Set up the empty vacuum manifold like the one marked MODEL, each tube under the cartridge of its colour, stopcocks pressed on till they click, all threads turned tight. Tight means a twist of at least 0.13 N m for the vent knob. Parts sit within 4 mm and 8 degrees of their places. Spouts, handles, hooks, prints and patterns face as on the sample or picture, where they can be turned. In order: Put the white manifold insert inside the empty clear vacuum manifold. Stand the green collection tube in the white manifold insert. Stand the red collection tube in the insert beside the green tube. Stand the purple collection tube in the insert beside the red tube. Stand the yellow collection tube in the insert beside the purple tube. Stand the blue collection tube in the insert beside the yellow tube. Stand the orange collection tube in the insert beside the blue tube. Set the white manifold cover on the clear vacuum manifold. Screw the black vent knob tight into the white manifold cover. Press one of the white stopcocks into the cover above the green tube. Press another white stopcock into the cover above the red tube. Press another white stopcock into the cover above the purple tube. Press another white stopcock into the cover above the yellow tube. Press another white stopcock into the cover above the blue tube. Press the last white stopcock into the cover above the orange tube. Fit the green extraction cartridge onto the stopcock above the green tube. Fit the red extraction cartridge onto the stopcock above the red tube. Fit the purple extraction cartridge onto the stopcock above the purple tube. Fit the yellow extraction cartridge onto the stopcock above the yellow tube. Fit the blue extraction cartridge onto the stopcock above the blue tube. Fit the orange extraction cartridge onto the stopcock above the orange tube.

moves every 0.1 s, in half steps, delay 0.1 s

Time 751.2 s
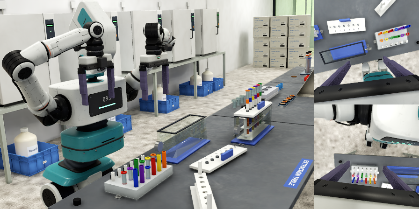C513 R439575613500600500561500579128e381533573 L493579641499600500439499421128e506527714

hold
R500496500 L500496500
R500486500e500486500 L500486500e500486500
R500472500e500470500 L500470500e500468500
R500458500e500458500 L500458500e500458500
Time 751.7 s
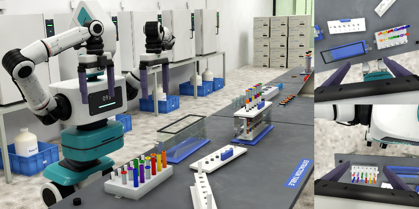C513 R439571613500600500561500579128e381529573 L493575641499600500439499421128e506524714

R500450500e501454503 L500450500e498456499
R500450500e501456503 L500450500e498456499
R500454500e501458503 L500454500e498458499
R500460500e500460500 L500462500e500460500
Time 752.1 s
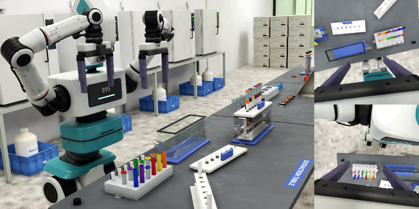C513 R439561613500600500561500579128e381520573 L493565641499600500439499421128e506514714

R500460500e500460500 L500460500e500460500
R500462500e500460500 L500460500e500460500
R500462500e500460500 L500462500e502460501
R500460500e500460500 L500462500e502460501
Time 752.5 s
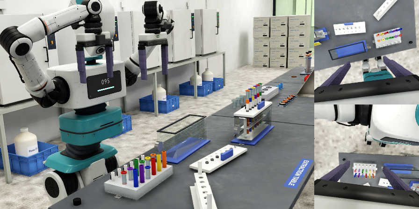C513 R439552613500600500561500579128e381511573 L493556641499600500439499421128e506506714

R500460500e500460500 L500460500e500460500
R500464500e500462500 L500462500e500460500
R500470500e499464497 L500470500e502462501
R500482500e500474496 L500484500e504474502
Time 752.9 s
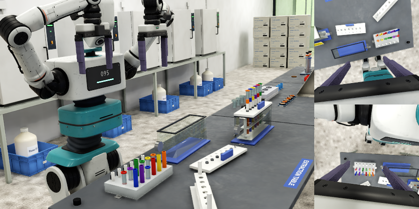C513 R439544613500600500561500579128e381502573 L493548641499600500439499421128e506497714

hold
hold
hold
hold
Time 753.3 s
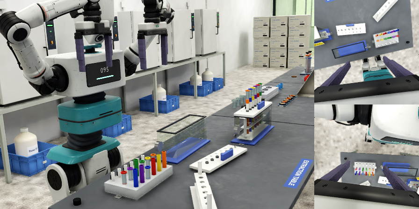C513 R439544613500600500561500579128e381501573 L493548641499600500439499421128e506496714

B500500501
R500500500 L500498500 B500500508
B500500520
B500500535
B500500548
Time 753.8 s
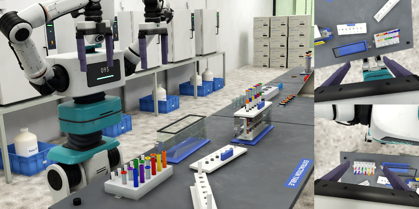C513 R442544614500600500558500582128e387501571 L495548645499600500442499418128e504496719

L501500503 B500500559
R502500501 L501500503 B500500567
B500500571
B500500572
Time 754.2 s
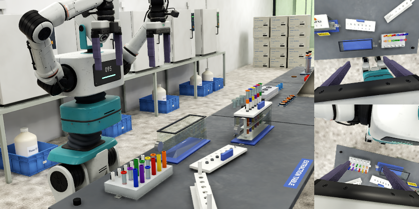C513 R456544623500600500539500592128e410501569 L501548664499600499461499408128e496496737

B500500570
B500500565
B500500557
B500500546
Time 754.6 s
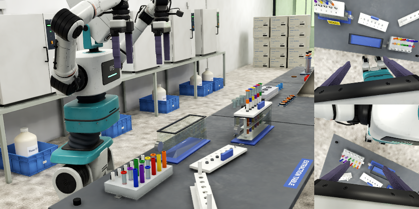C513 R466544632500600500522500598128e433501571 L503548680500600499478499402128e483496753

B500500533
B500500518
L499500497
R499500497 L500500496
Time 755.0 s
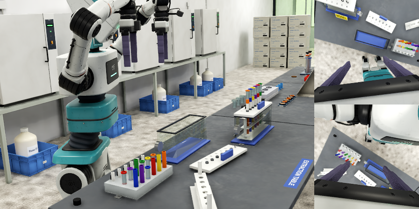C513 R470544637500600500514500599128e440501573 L503548688500600499486499401128e479496758

hold
hold
hold
L496502512
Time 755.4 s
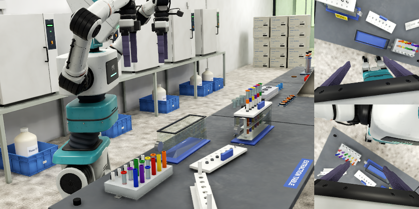C513 R470544637500600500514500599128e440501573 L503548688500600499486499401128e479496757

L491504525
L486504547
L480508567
L475510584e474516582
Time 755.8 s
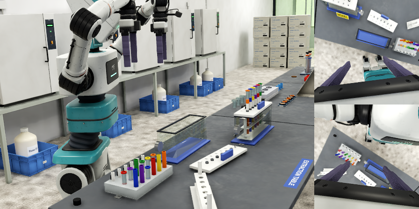C513 R470544636500600500514500599128e440501573 L501549695500600499486499401128e477498767

L472512594e469522588
L470512598e466532589
L470512598e465538586
L470512598e464544583
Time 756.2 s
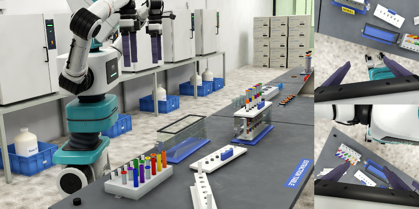C513 R470544637500600500514500599128e440501573 L495551715500600499486499401128e469504787

L470512598e463550578
L470512598e461558572
L470512598e461562565
L473510588e464560555
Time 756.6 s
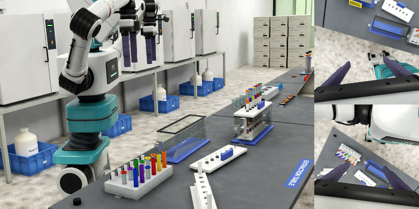C513 R470544637500600500514500599128e440501573 L488554736500600498486498401128e460517803

L477508576e461548543
L484506555e461524527
L491504534e467506514
L496500516e481498506
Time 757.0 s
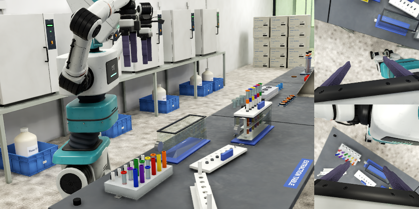C513 R470544637500600500514500599128e440501573 L483556751500600499486499401128e452524810

hold
L500500500
hold
hold
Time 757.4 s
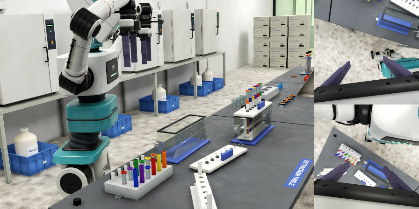C513 R470544637500600500514500599128e440501573 L483556752500600499486499401128e451524810

R501500498500502500500
R503498495501506498500
R506496489501514498500
R509494482502520496500
R515492476503528495500
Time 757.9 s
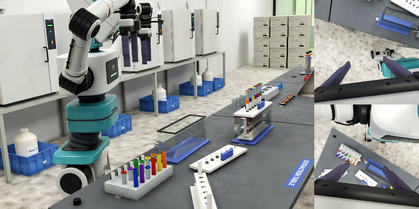C513 R471543634502600501523499597128e438502571 L483556752500600499486499401128e451524810

R516488470503536495500e469498490
R517486464503542495500e463496489
R518484458504548493500e460502485
R518484450506554492500e458508482
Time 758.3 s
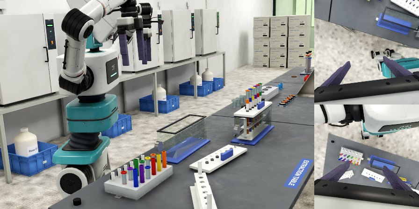C513 R475540627506600503552494585128e431502569 L483556752500600499486499401128e451524810

R518484441509558491500e452512479
R517484434512564491500e449514477
R515484429515570492500e449518477
R511486424517574493500e447524476
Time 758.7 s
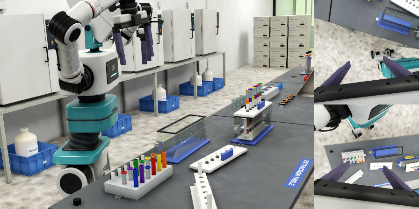C513 R479537615514599506581485556128e420505563 L483556752500600499486499401128e451524810

R509488419522576493500e447530476
R506492412523578494500e448536474
R504498409529580497500e451540474
R501508410532582499500e452546474
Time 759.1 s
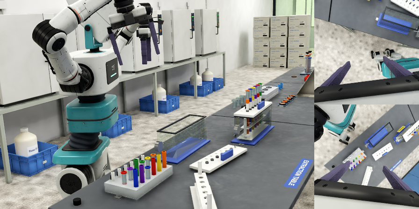C513 R481535594524596515597477490128e409513557 L483556752500600499486499401128e451524810

R498516410535582503500e459554476
R499524413537582506500e468558476
R501534419541580508500e472562476
R503544427543578512500e478566477
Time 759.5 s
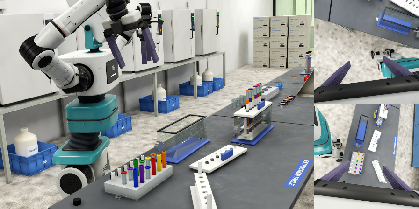C513 R481539577532592524577490437128e401526552 L483556752500600499486499401128e451524810

R506552433543576516500e491566479
R512560443545572522500e499568481
R521570452544566524500e509568482
R529578459539562528500e519562485
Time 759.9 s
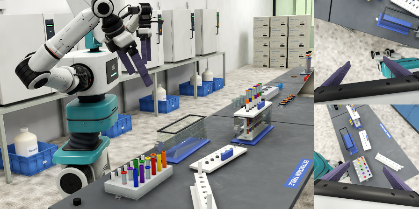C513 R483551564536586536531526408128e401542547 L483556752500600499486499401128e451524810

R535584469536558531500e528558486
R539588482534556534500e537554490
R544586494528552536500e545552492
R548584503525546538500e553544494 Le500498500
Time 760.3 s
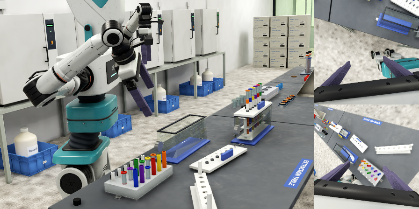C513 R492569558533583544482552416128e409554545 L483556752500600499486499401128e451524810

R552578512520544538500e558534497
R555572520515544540500e564526500
R554568527509540539500e563522505
R549558526503536536500e564516507
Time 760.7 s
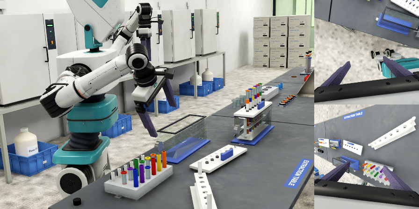C513 R503586562523585547442551436128e423560546 L483556752500600499486499401128e451524810

R547552527498534533500e559506509
R545544526495534531500e558498511
R544536524489534528500e557490512
R541530520487532525500e556488514
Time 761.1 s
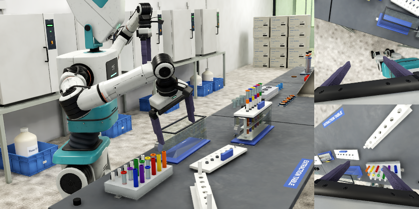C513 R513596568512591540417531454128e436561548 L483556752500600499486499401128e451524810

R537524515484530521500e553482515
R533518511482528520500e546476516
R530510507481528515500e540476515
R527506501480526512500e535480514
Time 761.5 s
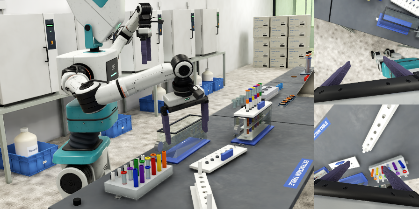C513 R521601571504596527405512471128e447556552 L483556752500600499486499401128e451524810

R523502499481524510500e533476518
R522500496480522507500e530476516
R519498494482520504500e523478512
R516494495485516503500e518478512
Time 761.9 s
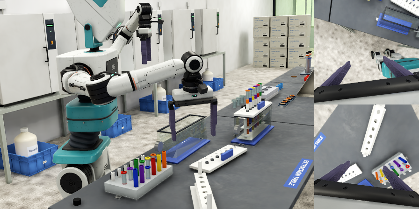C513 R526602571501599511401502488128e453551555 L483556752500600499486499401128e451524810

R514494494487514502500e517482511
R510496494488512501500e516488509
R507496495491508500500e511488506
R505496496496506500500
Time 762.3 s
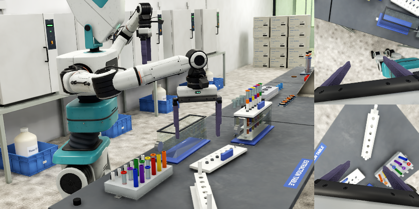C513 R529600569500600502400500498128e456548557 L483556752500600499486499401128e451524810

R503498499497504501500
R500500500
R500500500
hold
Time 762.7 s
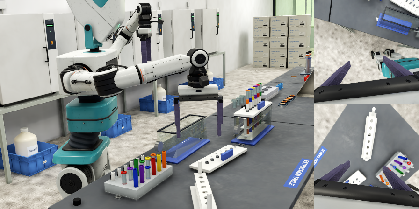C513 R529600569500600500400500500128e456547558 L483556752500600499486499401128e451524810

hold
R500510500500500500460
R500522500500500500460
R500542500500500500460
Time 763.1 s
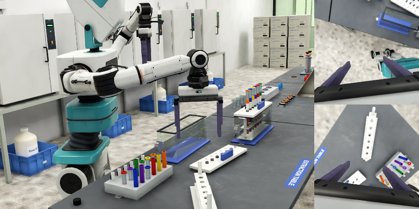C513 R529602569500600500400500500128e456548558 L483556752500600499486499401128e451524810

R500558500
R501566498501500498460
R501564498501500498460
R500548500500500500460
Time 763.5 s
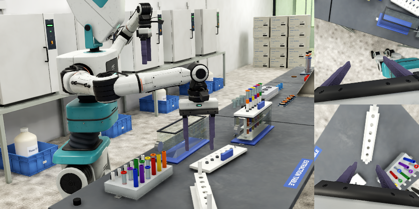C513 R529615569500600500400500500052e455554557 L483556752500600499486499401128e451524810

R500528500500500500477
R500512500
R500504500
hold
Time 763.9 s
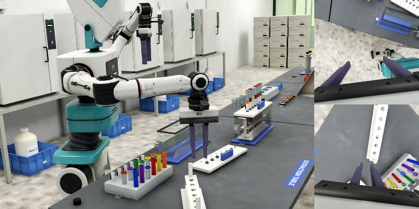C513 R529619569500600500400500500029e455555556 L483556752500600499486499401128e451524810

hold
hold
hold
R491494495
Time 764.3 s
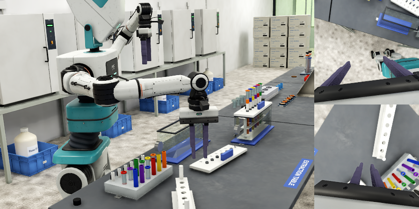C513 R529619569500600500400500500029e455555556 L483556752500600499486499401128e451524810

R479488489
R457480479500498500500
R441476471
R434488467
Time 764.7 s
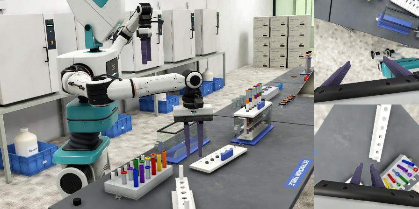C513 R521616564501600500400501499029e447554552 L483556752500600499486499401128e451524810

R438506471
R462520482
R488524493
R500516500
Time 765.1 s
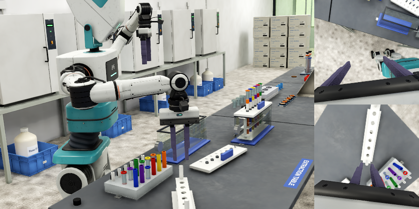C513 R513619560500600500400500499029e438555549 L483556752500600499486499401128e451524810

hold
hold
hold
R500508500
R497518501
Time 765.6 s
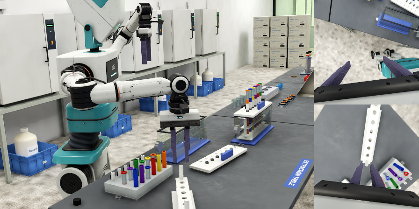C513 R513619560500600500400500499029e438555549 L483556752500600499486499401128e451524810

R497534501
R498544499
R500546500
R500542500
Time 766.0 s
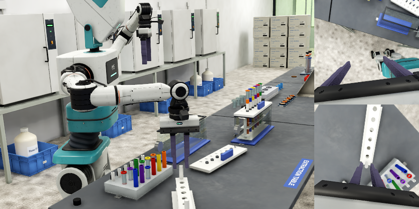C513 R512627560500600500400500499029e438558549 L483556752500600499486499401128e451524810

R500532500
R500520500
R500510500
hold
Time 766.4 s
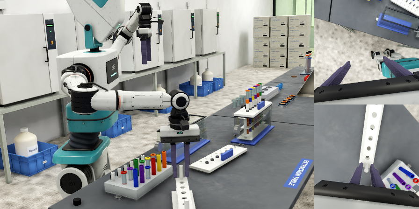C513 R512633560500600500400500499029e438559549 L483556752500600499486499401128e451524810

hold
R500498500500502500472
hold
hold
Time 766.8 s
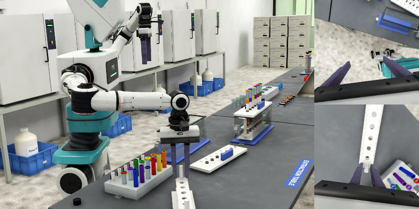C513 R512633560500600500400500500013e438559549 L483556752500600499486499401128e451524810

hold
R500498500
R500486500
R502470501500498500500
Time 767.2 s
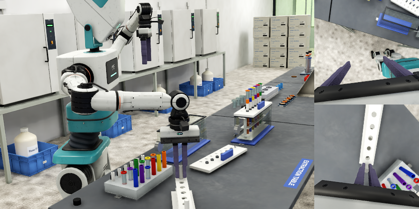C513 R512632560500600500400500500013e438559549 L483556752500600499486499401128e451524810

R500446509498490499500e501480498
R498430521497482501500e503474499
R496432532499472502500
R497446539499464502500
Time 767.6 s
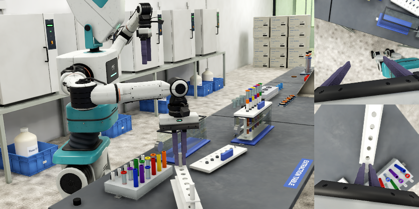C513 R512619565500600500401500487013e438555549 L483556752500600499486499401128e451524810

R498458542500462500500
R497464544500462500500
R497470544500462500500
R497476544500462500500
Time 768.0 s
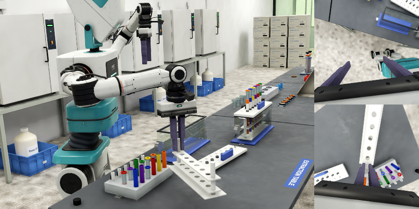C513 R511611574500600500409500459013e440553549 L483556752500600499486499401128e451524810

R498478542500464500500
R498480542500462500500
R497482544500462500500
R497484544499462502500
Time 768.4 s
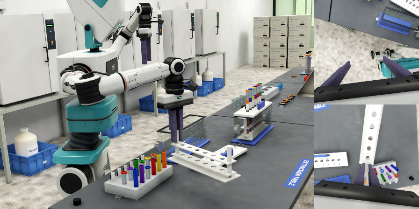C513 R510607583500600500424500435013e444552551 L483556752500600499486499401128e451524810

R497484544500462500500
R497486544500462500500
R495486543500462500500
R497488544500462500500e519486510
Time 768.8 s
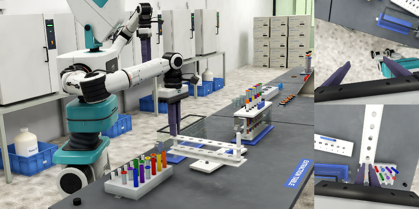C513 R509603594500600500450500414013e448551553 L483556752500600499486499401128e451524810

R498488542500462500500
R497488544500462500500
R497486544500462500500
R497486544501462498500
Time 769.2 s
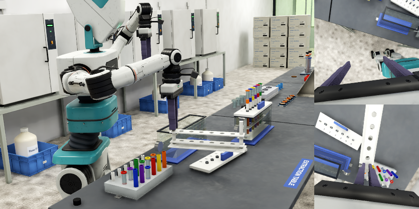C513 R509600603500600500477499403013e452548555 L483556752500600499486499401128e451524810

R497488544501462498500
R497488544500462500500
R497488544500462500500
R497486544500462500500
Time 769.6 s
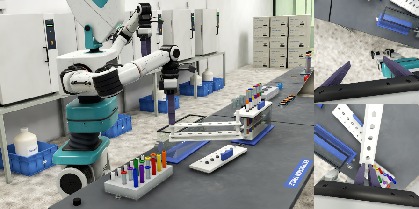C513 R508598612500600500502500400013e458547559 L483556752500600499486499401128e451524810

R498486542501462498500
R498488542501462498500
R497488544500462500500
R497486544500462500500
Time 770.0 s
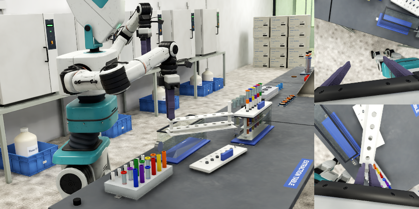C513 R507595622500600499535500406013e463546563 L483556752500600499486499401128e451524810

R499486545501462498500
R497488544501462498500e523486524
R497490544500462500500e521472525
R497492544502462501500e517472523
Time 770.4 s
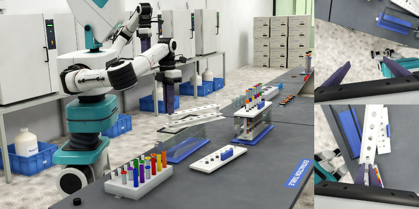C513 R506593631500600499558499418013e468542568 L483556752500600499486499401128e451524810

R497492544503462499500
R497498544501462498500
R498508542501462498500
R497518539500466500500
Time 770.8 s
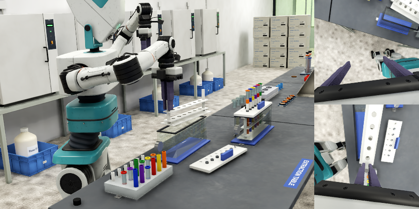C513 R505593640500600500579500438013e473541574 L483556752500600499486499401128e451524810

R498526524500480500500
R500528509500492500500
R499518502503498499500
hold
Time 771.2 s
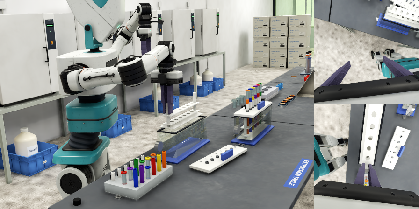C513 R505598644500600500585500447013e475543576 L483556752500600499486499401128e451524810

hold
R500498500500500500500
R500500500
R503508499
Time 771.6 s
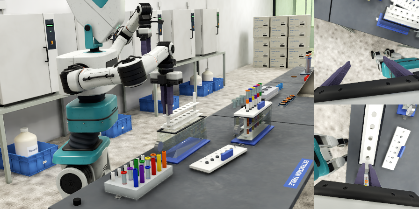C513 R505598644500600500585500447013e475543576 L483556752500600499486499401128e451524810

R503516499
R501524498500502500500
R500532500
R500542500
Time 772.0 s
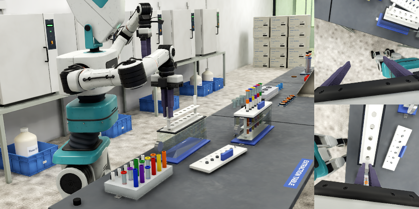C513 R505603643500600500584500446013e475546575 L483556752500600499486499401128e451524810

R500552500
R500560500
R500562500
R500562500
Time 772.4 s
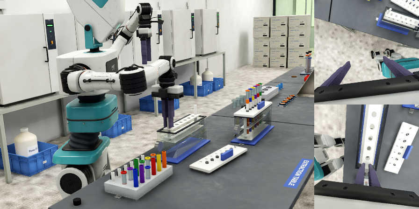C513 R505616643500600500584500446013e475552575 L483556752500600499486499401128e451524810

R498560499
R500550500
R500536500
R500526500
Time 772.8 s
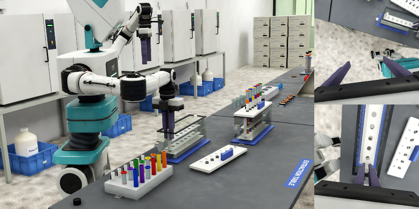C513 R505627643500600500584500446013e475558575 L483556752500600499486499401128e451524810

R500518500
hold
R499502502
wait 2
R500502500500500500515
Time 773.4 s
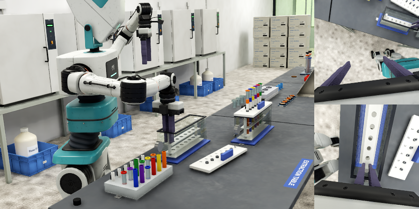C513 R505629643500600500584500446013e475559575 L483556752500600499486499401128e451524810

hold
hold
R500500500
R500496500
R500486500
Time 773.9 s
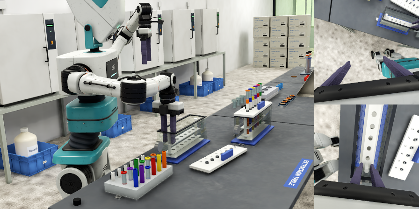C513 R505629643500600500584500446028e475559575 L483556752500600499486499401128e451524810

R500472500e502478501
R500444500
R501422494500498500494
R503424465505496498500
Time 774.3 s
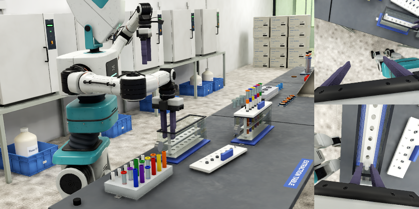C513 R505620643500600500584500446028e475553574 L483556752500600499486499401128e451524810

R505442432508496498500
R502470408512494495500
R498492399514492494500
R487504398514492494500
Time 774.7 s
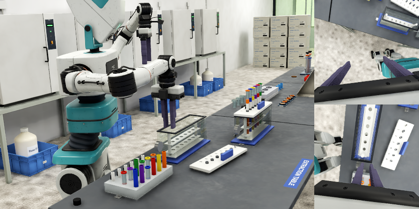C513 R506610628503600507586501450022e459552559 L483556752500600499486499401128e451524810

R472504399513492493500
R455506406513492493500
R443504412513492493500
R433504418510492494500
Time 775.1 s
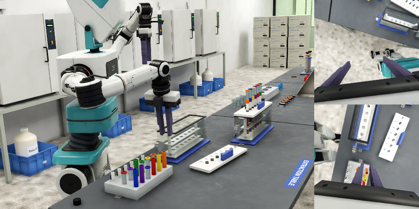C513 R499611606508598519589502455022e432555547 L483556752500600499486499401128e451524810

R426504426510494494500
R420506434510494494500
R419510440510494494500
R431524451509494496500
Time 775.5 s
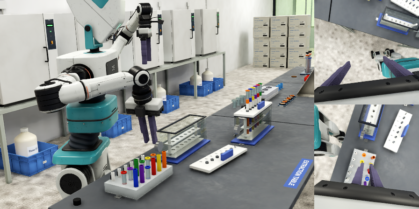C513 R483612591512596527592500460022e401554546 L483556752500600499486499401128e451524810

R447538463506496497500
R471540478503498499500
R489532492
R498518499
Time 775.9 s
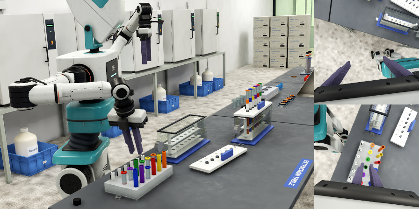C513 R473619584513594532593500462022e391553549 L483556752500600499486499401128e451524810

R500506500
hold
hold
R500508500
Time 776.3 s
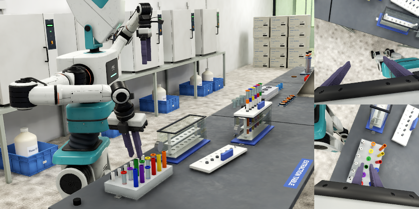C513 R473621584513594531593500462022e391553548 L483556752500600499486499401128e451524810

R500518500
R500530500
R500538500
R500534500
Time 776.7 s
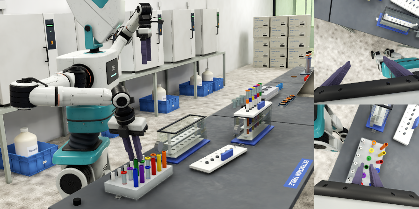C513 R473627584513594531593500462022e392553548 L483556752500600499486499401128e451524810

R501522498
R501510498
hold
hold
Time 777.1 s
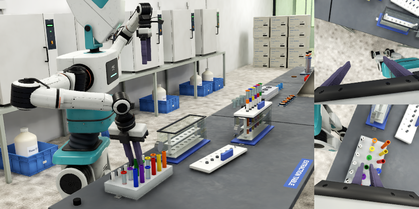C513 R473630584513594531593500462022e392553548 L483556752500600499486499401128e451524810

R499500502500500500491
hold
R500500500
hold
R500498500
R500488500500500500497
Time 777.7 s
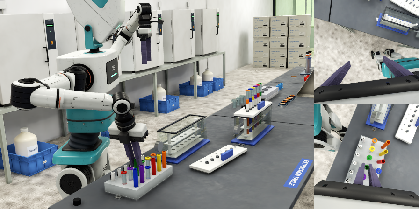C513 R473630584513594531593500462015e392553548 L483556752500600499486499401128e451524810

R500472500
R500448500e493506501
R502424501e496510500
R510408510
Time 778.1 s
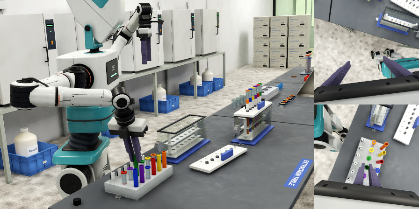C513 R473621584513594531592500462015e391554548 L483556752500600499486499401128e451524810

R519406524
R534418543
R549432560
R559450572
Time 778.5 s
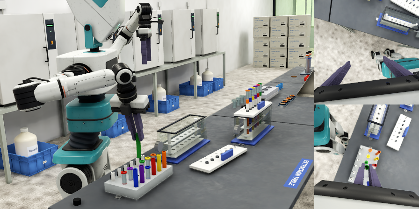C513 R480601592513594531593500462015e403554546 L483556752500600499486499401128e451524810

R565466578
R567480582
R568488584
R568492584
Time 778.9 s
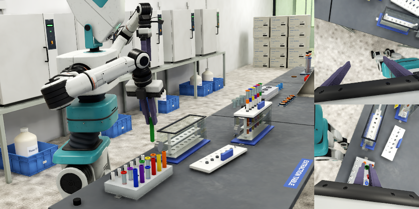C513 R494595610512594531593500462015e428552546 L483556752500600499486499401128e451524810

R566492585e602490525
R563492586e599482535
R560490587
R557492588
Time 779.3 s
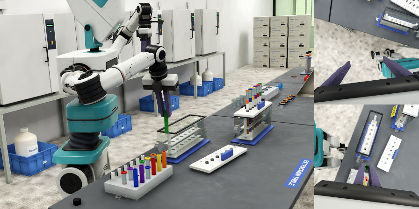C513 R506594627512594531593500462015e451549554 L483556752500600499486499401128e451524810

R556492589
R553490592
R549490594
R548492596
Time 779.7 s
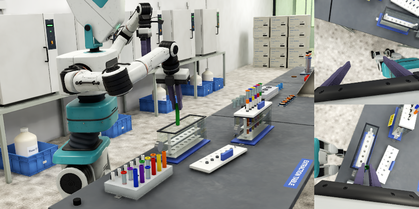C513 R518592647512594531593501462015e470547569 L483556752500600500486499401128e451524810

R546492597
R541492597
R538494598
R538504595e541488581
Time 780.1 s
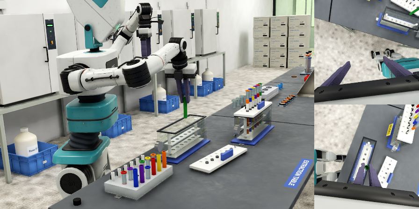C513 R527590668512594531593501462015e483544587 L483556752500600500486500401128e451524810

R535518587
R528536574
R522554560
R516568538
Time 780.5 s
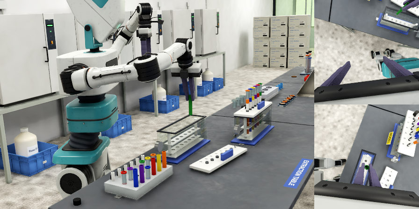C513 R533596687512594531593500462015e489546603 L483556752500600499486499401128e451524810

R509570521
R505556507
R502536501
R500516500
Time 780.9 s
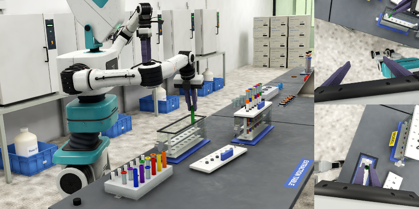C513 R535609691513594531593500462015e490552605 L483556752500600499486499401128e451524810

R498506499
hold
hold
R500506500
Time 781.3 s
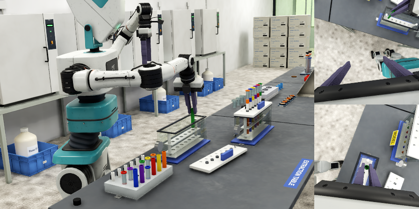C513 R535610691513594531593500462015e490552604 L483556752500600499486499401128e451524810

R499514502
R499522502
R500526500
R500534500
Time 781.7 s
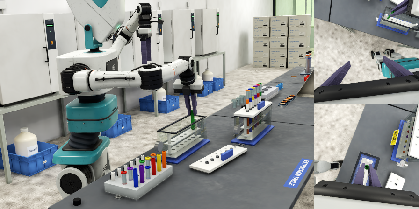C513 R535614691513594531593500462015e490554604 L483556752500600499486499401128e451524810

R500542500
R500542500
R500538500
R500528500
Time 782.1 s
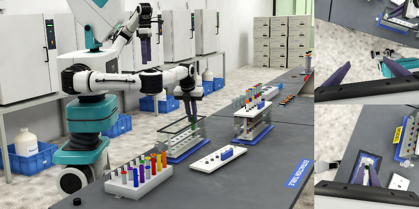C513 R535622691513594531593500462015e490559604 L483556752500600499486499401128e451524810

R500518500
hold
R500502500
hold
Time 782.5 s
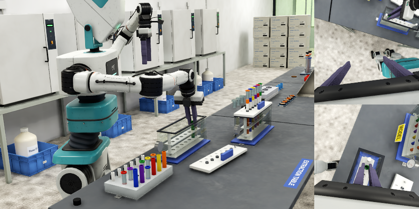C513 R535626691513594531593500462015e490560604 L483556752500600499486499401128e451524810

hold
R500500500500500500504
hold
hold
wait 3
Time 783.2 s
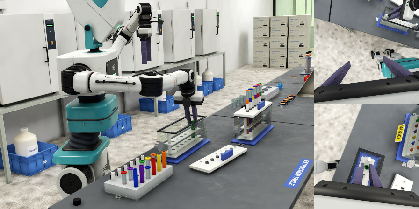C513 R535626691513594531593500462019e490560604 L483556752500600499486499401128e451524810

hold
hold
R500494500
R500482500
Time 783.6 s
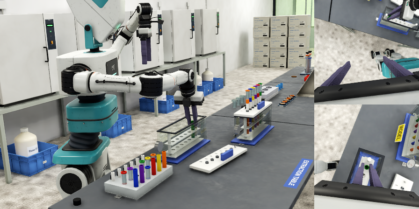C513 R535625691513594531593500462019e490560604 L483556752500600499486499401128e451524810

R499460497
R498436495
R493422480
R479422455
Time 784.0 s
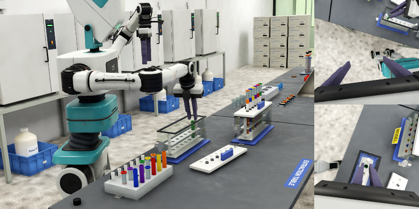C513 R534611688513594531593500462019e489554602 L483556752500600499486499401128e451524810

R469436431500500500503
R461458416
R457480407
R456494404
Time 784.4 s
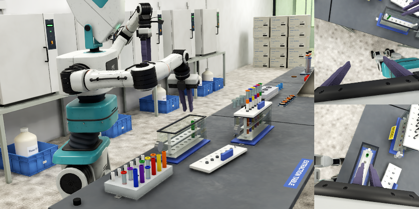C513 R527603672514594532592499462022e482550585 L483556752500600499486499401128e451524810

R454502403
R453508402e432502416
R455508401
R457508402
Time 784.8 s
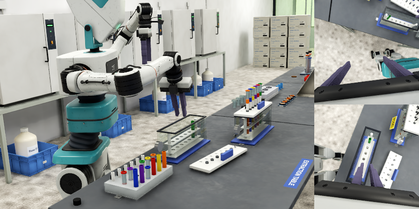C513 R517603650514594532592499462022e468551566 L483556752500600499486499401128e451524810

R454510403
R454508403
R454508403
R456508404
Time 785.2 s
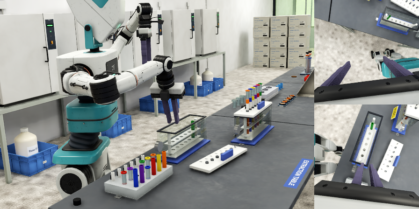C513 R508605629514594532592499462022e448554553 L483556752500600499486499401128e451524810

R456508404
R456508404
R456508404
R457510407
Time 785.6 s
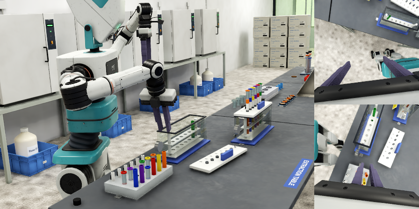C513 R499607607514594532593500462022e427555546 L483556752500600499486499401128e451524810

R460516413
R464522419
R469534431
R476550447
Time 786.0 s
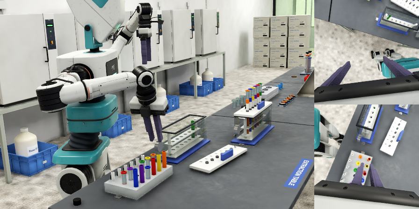C513 R491612590513594532593500462022e411555545 L483556752500600499486499401128e451524810

R485552465
R492542485
R499524497500500500500
R500510500
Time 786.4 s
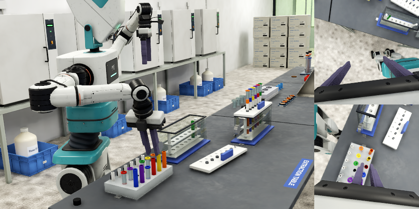C513 R489621585513594532593500462022e407555545 L483556752500600499486499401128e451524810

hold
hold
hold
R500508500
R500518500
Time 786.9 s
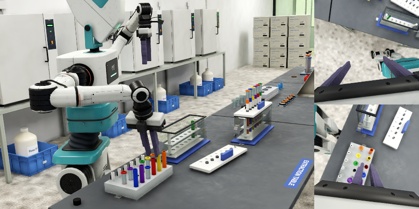C513 R489622585513594532593500462022e407555545 L483556752500600499486499401128e451524810

R500530500
R502538501
R500532500
R500522500
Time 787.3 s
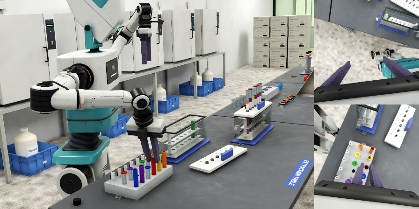C513 R489629585513594532593500462022e408556545 L483556752500600499486499401128e451524810

R501510498
hold
hold
R499500502500500500491
hold
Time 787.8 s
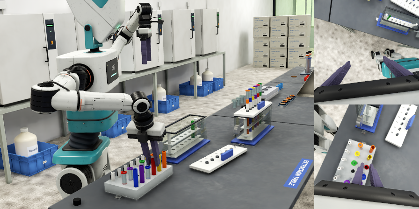C513 R489630585513594532593500462022e408556545 L483556752500600499486499401128e451524810

R500500500
hold
hold
hold
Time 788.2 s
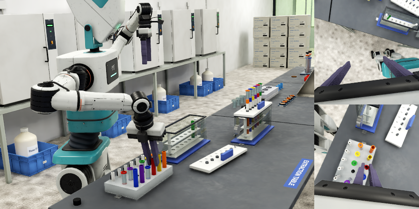C513 R489630585513594532593500462015e408556545 L483556752500600499486499401128e451524810

R500498500
R500486500500500500497
R500470500
R500444500
R502420501
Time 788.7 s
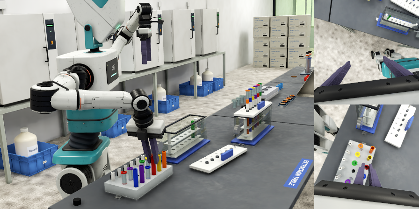C513 R489625585513594532593500462015e407555545 L483556752500600499486499401128e451524810

R503402506
R507398517
R518408539
R529422563e567490497 Le500500500
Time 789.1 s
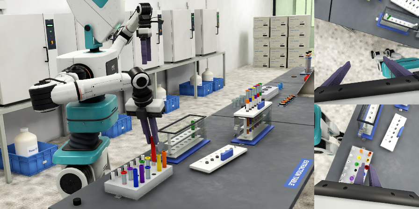C513 R490604588513594532592500462015e412554545 L483556752500600499486499401128e451524810

R537444583
R540464594
R542484600
R546492600
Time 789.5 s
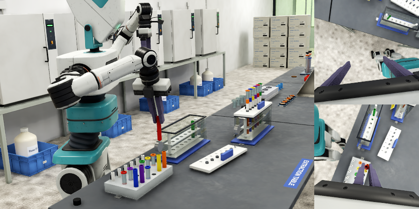C513 R498594606513594531593500462015e431552547 L483556752500600499486499401128e451524810

R545496602e594488528
R545498602e594484537
R545498602e595486547
R545500602e592486554
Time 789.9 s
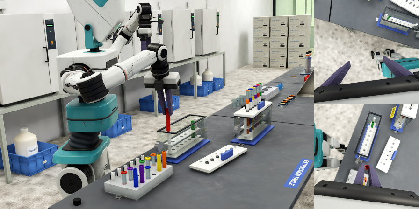C513 R507593629512594531593500462015e453549555 L483556752500600499486499401128e451524810

R544500601
R544500601
R544500601
R545504599
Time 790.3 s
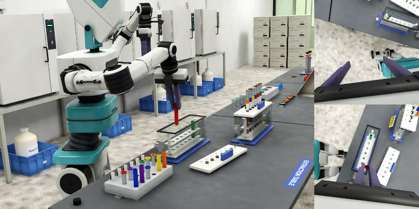C513 R517593651512594531593500462015e471546570 L483556752500600499486499401128e451524810

R543508593
R540516587
R536526581
R532536572
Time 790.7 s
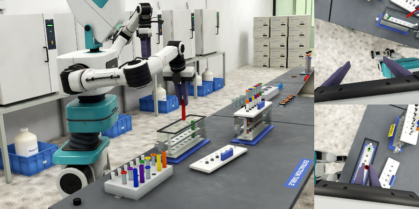C513 R525595671512594531593500462015e483546587 L483556752500600500486499401128e451524810

R527552555
R518562539
R510554519
R503536506
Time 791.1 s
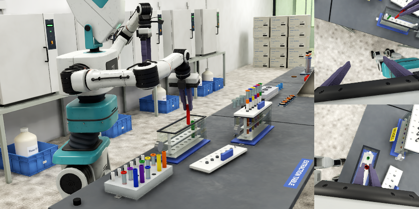C513 R530607683512594531593500462015e487552595 L483556752500600499486499401128e451524810

R500518500
hold
hold
hold
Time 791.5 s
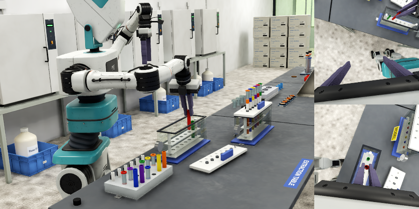C513 R530610683513594532593500462015e487553595 L483556752500600499486499401128e451524810

R500506500
R499514502
R499522502
R500528500
R498536499
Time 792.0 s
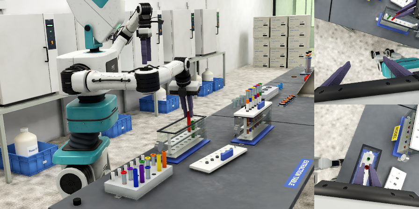C513 R530614683513594532593500462015e487555595 L483556752500600499486499401128e451524810

R498542499
R500542500
R501538498e501512503
R501528498
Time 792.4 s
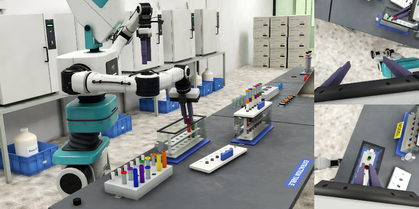C513 R530623683513594532593500462015e487559595 L483556752500600499486499401128e451524810

R500518500
R500510500
hold
hold
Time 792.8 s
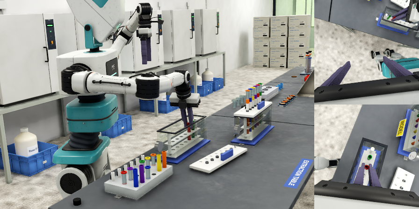C513 R530626683513594532593500462015e487560595 L483556752500600499486499401128e451524810

hold
R500500500500500500507
hold
hold
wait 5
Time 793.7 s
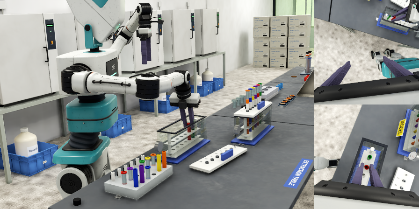C513 R530626683513594532593500462022e487560595 L483556752500600499486499401128e451524810

R500492500
R500480500
R499458497
R498434495
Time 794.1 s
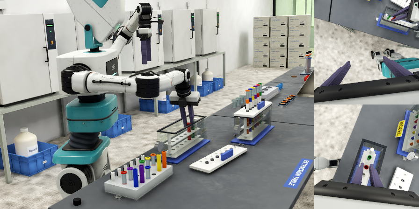C513 R530619682513594532593500462022e487558594 L483556752500600499486499401128e451524810

R491420479
R477424454500502500500
R466442427500504500500
R457466411499504502500
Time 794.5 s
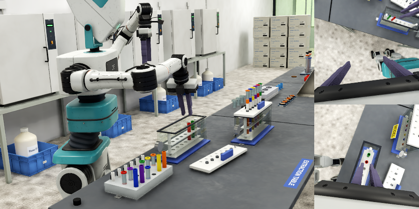C513 R526606673514594532592499461022e482551585 L483556752500600499486499401128e451524810

R454488403499504502500
R454502403499504502500
R453510402499504502500
R453514402499504502500
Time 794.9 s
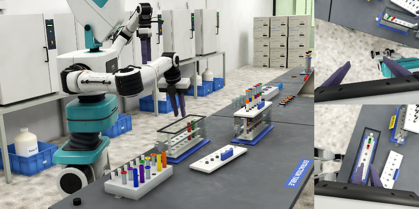C513 R516605652515594531591499457022e468552567 L483556752500600499486499401128e451524810

R454514400499504502500e411508429
R454514400499504502500e406504438
R453514402499504502500e403504448
R454514405499504502500
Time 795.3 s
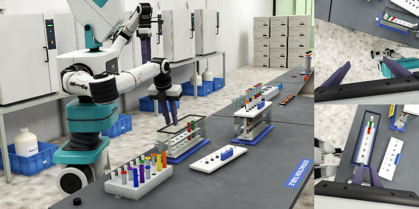C513 R505608627516594530589500454022e447553552 L483556752500600499486499401128e451524810

R454514403499504502500
R454514403499504502500
R455514401500504500500
R453514402500504500500
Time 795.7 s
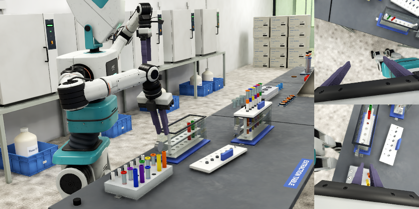C513 R497611609517594530588500452022e424555545 L483556752500600499486499401128e451524810

R453512402499504502500
R454512403499504502500
R455514401499504502500
R454514403499506502500
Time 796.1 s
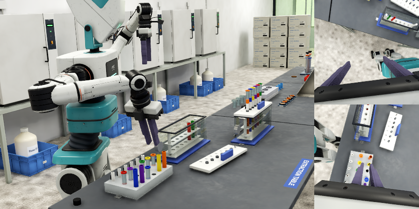C513 R487613587518594530586500449022e403555546 L483556752500600499486499401128e451524810

R458516409
R463522421497504501500
R476528444
R489528474
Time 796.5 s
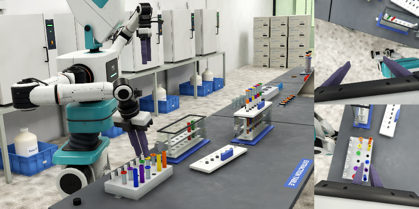C513 R479618570518594529585500447022e392553548 L483556752500600499486499401128e451524810

R498522492500500500500
R500510500
hold
R500500500
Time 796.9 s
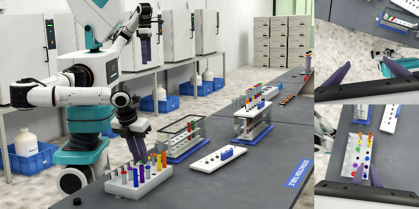C513 R479621569518594529585500447022e391553548 L483556752500600499486499401128e451524810

hold
R500506500
R500514500
R500524500
R500536500
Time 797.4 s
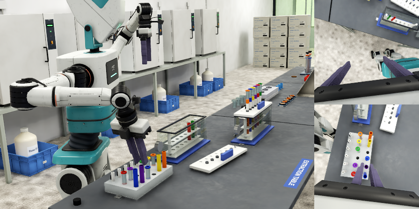C513 R479624569518594529585500447022e392553548 L483556752500600499486499401128e451524810

R500536500
R500528500
R500516500
hold
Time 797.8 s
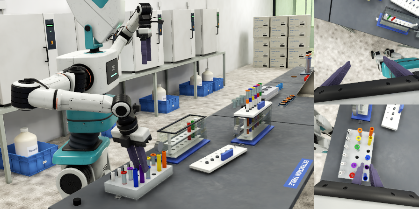C513 R479630569518594529585500447022e393553548 L483556752500600499486499401128e451524810

hold
R500500500500500500491
hold
hold
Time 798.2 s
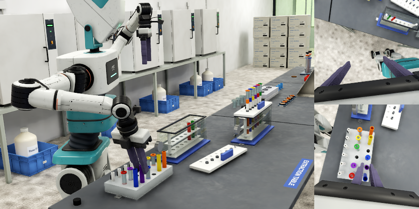C513 R479630569518594529585500447016e393553548 L483556752500600499486499401128e451524810

hold
R500498500
R500486500500500500497
R500470500e496506500
R500446500e495508502
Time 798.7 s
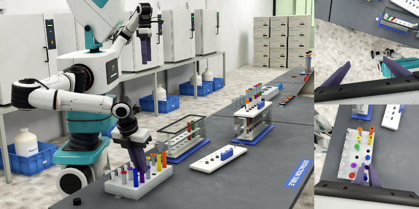C513 R479627569518594529585500447015e392553548 L483556752500600499486499401128e451524810

R501422503
R506408514
R513404530
R526416553
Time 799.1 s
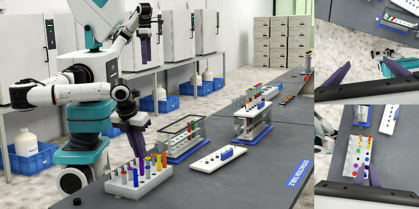C513 R480611571519594529584500446015e393554548 L483556752500600499486499401128e451524810

R534434573
R540454587
R543466593
R546478597
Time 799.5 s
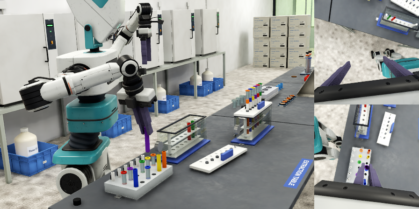C513 R487597587518594529584500446015e408554545 L483556752500600499486499401128e451524810

R545486599e593492500
R546490600e598488507
R545490599e602488514
R545490599e602490521
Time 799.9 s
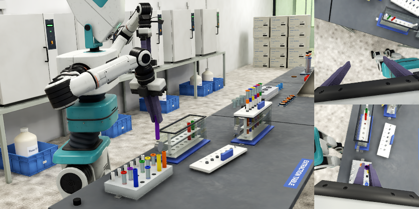C513 R496594609518594528585500447015e430552547 L483556752500600499486499401128e451524810

R546490597e602486530
R546492597e603480541
R545490599e601484549
R545490599e595486556
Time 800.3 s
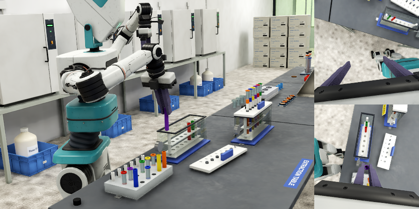C513 R506592631518594528585500447015e453548555 L483556752500600499486499401128e451524810

R546490600e588482561
R546494597
R545500594
R540508590
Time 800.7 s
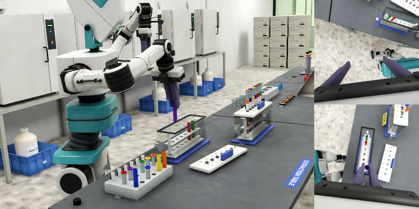C513 R515591652518594529585500447015e471545571 L483556752500600499486499401128e451524810

R536518581
R533534570
R529550561
R520564543
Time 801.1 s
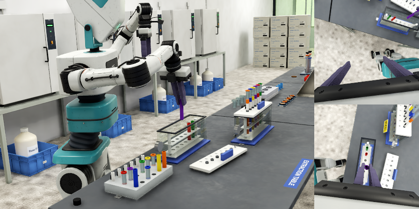C513 R523596670518594529585500447015e481547584 L483556752500600499486499401128e451524810

R512568525
R504556509
R501536503
R500518500
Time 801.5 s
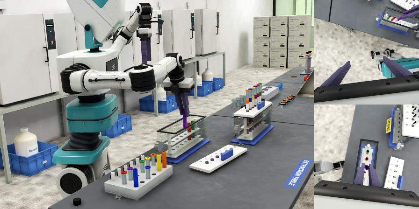C513 R525609675518594529585500447015e483553586 L483556752500600499486499401128e451524810

hold
hold
hold
hold
R500506500
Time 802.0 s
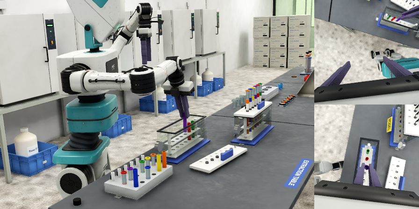C513 R525610675518594529585500447015e483553586 L483556752500600499486499401128e451524810

R499514502
R499522502
R500528500
R500536500
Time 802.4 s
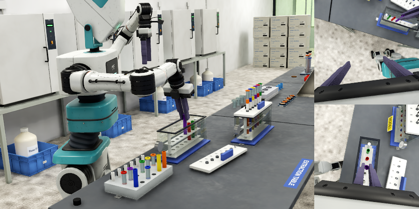C513 R525616675518594529585500447015e483555586 L483556752500600499486499401128e451524810

R500542500
R500542500
R500536500
R500526500
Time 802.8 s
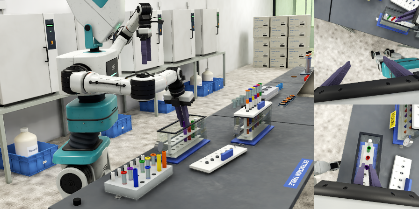C513 R525623675518594529585500447015e483560586 L483556752500600499486499401128e451524810

R500518500
hold
hold
R500500500
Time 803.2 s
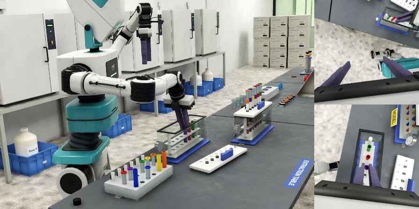C513 R525626675518594529585500447015e483561586 L483556752500600499486499401128e451524810

hold
R500500500497500501507
hold
R500500500500500500500
hold
R500498500
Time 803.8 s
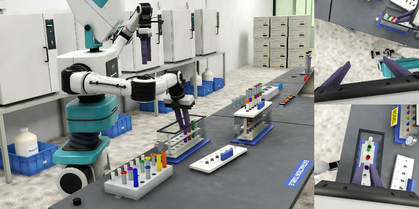C513 R525626675518594528585500447022e483561587 L483556752500600499486499401128e451524810

R500488500e502486501
R500472500
R499448497
R497426489
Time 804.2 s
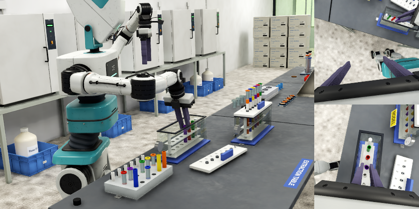C513 R525622675518594528585500447022e483557586 L483556752500600499486499401128e451524810

R487422466
R474434438
R466458416
R462482405
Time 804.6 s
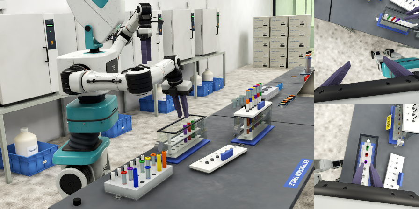C513 R521606665519594529585499447022e476551576 L483556752500600499486499401128e451524810

R462500402
R460510401
R461516400e413510430
R462518402e411506441
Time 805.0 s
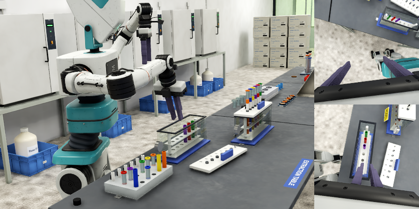C513 R513606643519594529585499447022e459553559 L483556752500600499486499401128e451524810

R462520402e406506447
R462520402
R460518401
R460518401
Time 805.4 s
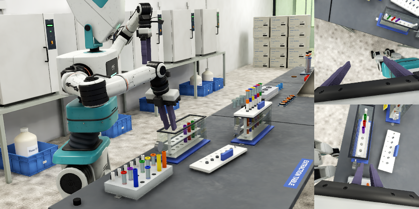C513 R505610622519594529585500447022e437555548 L483556752500600499486499401128e451524810

R462518402
R462520405
R467524414
R473528431
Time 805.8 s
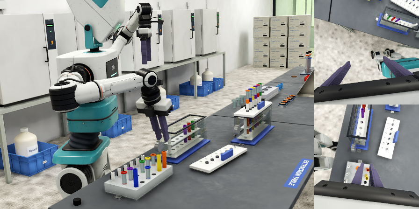C513 R497615601519594529585500447022e417556545 L483556752500600499486499401128e451524810

R485528460
R495526484
R499518497
R500506500
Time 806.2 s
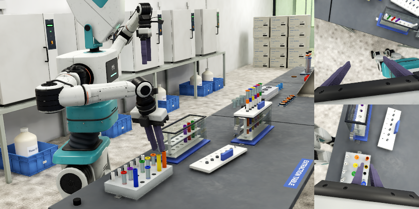C513 R494620593518594529585500447022e412556545 L483556752500600499486499401128e451524810

hold
hold
R500508500
R500518500
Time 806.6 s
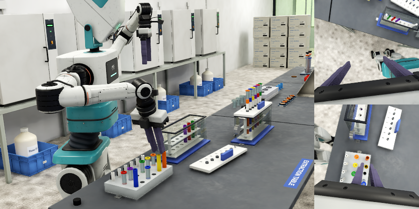C513 R494622593518594528585500447022e413556545 L483556752500600499486499401128e451524810

R500532500
R500538500
R500534500
R500522500
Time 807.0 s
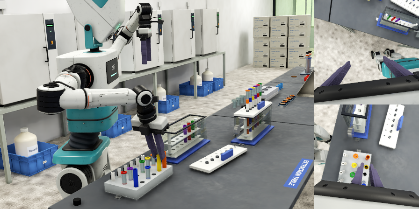C513 R494629593518594529585500447022e413557545 L483556752500600499486499401128e451524810

R500510500
hold
hold
R500500500500500500491
hold
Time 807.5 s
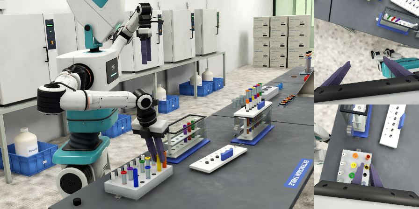C513 R494630593518594528585500447022e413557545 L483556752500600499486499401128e451524810

hold
hold
R500498500
R500488500500500500497
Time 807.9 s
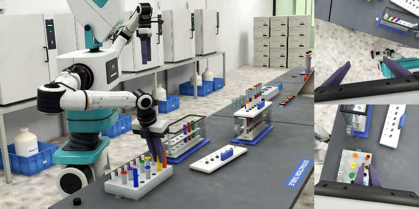C513 R494630593518594528585500447015e413557545 L483556752500600499486499401128e451524810

R500472500
R500446500
R502422501
R503406504
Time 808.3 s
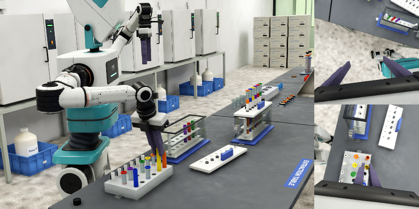C513 R494619593518594528584500447015e412556545 L483556752500600499486499401128e451524810

R506400514
R512408536
R523422558e563486505
R531442578e582482508
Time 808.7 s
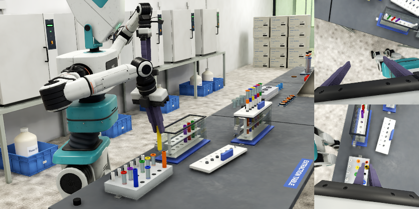C513 R498597603519594528584499446015e421553545 L483556752500600499486499401128e451524810

R535462591e590478514
R536480599e593482521
R536488601
R536494601
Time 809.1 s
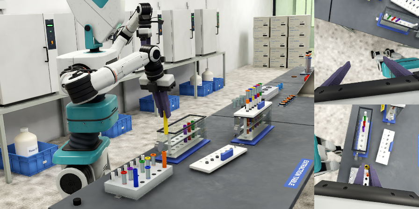C513 R505593624518594528585500447015e442549550 L483556752500600499486499401128e451524810

R537498600
R537502600
R537504600
R535510596
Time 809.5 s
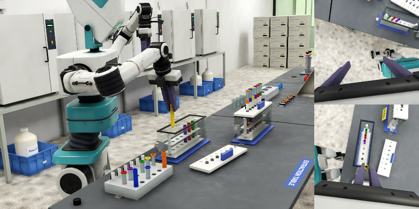C513 R513593646518594528585500447015e462547562 L483556752500600500486499401128e451524810

R533516590e566496558
R530526580e555500554
R527538571e546508550
R521552554e534518539
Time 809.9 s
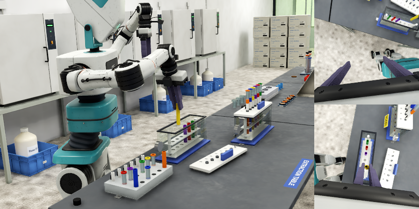C513 R519600663518594528585500447015e475547575 L483556752500600499486499401128e451524810

R514560537
R506552519
R502534505
R500516500
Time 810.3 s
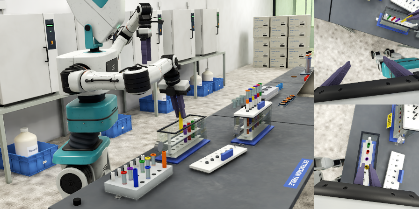C513 R520610667518594528585500447015e478552579 L483556752500600499486499401128e451524810

hold
hold
hold
R498506499
R498514499
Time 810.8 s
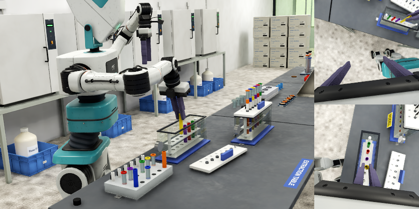C513 R520611667518594528585500447015e478552578 L483556752500600499486499401128e451524810

R500522500
R500528500
R500536500
R500542500
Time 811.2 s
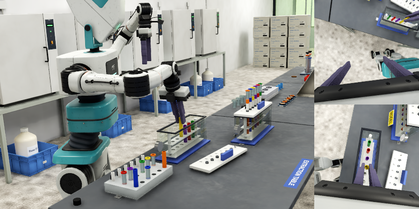C513 R520617667518594528585500447015e478555578 L483556752500600499486499401128e451524810

R500542500
R500538500
R500528500
R500518500
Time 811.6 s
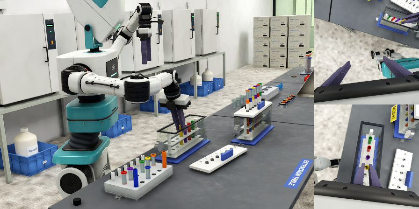C513 R520625667518594528585500447015e478560578 L483556752500600499486499401128e451524810

hold
R500502500
hold
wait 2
R500500500502498501507
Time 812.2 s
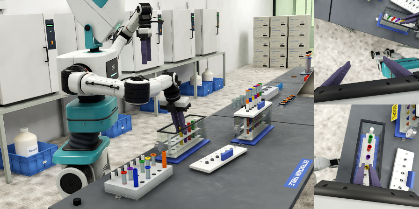C513 R520626667518594528585500447015e478560578 L483556752500600499486499401128e451524810

hold
R500500500500500500500
hold
R500496500
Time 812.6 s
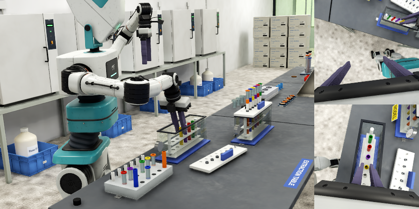C513 R520626667518594529585500447022e478560578 L483556752500600499486499401128e451524810

R500484500
R501464498
R500440496
R499422486
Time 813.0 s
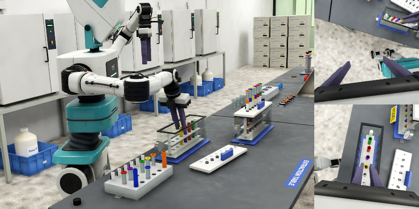C513 R520618666518594529585500447022e478557578 L483556752500600499486499401128e451524810

R495420459500502500500
R491432432500504500500
R489456410500504500500e444478440
R490480400500504500500
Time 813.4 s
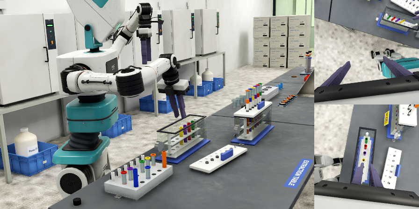C513 R518604653519594529584500445022e470550568 L483556752500600499486499401128e451524810

R489498394499504502500
R487506393499504502500
R484510394500504500500
R476510396500506500500
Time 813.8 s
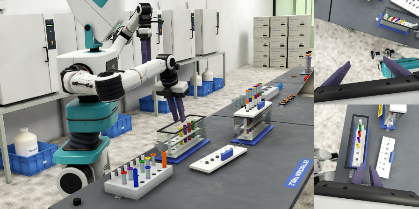C513 R516604630520594528582500443022e453552555 L483556752500600499486499401128e451524810

R471512398499506502500
R465512400499504502500
R460512401499504502500
R452510404497504501500
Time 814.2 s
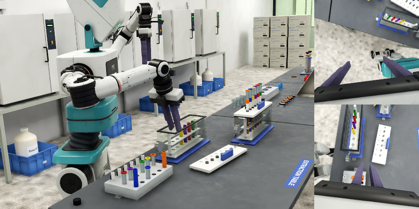C513 R509607607521594528580500440022e433555547 L483556752500600499486499401128e451524810

R447510408498504499500
R444512411500506500500
R438510412
R434510415499504502500
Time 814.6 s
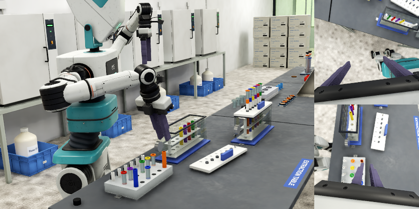C513 R497609587522594527578500437022e411554545 L483556752500600499486499401128e451524810

R433510418499506502500
R431512422e415502515
R433514426499504502500e422504519
R438522433499504502500e433502519
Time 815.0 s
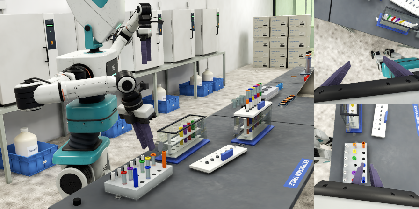C513 R482612570523594526575500434022e392554548 L483556752500600499486499401128e451524810

R451534444e450500516
R465542459500502500500
R482538479
R494528494
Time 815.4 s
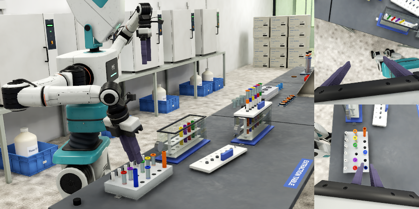C513 R474620561523594526574500433022e384554551 L483556752500600499486499401128e451524810

hold
hold
R500500500
hold
R500504500
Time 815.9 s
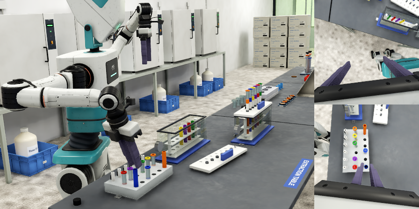C513 R474621561523594526574500433022e384554551 L483556752500600499486499401128e451524810

R500510500
R500522500
R500534500
R500536500
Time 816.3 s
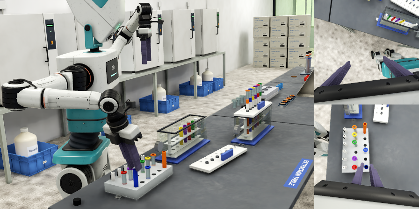C513 R474626561523594526574500433022e384554551 L483556752500600499486499401128e451524810

R500528500
R500518500
R500508500
hold
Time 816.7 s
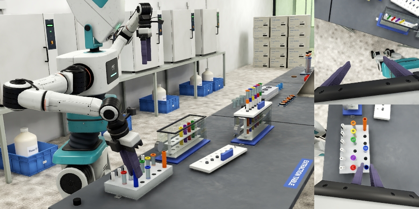C513 R474630561523594526574500433022e385553551 L483556752500600499486499401128e451524810

hold
R499500502497502501491
hold
R500500500500500500500
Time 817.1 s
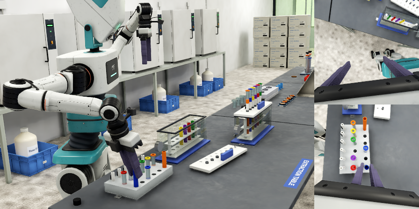C513 R474630561523594525574500432021e385553551 L483556752500600499486499401128e451524810

hold
R501496498500500500497
R500484500
R500464500
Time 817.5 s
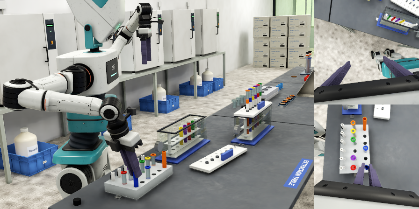C513 R474628561523594525574500433015e385553551 L483556752500600499486499401128e451524810

R502438501
R510420510
R529416531500498500500e527508487
R548428551500496500500e552510480
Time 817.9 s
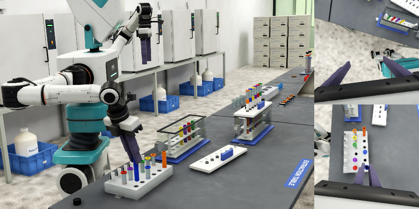C513 R477613564523594525574500433015e386554550 L483556752500600499486499401128e451524810

R563446564500494500500
R570462572502494501500
R572474577502496501500
R571480579500496500500
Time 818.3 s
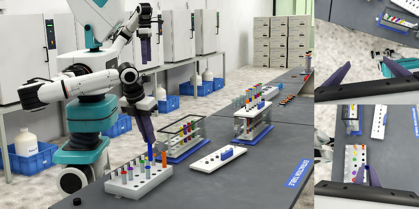C513 R491603579521594526576500436015e405554545 L483556752500600499486499401128e451524810

R566480583501494498500
R563480586501494498500
R558480590501496498500
R551480595501496498500
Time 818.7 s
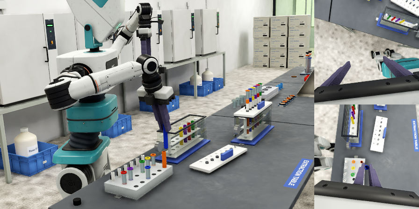C513 R505599598520594526579500439015e426553546 L483556752500600499486499401128e451524810

R543480598501494498500
R535480600e586484526
R528480604500496500500e585478532
R520480606500494500500
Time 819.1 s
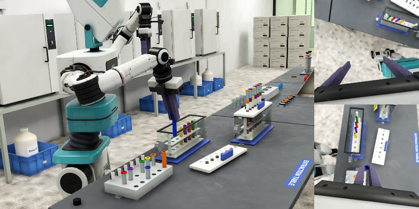C513 R512595620519594527581500441015e446550552 L483556752500600499486499401128e451524810

R514482605501494498500
R509486605503496499500
R506496603503496499500
R507512597501496498500
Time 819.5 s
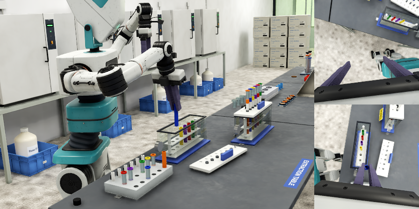C513 R514592643519594528583500444015e463547563 L483556752500600499486499401128e451524810

R506534582500496500500e552502546
R504552564502496501500e537514533
R502566538e520526518
R501568519e507530504
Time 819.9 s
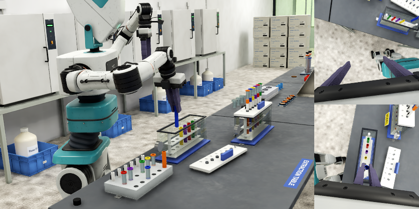C513 R515603658517594528584500446015e472550571 L483556752500600499486499401128e451524810

R500552509
R499532502
hold
hold
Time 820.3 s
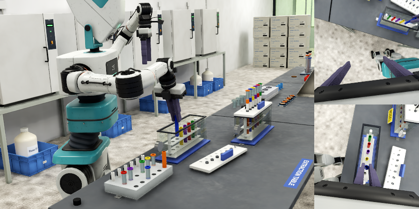C513 R515611659518594529584501446015e472553571 L483556752500600499486499401128e451524810

hold
R500506500
R500516500498498499500
R500522500
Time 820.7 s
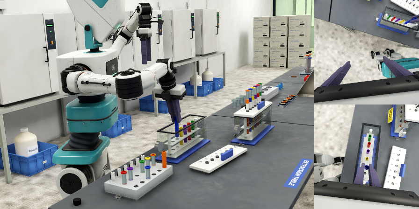C513 R515612659518594528585500447015e472554571 L483556752500600499486499401128e451524810

R499526502
R500534500
R500542500
R500542500
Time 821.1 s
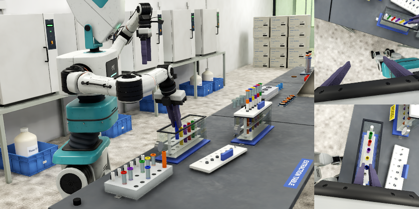C513 R515619659518594528585500447015e472558571 L483556752500600499486499401128e451524810

R500536500
R501528498
R500518500
R500508500
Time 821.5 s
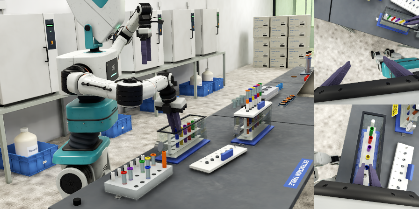C513 R515626659518594528585500447015e472561571 L483556752500600499486499401128e451524810

hold
hold
R500500500500500500507
hold
hold
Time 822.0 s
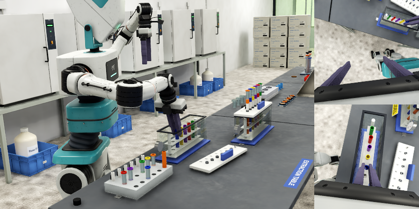C513 R515626659518594528585500447022e472561571 L483556752500600499486499401128e451524810

hold
R500498500
R500488500
R500474500
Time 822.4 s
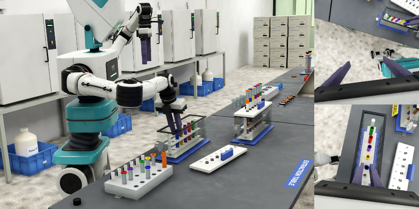C513 R515625659518594528585500447022e472561571 L483556752500600499486499401128e451524810

R499452497
R497434489
R490434460
R481446431
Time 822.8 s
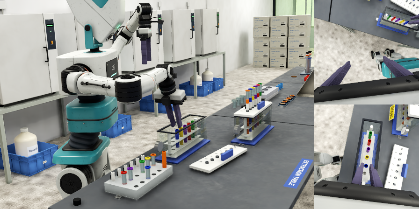C513 R514613655518594528585500447022e469555568 L483556752500600499486499401128e451524810

R475468412e427482438
R471488405
R471500403
R472508401
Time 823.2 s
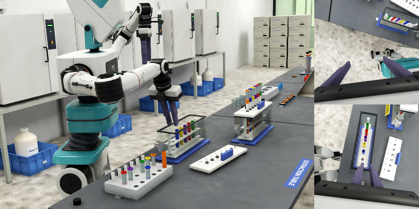C513 R508608635518594529585500447022e452554555 L483556752500600499486499401128e451524810

R472512401500502500500
R472512403
R475514407
R476520414
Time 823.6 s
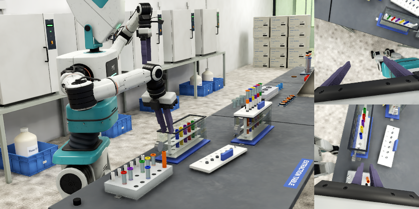C513 R503611613519594529584500446022e432556547 L483556752500600499486499401128e451524810

R480532428
R484542446
R491540470
R498530490
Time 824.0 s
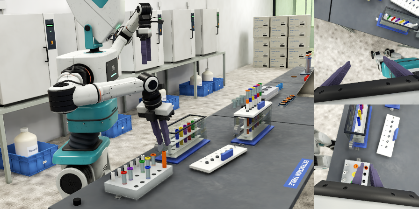C513 R499619601519594529585500447022e421557545 L483556752500600499486499401128e451524810

R501516498
hold
hold
R500508500
R499520502
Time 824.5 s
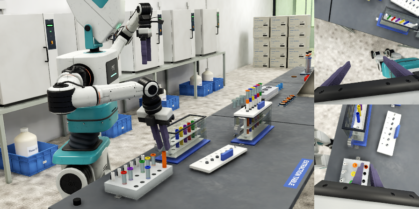C513 R499621601519594529584500446022e421557545 L483556752500600499486499401128e451524810

R497532501
R500538500
R501532498
R500522500
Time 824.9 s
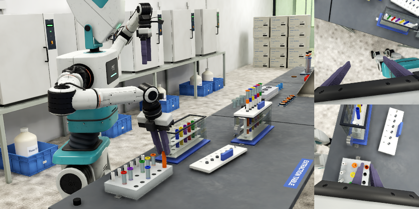C513 R499628601518594529584500446022e422559545 L483556752500600499486499401128e451524810

R500510500
hold
hold
R500500500500500500491
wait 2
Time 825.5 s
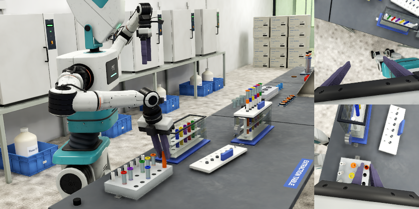C513 R499630601519594529584500446022e422559545 L483556752500600499486499401128e451524810

hold
R500498500
R500488500
R500472500500500500497
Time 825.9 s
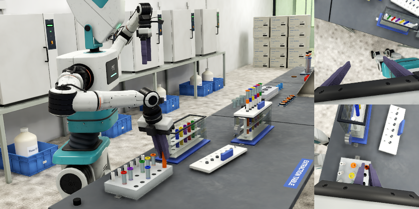C513 R499630601518594529584500446015e421559545 L483556752500600499486499401128e451524810

R500446500
R499424502
R502408510e510480498
R505400521e524478502
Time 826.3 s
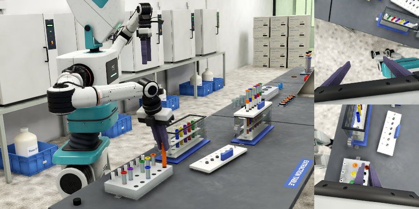C513 R499614602519594529584499446015e422556545 L483556752500600499486499401128e451524810

R510406540e545478506 Le497498501
R515422560e562478511
R518442580
R521458593
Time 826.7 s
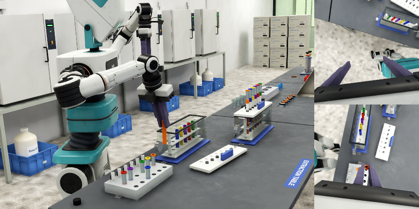C513 R502596614519594528584499446015e434551548 L483556752500600499486499401128e451524810

R523470601
R525480602
R523490601
R521504595
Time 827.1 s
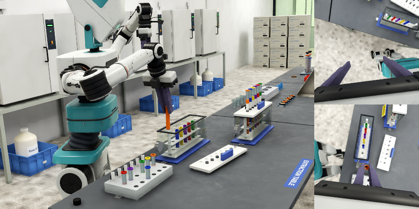C513 R506592634518594528584500446015e454547557 L483556752500600499486499401128e451524810

R517528577e560496541
R513552559e539506528
R508568536e522524514
R504572518
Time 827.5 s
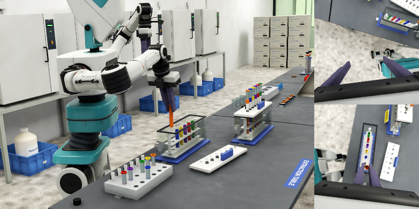C513 R509601650518594528584500446015e465549564 L483556752500600499486499401128e451524810

R501556507
R499536502
R500516500
hold
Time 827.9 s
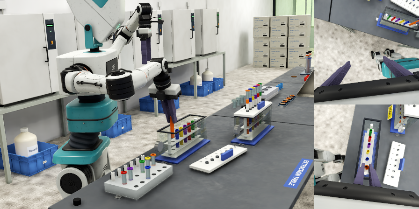C513 R510610651518594529584500446015e465553564 L483556752500600499486499401128e451524810

hold
hold
R500508500500498500500
R501516498
R501522498
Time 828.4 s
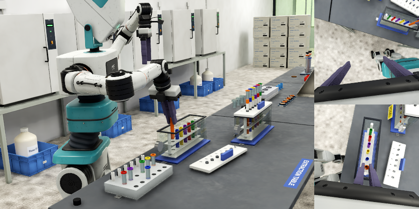C513 R510612651518594529585500447015e465554564 L483556752500600499486499401128e451524810

R500526500
R498534499
R500542500
R500542500
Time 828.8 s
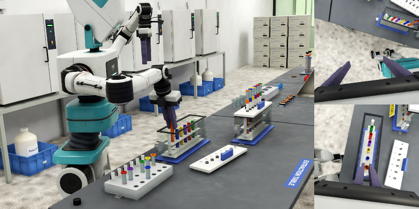C513 R510619651518594529585500447015e465558563 L483556752500600499486499401128e451524810

R500538500
R500528500
R500518500
R500508500
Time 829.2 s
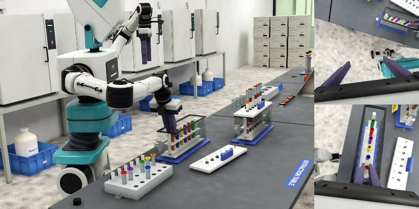C513 R510626651518594529585500447015e464561564 L483556752500600499486499401128e451524810

hold
hold
R500500500500500500504
hold
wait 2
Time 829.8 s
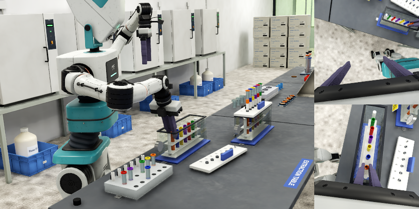C513 R510626651518594529585500447019e464561564 L483556752500600499486499401128e451524810

R500492500
R500482500
R501460498
R504436497e503462499
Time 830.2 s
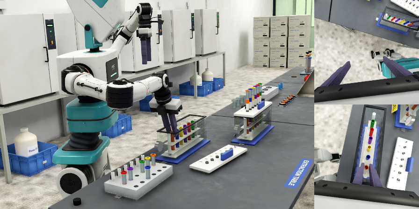C513 R510621650518594529585500447019e464559563 L483556752500600499486499401128e451524810

R523426492500502500506e504462502
R554436479499506502500e510472507
R579464467499506502500e517482516
R593494462499506502500
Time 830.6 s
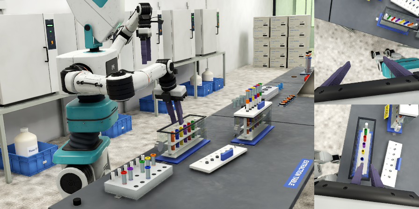C513 R523609645518594528583500444025e466552565 L483556752500600499486499401128e451524810

R597518459499508502500
R595530458497508501500
R594538460498508499500
R594540460498508499500
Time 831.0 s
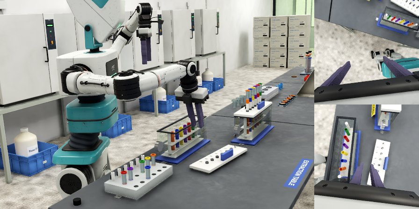C513 R544615637518595526580501440025e472555571 L483556752500600499486499401128e451524810

R592542461498508499500
R585544464498508499500
R573550469496506498500
R559556475496506498500
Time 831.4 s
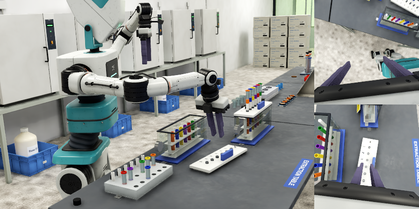C513 R559623631519595524577501436025e479559580 L483556752500600499486499401128e451524810

R538556484
R518544492499502497500
R506528497
hold
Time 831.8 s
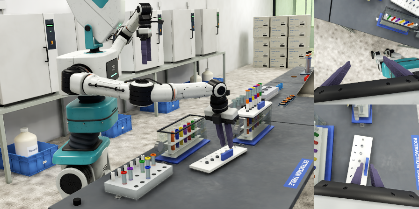C513 R564632628520595524576500435025e481564584 L483556752500600499486499401128e451524810

hold
hold
hold
R500510500
R500520500
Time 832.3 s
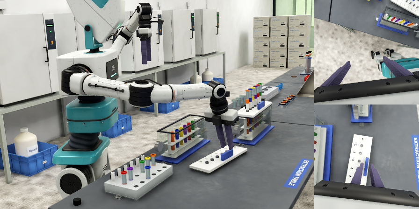C513 R565633628520595523576500435025e481564584 L483556752500600499486499401128e451524810

R500534500
R500540500
R500536500
R500524500
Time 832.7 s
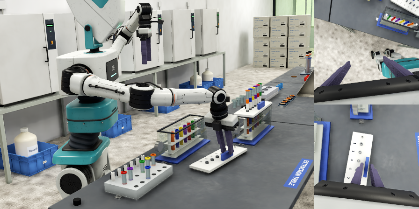C513 R564640628520595523576500435025e481568586 L483556752500600499486499401128e451524810

hold
R500504500
R500500500500502500475
hold
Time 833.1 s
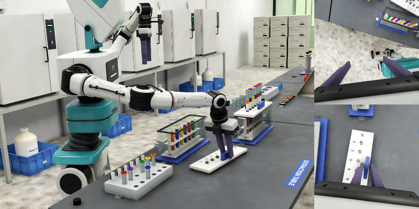C513 R565642628520595523576500435025e481569586 L483556752500600499486499401128e451524810

R501500498500500500500
hold
hold
R500500500
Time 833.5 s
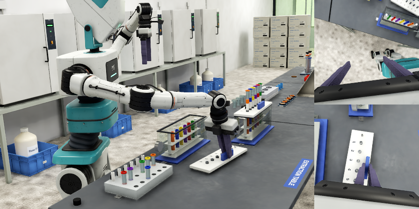C513 R565642628520595523575500434013e481569586 L483556752500600499486499401128e451524810

R500498500
R500488500
R500472500
R498444504
R495420509
R485406519502498501500
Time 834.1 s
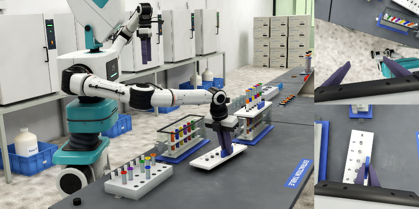C513 R564635629520595523575499434013e481564584 L483556752500600499486499401128e451524810

R471404532502496501500
R458412545500494500500
R450422555502492501500
R445432564502492501500e495466493
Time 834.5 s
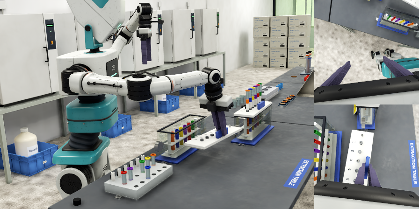C513 R557616636520595523578499437013e480555581 L483556752500600499486499401128e451524810

R442440566502492501500e496468495
R437448571502492501500e501472503
R434456571501492503500e504478509
R437464571502492501500e507480513
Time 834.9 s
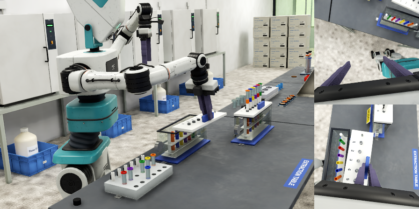C513 R544604651519595524581499441013e480549581 L483556752500600499486499401128e451524810

R441478568502492501500e507486513
R449502557502492501500e509498514
R460526544e508510511
R476534523502496501500e504516505
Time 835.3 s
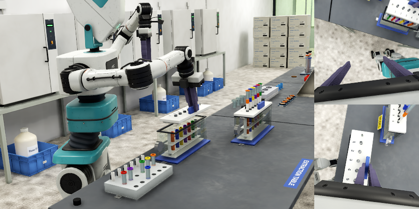C513 R532602664517595525584499446013e481548584 L483556752500600499486499401128e451524810

R491528509e502512501
R498514499
hold
R500496500501500503500
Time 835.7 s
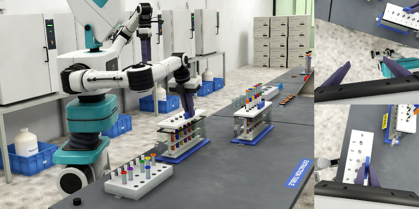C513 R530607666517595526585499447013e481550583 L483556752500600499486499401128e451524810

hold
hold
R498504499
R498510499
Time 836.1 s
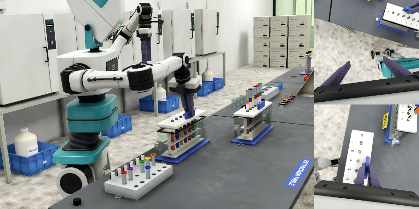C513 R530607666516595526585500447013e481550584 L483556752500600499486499401128e451524810

R498514499
R499512502
R499512502
R500510500
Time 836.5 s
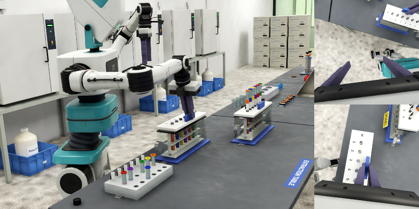C513 R530611666516595526585500447013e481552584 L483556752500600499486499401128e451524810

hold
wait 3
R498502499500500500513
hold
hold
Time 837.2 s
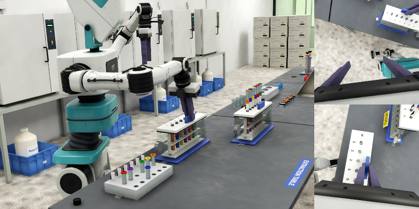C513 R530612666516595526585500447013e481552583 L483556752500600499486499401128e451524810

hold
hold
hold
hold
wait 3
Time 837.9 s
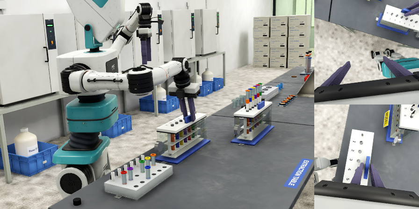C513 R530612666516595526585500447026e481552583 L483556752500600499486499401128e451524810

R502496501
R502486501
R500472500
R499446497
R495426488498498499517
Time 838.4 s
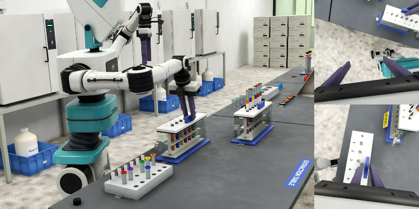C513 R530606666516595526585500447026e481549583 L483556752500600499486499401128e451524810

R483434459496492498500
R473458429494486499500
R468490408493484501500
R464514401491482500500
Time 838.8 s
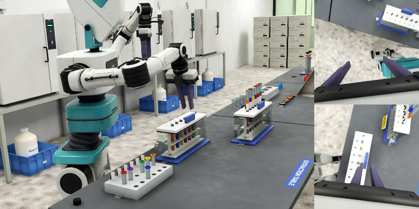C513 R525596652516596524589497454043e474546574 L483556752500600499486499401128e451524810

R463526400491480500500
R463528400491480500500
R461528400492480502500e434508446
R458528400490482502500
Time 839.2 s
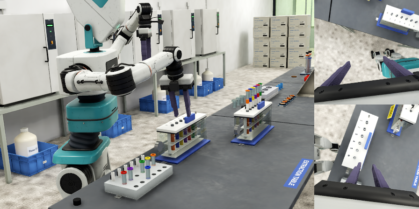C513 R518601633513597520594494467043e460549560 L483556752500600499486499401128e451524810

R456526404491482500500
R451526406493480501500
R445526407492480502500
R438526412492482502500
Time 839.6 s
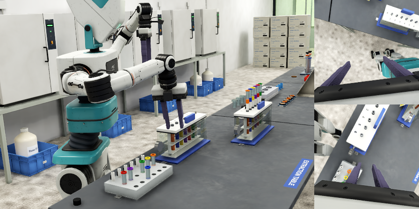C513 R507607609510598516598493483043e443552550 L483556752500600499486499401128e451524810

R434526417492482502500
R429524421492482502500
R423524424492482502500
R420524430493482501500
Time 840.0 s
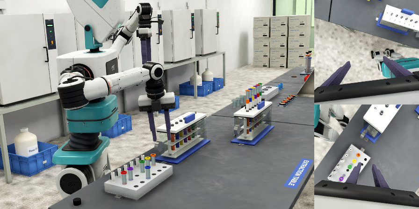C513 R494612593508599512600493495043e422555545 L483556752500600499486499401128e451524810

R414524436493482501500
R411522441494482503500
R408522444494484503500
R407522445494484503500
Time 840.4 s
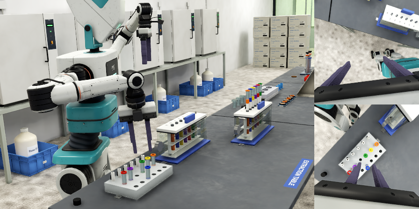C513 R475617579506599509599493509043e398554547 L483556752500600499486499401128e451524810

R405520449494484503500e396500533
R407520450494484503500e399504541
R407520450495484504500
R405520449495486504500
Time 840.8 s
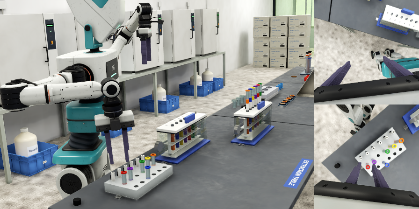C513 R455622567504600505598495521043e375554556 L483556752500600499486499401128e451524810

R406520447494484503500
R407522450494484503500e422494565
R414528454496486503500e438496560
R425534458496488503500e456498549
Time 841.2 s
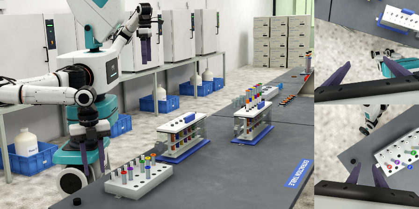C513 R434627556502600502595498532043e358553569 L483556752500600499486499401128e451524810

R445550468496490503500e475498530
R467562482498494504500e490504510
R484552491
R496534495
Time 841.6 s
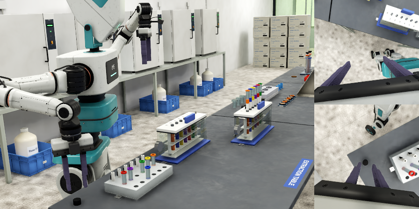C513 R424639550500600501593500538043e355553573 L483556752500600499486499401128e451524810

R500516500498500499500
hold
R500500500
hold
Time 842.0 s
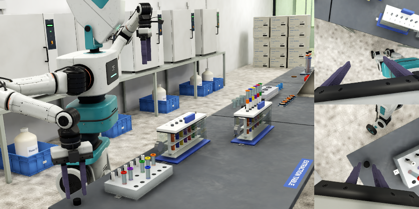C513 R424641550500600500593500538043e355553573 L483556752500600499486499401128e451524810

hold
hold
R502510501
R502520501
R500524500
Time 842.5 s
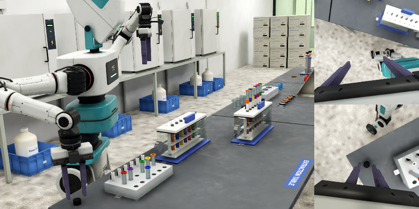C513 R424644550500600500593500538043e355553572 L483556752500600499486499401128e451524810

R500522500
R500514500
hold
hold
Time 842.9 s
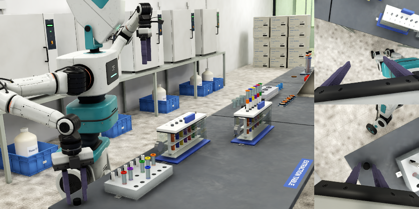C513 R424647550500600500593500538043e356554571 L483556752500600499486499401128e451524810

R500498500500500500460
R500498500500500500460
R500500500500500500460
hold
R500500500500500500468
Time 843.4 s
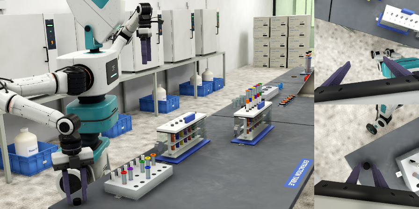C513 R424647550500600500593500538025e356554571 L483556752500600499486499401128e451524810

hold
R500498500
R500488500e495502504
R500470500e493502510
R500444500e491492513
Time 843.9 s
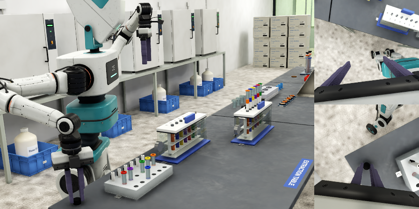C513 R424644550500600500593500538024e355554572 L483556752500600499486499401128e451524810

R499420502e491488513 Le500502500
R499408502e493488512
R500412500e493492510
R500434500
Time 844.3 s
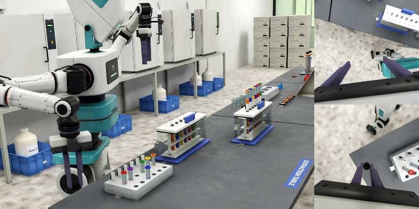C513 R424627550500600500593500538024e353551575 L483556752500600499486499401128e451524810

R500460500
R500482500
R500494500
hold
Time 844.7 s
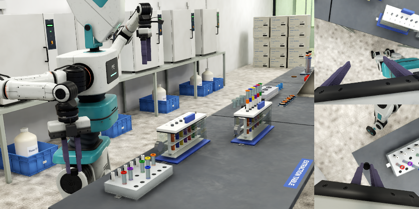C513 R424620550500600500593500538024e353550575 L483556752500600499486499401128e451524810

hold
B499500504
B497500518
R502500501 B494500536
B491500551
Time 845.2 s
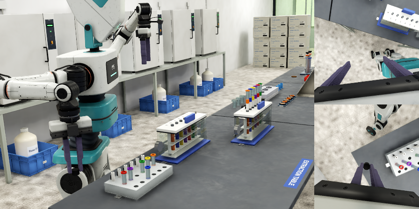C513 R428620551500600500591500541024e357551573 L480556754500600499490499401128e443524812

B489499559
R500500500500498500500 L497500501 B489499560
B490499554
R501500498500500500500 B493500542
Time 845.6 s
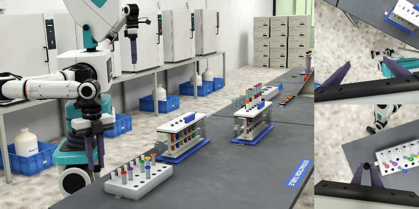C513 R446620556500600500582500557024e373550565 L461556766500600499507499400128e415524816

R500500500 B496500525
R500500500 L503500499
R498500499
hold
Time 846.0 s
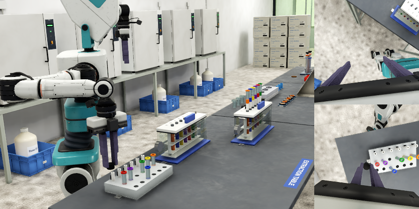C513 R453620559500600500578500562024e377550564 L455556769500600499514499401128e408524817

hold
hold
R502488501
R507474508500498500500
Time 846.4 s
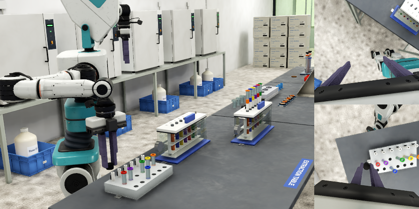C513 R452619559500600500579500562024e377550564 L455556769500600499513499401128e408524817

R523462526500492500500
R540458544500484500500
R558466561500478500500
R570476572502476501500e588506450
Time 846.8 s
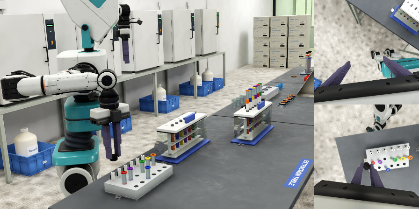C513 R458611566500600500573500568024e386549558 L455556769500600499513499401128e408524817

R574484578502474501500
R576490579500474500500
R574492578501474498500
R574492578501474498500
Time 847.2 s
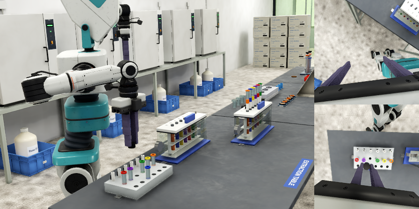C513 R474608583500600499559501581024e411550549 L455556769500600499513499401128e408524817

R576490579501474498500
R576490579501474498500
R573490580502474501500
R573492580500472500500
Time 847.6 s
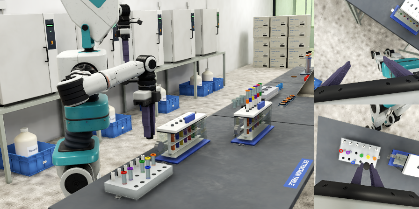C513 R490606600500600500542500591024e441554550 L455556769500600499513499401128e408524817

R571492583501472498500
R567490586501472498500e615506548
R565488587501470498500
R562488588501470498500
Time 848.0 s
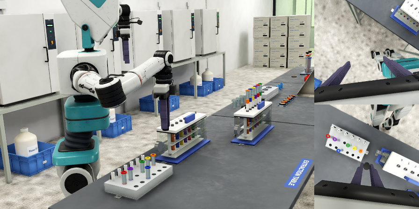C513 R507603621500600500518500598024e467556561 L455556769500600499513499401128e408524817

R558490590501470498500e588492568
R555490593501470498500e579480572 Le498498499
R551488595501468498500e570470576
R548488596501468498500e562468579
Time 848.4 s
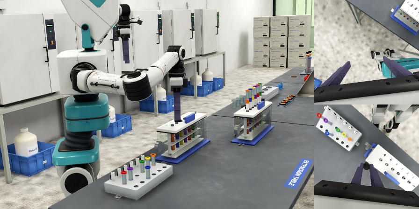C513 R518601641499600499495501600024e485552578 L455556769500600499513499401128e408523816

R546486597501468498500e557472585
R543488598501466498500
R539488600501466498500
R538488602501466498500
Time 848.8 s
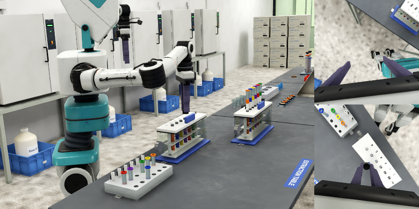C513 R527598663499600499470501595024e496548598 L455556769500600499513499401128e408523816

R536490601503466499500
R535492600503466499500
R535500596501468498500
R532510588501470498500
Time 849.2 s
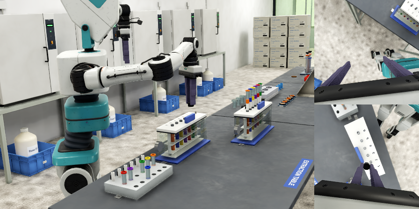C513 R534596683499600499450500586024e501545621 L455556769500600500513500401128e408523816

R526528571501476498500
R520544552501482498500
R512546529
R504534509
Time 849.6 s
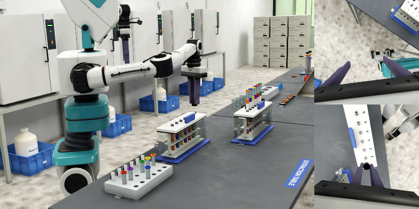C513 R539604697499600499436500577024e501548634 L455556769500600499513499401128e408523816

R502518501503500499500
hold
hold
hold
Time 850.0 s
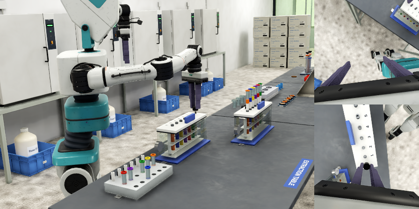C513 R539607697500600500436500577024e501550633 L455556769500600499513499401128e408523816

R500504500
R500510500
R500514500
R500514500
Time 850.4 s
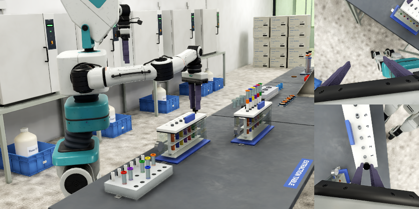C513 R539608697500600500436500577024e501551633 L455556769500600499513499401128e408523816

R501512498
R500516500
hold
R500506500500502500500
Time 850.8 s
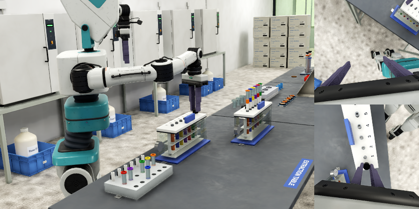C513 R539610697500600500436500577024e501551633 L455556769500600499513499401128e408523816

R500506500500516500500
R500506500500534500500
R500506500500554500500
R500506500500572500500
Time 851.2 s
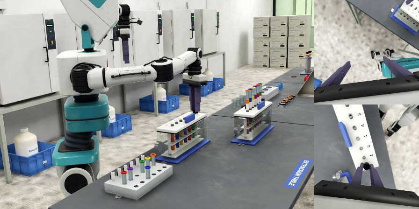C513 R539610697500600500462500593024e501551632 L455556769500600499513499401128e408524816

R500506500500590500500
R500506500500602500500
R500506500500606500500
R500506500500608500500
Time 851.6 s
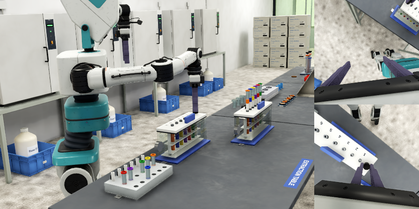C513 R539610697500600500526500597024e501551632 L455556769500600499513499401128e408523816

R500506500500608500500
R500506500500608500500
R500506500500606500500
R500506500500606500500
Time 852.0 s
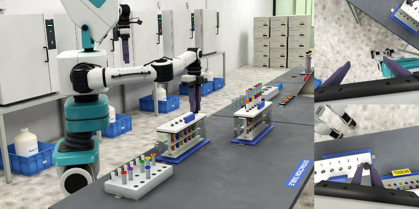C513 R539610697501600500587500549024e501551633 L455556769500600499513499401128e408523816

R500506500500608500500
R500506500500608500500
R500506500500608500500
R500506500500608500500
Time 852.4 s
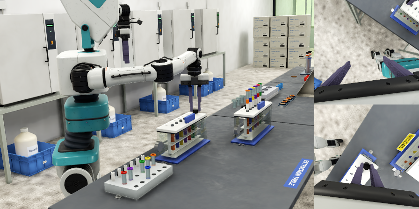C513 R539610697500600500596500472024e501552633 L455556769500600499513499401128e408523816

R500506500500606500500
R500506500500606500500
R500506500500608500500
R500506500500608500500
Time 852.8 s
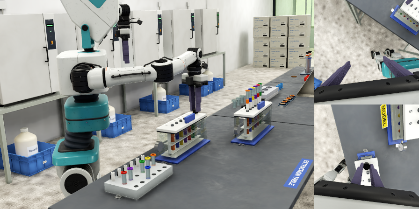C513 R539610697500600500547500412024e501552633 L455556769500600499513499401128e408523816

R500506500500608500500
R500506500500608500500
R500506500500606500500
R500506500500606500500
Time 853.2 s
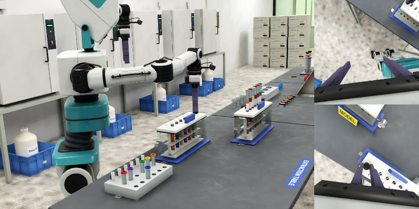C513 R539610697500600500470500404024e501552633 L455556769500600499513499401128e408523816

R500506500500608500500
R500506500500608500500
R500506500500608500500
R500506500500606500500
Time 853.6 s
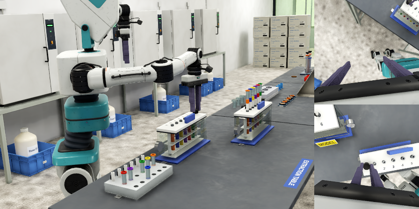C513 R539610697500600500411500455024e501552633 L455556769500600499513499401128e408523816

R500506500500596500500
R500506500500584500500
R500506500500564500500
R500506500500546500500e501510503 Le502500501
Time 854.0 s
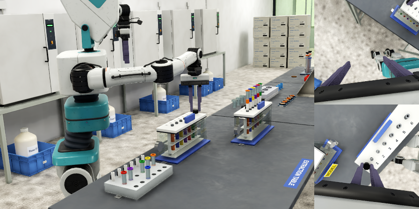C513 R539610697500600500402500518024e501552633 L455556769500600499513499401128e408523816

R500506500500526500500
hold
hold
R500502500
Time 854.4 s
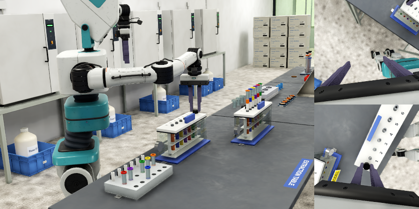C513 R539610697500600500403500525024e501553633 L455556769500600499513499401128e408524817

R500500500498500499512
hold
hold
hold
hold
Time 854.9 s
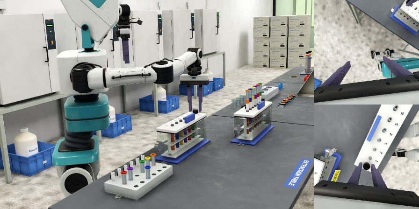C513 R539610697500600500403500525036e501553633 L455556769500600499513499401128e408524817

R500498500500500500500
R500498500500498500500
R502500501500484500500
R502500501500466500500
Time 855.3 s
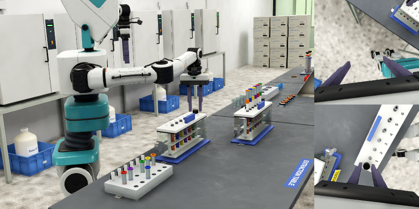C513 R539610697500600500402500520036e501553633 L455556769500600499513499401128e408523817

R499500502500448500500
R498500499500432500500
R500500500500416500500
R500500500500404500500
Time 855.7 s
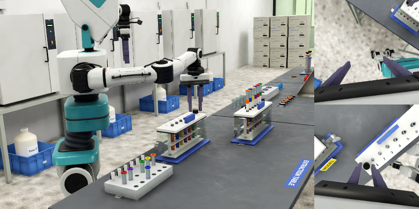C513 R539610697500600500404500471036e501553633 L455556769500600499513499401128e408523817

R500500500500400500500
R500500500500398500500
R502500501500398500500
R502500501500398500500
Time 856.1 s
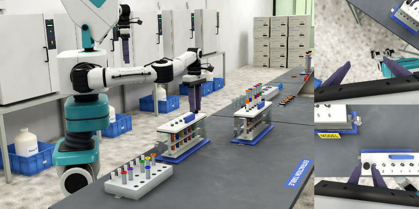C513 R539610697500600500451500413036e501552633 L455556769500600499513499401128e408523817

R500500500500396500500
R500500500500396500500
R500500500500398500500
R500500500500398500500
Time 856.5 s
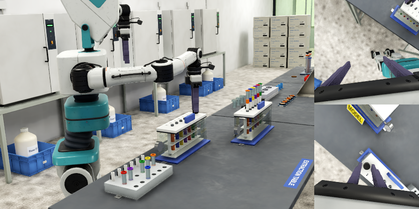C513 R539610697500600500525500403036e501552633 L455556769500600499513499401128e408524817

R500500500500398500500
R500500500499398502500
R500500500499398502500
R500500500500398500500
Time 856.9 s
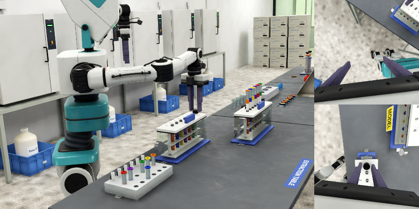C513 R539610697500600499590500457036e501551633 L455556769500600499513499401128e408524817

R500500500502396501500
R498500499502396501500
R500500500500398500500
R500500500500398500500
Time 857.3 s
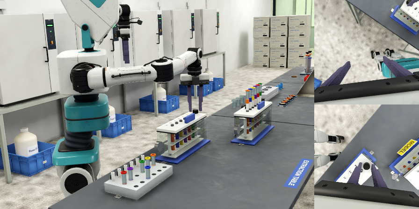C513 R539610697500600500597500523036e501551633 L455556769500600499513499401128e408524817

R500500500500398500500
R500500500500398500500
R500500500500398500500
R500500500500398500500
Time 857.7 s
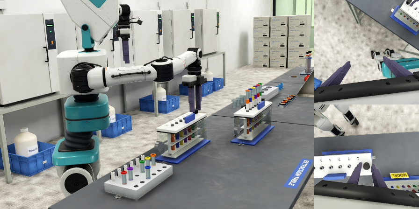C513 R539610697500600500554500584036e501551633 L455556769500600499513499401128e408524817

R500500500500398500500
R500500500500398500500
R500500500500396500500
R500500500500398500500
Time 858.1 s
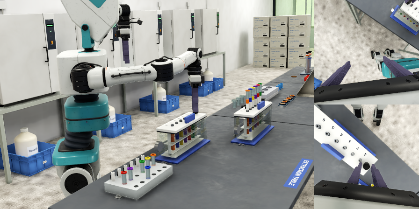C513 R539610697500600500471500596036e501551633 L455556769500600499513499401128e408524817

R500500500500410500500
R500500500498424499500
R500500500498440499500
R500500500500456500500
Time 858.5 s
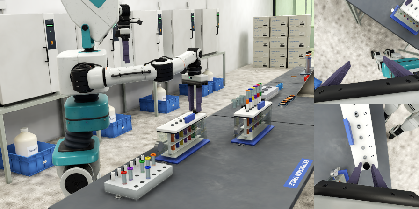C513 R539610697500600500429500571036e501551633 L455556769500600499513499401128e408524817

R501500498500478500500
R501500498500494500500
R500500500
R500500500500500500464
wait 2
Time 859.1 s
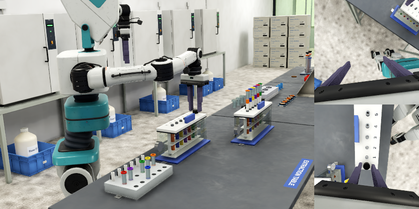C513 R539610697500600500422500563036e501551633 L455556769500600499513499401128e408524817

hold
hold
hold
R500500500500502500500
R500500500500516500500
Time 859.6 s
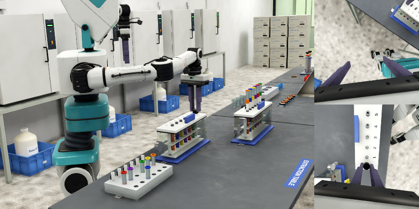C513 R539610697500600500423500563025e501551633 L455556769500600499513499401128e408524817

R500500500500534500500
R500500500500552500500
R500500500500568500500
R500500500500584500500
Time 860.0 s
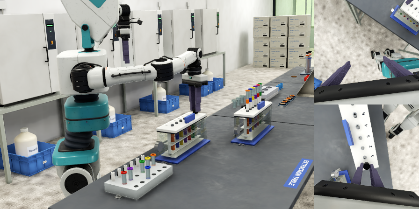C513 R539610697500600500451500587025e501551633 L455556769500600499513499401128e408524817

R500500500500596500500
R500500500500602500500
R500500500500602500500
R500500500500602500500
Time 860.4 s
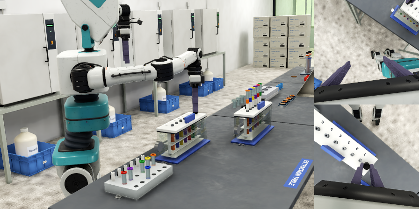C513 R539610697500600500523500597025e501551633 L455556769500600499513499401128e408524817

R500500500500602500500
R500500500500604500500
R500500500500604500500
R500500500500602500500
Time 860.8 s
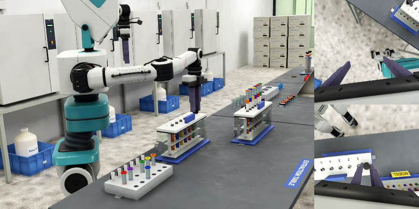C513 R539610697500600500584500554025e501551633 L455556769500600499513499401128e408524817

R500500500500602500500e500510500
R500500500498602499500
R500500500498602499500
R500500500500604500500
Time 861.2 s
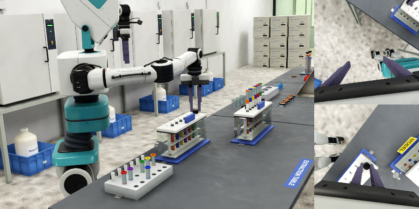C513 R539610697500600500598500480025e501552633 L455556769500600499513499401128e408524816

R500500500500604500500
R500500500498602499500
R500500500498602499500
R500500500500602500500
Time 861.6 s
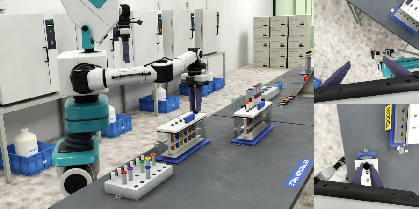C513 R539610697500600500556500417025e501552633 L455556769500600499513499401128e408524816

R500500500500602500500
R500500500498604499500
R500500500498604499500
R500500500500602500500
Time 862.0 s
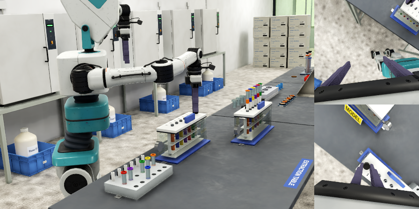C513 R539610697500600500473500404025e501552633 L455556769500600499513499401128e408524816

R500500500500602500500
R500500500498602499500
R500500500498602499500
R500500500500604500500
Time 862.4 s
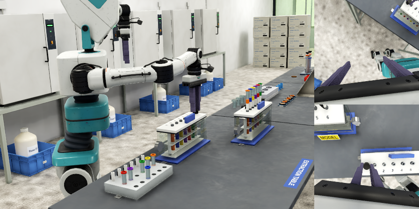C513 R539610697500600500414500449025e501552633 L455556769500600499513499401128e408524816

R500500500500602500500
R500500500500590500500
R500500500500576500500
R500500500500560500500
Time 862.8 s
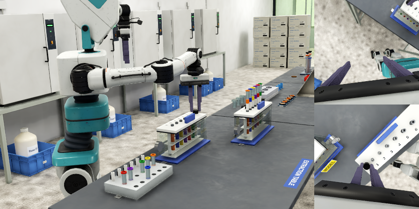C513 R539610697500600500400500505025e501553633 L455556769500600499513499401128e408524816

R500500500500544500500
R500500500500524500500
hold
hold
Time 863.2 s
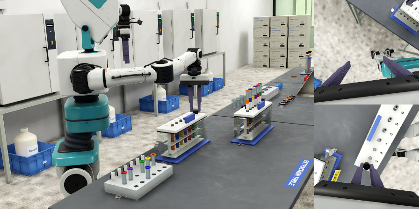C513 R539610697500600500403500526025e501553633 L455556769500600499513499401128e408524816

R500500500500500500512
hold
hold
hold
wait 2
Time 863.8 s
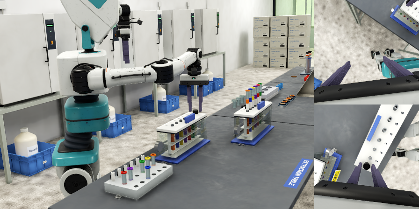C513 R539610697500600500403500526037e501553633 L455556769500600499513499401128e408524816

R500500500500498500500
R500500500500484500500
R500500500500466500500
R500500500500448500500
R500500500499432502500
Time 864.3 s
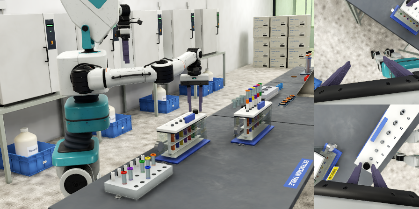C513 R539610697500600500400500502037e501553633 L455556769500600499513499401128e408524816

R500500500499416502500
R499500502500404500500
R500500500501398498500
R500500500500396500500
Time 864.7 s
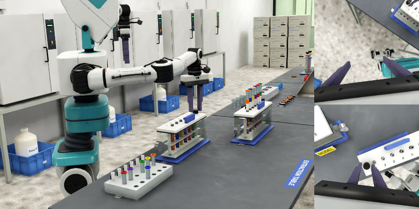C513 R539610697500600500422500438037e501552633 L455556769500600499513499401128e408524816

R500500500500398500500
R500500500500398500500
R500500500500396500500
R500500500500396500500
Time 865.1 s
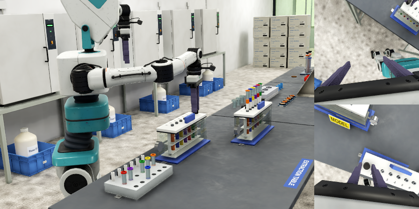C513 R539610697500600500487500401037e501552633 L455556769500600499513499401128e408524816

R500500500500398500500
R500500500500398500500
R500500500500398500500
R500498500500398500500
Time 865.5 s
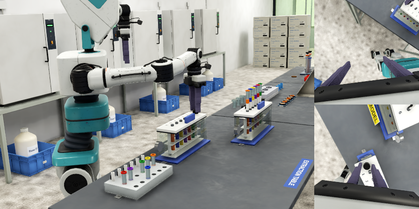C513 R539610697500600500560500420037e501552633 L455556769500600499513499401128e408524816

R500498500500398500500
R500500500500396500500
R500500500500396500500
R501500498500398500500
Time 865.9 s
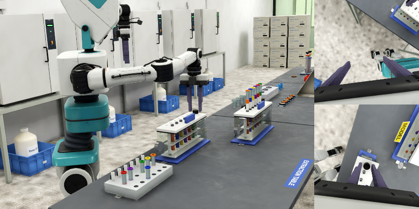C513 R539610697500600500600499495037e501551633 L455556769500600499513499401128e408524816

R501500498499398502500
R500500500499398502500
R499500502500398500500
R500500500500396500500
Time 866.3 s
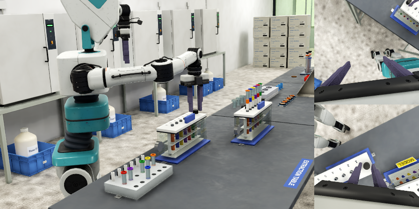C513 R539610697500600500582500558037e501551633 L455556769500600499513499401128e408524816

R500500500500396500500
R500500500500398500500
R500500500500398500500
R500500500500398500500
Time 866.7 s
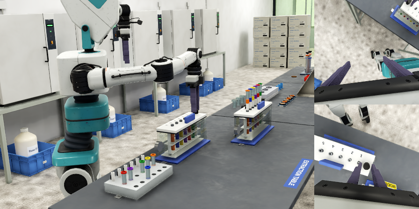C513 R539610697500600500518500598037e501551633 L455556769500600499513499401128e408524816

R500500500500398500500
R500500500499398502500
R500500500499408502500
R500500500500422500500
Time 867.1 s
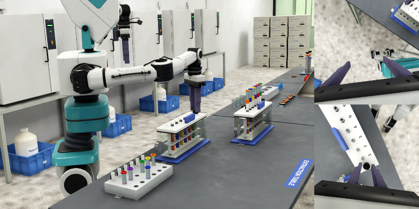C513 R539610697500600500447500585037e501551633 L455556769500600499513499401128e408524816

R500500500500440500500
R500500500500458500500
R500500500500478500500
hold
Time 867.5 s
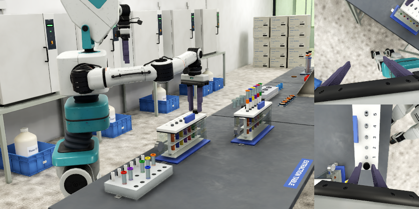C513 R539610697500600500422500562037e501551633 L455556769500600499513499401128e408524816

hold
R500500500500500500463
hold
hold
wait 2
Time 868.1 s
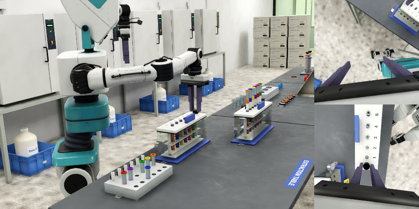C513 R539610697500600500422500562025e501551633 L455556769500600499513499401128e408524816

hold
R500500500500502500500
R500500500500516500500
R500500500500534500500
R500500500500552500500
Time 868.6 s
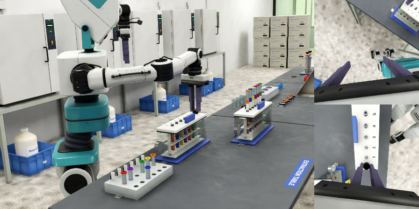C513 R539610697500600500430500572024e501551633 L455556769500600499513499401128e408524816

R500500500500568500500
R500500500500584500500
R500500500500596500500
R500500500500602500500
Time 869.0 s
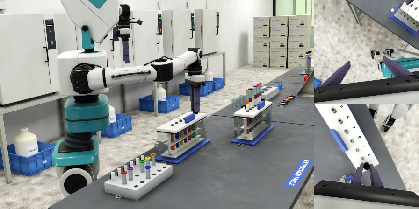C513 R539610697500600500484500599024e501551633 L455556769500600499513499401128e408524816

R500500500500602500500
R500500500500602500500
R500500500498604499500
R500500500498604499500
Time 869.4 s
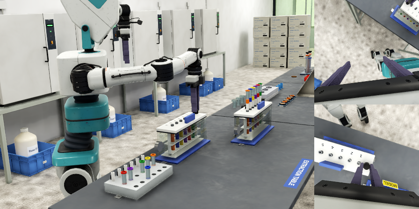C513 R539610697500600500557500582024e501551633 L455556769500600499513499401128e408524816

R500500500500602500500
R500500500500602500500
R500500500498602499500
R500500500500602500500
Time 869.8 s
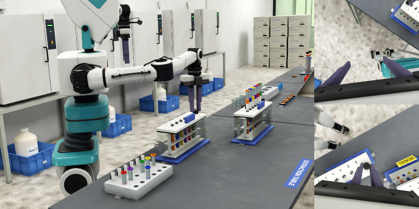C513 R539610697500600500600500510024e501551633 L455556769500600499513499401128e408524816

R500500500500602500500e500508500
R500500500500604500500
R500500500500604500500
R500500500500602500500
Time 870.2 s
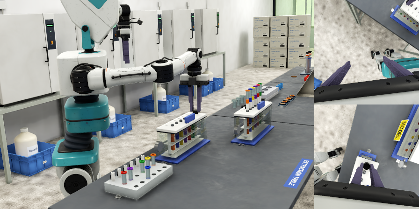C513 R539610697500600500578500437024e501552633 L455556769500600499513499401128e408524816

R500500500500602500500
R500500500500604500500
R500500500500604500500
R500500500500602500500
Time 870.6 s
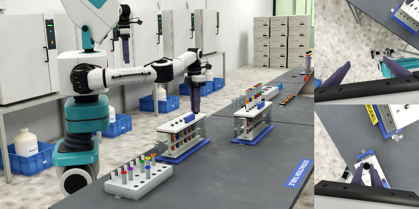C513 R539610697500600500522500402024e501552633 L455556769500600499513499401128e408524816

R500500500500602500500
R500500500500602500500
R500500500500602500500
R500500500500602500500
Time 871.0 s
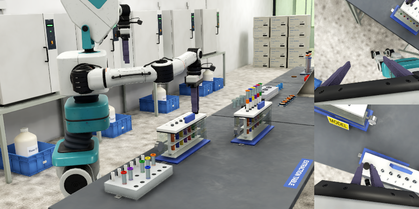C513 R539610697500600500448500415024e501552633 L455556769500600499513499401128e408524816

R500500500500604500500
R500500500500604500500
R500500500500600500500
R500500500500590500500
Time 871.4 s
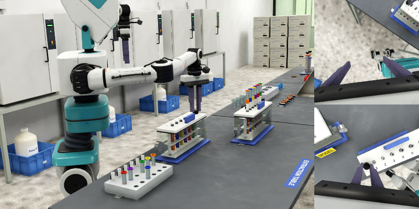C513 R539610697500600500403500475024e501552633 L455556769500600499513499401128e408524816

R500500500500578500500
R500500500500560500500
R500500500500542500500
R500500500500524500500
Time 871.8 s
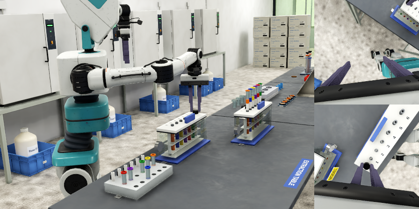C513 R539610697500600500402500521024e501552633 L455556769500600499513499401128e408524816

hold
hold
R500500500500500500512
hold
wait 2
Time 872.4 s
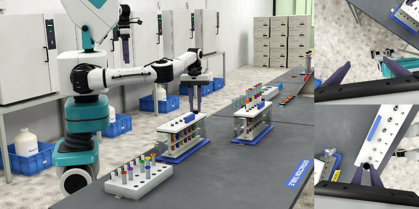C513 R539610697500600500403500525024e501552633 L455556769500600499513499401128e408524816

hold
hold
R500500500500496500500
R500500500500482500500
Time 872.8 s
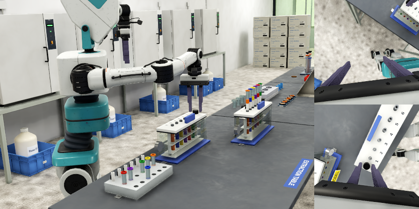C513 R539610697500600500402500522036e501552633 L455556769500600499513499401128e408524816

R500500500500466500500
R500500500500448500500
R500500500500434500500
R500500500500416500500
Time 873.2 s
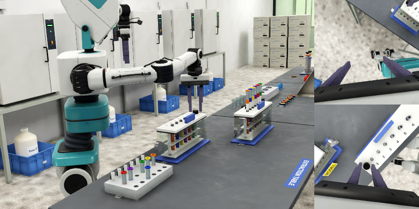C513 R539610697500600500401500487036e501552633 L455556769500600499513499401128e408524816

R500500500500404500500
R500500500500398500500
R500500500500398500500
R500500500500398500500
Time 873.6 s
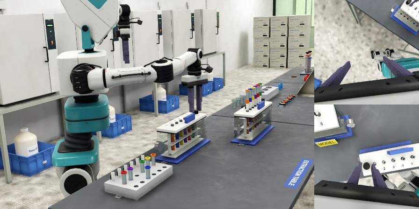C513 R539610697500600500435500424036e501552633 L455556769500600499513499401128e408524816

R500500500500398500500
R500498500500398500500
R500498500500398500500
R500500500500396500500
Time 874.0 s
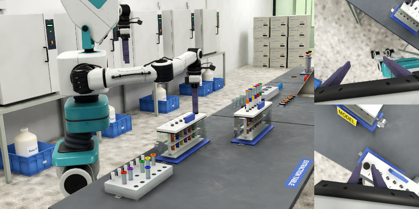C513 R539610697500600500507500400036e501552633 L455556769500600499513499401128e408524816

R500500500500396500500
R500500500500398500500
R500500500500398500500
R500500500500398500500
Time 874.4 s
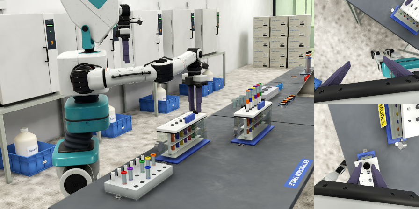C513 R539610697500600500575499433036e501552633 L455556769500600499513499401128e408524816

R500500500500398500500
R500500500500398500500
R502500501499398502500
R502500501499398502500
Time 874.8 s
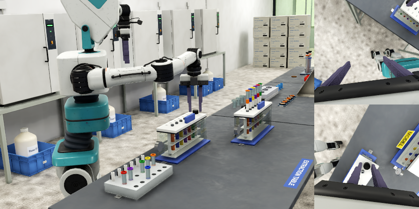C513 R539610697500600500600500504036e501551633 L455556769500600499513499401128e408524816

R500500500500398500500
R498500499500396500500
R500500500500396500500
R500500500500398500500
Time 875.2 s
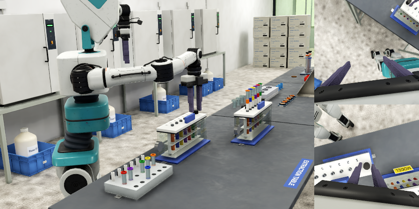C513 R539610697501600500568500573036e501551633 L455556769500600499513499401128e408524816

R500500500499398502500
R500500500499398502500
R500500500500398500500
R500500500500398500500
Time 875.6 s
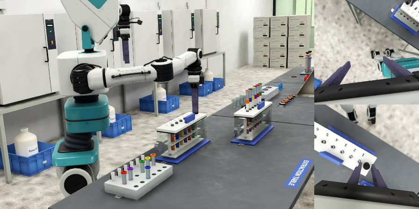C513 R539610697500600500499500600036e501551633 L455556769500600499513499401128e408524816

R500498500500400500500
R500498500500408500500
R500500500500422500500
R500500500500440500500
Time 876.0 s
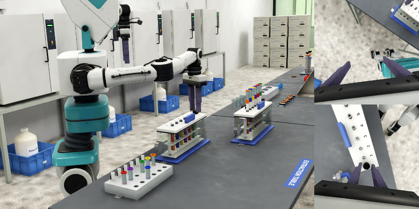C513 R539610697500600500436500577036e501551633 L455556769500600499513499401128e408524816

R500500500500458500500
R500500500500478500500
R500500500500492500500
hold
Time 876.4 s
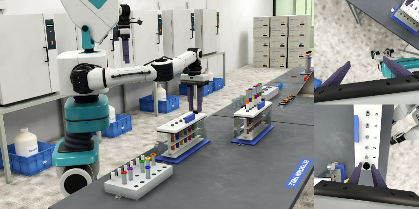C513 R539610697500600500422500562036e501551633 L455556769500600499513499401128e408524816

R500500500500500500464
hold
hold
hold
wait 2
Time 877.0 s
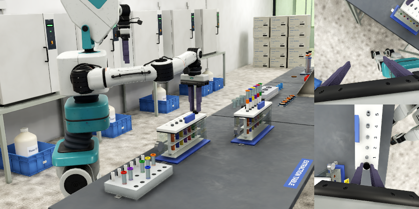C513 R539610697500600500422500562024e501551633 L455556769500600499513499401128e408524816

R500500500500504500500
R500500500500516500500
R500500500500532500500
R500502500500554500500
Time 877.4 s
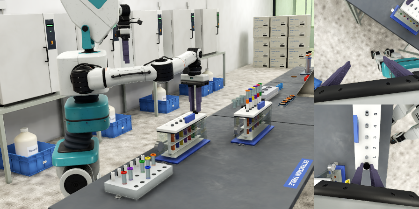C513 R539610697500600500427500569024e501551633 L455556769500600499513499401128e408524816

R500502500500572500500
R500502500500588500500
R500500500500600500500
R500500500500604500500
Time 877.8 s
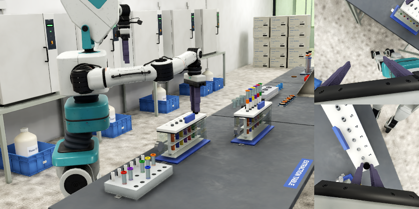C513 R539610697500600500477500597024e501551633 L455556769500600499513499401128e408524816

R500502500500604500500
R500502500500604500500
R500502500500604500500
R500500500500604500500
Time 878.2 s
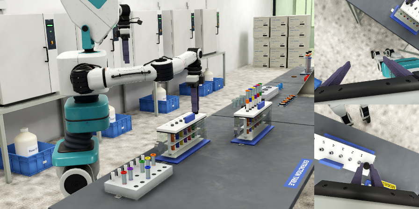C513 R539610697500600500560500580024e501551633 L455556769500600499513499401128e408524816

R500500500500606500500
R500500500500606500500
R500500500500604500500
R500500500500604500500
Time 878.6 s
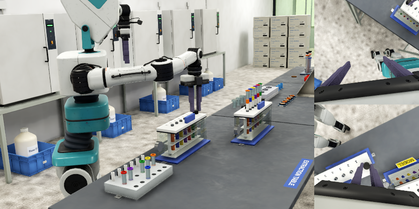C513 R539610697500600500599500514024e501551633 L455556769500600499513499401128e408524816

R500500500500606500500e502508501
R500500500500606500500
R498502499500610500500
R496502498500614500500
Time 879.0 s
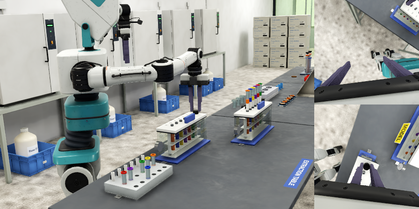C513 R539610697500600500587500451025e501552633 L455556769500600499513499401128e408523817

R496502500500614500500
R496502503499614502500
R498502504501612503500
R497502501502614501500
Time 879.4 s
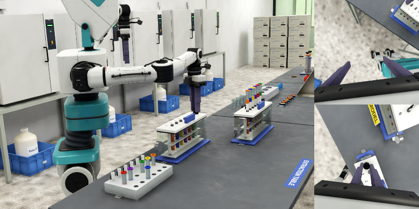C513 R539610697500600499517499402026e501552633 L455556769500600499513499401128e408523817

R496502503500614500500
R498502504500610500500
R501502503500604500500
R502502501500586500500
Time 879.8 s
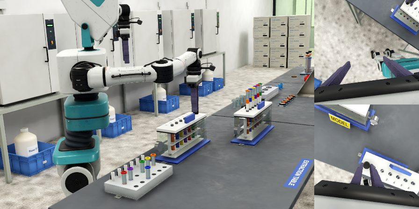C513 R539610697500600500453500412025e501553633 L455556769500600499513499401128e408523817

R502502501500564500500
R503502499500546500500
R501502498500530500500
R501502498500522500500
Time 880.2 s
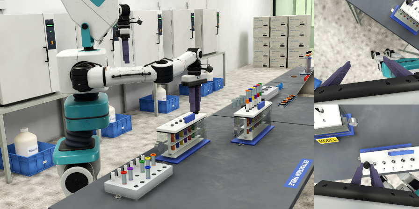C513 R539610697500600500423500436025e501553633 L455556769500600499513499401128e408523817

R501502498500518500500
hold
hold
R501498498500508500512 L500496500
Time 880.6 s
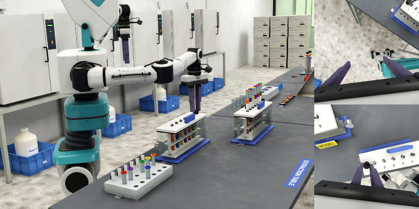C513 R539610697500600500419500441024e501553633 L455556769500600499513499401128e408523817

hold
hold
hold
hold
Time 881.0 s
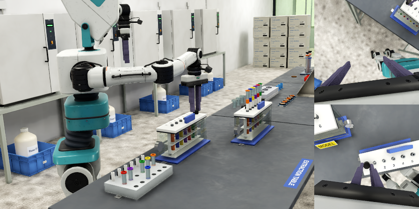C513 R539610697500600500419500442030e501553633 L455556769500600499513499401128e408523817

hold
R499496502
R499486502
R495472497
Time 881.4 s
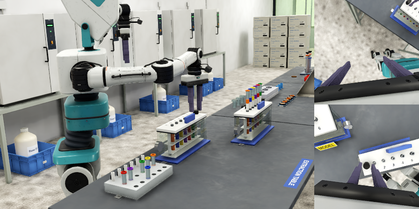C513 R539609697500600500417500444036e501552633 L455556769500600499513499401128e408523817

R481460476502498501500
R465458452503494504485
R447472429503492504500e496488405
R436492416504492505500e486490386
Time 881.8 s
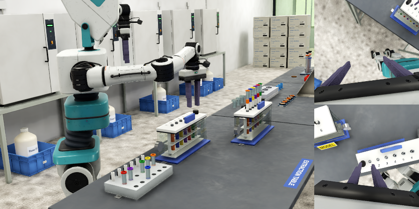C513 R532601688499600502419500441036e501549620 L455556769500600499513499401128e408523817

R430506410503492506500
R430512410502492508500
R429514412504492509500
R429516412505490507500
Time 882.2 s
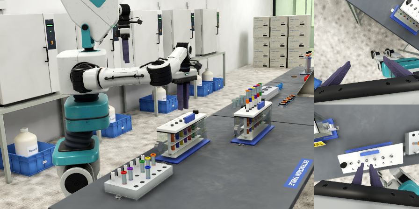C513 R518603668495600505423500437021e495551596 L455556769500600499513499401128e408523817

R430516410503490506500
R430514410503492506500
R430514410503492506500
R432514411505490507500
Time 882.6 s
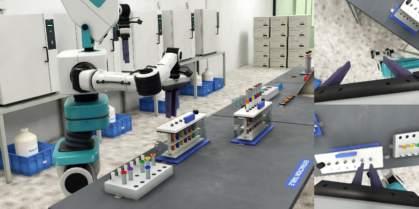C513 R505605651493599508426500432021e482555574 L455556769500600499513499401128e408523817

R430516410505490507500
R432518411503490506500
R435522418503492506500
R442526426503492506500
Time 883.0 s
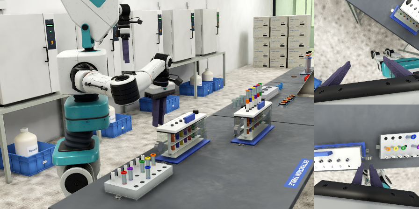C513 R490609632488599511431500427021e460556557 L455556769500600499513499401128e408523817

R447536433503494504500
R453546439503494504500
R463558451
R475566466501496503500
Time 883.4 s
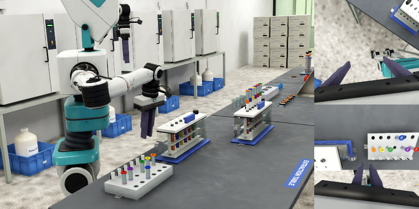C513 R480618617485598513435500424021e441555550 L455556769500600499513499401128e408523817

R487556482
R497536494500500500500
R500518500
R500506500
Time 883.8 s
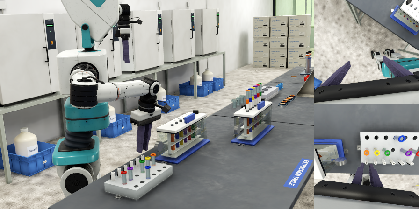C513 R477628614484598513436500424021e438555549 L455556769500600499513499401128e408523817

hold
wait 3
R500502500
R500504500
hold
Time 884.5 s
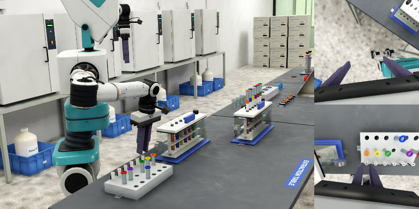C513 R477629614484598513435500424021e438555549 L455556769500600499513499401128e408523817

hold
hold
R500506500
R500516500
R500528500
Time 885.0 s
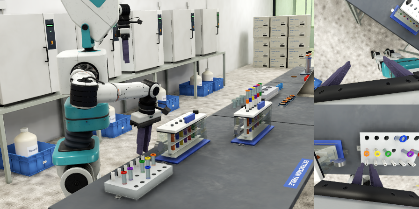C513 R477630614484598513435500424021e438555550 L455556769500600499513499401128e408523817

R500534500
R500528500
R499518502
R501510503
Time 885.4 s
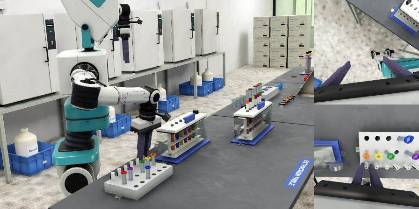C513 R477636614484598513435500424021e439556550 L455556769500600499513499401128e408523817

hold
hold
R499500497500500500479
hold
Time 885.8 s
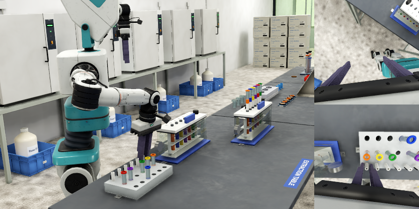C513 R477637614484598513435500424021e439556550 L455556769500600499513499401128e408523817

R500500500
hold
hold
hold
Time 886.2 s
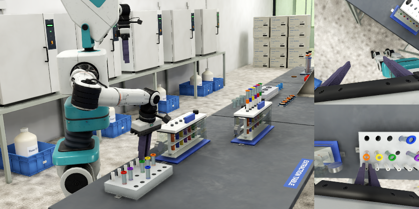C513 R477637614484598513435500424012e439556550 L455556769500600499513499401128e408523817

R500496500
R500486500
R500470500
R503444504
R508422511
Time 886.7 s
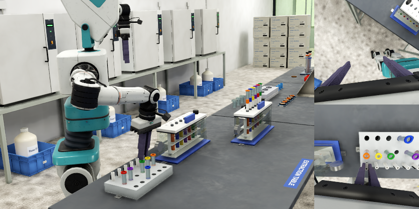C513 R477632614484598513435500424012e438555550 L455556769500600499513499401128e408523817

R520410527
R534412546e570502517
R548426562e599502531
R558442574
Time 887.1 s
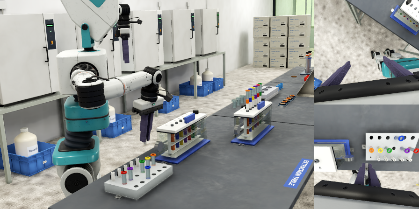C513 R483613621485598513435500424012e452555553 L455555769500600499513499401128e408523817

R563458581
R566466585
R566474588
R566478588
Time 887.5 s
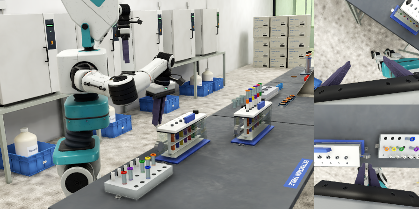C513 R496604639483598513436499424012e476556568 L455556769500600499513499401128e408523817

R566480588
R567480586
R567480586
R569480587
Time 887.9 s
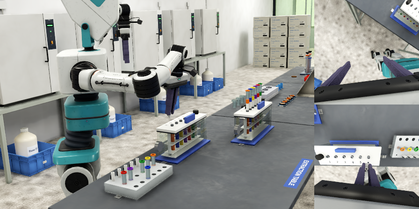C513 R510600659483598513436499424012e491554588 L455556769500600499513499401128e408523817

R569480587
R567482586
R564490580
R559502572
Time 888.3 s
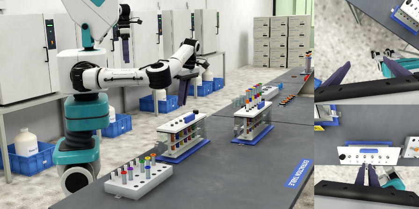C513 R524595678483598513436499423012e500550609 L455556769500600500513500401128e408523817

R549524560
R540542549
R524544527
R511536508
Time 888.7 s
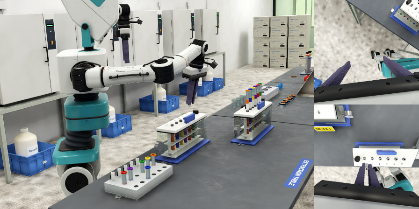C513 R533601690483598513436499424012e501551622 L455556769500600499513499401128e408523817

R503520499
hold
hold
hold
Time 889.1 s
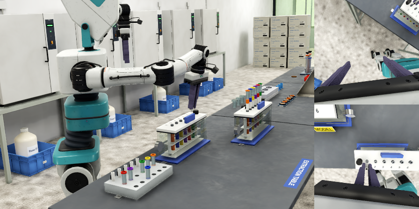C513 R534605691484598513435500424012e501553622 L455556769500600499513499401128e408523817

R501500498499500497500
R503500499496500495500
R503502499494500494500
R501504498496500495500
hold
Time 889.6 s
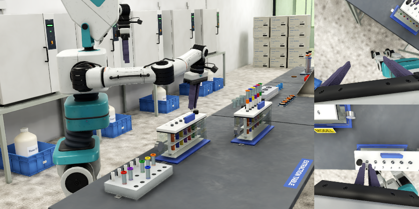C513 R534605690487599510435500424012e501552622 L455556769500600499513499401128e408523817

hold
hold
hold
R500506500497500496500
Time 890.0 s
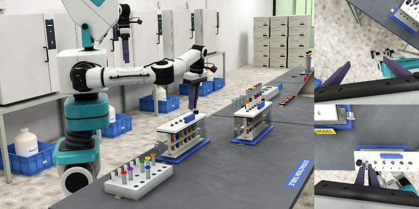C513 R534605690488599510435500424012e501552622 L455556769500600499513499401128e408523817

R500514500496500495500
R500518500496500495500
R500520500498500499500
R501530498497500501500
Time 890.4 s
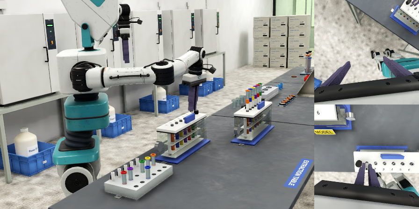C513 R534608690490599508435500424012e501553622 L455556769500600499513499401128e408523817

R499536497498500504500
R499546497495500504500 L503500499
R497554496
R497556496494500503500
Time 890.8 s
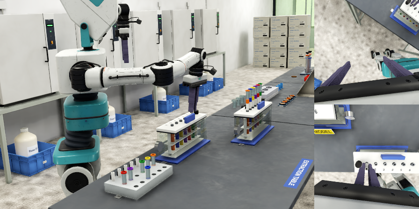C513 R534608690489599508435499424012e501553623 L454555769500600499513499401128e408523817

hold
hold
R497548496
R499538497495500502500
R499524497496500498500
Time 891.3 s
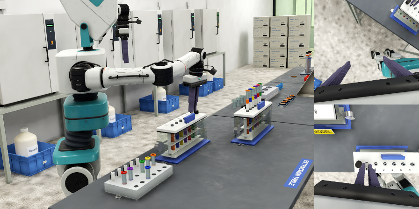C513 R534608690489599508435499424012e501553623 L454555769500600499513499401128e408523817

R500508500499500497500
R500498500
R500492500
R502492501499500497500
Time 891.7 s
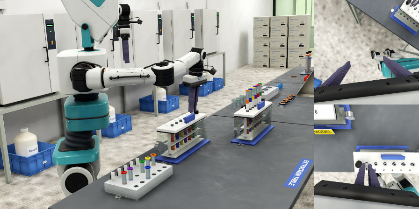C513 R534608690490599508435500424012e501553622 L455556769500600499513499401128e408523817

hold
hold
hold
R501502498
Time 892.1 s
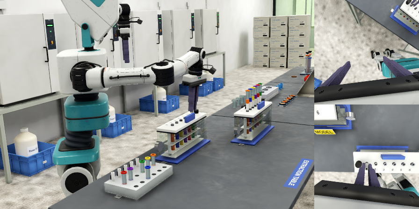C513 R534608690490599509435500424012e501553622 L455555769500600499513499401128e408523817

R501504498498500499510
R501504498498500499505
hold
hold
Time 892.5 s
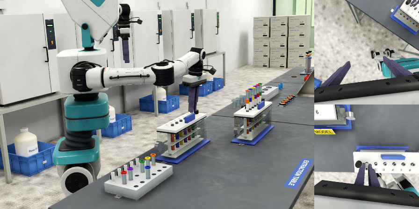C513 R535608690490599508435500424018e501553622 L455555769500600499513499401128e408523817

hold
hold
hold
hold
hold
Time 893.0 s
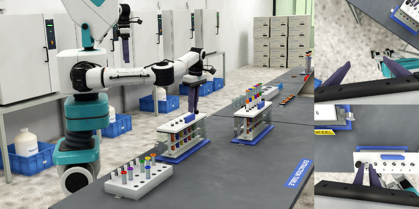C513 R535608690491599508435500424017e501553622 L455555769500600499513499401128e408523817

R499488502
R498472499
R496446495
R490428485
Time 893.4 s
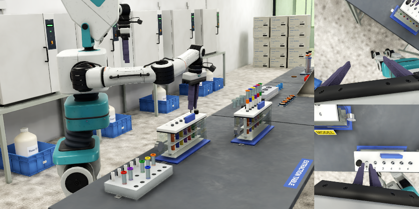C513 R534602690491599508435500424017e501550622 L455555769500600499513499401128e408523817

R471432462500498500500
R451452435501496503504e485466422
R440480418e477478399
R434504412503496504500
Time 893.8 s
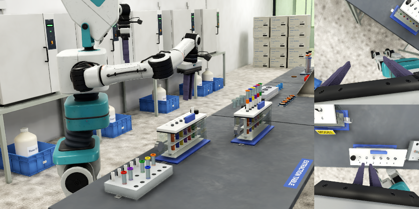C513 R525591678491599509437501423017e498543607 L455555769500600499513499401128e408523817

R433522414502496505500
R434530415500496504500
R434532415500496504500
R434534415502496505500
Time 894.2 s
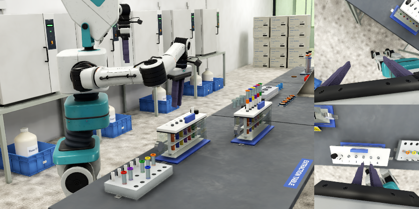C513 R511597659489599509439501421021e490548586 L455555769500600499513499401128e408523817

R434534415502494505500
R434534415
R434534417500496504500
R435534418500496504500
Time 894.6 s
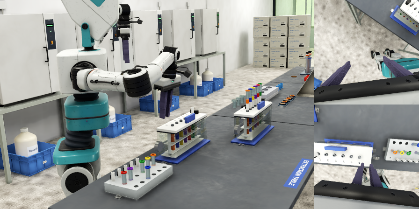C513 R496605638486598510442500419021e475553567 L455555769500600499513499401128e408523817

R436534416501496503500
R436532416501496503500
R439532419501494503500
R440536425500496504500
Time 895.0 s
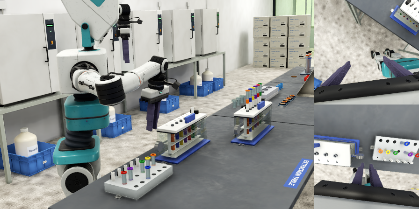C513 R484611622485598511444501417021e452554553 L455555769500600499513499401128e408523817

R447540430500496504500
R453546439
R462554452502498501500
R472560464
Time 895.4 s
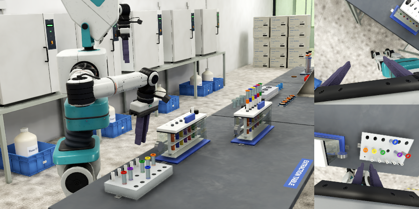C513 R474621609483598512446501416021e432552549 L455555769500600499513499401128e408523817

R486552479
R497536494
R501518498
hold
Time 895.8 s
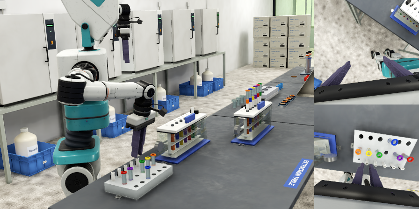C513 R472630606483598512446501416021e429551548 L455555769500600499513499401128e408523817

hold
hold
R502506501
R500516500499498502500
R500526500
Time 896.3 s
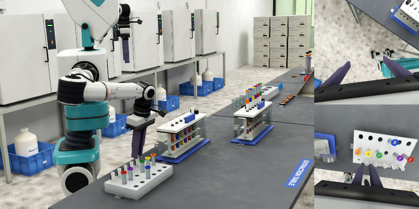C513 R472631606482598511447500415021e430551548 L455555769500600499513499401128e408523817

R499530502
R500526500
R500518500
R500510500
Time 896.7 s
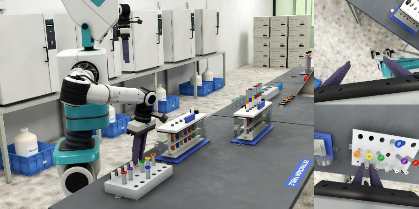C513 R472636606482598511447500415021e431552549 L455555769500600499513499401128e408523817

hold
hold
R500500500500500500479
hold
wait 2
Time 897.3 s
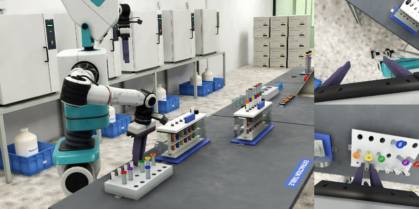C513 R472637606482598511447500415012e432552549 L455555769500600499513499401128e408523817

hold
hold
R500498500
R500486500
R500472500
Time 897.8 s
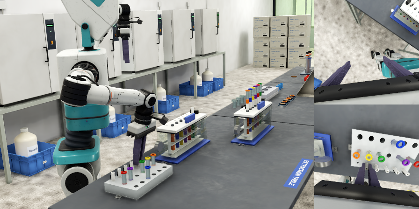C513 R472635606482598511447500415012e431552549 L455555769500600499513499401128e408523817

R503446504
R507424508
R519414524500500500500
R531416544
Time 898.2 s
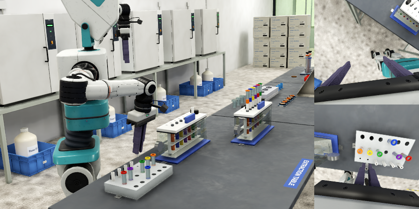C513 R475619610483598511447500415012e432552549 L455555769500600499513499401128e408523817

R547428561
R556442573e616508528
R561458581e621500540
R565470582
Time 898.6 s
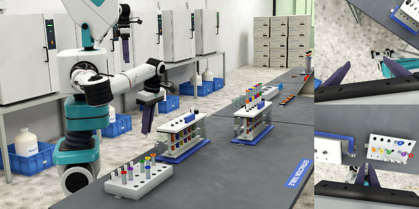C513 R487607626482598511447499415012e455553555 L455555769500600499513499401128e408523817

R566478585
R567482586
R566484588
R565484587
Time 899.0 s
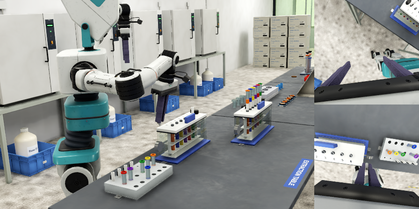C513 R499604642481598511447499415012e478553570 L455555769500600499513499401128e408523817

R566484585
R568484584
R568484584
R566486585
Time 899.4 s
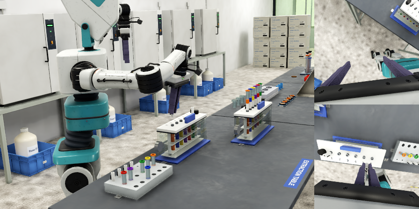C513 R513600661481598511447499415012e492551589 L455555769500600500513500401128e408523817

R565488582
R561494576
R554510568
R546526554
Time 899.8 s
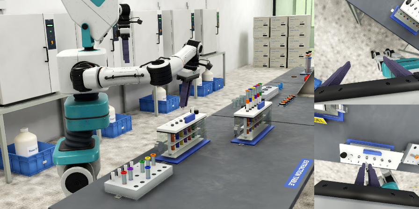C513 R526599678481598511447499415012e499549609 L455555769500600499513499401128e408523817

R527534530
R510532510
R503518499501502498500
R501506498
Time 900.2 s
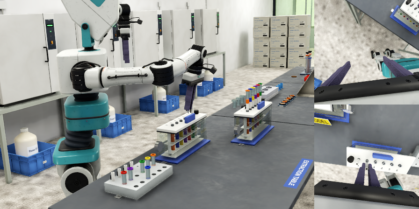C513 R529605683482598511447500415012e500551613 L455555769500600499513499401128e408523817

hold
hold
R501506498
R502512496
R501516498
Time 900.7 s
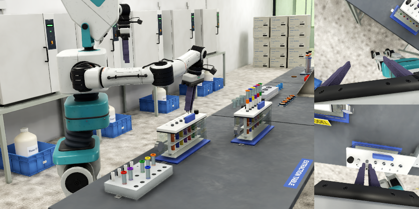C513 R529606682482598511446500416012e500552613 L455555769500600499513499401128e408523817

R500520500
R498528499497500501500
R496534498495500504500
R497540496
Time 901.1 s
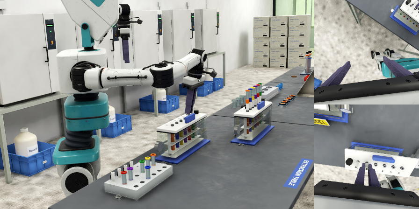C513 R529608682482598511446500416012e500553613 L455555769500600499513499401128e408523817

R496548495494500506500
R496550495
hold
hold
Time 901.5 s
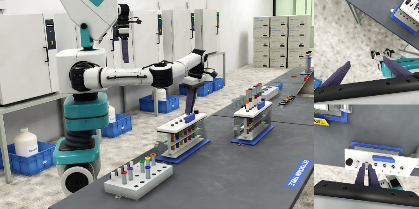C513 R529608682481598511446499416012e500553614 L454555769500600499513499401128e408523817

R496544495496500503500
R496534498
R498520499499500502500
R498506499500498500500
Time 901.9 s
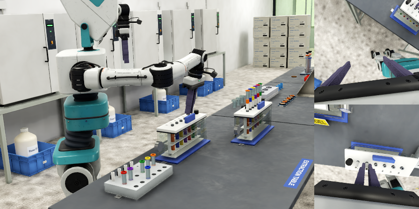C513 R529608682482598511446499416012e500553613 L455556769500600499513499401128e408523817

R498498499
R498492499500500500500
hold
R500492500
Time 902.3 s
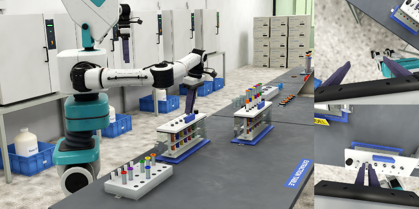C513 R529608682482598512447500415012e500553612 L455555769500600499513499401128e408523817

hold
R501494503498500499500
R500496500
hold
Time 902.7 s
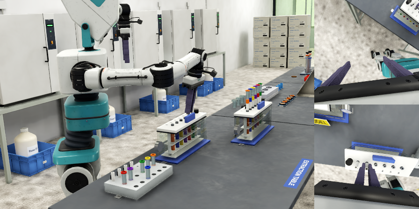C513 R529607682483598511447501415012e500553612 L455555769500600499513499401128e408523817

hold
hold
R500502500
R500506500499500502510
hold
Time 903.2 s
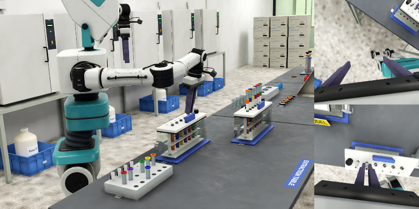C513 R529608682483598511446500416012e500553612 L455555769500600499513499401128e408523817

hold
hold
hold
hold
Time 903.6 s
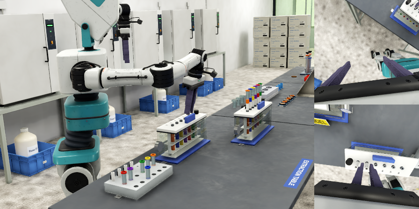C513 R529608682482598511446500416022e500553613 L455555769500600499513499401128e408523817

R500500500
R500488500
R498470499
R494444494
R488424484
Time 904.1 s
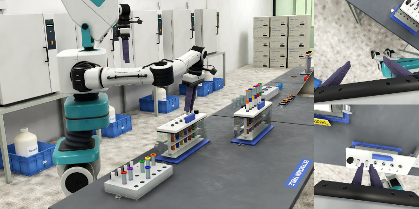C513 R528599681482598511446500416022e500550613 L455555769500600499513499401128e408523817

R470430459
R450450432e476466421
R438478417e464472401
R434500412e456492399
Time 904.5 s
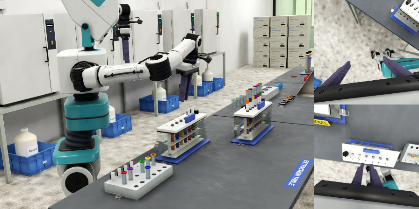C513 R520590669483598511446501416022e495543598 L455555769500600499513499401128e408523817

R432518411
R432524411
R432528411
R434530412
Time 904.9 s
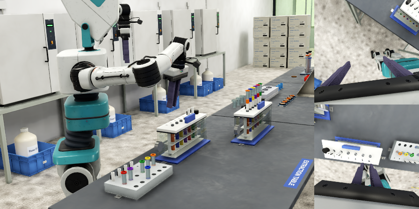C513 R505595650483598512446501416022e484546577 L455555769500600499513499401128e408523817

R434530412
R434530412
R431530413
R433530414
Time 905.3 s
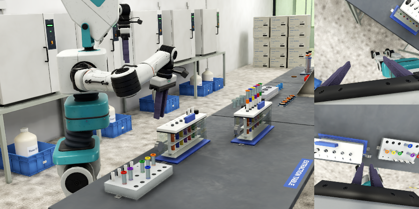C513 R491601630483598512446501416022e465551560 L455555769500600499513499401128e408523817

R433532414
R436534416
R441536420
R447538429
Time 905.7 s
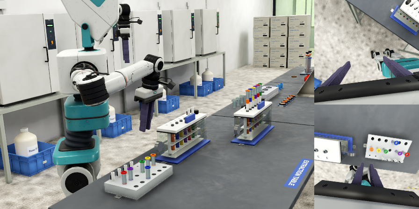C513 R478608612483598512446501416022e439553550 L455555769500600499513499401128e408523817

R453546436
R457554445
R466564457
R478568470
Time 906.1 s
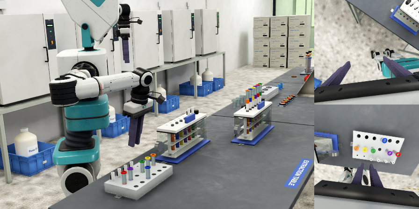C513 R469620600482598512446500416022e420551548 L455555769500600499513499401128e408523817

R489556483
R498538492
R501518498
hold
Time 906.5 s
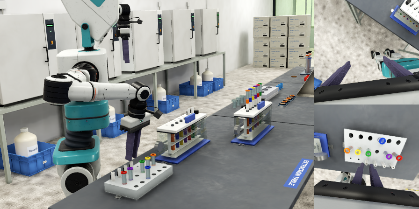C513 R467629598482598511446500416022e418550548 L455555769500600499513499401128e408523817

hold
R499508502
R499518502
R499526502
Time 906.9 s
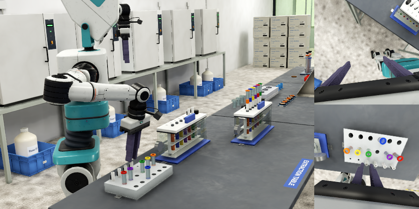C513 R467632598482598511447500416022e418550548 L455555769500600499513499401128e408523817

R500532500
R500528500
R500520500
hold
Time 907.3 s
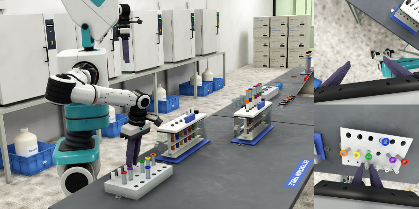C513 R467637598482598511446500416022e420550548 L455555769500600499513499401128e408523817

R500502500
R500500500499498497478
hold
R500500500500500500500
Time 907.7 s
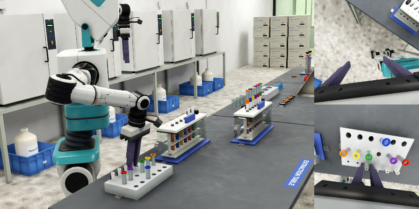C513 R467637598483598511447500415022e420550548 L455555769500600499513499401128e408523817

hold
hold
hold
R500498500
R500488500
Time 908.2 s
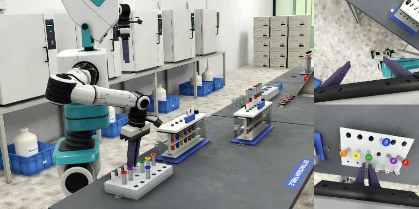C513 R467637598483598511447500415012e420550548 L455555769500600499513499401128e408523817

R499472502
R503448506e494508499
R512430516
R528424533
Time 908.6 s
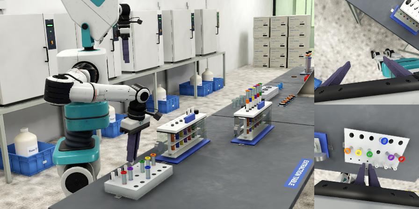C513 R468626600483598511447500415012e419551548 L455555769500600499513499401128e408523817

R538426552
R550438568
R557452576
R561462581
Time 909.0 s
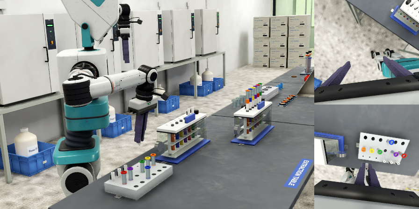C513 R480612615483598510447500415012e440553550 L455555769500600499513499401128e408523817

R565470582
R564476584
R564478584e605492554
R564478584
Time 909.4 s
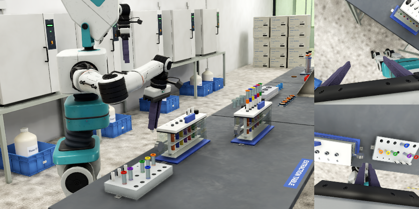C513 R492607631482598510447499415012e466553561 L455555769500600499513499401128e408523817

R565478582
R564480584
R562480583
R563478581
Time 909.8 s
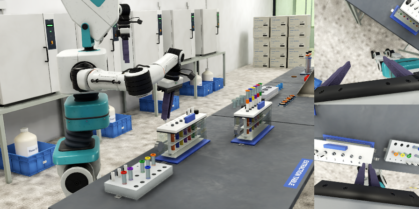C513 R505602650482598510447499415012e484551577 L455555769500600499513499401128e408523817

R564480580
R562484579
R558490574
R552506564
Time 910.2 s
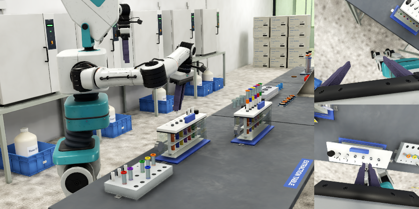C513 R518598667482598510447499415012e495548596 L455555769500600499513499401128e408523817

R542524552
R525532529
R509528509
R501516498
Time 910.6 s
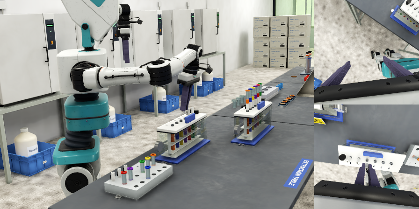C513 R524604675483598511447500415012e498550604 L455555769500600499513499401128e408523817

hold
hold
hold
R503506499
R503514499
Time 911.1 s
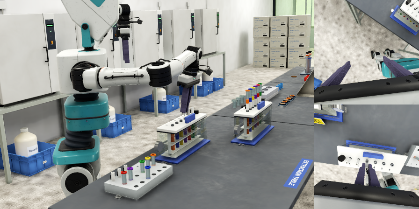C513 R524605675483598511447500415012e498551603 L455555769500600499513499401128e408523817

R503518499
R501520498499502502500
R499526497498502504500
R496538498497500505500
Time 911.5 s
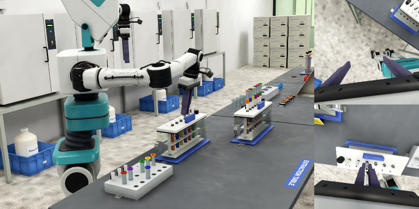C513 R524608674482598511446499416012e498552603 L455555769500600499513499401128e408523817

R496540498
R496548498495500504500
R496550498
hold
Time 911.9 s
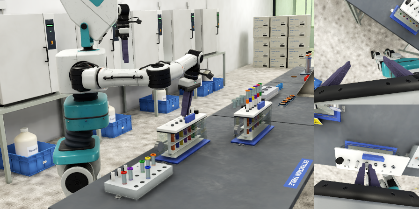C513 R524608674482598510446499416012e498552604 L454555769500600499513499401128e408523817

R496550498497500505500
hold
hold
R496544498
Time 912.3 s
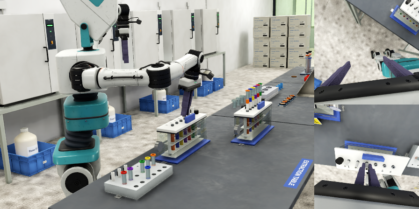C513 R524608674481598510446499416012e498553604 L454555769500600499513499401128e408523817

R498534499498500504500
R498520499500500500500
R499506502501500498500
R499498502
R499492502
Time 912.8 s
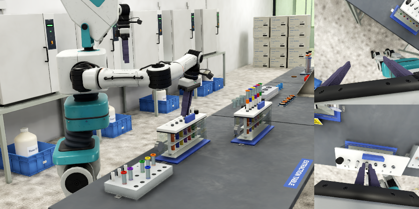C513 R524608674482598511446500416012e498552603 L455556769500600499513499401128e408523817

hold
hold
hold
hold
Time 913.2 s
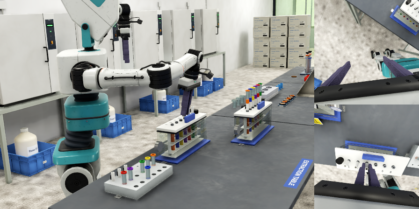C513 R524608674482598511446500416012e498552603 L455555769500600499513499401128e408523817

R500500500
R500504500500500500510
R500504500
hold
hold
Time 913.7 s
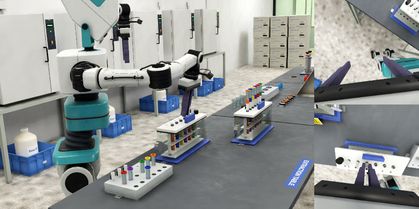C513 R524608674482598511446500416016e498552603 L455555769500600499513499401128e408523817

hold
hold
R500500500
R500488500
R499470497
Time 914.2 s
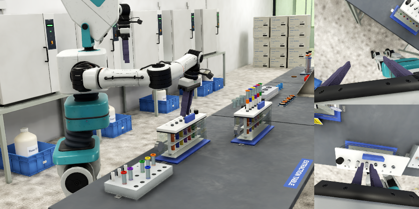C513 R524607674482598511446500416022e498552603 L455555769500600499513499401128e408523817

R497444494
R490424485
R469430461e483464459
R447450433
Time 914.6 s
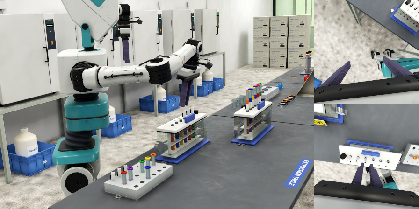C513 R521594670483598511446500416022e496545599 L455555769500600499513499401128e408523817

R436478416
R432500411
R432518411
R433526414
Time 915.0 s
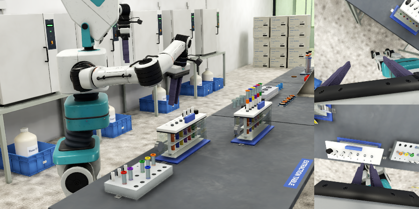C513 R506593649483598511446501416022e486546579 L455555769500600499513499401128e408523817

R434528412
R432530411
R432530411
R431530413
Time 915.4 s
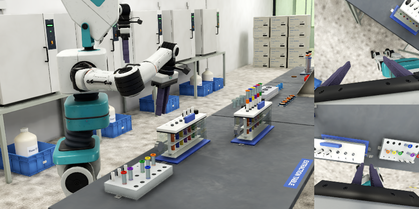C513 R493598632483598511446501416022e468550562 L455555769500600499513499401128e408523817

R433530414
R433530414
R435530413
R436532416
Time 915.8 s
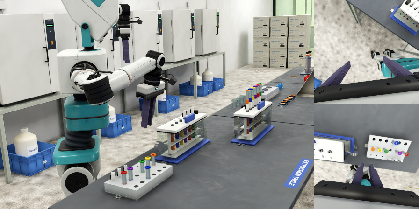C513 R479605613483598512446501416022e441552550 L455555769500600499513499401128e408523817

R440536422
R445540430e388502497 Le500500500
R453546436
R458554443
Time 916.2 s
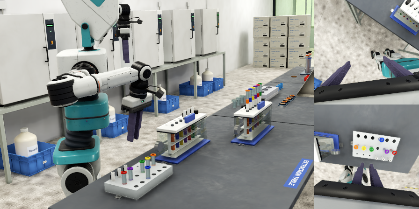C513 R467613597482598512446500416022e416552549 L455555769500600499513499401128e408523817

R467564455
R478568470
R489556483
R497538494
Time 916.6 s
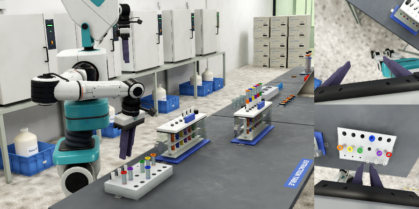C513 R462627590482598511446500416022e407550550 L455555769500600499513499401128e408523817

R500518500
hold
R500500500
R500500500
R500502500
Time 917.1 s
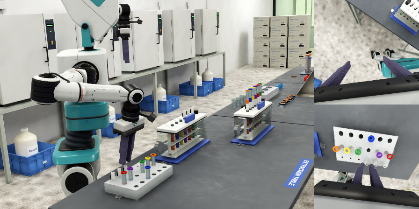C513 R462629590482598511446500416022e408550550 L455555769500600499513499401128e408523817

R500508500
R500516500501498498500
R500526500e503506499
R500532500
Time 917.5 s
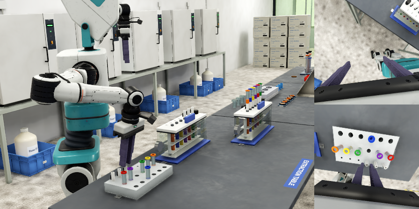C513 R462634590483598511447500415022e408550550 L455555769500600499513499401128e408523817

R502526501
R500518500
hold
R498502499
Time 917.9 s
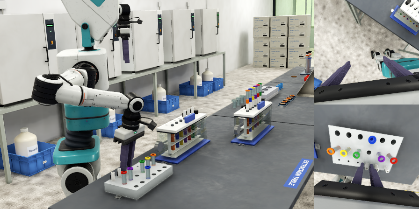C513 R462637590483598511447500415022e409550550 L455555769500600499513499401128e408523817

R500500500500500500478
hold
hold
hold
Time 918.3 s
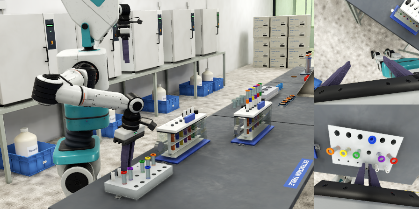C513 R462637590483598511447500415012e409550550 L455555769500600499513499401128e408523817

hold
R500488500
R502474501
R505452507
R515434519
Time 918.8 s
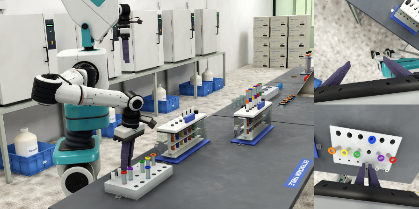C513 R462633590483598511447501415012e408550550 L455555769500600499513499401128e408523817

R530430541
R545438560
R555450570
R559458577
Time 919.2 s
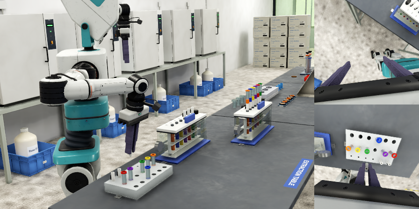C513 R471618602483598511447500415012e424552548 L455555769500600499513499401128e408523817

R561466581
R561472581
R561474581
R563474581e613494543
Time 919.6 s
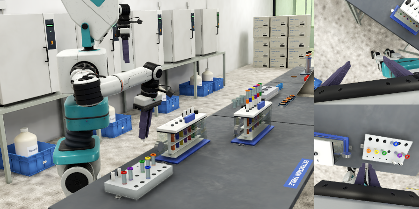C513 R482612617482598511447500415012e451553553 L455555769500600499513499401128e408523817

R563474581
R563474581
R561474581
R561474581
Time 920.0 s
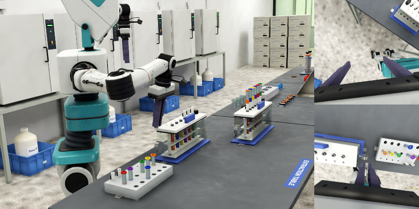C513 R496606636482598511447500415012e473551566 L455555769500600499513499401128e408523817

R561474581
R561474581
R559478577
R555486570
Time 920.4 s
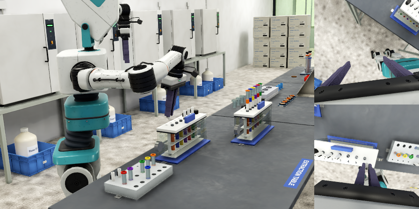C513 R510600655482598511447500415012e488548583 L455555769500600499513499401128e408523817

R548504562
R541520551
R525528529
R509528509 L500500500
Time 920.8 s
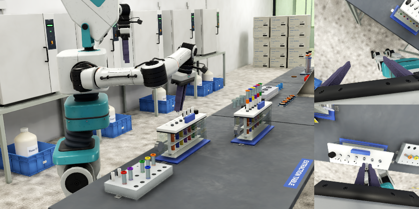C513 R519602666482598511447500415012e495549594 L455555769500600499513499401128e408523817

hold
R499504497
R500500500
hold
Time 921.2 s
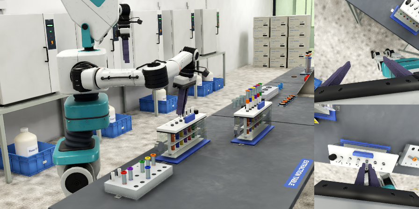C513 R519604666483598511447500415012e494550594 L455555769500600499513499401128e408523817

R500502500
R500506500
R500512500500502500500
R500518500
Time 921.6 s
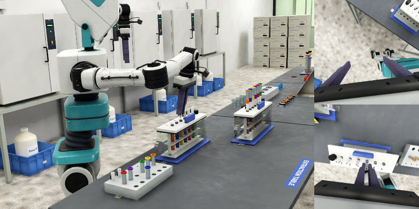C513 R519605667483598511447500415012e494551594 L455555769500600499513499401128e408523817

R501520498499500502500
R501526498498500504500
R498534499496500503500
R496538498495500504500
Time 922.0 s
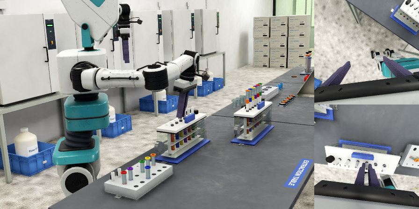C513 R519608666482598511446499416012e495552594 L455555769500600499513499401128e408523817

R496546495
R496548495
hold
hold
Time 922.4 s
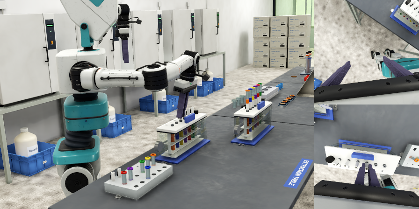C513 R519608666482598511447499416012e495552595 L454556769500600499513499401128e408523817

R496542498
R496534498496500503500e500504500
R498520499500500500500
R500506500501500498500
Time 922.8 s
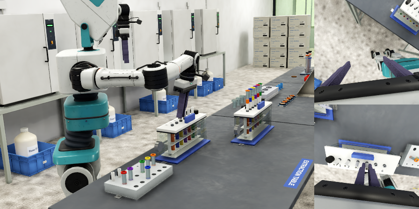C513 R519608666482598511447500415012e495551594 L455556769500600499513499401128e408523817

R500498500
R500492500
hold
hold
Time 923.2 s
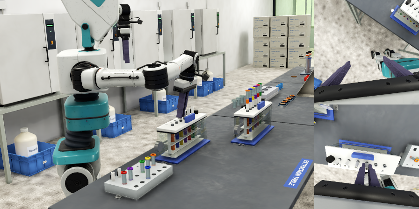C513 R519608666482598511447500415012e494551594 L455555769500600499513499401128e408523817

hold
hold
R500500500
R499504502501500498510
R500504500
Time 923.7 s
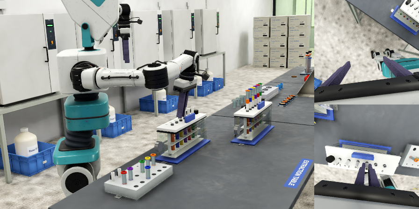C513 R519608667483598511447500415012e494551594 L455555769500600499513499401128e408523817

hold
hold
R500500500
R500488500
R498470499
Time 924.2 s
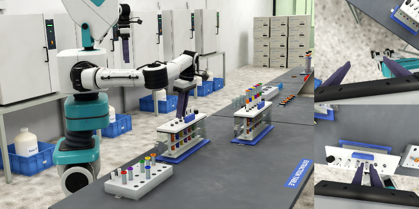C513 R519608666483598511447500415022e494550594 L455555769500600499513499401128e408523817

R496444495
R489424487
R470430459
R448450431
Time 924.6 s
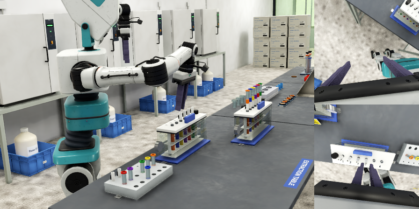C513 R516593662483598511447500415022e492545590 L455556769500600499513499401128e408523817

R436478416
R434500412501500503500
R432518411
R431526413
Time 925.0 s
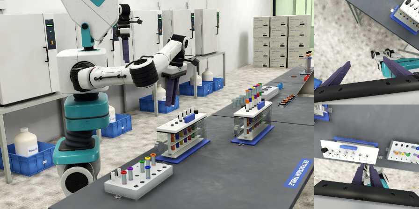C513 R504591646483598512446501416022e479546572 L455555769500600499513499401128e408523817

R431530413
R434530412
R434530412
R434528412
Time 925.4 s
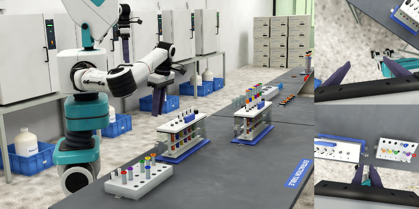C513 R490597627483598512446501416022e458551556 L455555769500600499513499401128e408523817

R433528414
R433530414
R433532414
R436532416e372508493
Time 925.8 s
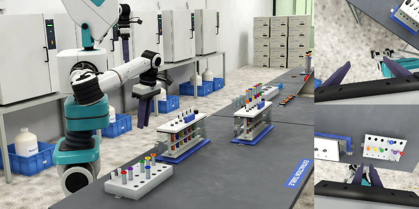C513 R475604608483598512446501416022e430552548 L455555769500600499513499401128e408523817

R441534423e383510503 Le500502500
R447538429e397504510
R453546436e410498515
R458556443e423498517
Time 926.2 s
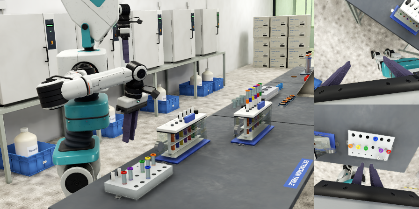C513 R463612591483598512446501416022e406553550 L455555769500600499513499401128e408523817

R467564455e441496516
R476568469e467494512
R488556484e486498504
R497538494
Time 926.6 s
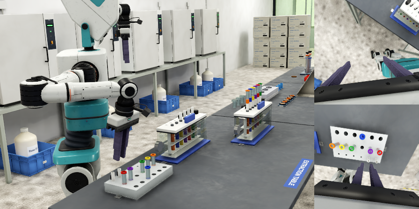C513 R457626582482598512446500416022e397553553 L455555769500600499513499401128e408523817

R501518498498500499500
hold
hold
hold
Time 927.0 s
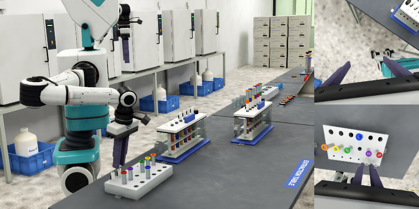C513 R457629582482598511446500416022e397552553 L455555769500600499513499401128e408523817

R500508500
R500516500
R500526500
R500532500
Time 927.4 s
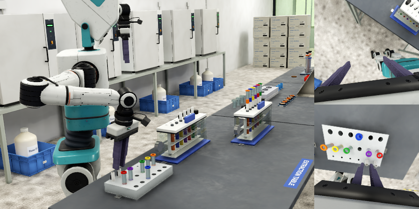C513 R457632582482598511446500416022e398552552 L455555769500600499513499401128e408523817

R500528500
R500518500
R500508500
hold
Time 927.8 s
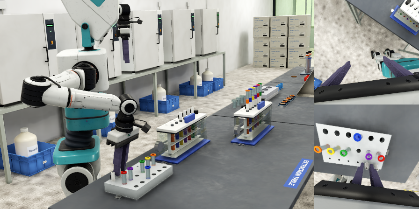C513 R457637582482598511447500416022e400552552 L455555769500600499513499401128e408523817

hold
R500500500500500500478
hold
hold
hold
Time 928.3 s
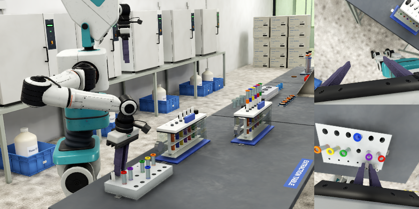C513 R457637582482598511446500416012e400552552 L455555769500600499513499401128e408523817

R500498500
R500486500
R501470503
R512448516e504510497
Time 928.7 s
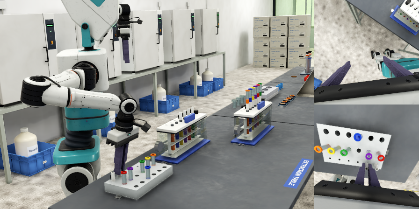C513 R457634582483598511446500416012e399551552 L455555769500600499513499401128e408523817

R526434532e527514492
R543436555
R556446573
R564456584
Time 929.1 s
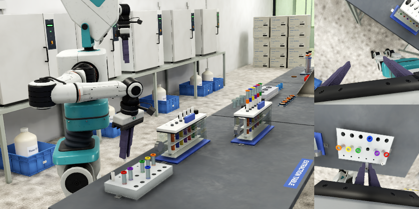C513 R465620593482598511447500415012e412553549 L455555769500600499513499401128e408523817

R567464586
R567468586
R567470586
R566468588
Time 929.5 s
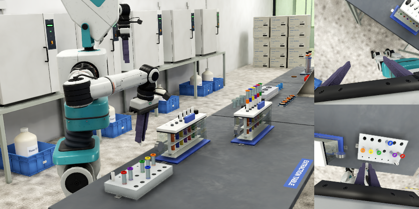C513 R479613612482598510447499415012e441553550 L455555769500600499513499401128e408523817

R566468588e621486537
R567468586e613480547
R567468586
R566468588
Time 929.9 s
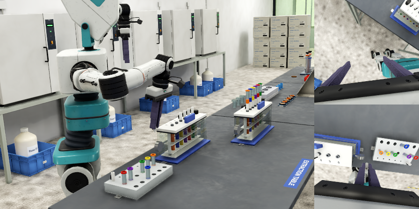C513 R494606631482598511446499416012e466550561 L455555769500600499513499401128e408523817

R566468585
R565472582
R561478581
R554494572
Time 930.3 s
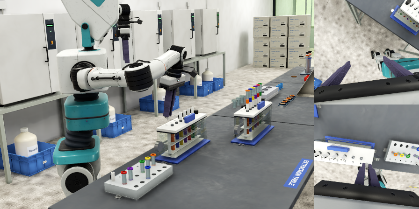C513 R507600650482598511447499416012e484546578 L455555769500600499513499401128e408523817

R547512560
R528526536
R511528513
R502518501
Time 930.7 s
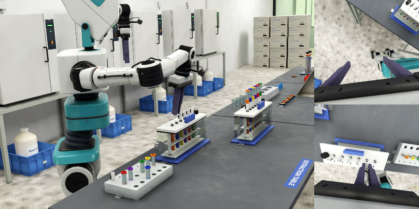C513 R514604659482598511446499416012e490548586 L455556769500600499513499401128e408523817

hold
hold
hold
R499506497
R499514497
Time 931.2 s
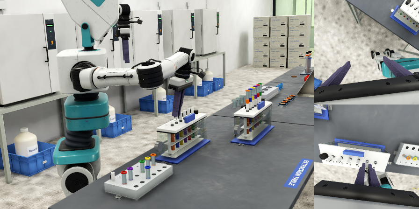C513 R514605659482598511446500416012e490548586 L455555769500600499513499401128e408523817

R500518500
R500520500
R498526499499500502500
R496530498496500503500
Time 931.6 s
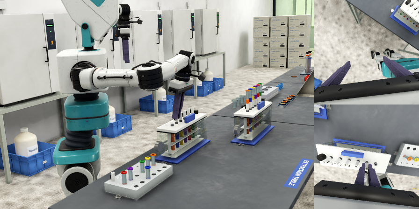C513 R514608658482598511447500416012e490550585 L455555769500600499513499401128e408523817

R497536496495500504500e505506507
R496544495496500507500
R496546495
hold
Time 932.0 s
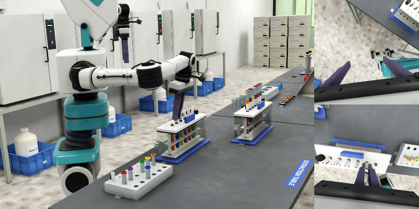C513 R514608659481598511446499416012e490549586 L454555769500600499513499401128e408523817

hold
R496540495
R497532496496500503500
R499518497498500499500
R498506499501500498500
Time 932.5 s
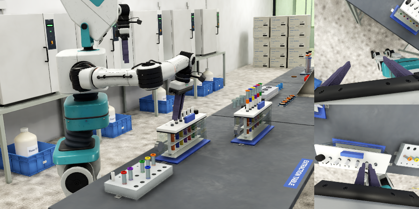C513 R514608659482598511447499415012e490549586 L455556769500600499513499401128e408523817

R500498500
R500492500
hold
hold
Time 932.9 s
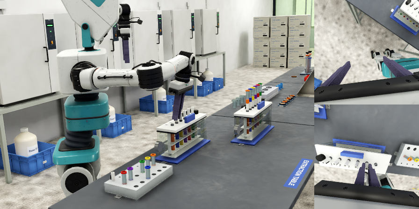C513 R514608658482598511447499415012e490549585 L455555769500600499513499401128e408523817

hold
R500500500
R500504500501500498510
R500504500
hold
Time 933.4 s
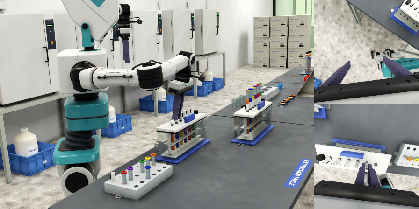C513 R514608658483598511447500415012e490549585 L455555769500600499513499401128e408523817

hold
hold
hold
R500500500
R500488500
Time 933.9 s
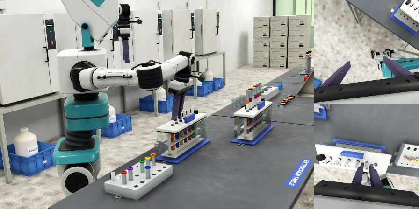C513 R514608658483598511447500416022e490549585 L455555769500600499513499401128e408523817

R500472500
R498444495
R496424486
R489430458
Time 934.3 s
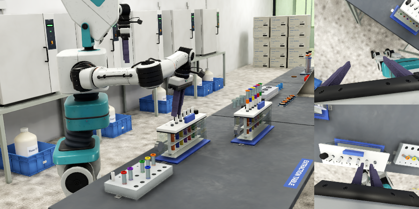C513 R514599658483598511446500416022e489544585 L455555769500600499513499401128e408523817

R479452425
R474484404
R471514398
R468532399
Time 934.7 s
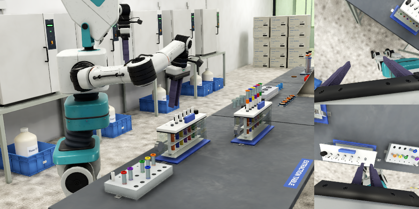C513 R509592641483598511446501416022e478545571 L455555769500600499513499401128e408523817

R464538401
R457538407
R449538409
R442536414
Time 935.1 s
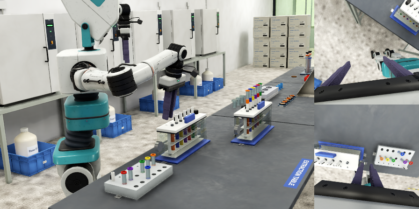C513 R501600620483598511446501416022e459550557 L455555769500600499513499401128e408523817

R435536418
R431534422
R426534426
R421532431
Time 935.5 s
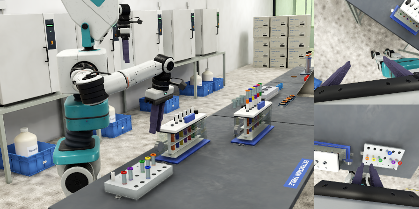C513 R487607602483598511446501416022e435553549 L455555769500600499513499401128e408523817

R418532433e382512496 Le500500500
R417530435e381514506
R416530437e384512517
R417532439
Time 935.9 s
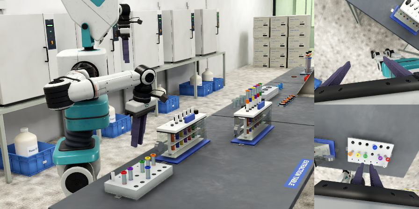C513 R469614587483598511447501416022e409555550 L455555769500600499513499401128e408523817

R423536445
R437544453
R451552465
R473546479e474502515
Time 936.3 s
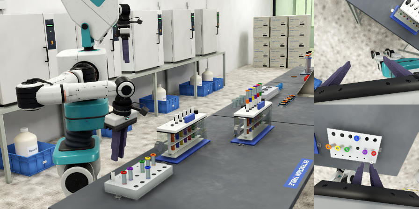C513 R454623576483598511447501416022e390554556 L455555769500600499513499401128e408523817

R490534493e491506504
R501518498
hold
hold
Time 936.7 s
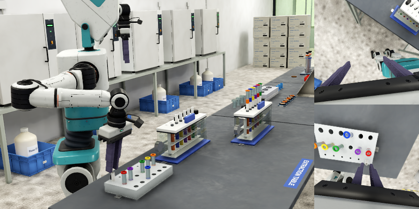C513 R452630574483598511447500415022e389555556 L455555769500600499513499401128e408523817

hold
R499506502
R499516502
R500526500
R500532500
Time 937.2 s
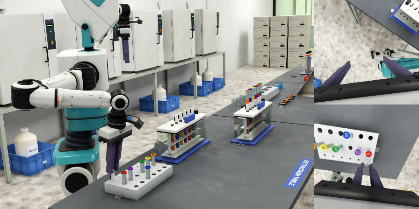C513 R452633574483598511447500415022e390555556 L455555769500600499513499401128e408523817

R500528500
R500518500
R500508500500500500500
hold
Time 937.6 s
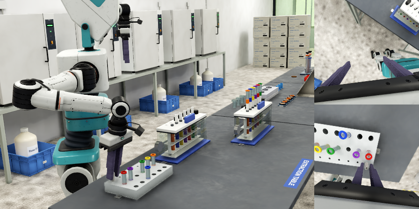C513 R452637574483598511447500416022e391554555 L455555769500600499513499401128e408523817

hold
R500500500500500500478
hold
hold
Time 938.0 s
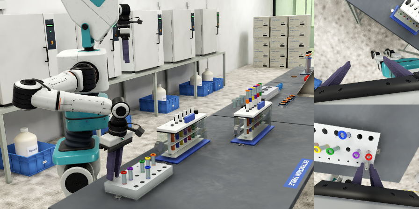C513 R452637574482598511447500415012e391554555 L455555769500600499513499401128e408523817

hold
R500498500
R500488500
R504474502e496506503
R514452508e506504497
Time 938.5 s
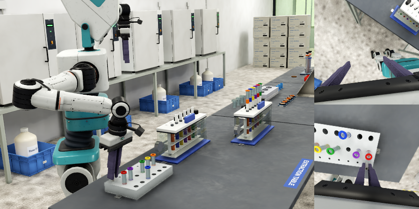C513 R452635574482598511447500415012e390555556 L455555769500600499513499401128e408523817

R529438518e526504489
R550440534e561506476
R573450546
R583462553
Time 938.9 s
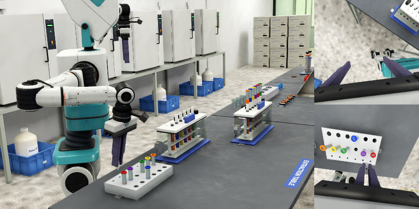C513 R460623579483598511447500415012e402555551 L455555769500600499513499401128e408523817

R585470557
R586474560
R584474563
R578474567
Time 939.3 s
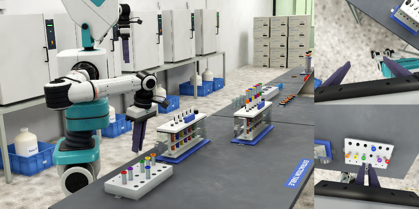C513 R478616592482598511447499415012e428554548 L455555769500600499513499401128e408523817

R573472571
R569470575
R564470580
R558470583e596480536
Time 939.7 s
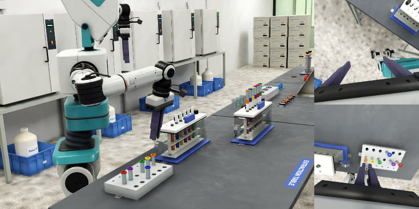C513 R494610608482598511447499415012e452552554 L455555769500600499513499401128e408523817

R550468588
R542468591
R536470594
R530470596
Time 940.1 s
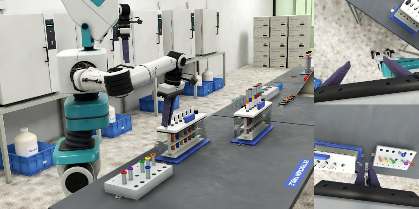C513 R505602631482598511447499415012e471547565 L455555769500600499513499401128e408523817

R522476594
R516496584
R514516567e540496544
R509528539e520502522
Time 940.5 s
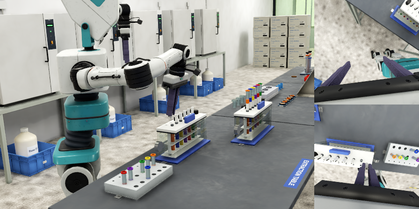C513 R508601649482598510447499415012e484545577 L455556769500600499513499401128e408523817

R502526513
R500516500
hold
hold
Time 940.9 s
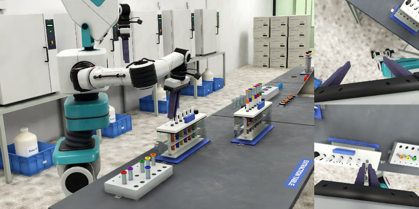C513 R509604651482598511447500416012e484546578 L455555769500600499513499401128e408523817

hold
R498506499
R498514499
R498518499
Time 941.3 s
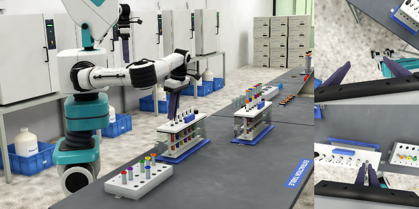C513 R509606650483598511447500416012e484547578 L455555769500600499513499401128e408523817

R498518499
R498524499499500502500
R498530499498500504500
R497536496497500505500
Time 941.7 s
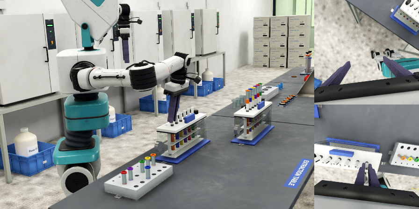C513 R509608650482598511446499416012e484548578 L454555769500600499513499401128e408523817

R496542495496500507500
R496544495
hold
hold
R496538495498500504500
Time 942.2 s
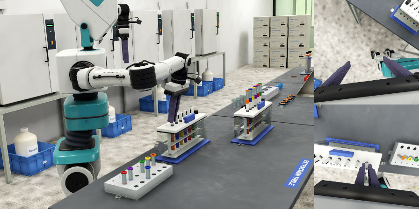C513 R509608650481598511446499416012e485548578 L454556769500600499513499401128e408523817

R496530498
R498518499500500500500
R498506499501500498500
R500498500
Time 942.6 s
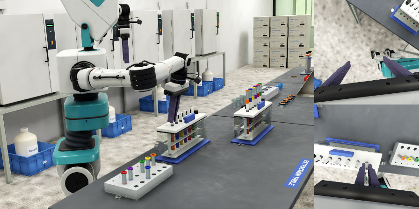C513 R509608650482598511446500416012e484548577 L455556769500600499513499401128e408523817

R500492500
hold
hold
hold
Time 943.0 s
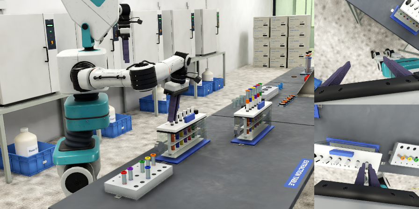C513 R509608650482598511446499416012e484548578 L455555769500600499513499401128e408523817

R500502500
R500506500501500498510
hold
hold
hold
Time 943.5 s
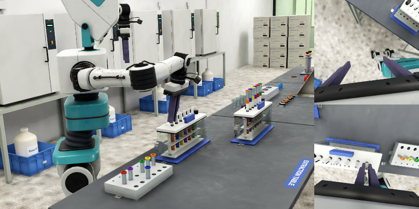C513 R509608650483598511446500416018e484548577 L455555769500600499513499401128e408523817

R500498500
R500488500
R500472500
R500446496503496499500
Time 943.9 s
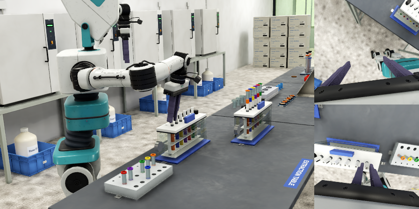C513 R509605650483598511446500416022e484547577 L455555769500600499513499401128e408523817

R500430487504490497506
R503440470506480494500
R503462456510470490500
R504486450511466488500
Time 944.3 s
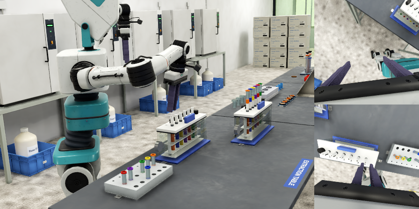C513 R509594646485598513456505410022e480544573 L455555769500600499513499401128e408523817

R502500449511466488500
R502508449511466488500
R502512449509466487500
R501514451508466486500
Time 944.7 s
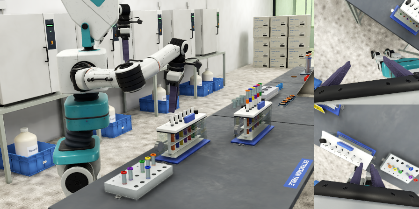C513 R510594635490598519482517403028e470548564 L455555769500600499513499401128e408523817

R499514452509464484500
R494514452509464484500
R491514454509466484500
R487514457507466483500
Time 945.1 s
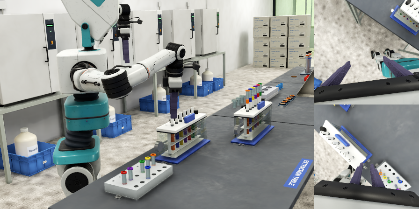C513 R509597624496597524510524403028e458551556 L455555769500600499513499401128e408523817

R482514457507466483500
R478514456507466483500
R474514459507466483500
R471514462505466482500
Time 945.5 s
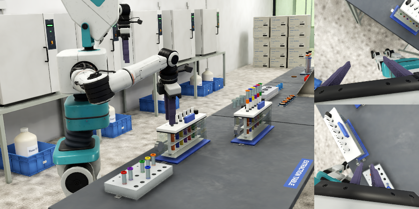C513 R505600613503595530540526412028e443552551 L455555769500600499513499401128e408523817

R468512462503466481500
R464512462503466481500
R460514465505466482500e420508493
R456514467503466481500e417510498
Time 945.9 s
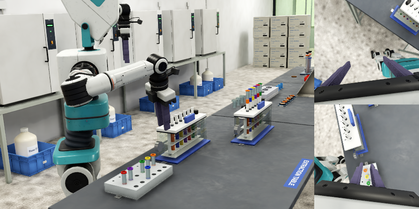C513 R498603606507594533562522424028e426553548 L455555769500600499513499401128e408523817

R454514466501468480500e413510506 Le499500502
R452518467501468480500e412510512
R452524467501466480500
R452538467501468480500
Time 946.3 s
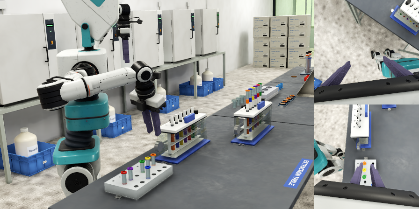C513 R488607599513592538581512442028e406555550 L455555769500600499513499401128e408523817

R455550469501470480500
R463564476501476485500
R475570484498484490500e462510516
R487558491498492495500
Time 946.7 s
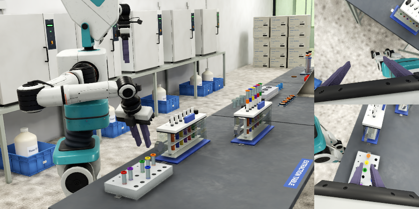C513 R479618593517589542591502460028e393557555 L455555769500600499513499401128e408523817

R497538496
R499520497
hold
R500500500
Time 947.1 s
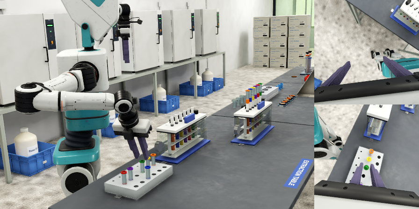C513 R478626592517589542592500462028e392557555 L455555769500600499513499401128e408523817

hold
hold
R500508500500498500500
R500518500
R500530500
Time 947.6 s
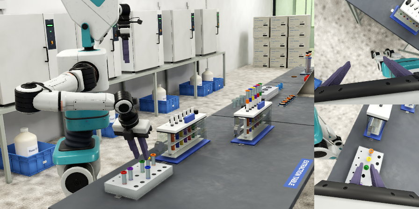C513 R478627592517589542593500462028e393557555 L455555769500600499513499401128e408523817

R500536500
R500530500
R500520500
R500510500
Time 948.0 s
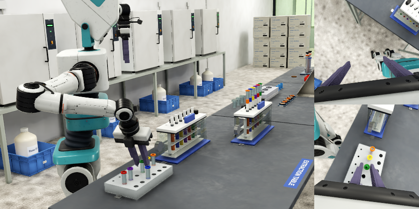C513 R478634592517589542593500463028e394557554 L455555769500600499513499401128e408523817

hold
hold
R500500500500500500472
hold
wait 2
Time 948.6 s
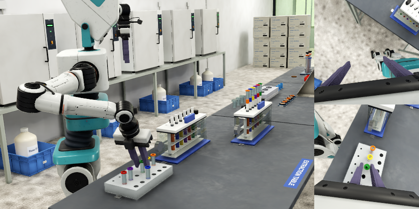C513 R478634592517589542593500463027e394557554 L455555769500600499513499401128e408523817

hold
hold
R502498501
R502486501e496506503
R500470500e491506504
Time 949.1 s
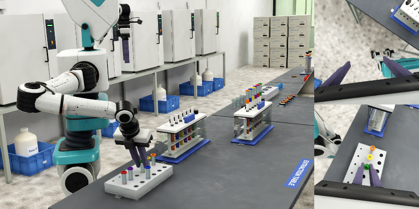C513 R479633592517589542593500462019e394557554 L455555769500600499513499401128e408523817

R500442500e488502505
R504418502e494500503
R512404511e509500496
R523402524e533496486
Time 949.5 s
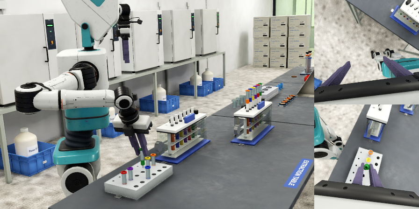C513 R480617593517589542593500462019e393558554 L455555769500600499513499401128e408523817

R541412542500498500500e562494477
R557426558502496501500e590494471
R568442568502496501500
R574460574500496500500
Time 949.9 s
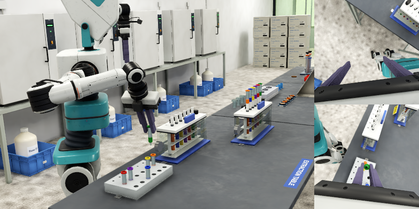C513 R491600604516589542593501464019e412556549 L455555769500600499513499401128e408523817

R577470577501496498500
R577476580501496498500
R574478583501496498500
R570478585501496498500
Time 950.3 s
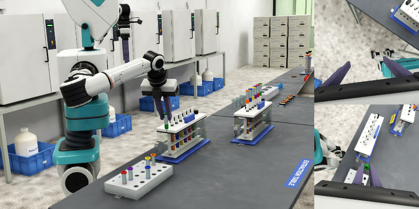C513 R507595622514589542595501468019e439552550 L455555769500600499513499401128e408523817

R565478587501496498500
R561478589501496498500
R556478594501496498500e601476549
R552476598501494498500
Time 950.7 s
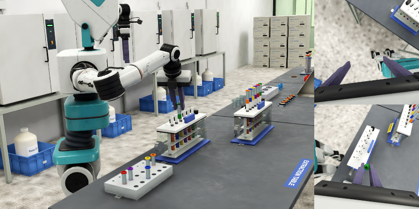C513 R520590642512589543596501471019e463548559 L455555769500600499513499401128e408523817

R545474599
R539476600501496498500
R536476603501494498500
R533476604501494498500
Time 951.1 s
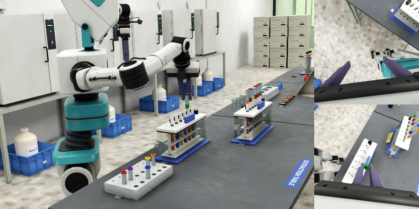C513 R529584667511589543597501476019e481544574 L455555769500600499513499401128e408523817

R528478604501496498500
R523484601501496498500
R520500590503496499500
R518518573e529496556
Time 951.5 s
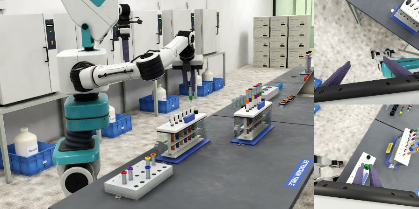C513 R533582686509589544598500478019e493541592 L455555769500600499513499401128e408523817

R510528541501498498500
R503528515
R499518502
R501506498
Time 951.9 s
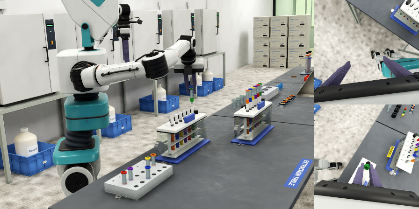C513 R535587692510589544598500479019e495542596 L455555769500600499513499401128e408523817

hold
hold
R499508497
R500516496
R499526497
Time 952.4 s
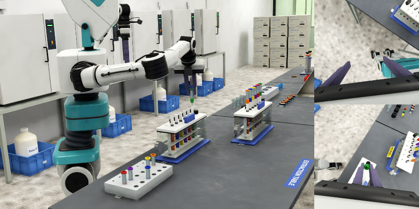C513 R535588691510589544598500479019e494543596 L455555769500600499513499401128e408523817

R498530499499500502500
R498530499
R499532497498500504500
R499530497
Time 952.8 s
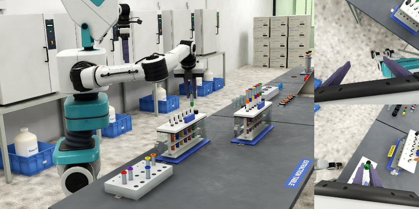C513 R534592691510589545598500479019e494545595 L455555769500600499513499401128e408523817

hold
hold
R499516497
R499512497
R498506499497500501500
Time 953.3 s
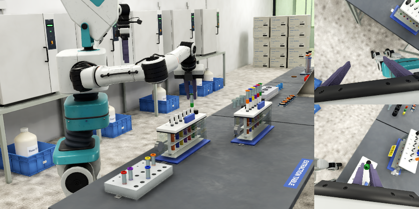C513 R535593691509589545598500479019e494545595 L455556769500600499513499401128e408523817

R500502500498500499510
R501502498500500500509
hold
R500500500
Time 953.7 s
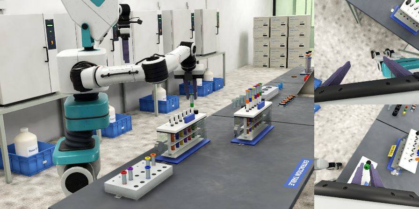C513 R535593691509589545598500479029e494545595 L455555769500600499513499401128e408523817

R500496500
R500486500
R500472500
R498448499
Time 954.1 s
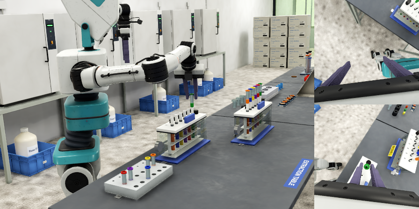C513 R535591691509589545598500479028e494544595 L455555769500600499513499401128e408523817

R496428491
R488426464
R480440432500498500500
R473470411500496500500
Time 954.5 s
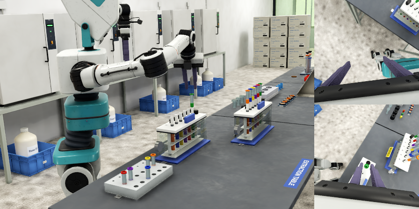C513 R532575683509589545598500479028e491538590 L455556769500600499513499401128e408523817

R469498402
R467518401499496502500e445516421
R466526402499494502500
R468532403
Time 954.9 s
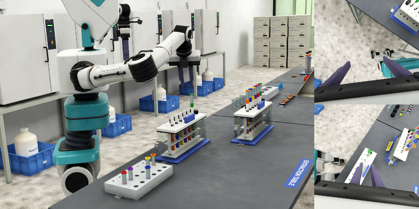C513 R527577665508589545598500482028e479542573 L455555769500600499513499401128e408523817

R465534404499496502500
R462534405497496501500
R462532407497496501500
R458532409499496502500
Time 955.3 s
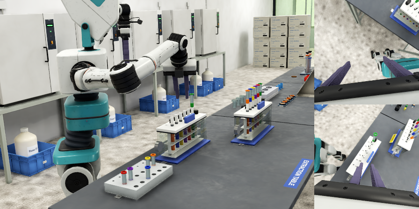C513 R518585641507589545599500485028e463548559 L455555769500600499513499401128e408523817

R453534409499496502500
R451534410499496502500
R447532413500496500500
R443532415500496500500
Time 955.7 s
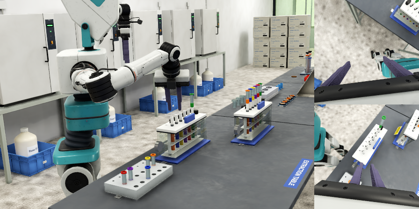C513 R509591624506589545599500488028e443552551 L455555769500600499513499401128e408523817

R441532416499496502500
R439532419499496502500
R436532420e409510496
R432530423499496502500e410512502
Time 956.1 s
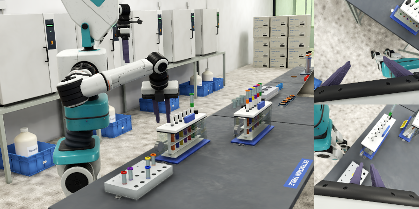C513 R496598605505589546600500490028e421553548 L455555769500600499513499401128e408523817

R431530425e415512511 Le499500502
R431530426497496501500
R431530426
R431534426499496502500
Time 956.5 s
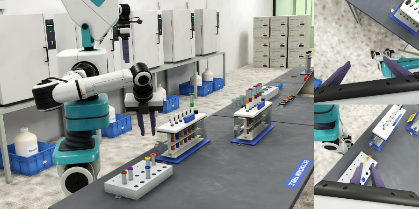C513 R481604589504589545600500493028e403555551 L455555769500600499513499401128e408523817

R433536430
R441540437499496502500e453506520
R450544446e464510517
R461554459
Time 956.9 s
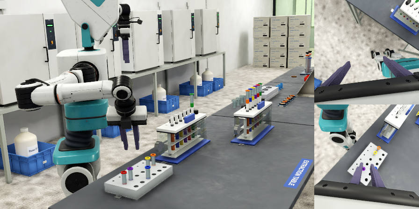C513 R468613574502589546600500495028e391556555 L455555769500600499513499401128e408523817

R470560468498498499500
R483550482
R495534493
R501518498499500502500
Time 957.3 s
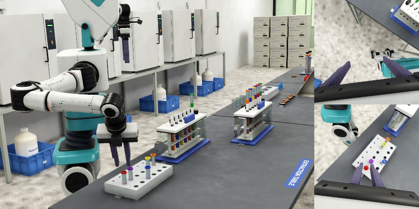C513 R462624568502589546600500496028e389557557 L455555769500600499513499401128e408523817

hold
hold
hold
R501508503
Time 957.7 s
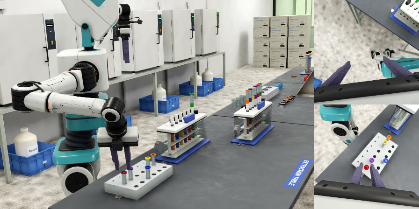C513 R463625568502589545600500496028e389556556 L455555769500600499513499401128e408523817

R501518503
R500530500
R501536498e503510499
R500530500
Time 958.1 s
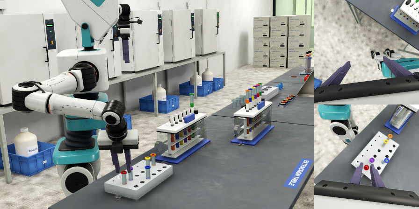C513 R463631568501589546600500496028e390557556 L455555769500600499513499401128e408523817

R500520500
R500510500
R500504500
hold
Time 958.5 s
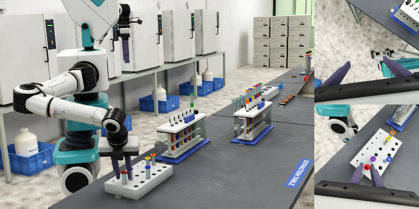C513 R463634568502589546600500496028e391558556 L455555769500600499513499401128e408523817

R500500500500500500472
hold
hold
hold
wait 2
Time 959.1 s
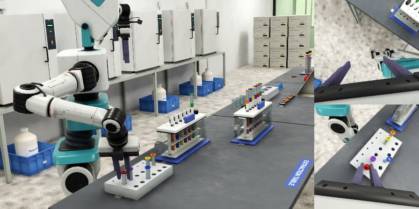C513 R463634568502589545600500496019e391558556 L455555769500600499513499401128e408523817

R500498500
R500488500
R500472500
R500446500
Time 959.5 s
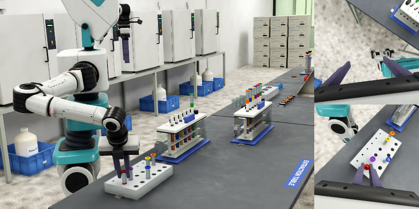C513 R463631568502589545600500496019e390557556 L455555769500600499513499401128e408523817

R501424503e491494504
R508408511e500496500
R520404522e513494493
R537412540e531492485
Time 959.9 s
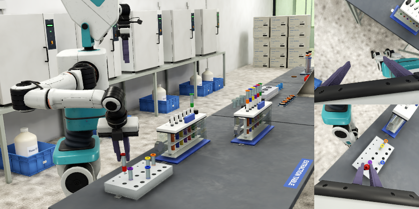C513 R465612570502589545600500496019e390556556 L455555769500600499513499401128e408523817

R552426555e548492478
R564442566e561494476
R569456574e570494476
R572468577e578494478
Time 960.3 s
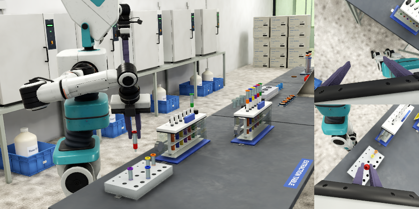C513 R477599584501589545600501496019e403554551 L455555769500600499513499401128e408523817

R572476577e582496483
R571480579
R570482581
R569482583
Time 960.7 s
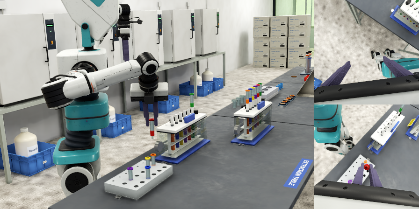C513 R492594602501589545600501496019e423553548 L455555769500600499513499401128e408523817

R566482585
R560482587
R557482588
R554480590
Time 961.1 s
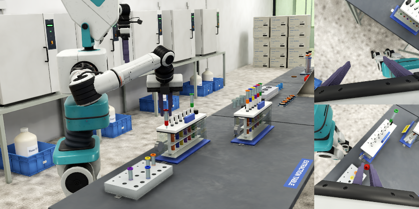C513 R506590621501589545600501496019e445552551 L455555769500600499513499401128e408523817

R552480594
R549482594
R544482596e585482545
R540480599
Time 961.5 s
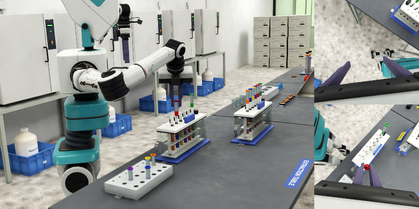C513 R516587642501589545600501496019e465549560 L455556769500600499513499401128e408523817

R537480600
R535480600
R535480600
R534484598
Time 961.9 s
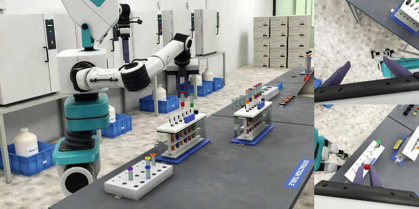C513 R524582667501589545600501496019e482546575 L455555769500600499513499401128e408523817

R531492594
R526508582
R521522566
R512530536
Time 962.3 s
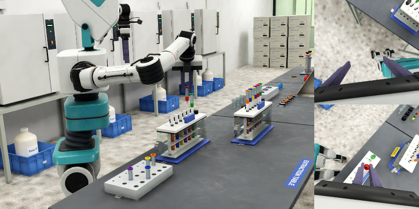C513 R529583682501589545600501496019e492544589 L455555769500600499513499401128e408523817

R503528511
R500516500
hold
R500502500
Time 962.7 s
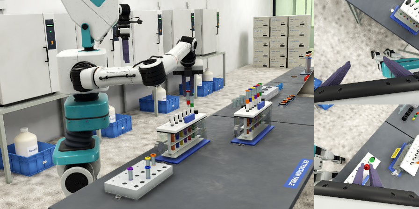C513 R529587683502589545600500496019e492546590 L455555769500600499513499401128e408523817

hold
hold
hold
R498508499
R498516499498500499500e498498495
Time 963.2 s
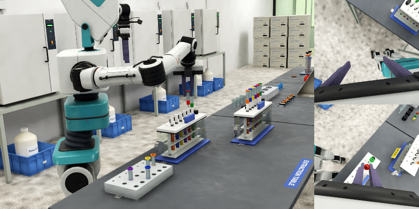C513 R529588683502589545600500496019e492547590 L455555769500600499513499401128e408523817

R500524500
R500528500
R499530497499500502500
R499530497498500504500
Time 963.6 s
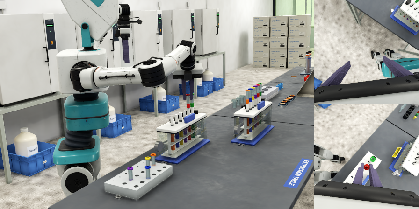C513 R529592683502589545600500496019e492548589 L455555769500600499513499401128e408523817

R499526497
hold
hold
R499528497494500503500
R497532496
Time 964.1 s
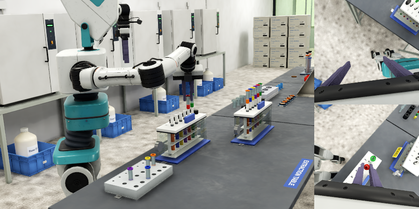C513 R529592683502589546600500496019e492548589 L455555769500600499513499401128e408523817

R497534496
hold
hold
R499526497
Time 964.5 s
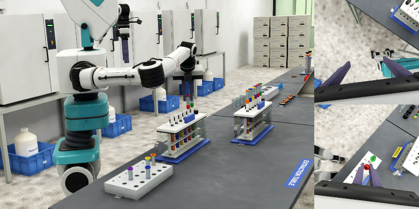C513 R529592683502589546600500496019e492548589 L455555769500600499513499401128e408523817

R499518497496500503500
R499512497497500501500
R500504500498500499510
hold
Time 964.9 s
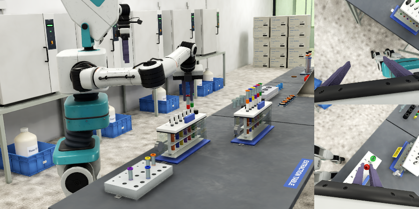C513 R529592683502589545600500496019e492548589 L455556769500600499513499401128e408523817

R500502500
hold
hold
R500488500
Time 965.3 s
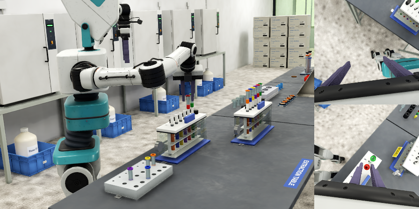C513 R529593683502589545600500496029e492548589 L455555769500600499513499401128e408523817

R500472500
R499446497
R494428490
R479430464
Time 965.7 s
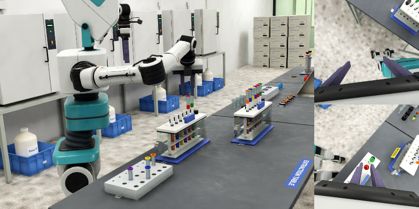C513 R529582682502589545600500496029e492543590 L455555769500600499513499401128e408523817

R463448437
R452478420
R447506413
R446526410
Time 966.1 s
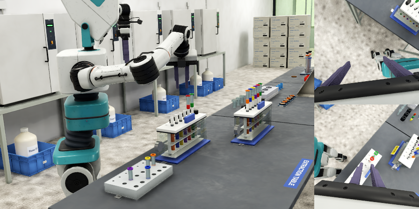C513 R520576666503589545600499496029e482543576 L455555769500600499513499401128e408523817

R448534411e424522425
R447540413e416520428
R448540415
R449540414
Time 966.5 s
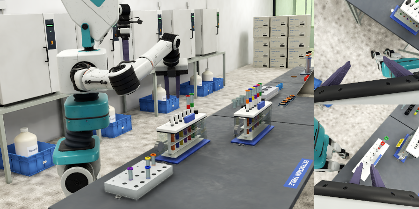C513 R509584647503589545600499495029e464548560 L455555769500600499513499401128e408523817

R449542414
R449542414
R449540414
R448538415
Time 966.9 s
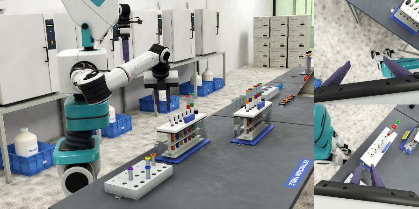C513 R498593628503589545600499496029e441552550 L455555769500600499513499401128e408523817

R448540415
R449540414
R449540414e402504502
R449540414e408506510
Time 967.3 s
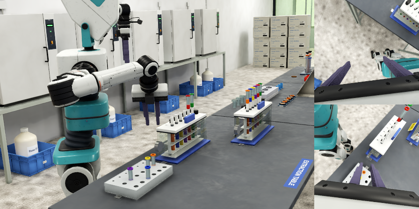C513 R487602609502589545600500496029e417552548 L455555769500600499513499401128e408523817

R451540414e418506513
R449540414
R450538416
R452540420
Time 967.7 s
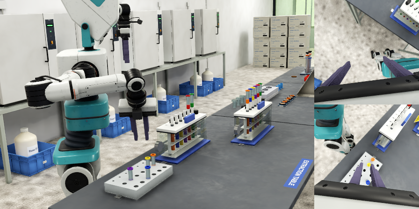C513 R475611588502589545600499496029e399553552 L455555769500600499513499401128e408523817

R458544430
R468550442
R474554455
R485546474e495506502
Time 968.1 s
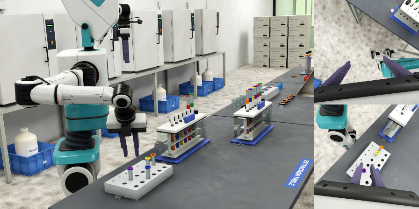C513 R469621577502589545600500496029e393552555 L455555769500600499513499401128e408523817

R496534491
R500518500500500500500
hold
hold
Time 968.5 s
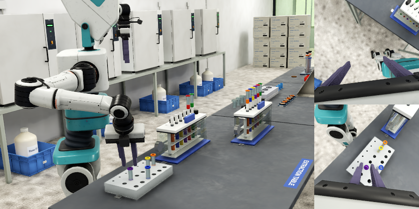C513 R468625576502589546600500496029e393553555 L455555769500600499513499401128e408523817

hold
R502508501
R502518501
R501530498
R500538500
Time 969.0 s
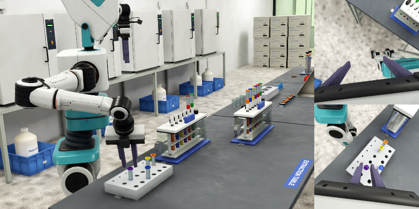C513 R468628576502589545600500496029e394553554 L455555769500600499513499401128e408523817

R500532500
R500520500
R500510500
hold
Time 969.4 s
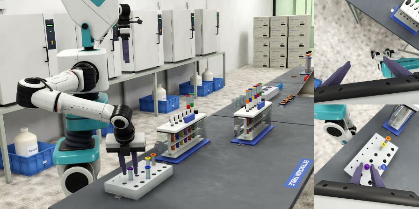C513 R468634576502589546600500496029e395553554 L455555769500600499513499401128e408523817

hold
R500500500500500500471
hold
hold
hold
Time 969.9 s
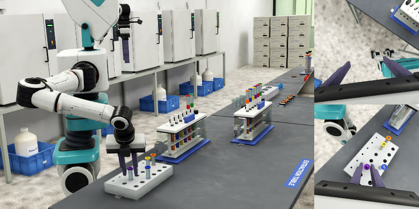C513 R468634576502589545600500496019e395553554 L455555769500600499513499401128e408523817

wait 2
R500498500
R500486500
R500472500e494504503
R502446501e491502504
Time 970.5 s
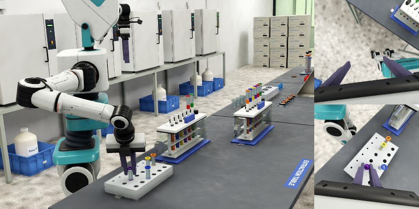C513 R468632576502589545600500496019e394553554 L455555769500600499513499401128e408523817

R506424506e494498503
R522416523e509496496
R539420541e533498486
R556434557
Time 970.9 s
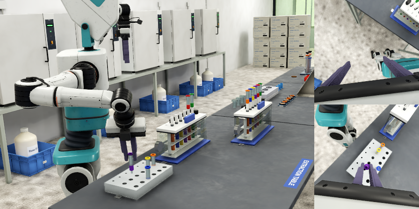C513 R471616579502589545600500496019e396553553 L455555769500600499513499401128e408523817

R566448567
R570460572
R572466573
R572470577
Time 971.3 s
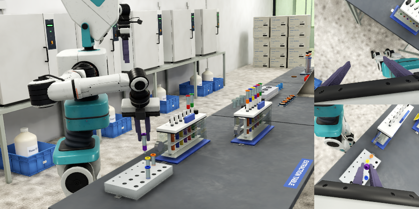C513 R485605594501589545600500496019e413552549 L455555769500600499513499401128e408523817

R571470579
R566470581
R562470583
R558470586
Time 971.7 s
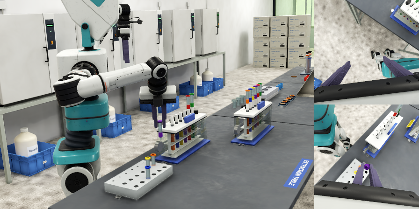C513 R501598614501589545600501496019e435552549 L455555769500600499513499401128e408523817

R555470588
R549470590
R546468593e593488534
R542468595e589482541
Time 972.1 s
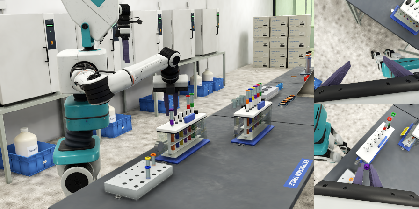C513 R511592631501589545600501496019e457551556 L455555769500600499513499401128e408523817

R539470596
R534470598
R531470598
R528472597
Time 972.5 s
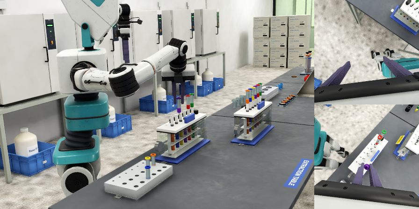C513 R518585653501589545600500496019e475547568 L455555769500600499513499401128e408523817

R527478594
R524496583e550484559
R519516567
R511526538
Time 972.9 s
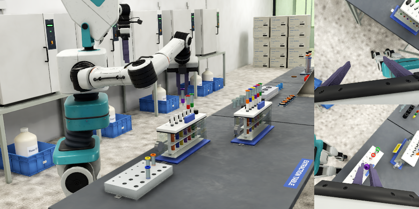C513 R524584674501589545600500496019e486545581 L455556769500600499513499401128e408523817

R504528514
R502518501500500500500
hold
hold
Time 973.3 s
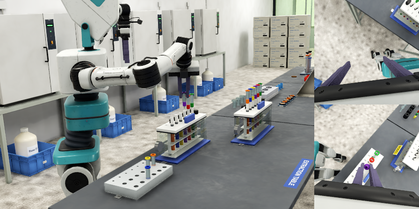C513 R525587675502589545600500496019e487546582 L455555769500600499513499401128e408523817

hold
R498506499
R496516498
R496524498
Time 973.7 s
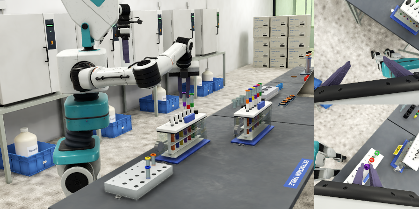C513 R524588675502589545600500496019e487547581 L455555769500600499513499401128e408523817

R499528497
R499530497499500502500
R498528499496500503500
R498520499
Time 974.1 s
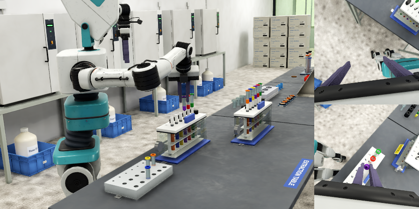C513 R524593675502589546600500496019e487549581 L455555769500600499513499401128e408523817

hold
hold
R499516497
R499512497497500501500
R498506499
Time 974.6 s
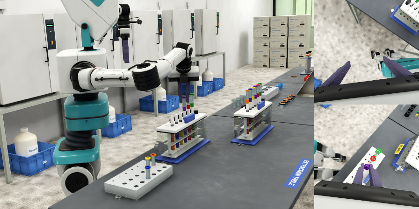C513 R524593675502589545600500496019e487549581 L455556769500600499513499401128e408523817

R500502500498500499510
hold
hold
hold
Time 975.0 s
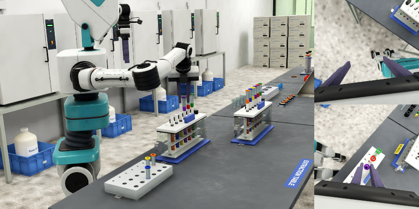C513 R524593675502589545600500496029e487549581 L455555769500600499513499401128e408523817

R500498500
R500486500
R500472500
R499446497
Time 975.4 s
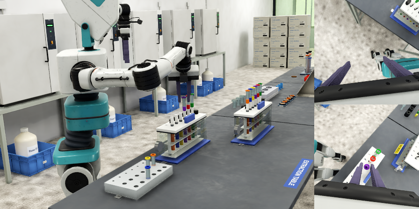C513 R524590675502589545600499496029e487548581 L455555769500600499513499401128e408523817

R494428490
R479436464
R463460434
R453492418e439504431
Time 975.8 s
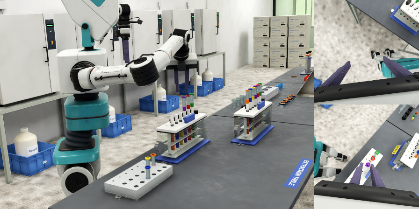C513 R520577667503589545600499496029e483544576 L455556769500600499513499401128e408523817

R452524413e428516427
R452542415
R451550417
R453554418
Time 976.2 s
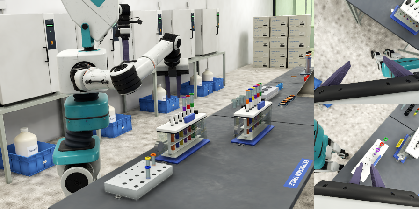C513 R510585649503589545600499496029e466548561 L455555769500600499513499401128e408523817

R453554418
R455554419
R455554419
R452552420
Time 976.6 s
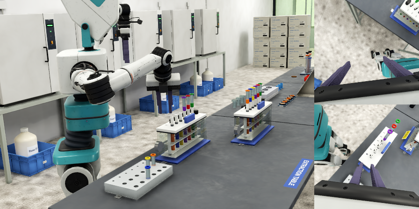C513 R500597631503589545600499496029e444552551 L455555769500600499513499401128e408523817

R452552420
R455554419
R457554420
R458552425e424498502
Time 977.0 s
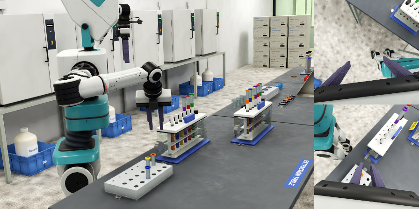C513 R489610611502589545600499496029e422551548 L455555769500600499513499401128e408523817

R463552434499500502500e438500505
R471558448e456496506
R478562461e475496505
R487550477
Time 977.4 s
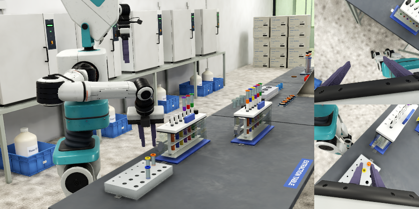C513 R484621601502589546600500496029e411551549 L455555769500600499513499401128e408523817

R496532491
R499516497
R500506500
hold
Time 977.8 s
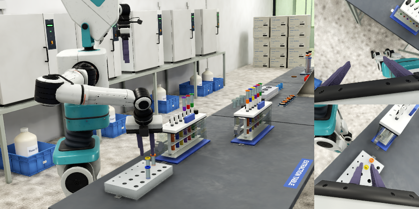C513 R483625600502589545600500496029e411551549 L455555769500600499513499401128e408523817

hold
R500508500
R502518501
R502530501
R500536500
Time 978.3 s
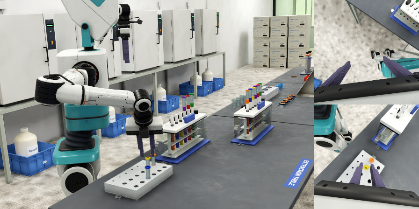C513 R483629600502589545600500496029e412551549 L455555769500600499513499401128e408523817

R497532501
R500522500
hold
hold
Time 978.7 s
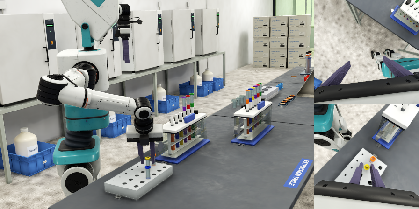C513 R483634600502589545600500496029e414550549 L455555769500600499513499401128e408523817

R500500500500500500471
hold
hold
hold
hold
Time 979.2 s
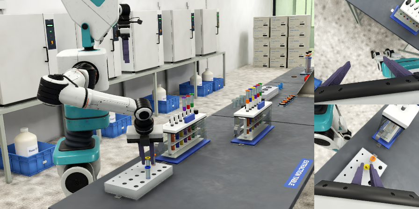C513 R483634600502589545600500496019e414550549 L455555769500600499513499401128e408523817

hold
R500498500
R500488500
R500472500
R500444500
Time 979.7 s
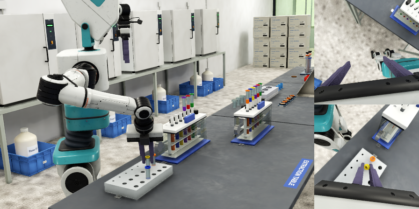C513 R483630600502589545600500496019e413550549 L455555769500600499513499401128e408523817

R501420503e483506502
R507404513e496510500
R515400526
R525410547
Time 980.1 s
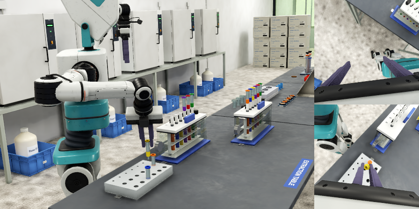C513 R485612603502589545600500496019e412551549 L455555769500600499513499401128e408523817

R534420564
R543432577
R546444584
R550454588
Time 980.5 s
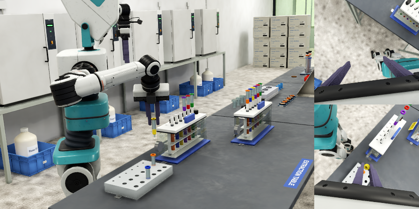C513 R493596619501590544600500496019e430552548 L455555769500600499513499401128e408523817

R551462591
R551466591
R553466592
R553466592e604482547
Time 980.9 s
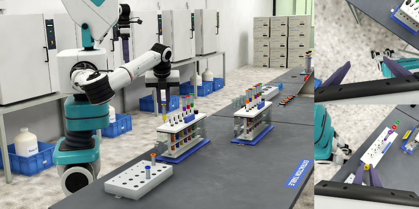C513 R505588641501589545600501496019e456552555 L455555769500600499513499401128e408523817

R551468591e597478552
R549470590
R547478586
R543494577
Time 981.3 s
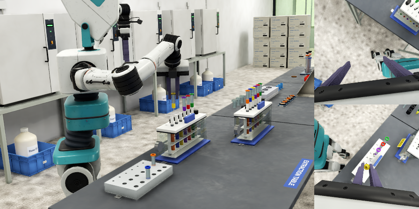C513 R514582658501590545600501496019e476547568 L455555769500600499513499401128e408523817

R537512563
R521526536501500498500
R507528513
R500516500
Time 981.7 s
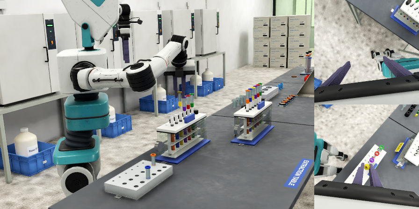C513 R519586668502589545600500496019e482548575 L455556769500600499513499401128e408523817

R501506498
hold
hold
R500508500
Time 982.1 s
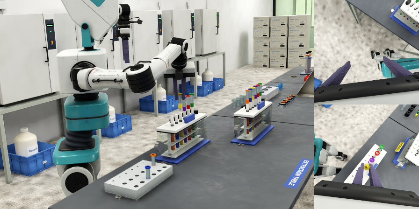C513 R519587667502589545600500496019e482549575 L455555769500600499513499401128e408523817

R500516500
R500524500
R501528498
R499532497499500502500
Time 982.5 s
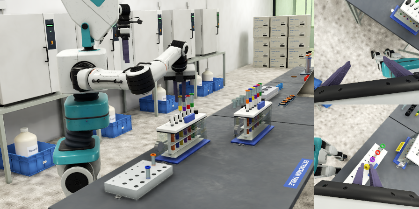C513 R519590667502589546600499496019e481550574 L455555769500600499513499401128e408523817

R499540497495500504500
R498528499
hold
hold
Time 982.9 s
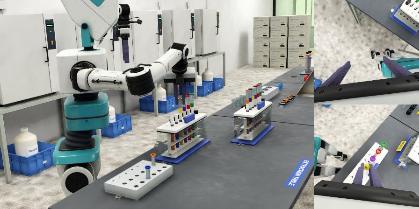C513 R519593667502589545600500496019e482551574 L455555769500600499513499401128e408523817

hold
R498516499
R498512499499500502500
R498508499500500500500
R500504500500500500510
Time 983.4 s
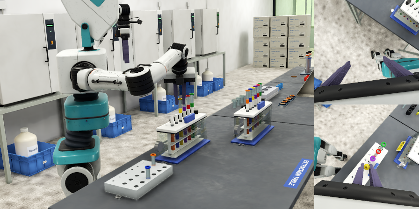C513 R519593667502589546600500496019e481551574 L455556769500600499513499401128e408523817

R500502500
hold
hold
hold
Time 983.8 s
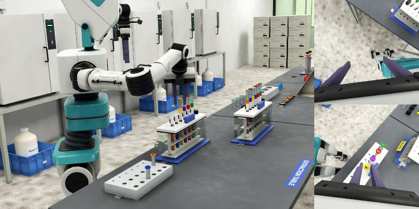C513 R519593667502589545600500496029e481551574 L455555769500600499513499401128e408523817

R500488500
R500472500
R499448497e503472504
R495434488
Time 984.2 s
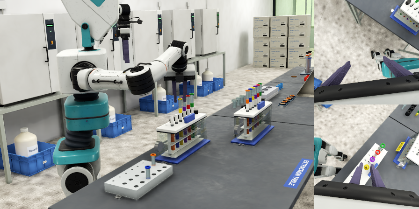C513 R519587667502589545600500496029e482548574 L455555769500600499513499401128e408523817

R482454458500502500500
R469486427500504500500
R464514410500504500500
R462530409500504500500
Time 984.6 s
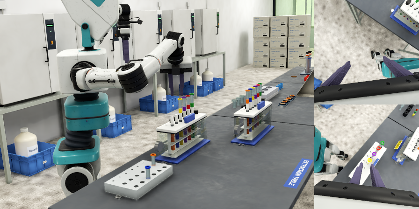C513 R514582653503589545600499493029e472548565 L455555769500600499513499401128e408523817

R462538409499504502500
R462538409499506502500
R462538409
R462538409499504502500
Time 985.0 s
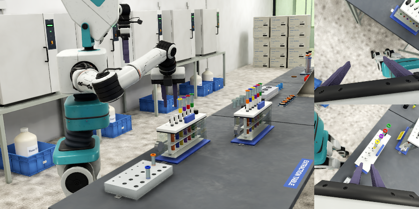C513 R506590633505589545599500490029e451552553 L455555769500600499513499401128e408523817

R462536409499506502500
R462536409
R462538409498504499500
R462538409497506501500e410500495
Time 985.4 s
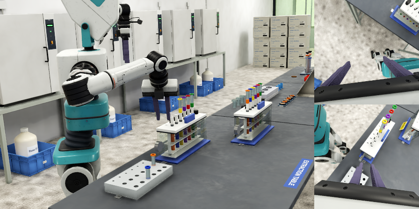C513 R498598614507589545599500486029e428551548 L455555769500600499513499401128e408523817

R462536409499506502500e418504501
R464536410500504500500
R462538409500504500500
R463538412497506501500
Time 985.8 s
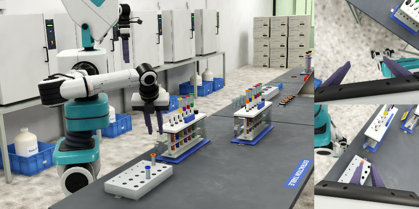C513 R490606594509589545598500482029e411551549 L455555769500600499513499401128e408523817

R467542421
R474550434499504502500
R483560452e482504504
R488564471e493506501
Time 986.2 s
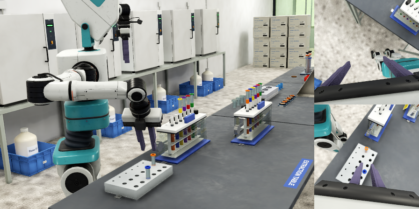C513 R485617579509589545598500479029e403551551 L455555769500600499513499401128e408523817

R494552486498500499500
R498534495
R500518500
hold
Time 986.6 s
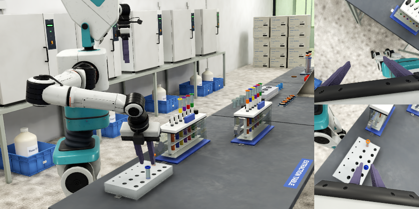C513 R484625577510589545598500479029e404551551 L455555769500600499513499401128e408523817

hold
hold
R500508500
R500518500
R500530500
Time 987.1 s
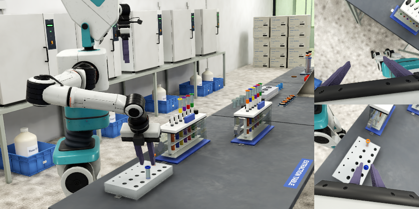C513 R484627577510589544598500479029e404551551 L455555769500600499513499401128e408523817

R500536500
R500530500
R500520500
R500510500
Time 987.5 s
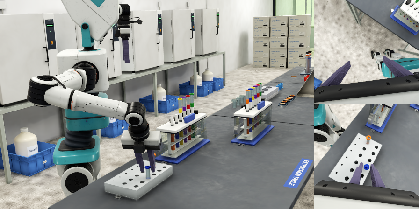C513 R484634577510589544598500479029e406551550 L455555769500600499513499401128e408523817

hold
hold
R500500500500502500471
hold
hold
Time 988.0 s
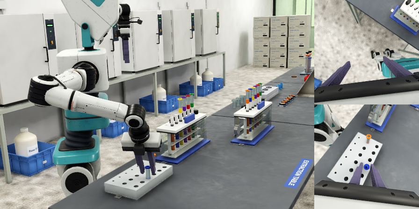C513 R484634577510589544598500478029e406551550 L455555769500600499513499401128e408523817

hold
hold
hold
R500498500
R500488500
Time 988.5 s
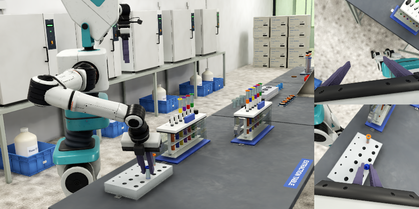C513 R484634577510589544598500478019e405551550 L455555769500600499513499401128e408523817

R500474500
R501450503e489504503
R502430508e489504503
R512422529e500502500
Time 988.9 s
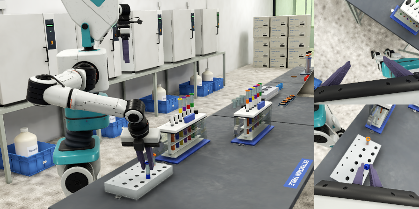C513 R484626578510589544598500478019e403551551 L455556769500600499513499401128e408523817

R522424553
R529434572
R532446583
R535454587
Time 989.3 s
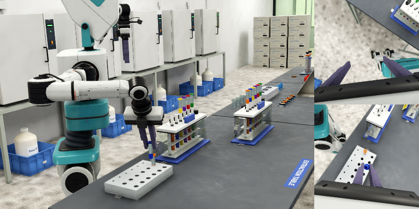C513 R489609593510589544598500478019e409551550 L455555769500600499513499401128e408523817

R535458587
R536458590
R536458590
R536460590
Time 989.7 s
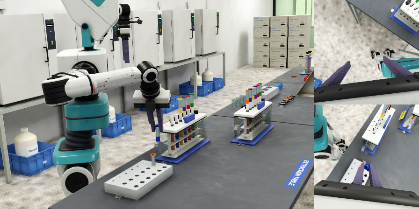C513 R496601610510589544598500478019e424551548 L455555769500600499513499401128e408523817

R536460590
R536458590
R534458589
R536460590e602492530
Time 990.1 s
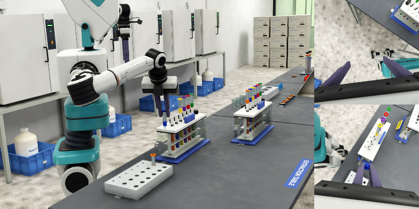C513 R503592629510589544598500478019e446552552 L455555769500600499513499401128e408523817

R536460590e600484538
R535462587
R532470583
R528488574
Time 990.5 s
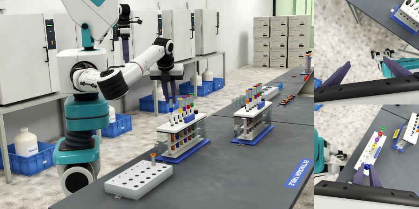C513 R511584649509589544598500478019e467549562 L455555769500600499513499401128e408523817

R524508561
R515522535
R505524512
R500516500
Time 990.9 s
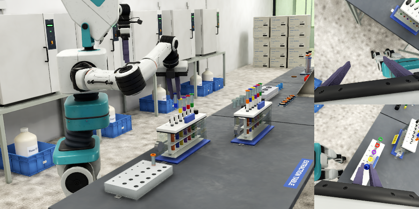C513 R515586660510589544598500478019e474549567 L455556769500600499513499401128e408523817

hold
hold
hold
R498508499500498500500
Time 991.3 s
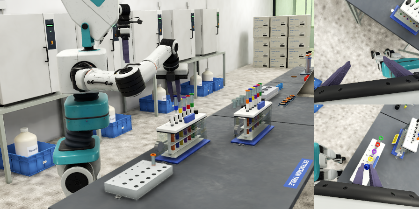C513 R515587659510589544598500478019e474550566 L455555769500600499513499401128e408523817

R498516499
R500524500
R500528500499500502500
R499530497
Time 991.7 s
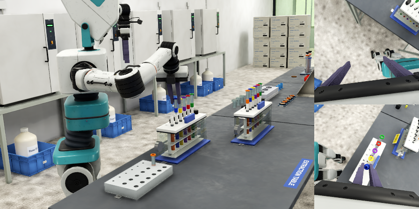C513 R514590659510589545598500479019e473551566 L455555769500600499513499401128e408523817

R497538496495500504500
R498534499
hold
hold
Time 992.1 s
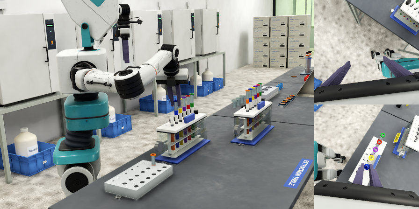C513 R514593659510589544598500479019e473552566 L455555769500600499513499401128e408523817

R498520499497500505500
hold
hold
R498516499498500504500
R498512499499500502500
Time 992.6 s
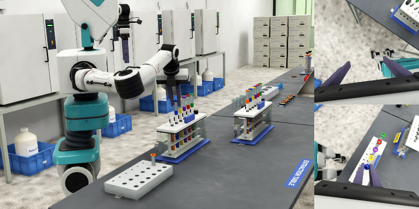C513 R515593659510589544598500479019e473552566 L455556769500600499513499401128e408523817

R498506499
R500504500500500500510
R500502500
hold
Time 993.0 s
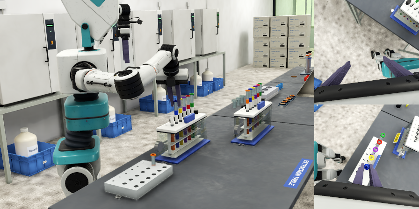C513 R514593659510589545598499479019e473552565 L455555769500600499513499401128e408523817

hold
hold
hold
R500498500
R500488500
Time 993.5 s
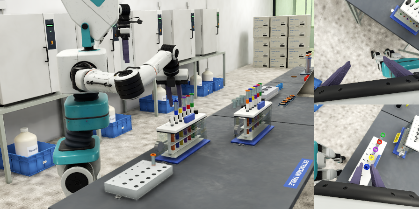C513 R514592659510589544598500479029e473552566 L455555769500600499513499401128e408523817

R500474500
R500450500e506476506
R500432491
R500442462500496500500
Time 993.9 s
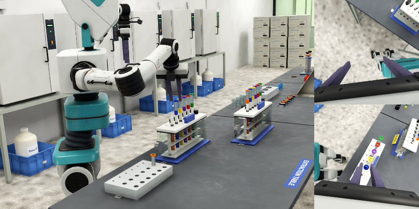C513 R515581657510589544598500479029e473548566 L455555769500600499513499401128e408523817

R501466430500494500500
R502502412499492502500
R496534410499492502500
R485548410500492500500
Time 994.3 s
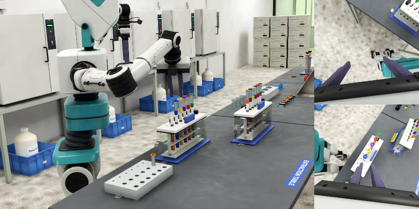C513 R515582641507589545599500484029e463550559 L455555769500600499513499401128e408523817

R472550412500492500500
R458548418498492499500
R445548425497492501500
R436546434499492502500
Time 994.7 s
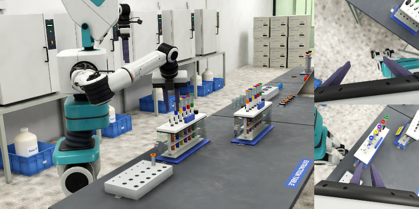C513 R506592623505589545600500490029e444552551 L455555769500600499513499401128e408523817

R432546441500492500500
R433554451500494500500
R445562459499496502500e425496496
R460570469499496502500e448500499
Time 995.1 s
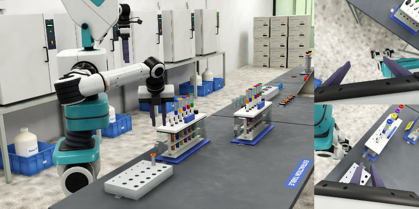C513 R493604612503589545600500494029e424551548 L455555769500600499513499401128e408523817

R473576479e465498502
R483578486e481496501
R490572493
R495554497
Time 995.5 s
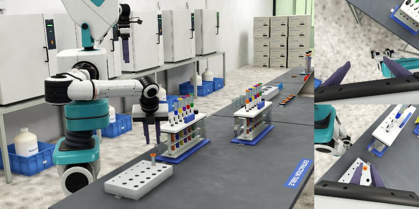C513 R488621608502589546600500496029e419550548 L455555769500600499513499401128e408523817

R498534499
R500516500
R500504500
R500500500
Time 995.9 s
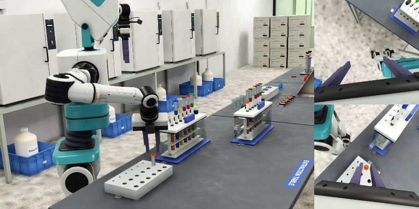C513 R488625608502589545600500496029e419550548 L455555769500600499513499401128e408523817

hold
R500502500
R500508500500498500500
R500518500
R500530500
R500538500
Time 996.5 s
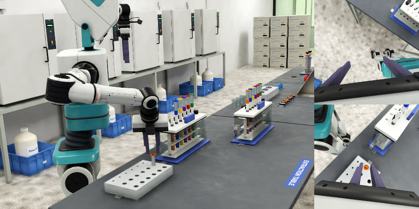C513 R488628608501589545600500497029e421550548 L455555769500600499513499401128e408523817

R501532498
R500522500
R502510501
hold
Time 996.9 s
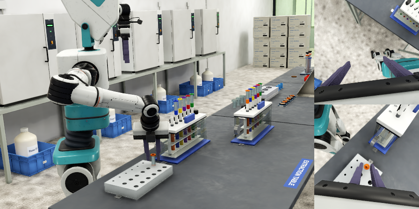C513 R488634608501589545600500497029e422550548 L455555769500600499513499401128e408523817

hold
R498500499500500500472
hold
hold
hold
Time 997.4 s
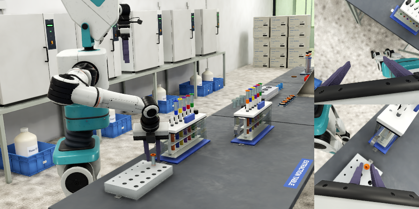C513 R488634608502589545600500497028e422550548 L455555769500600499513499401128e408523817

hold
hold
R500498500
R500488500
R502472501
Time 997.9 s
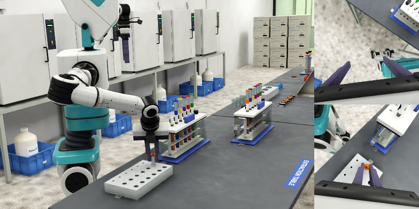C513 R488633608501589545600500497019e422550548 L455555769500600499513499401128e408523817

R502448501
R503426504
R508412515
R513406530
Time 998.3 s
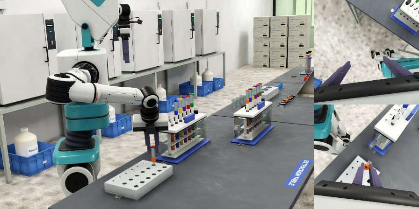C513 R489621609502589545600500496019e420550548 L455555769500600499513499401128e408523817

R523410546
R531418557
R534426568
R535432574
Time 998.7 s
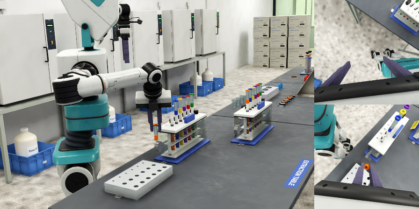C513 R494602619502589545600500497019e433552549 L455555769500600499513499401128e408523817

R538438577
R542442579e603494528
R542446579
R540454578
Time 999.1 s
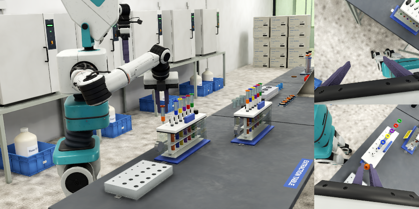C513 R502588636501589545600500497019e455551555 L455555769500600499513499401128e408523817

R535476574
R530496562
R520514535
R508524511
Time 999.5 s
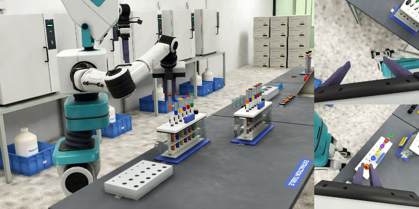C513 R509584651501589545600500497019e468550562 L455555769500600499513499401128e408523817

R500516500
hold
hold
hold
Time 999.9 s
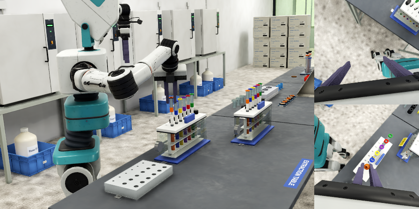C513 R509587651502589545600500497019e468551562 L455555769500600499513499401128e408523817

R500508500
R498518499
R498524499
R501528498
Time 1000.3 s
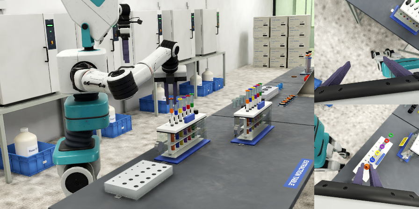C513 R509590651501589545600500497019e467552561 L455555769500600499513499401128e408523817

R499530497499500502500
R498538499495500504500
R498540499
hold
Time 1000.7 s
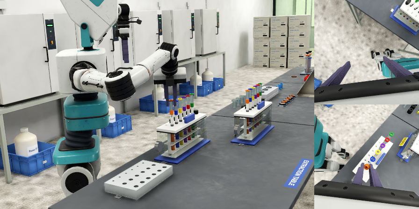C513 R509592651502589545600500496019e467552561 L454555769500600499513499401128e408523817

hold
hold
R500514500
R500510500499500502500
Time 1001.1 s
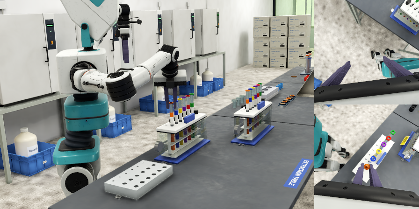C513 R509593651501589545600500496019e467552561 L455555769500600499513499401128e408523817

R500506500
R500502500498500499510
R500502500498500499509
hold
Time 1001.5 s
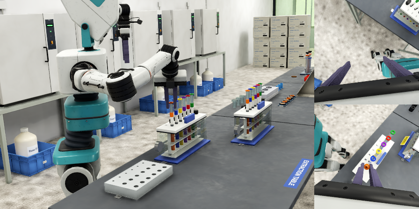C513 R509593651502589545600500496019e466552561 L455555769500600499513499401128e408523817

hold
hold
hold
R500498500
R500486500
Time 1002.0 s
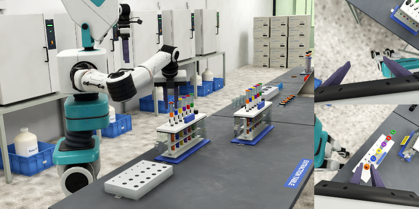C513 R509593651502589545600500496028e467552561 L455555769500600499513499401128e408523817

R500472500
R500446500
R489426499500500500532
R461426493
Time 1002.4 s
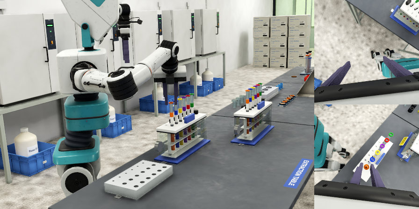C513 R509584651502589545600500496028e468549562 L455555769500600499513499401128e408523817

R432438484e467476480
R417456481
R419472482
R440484486
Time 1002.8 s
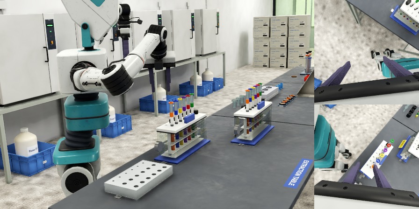C513 R494572647503589545600499496060e460546557 L455555769500600499513499401128e408523817

R464490492
R483496498
R494500499
hold
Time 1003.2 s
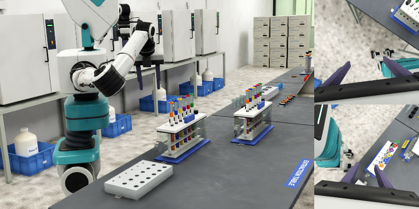C513 R487570646502589545600499496060e457546556 L455555769500600499513499401128e408523817

hold
hold
hold
hold
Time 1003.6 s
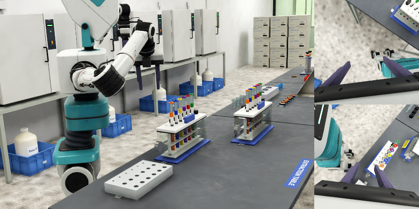C513 R487570646502589545600500496060e457546556 L455555769500600499513499401128e408523817

hold
hold
hold
hold
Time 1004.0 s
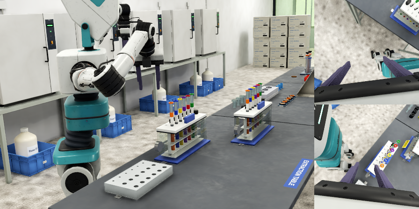C513 R487570646502589545600500496060e457546556 L455555769500600499513499401128e408523817

done
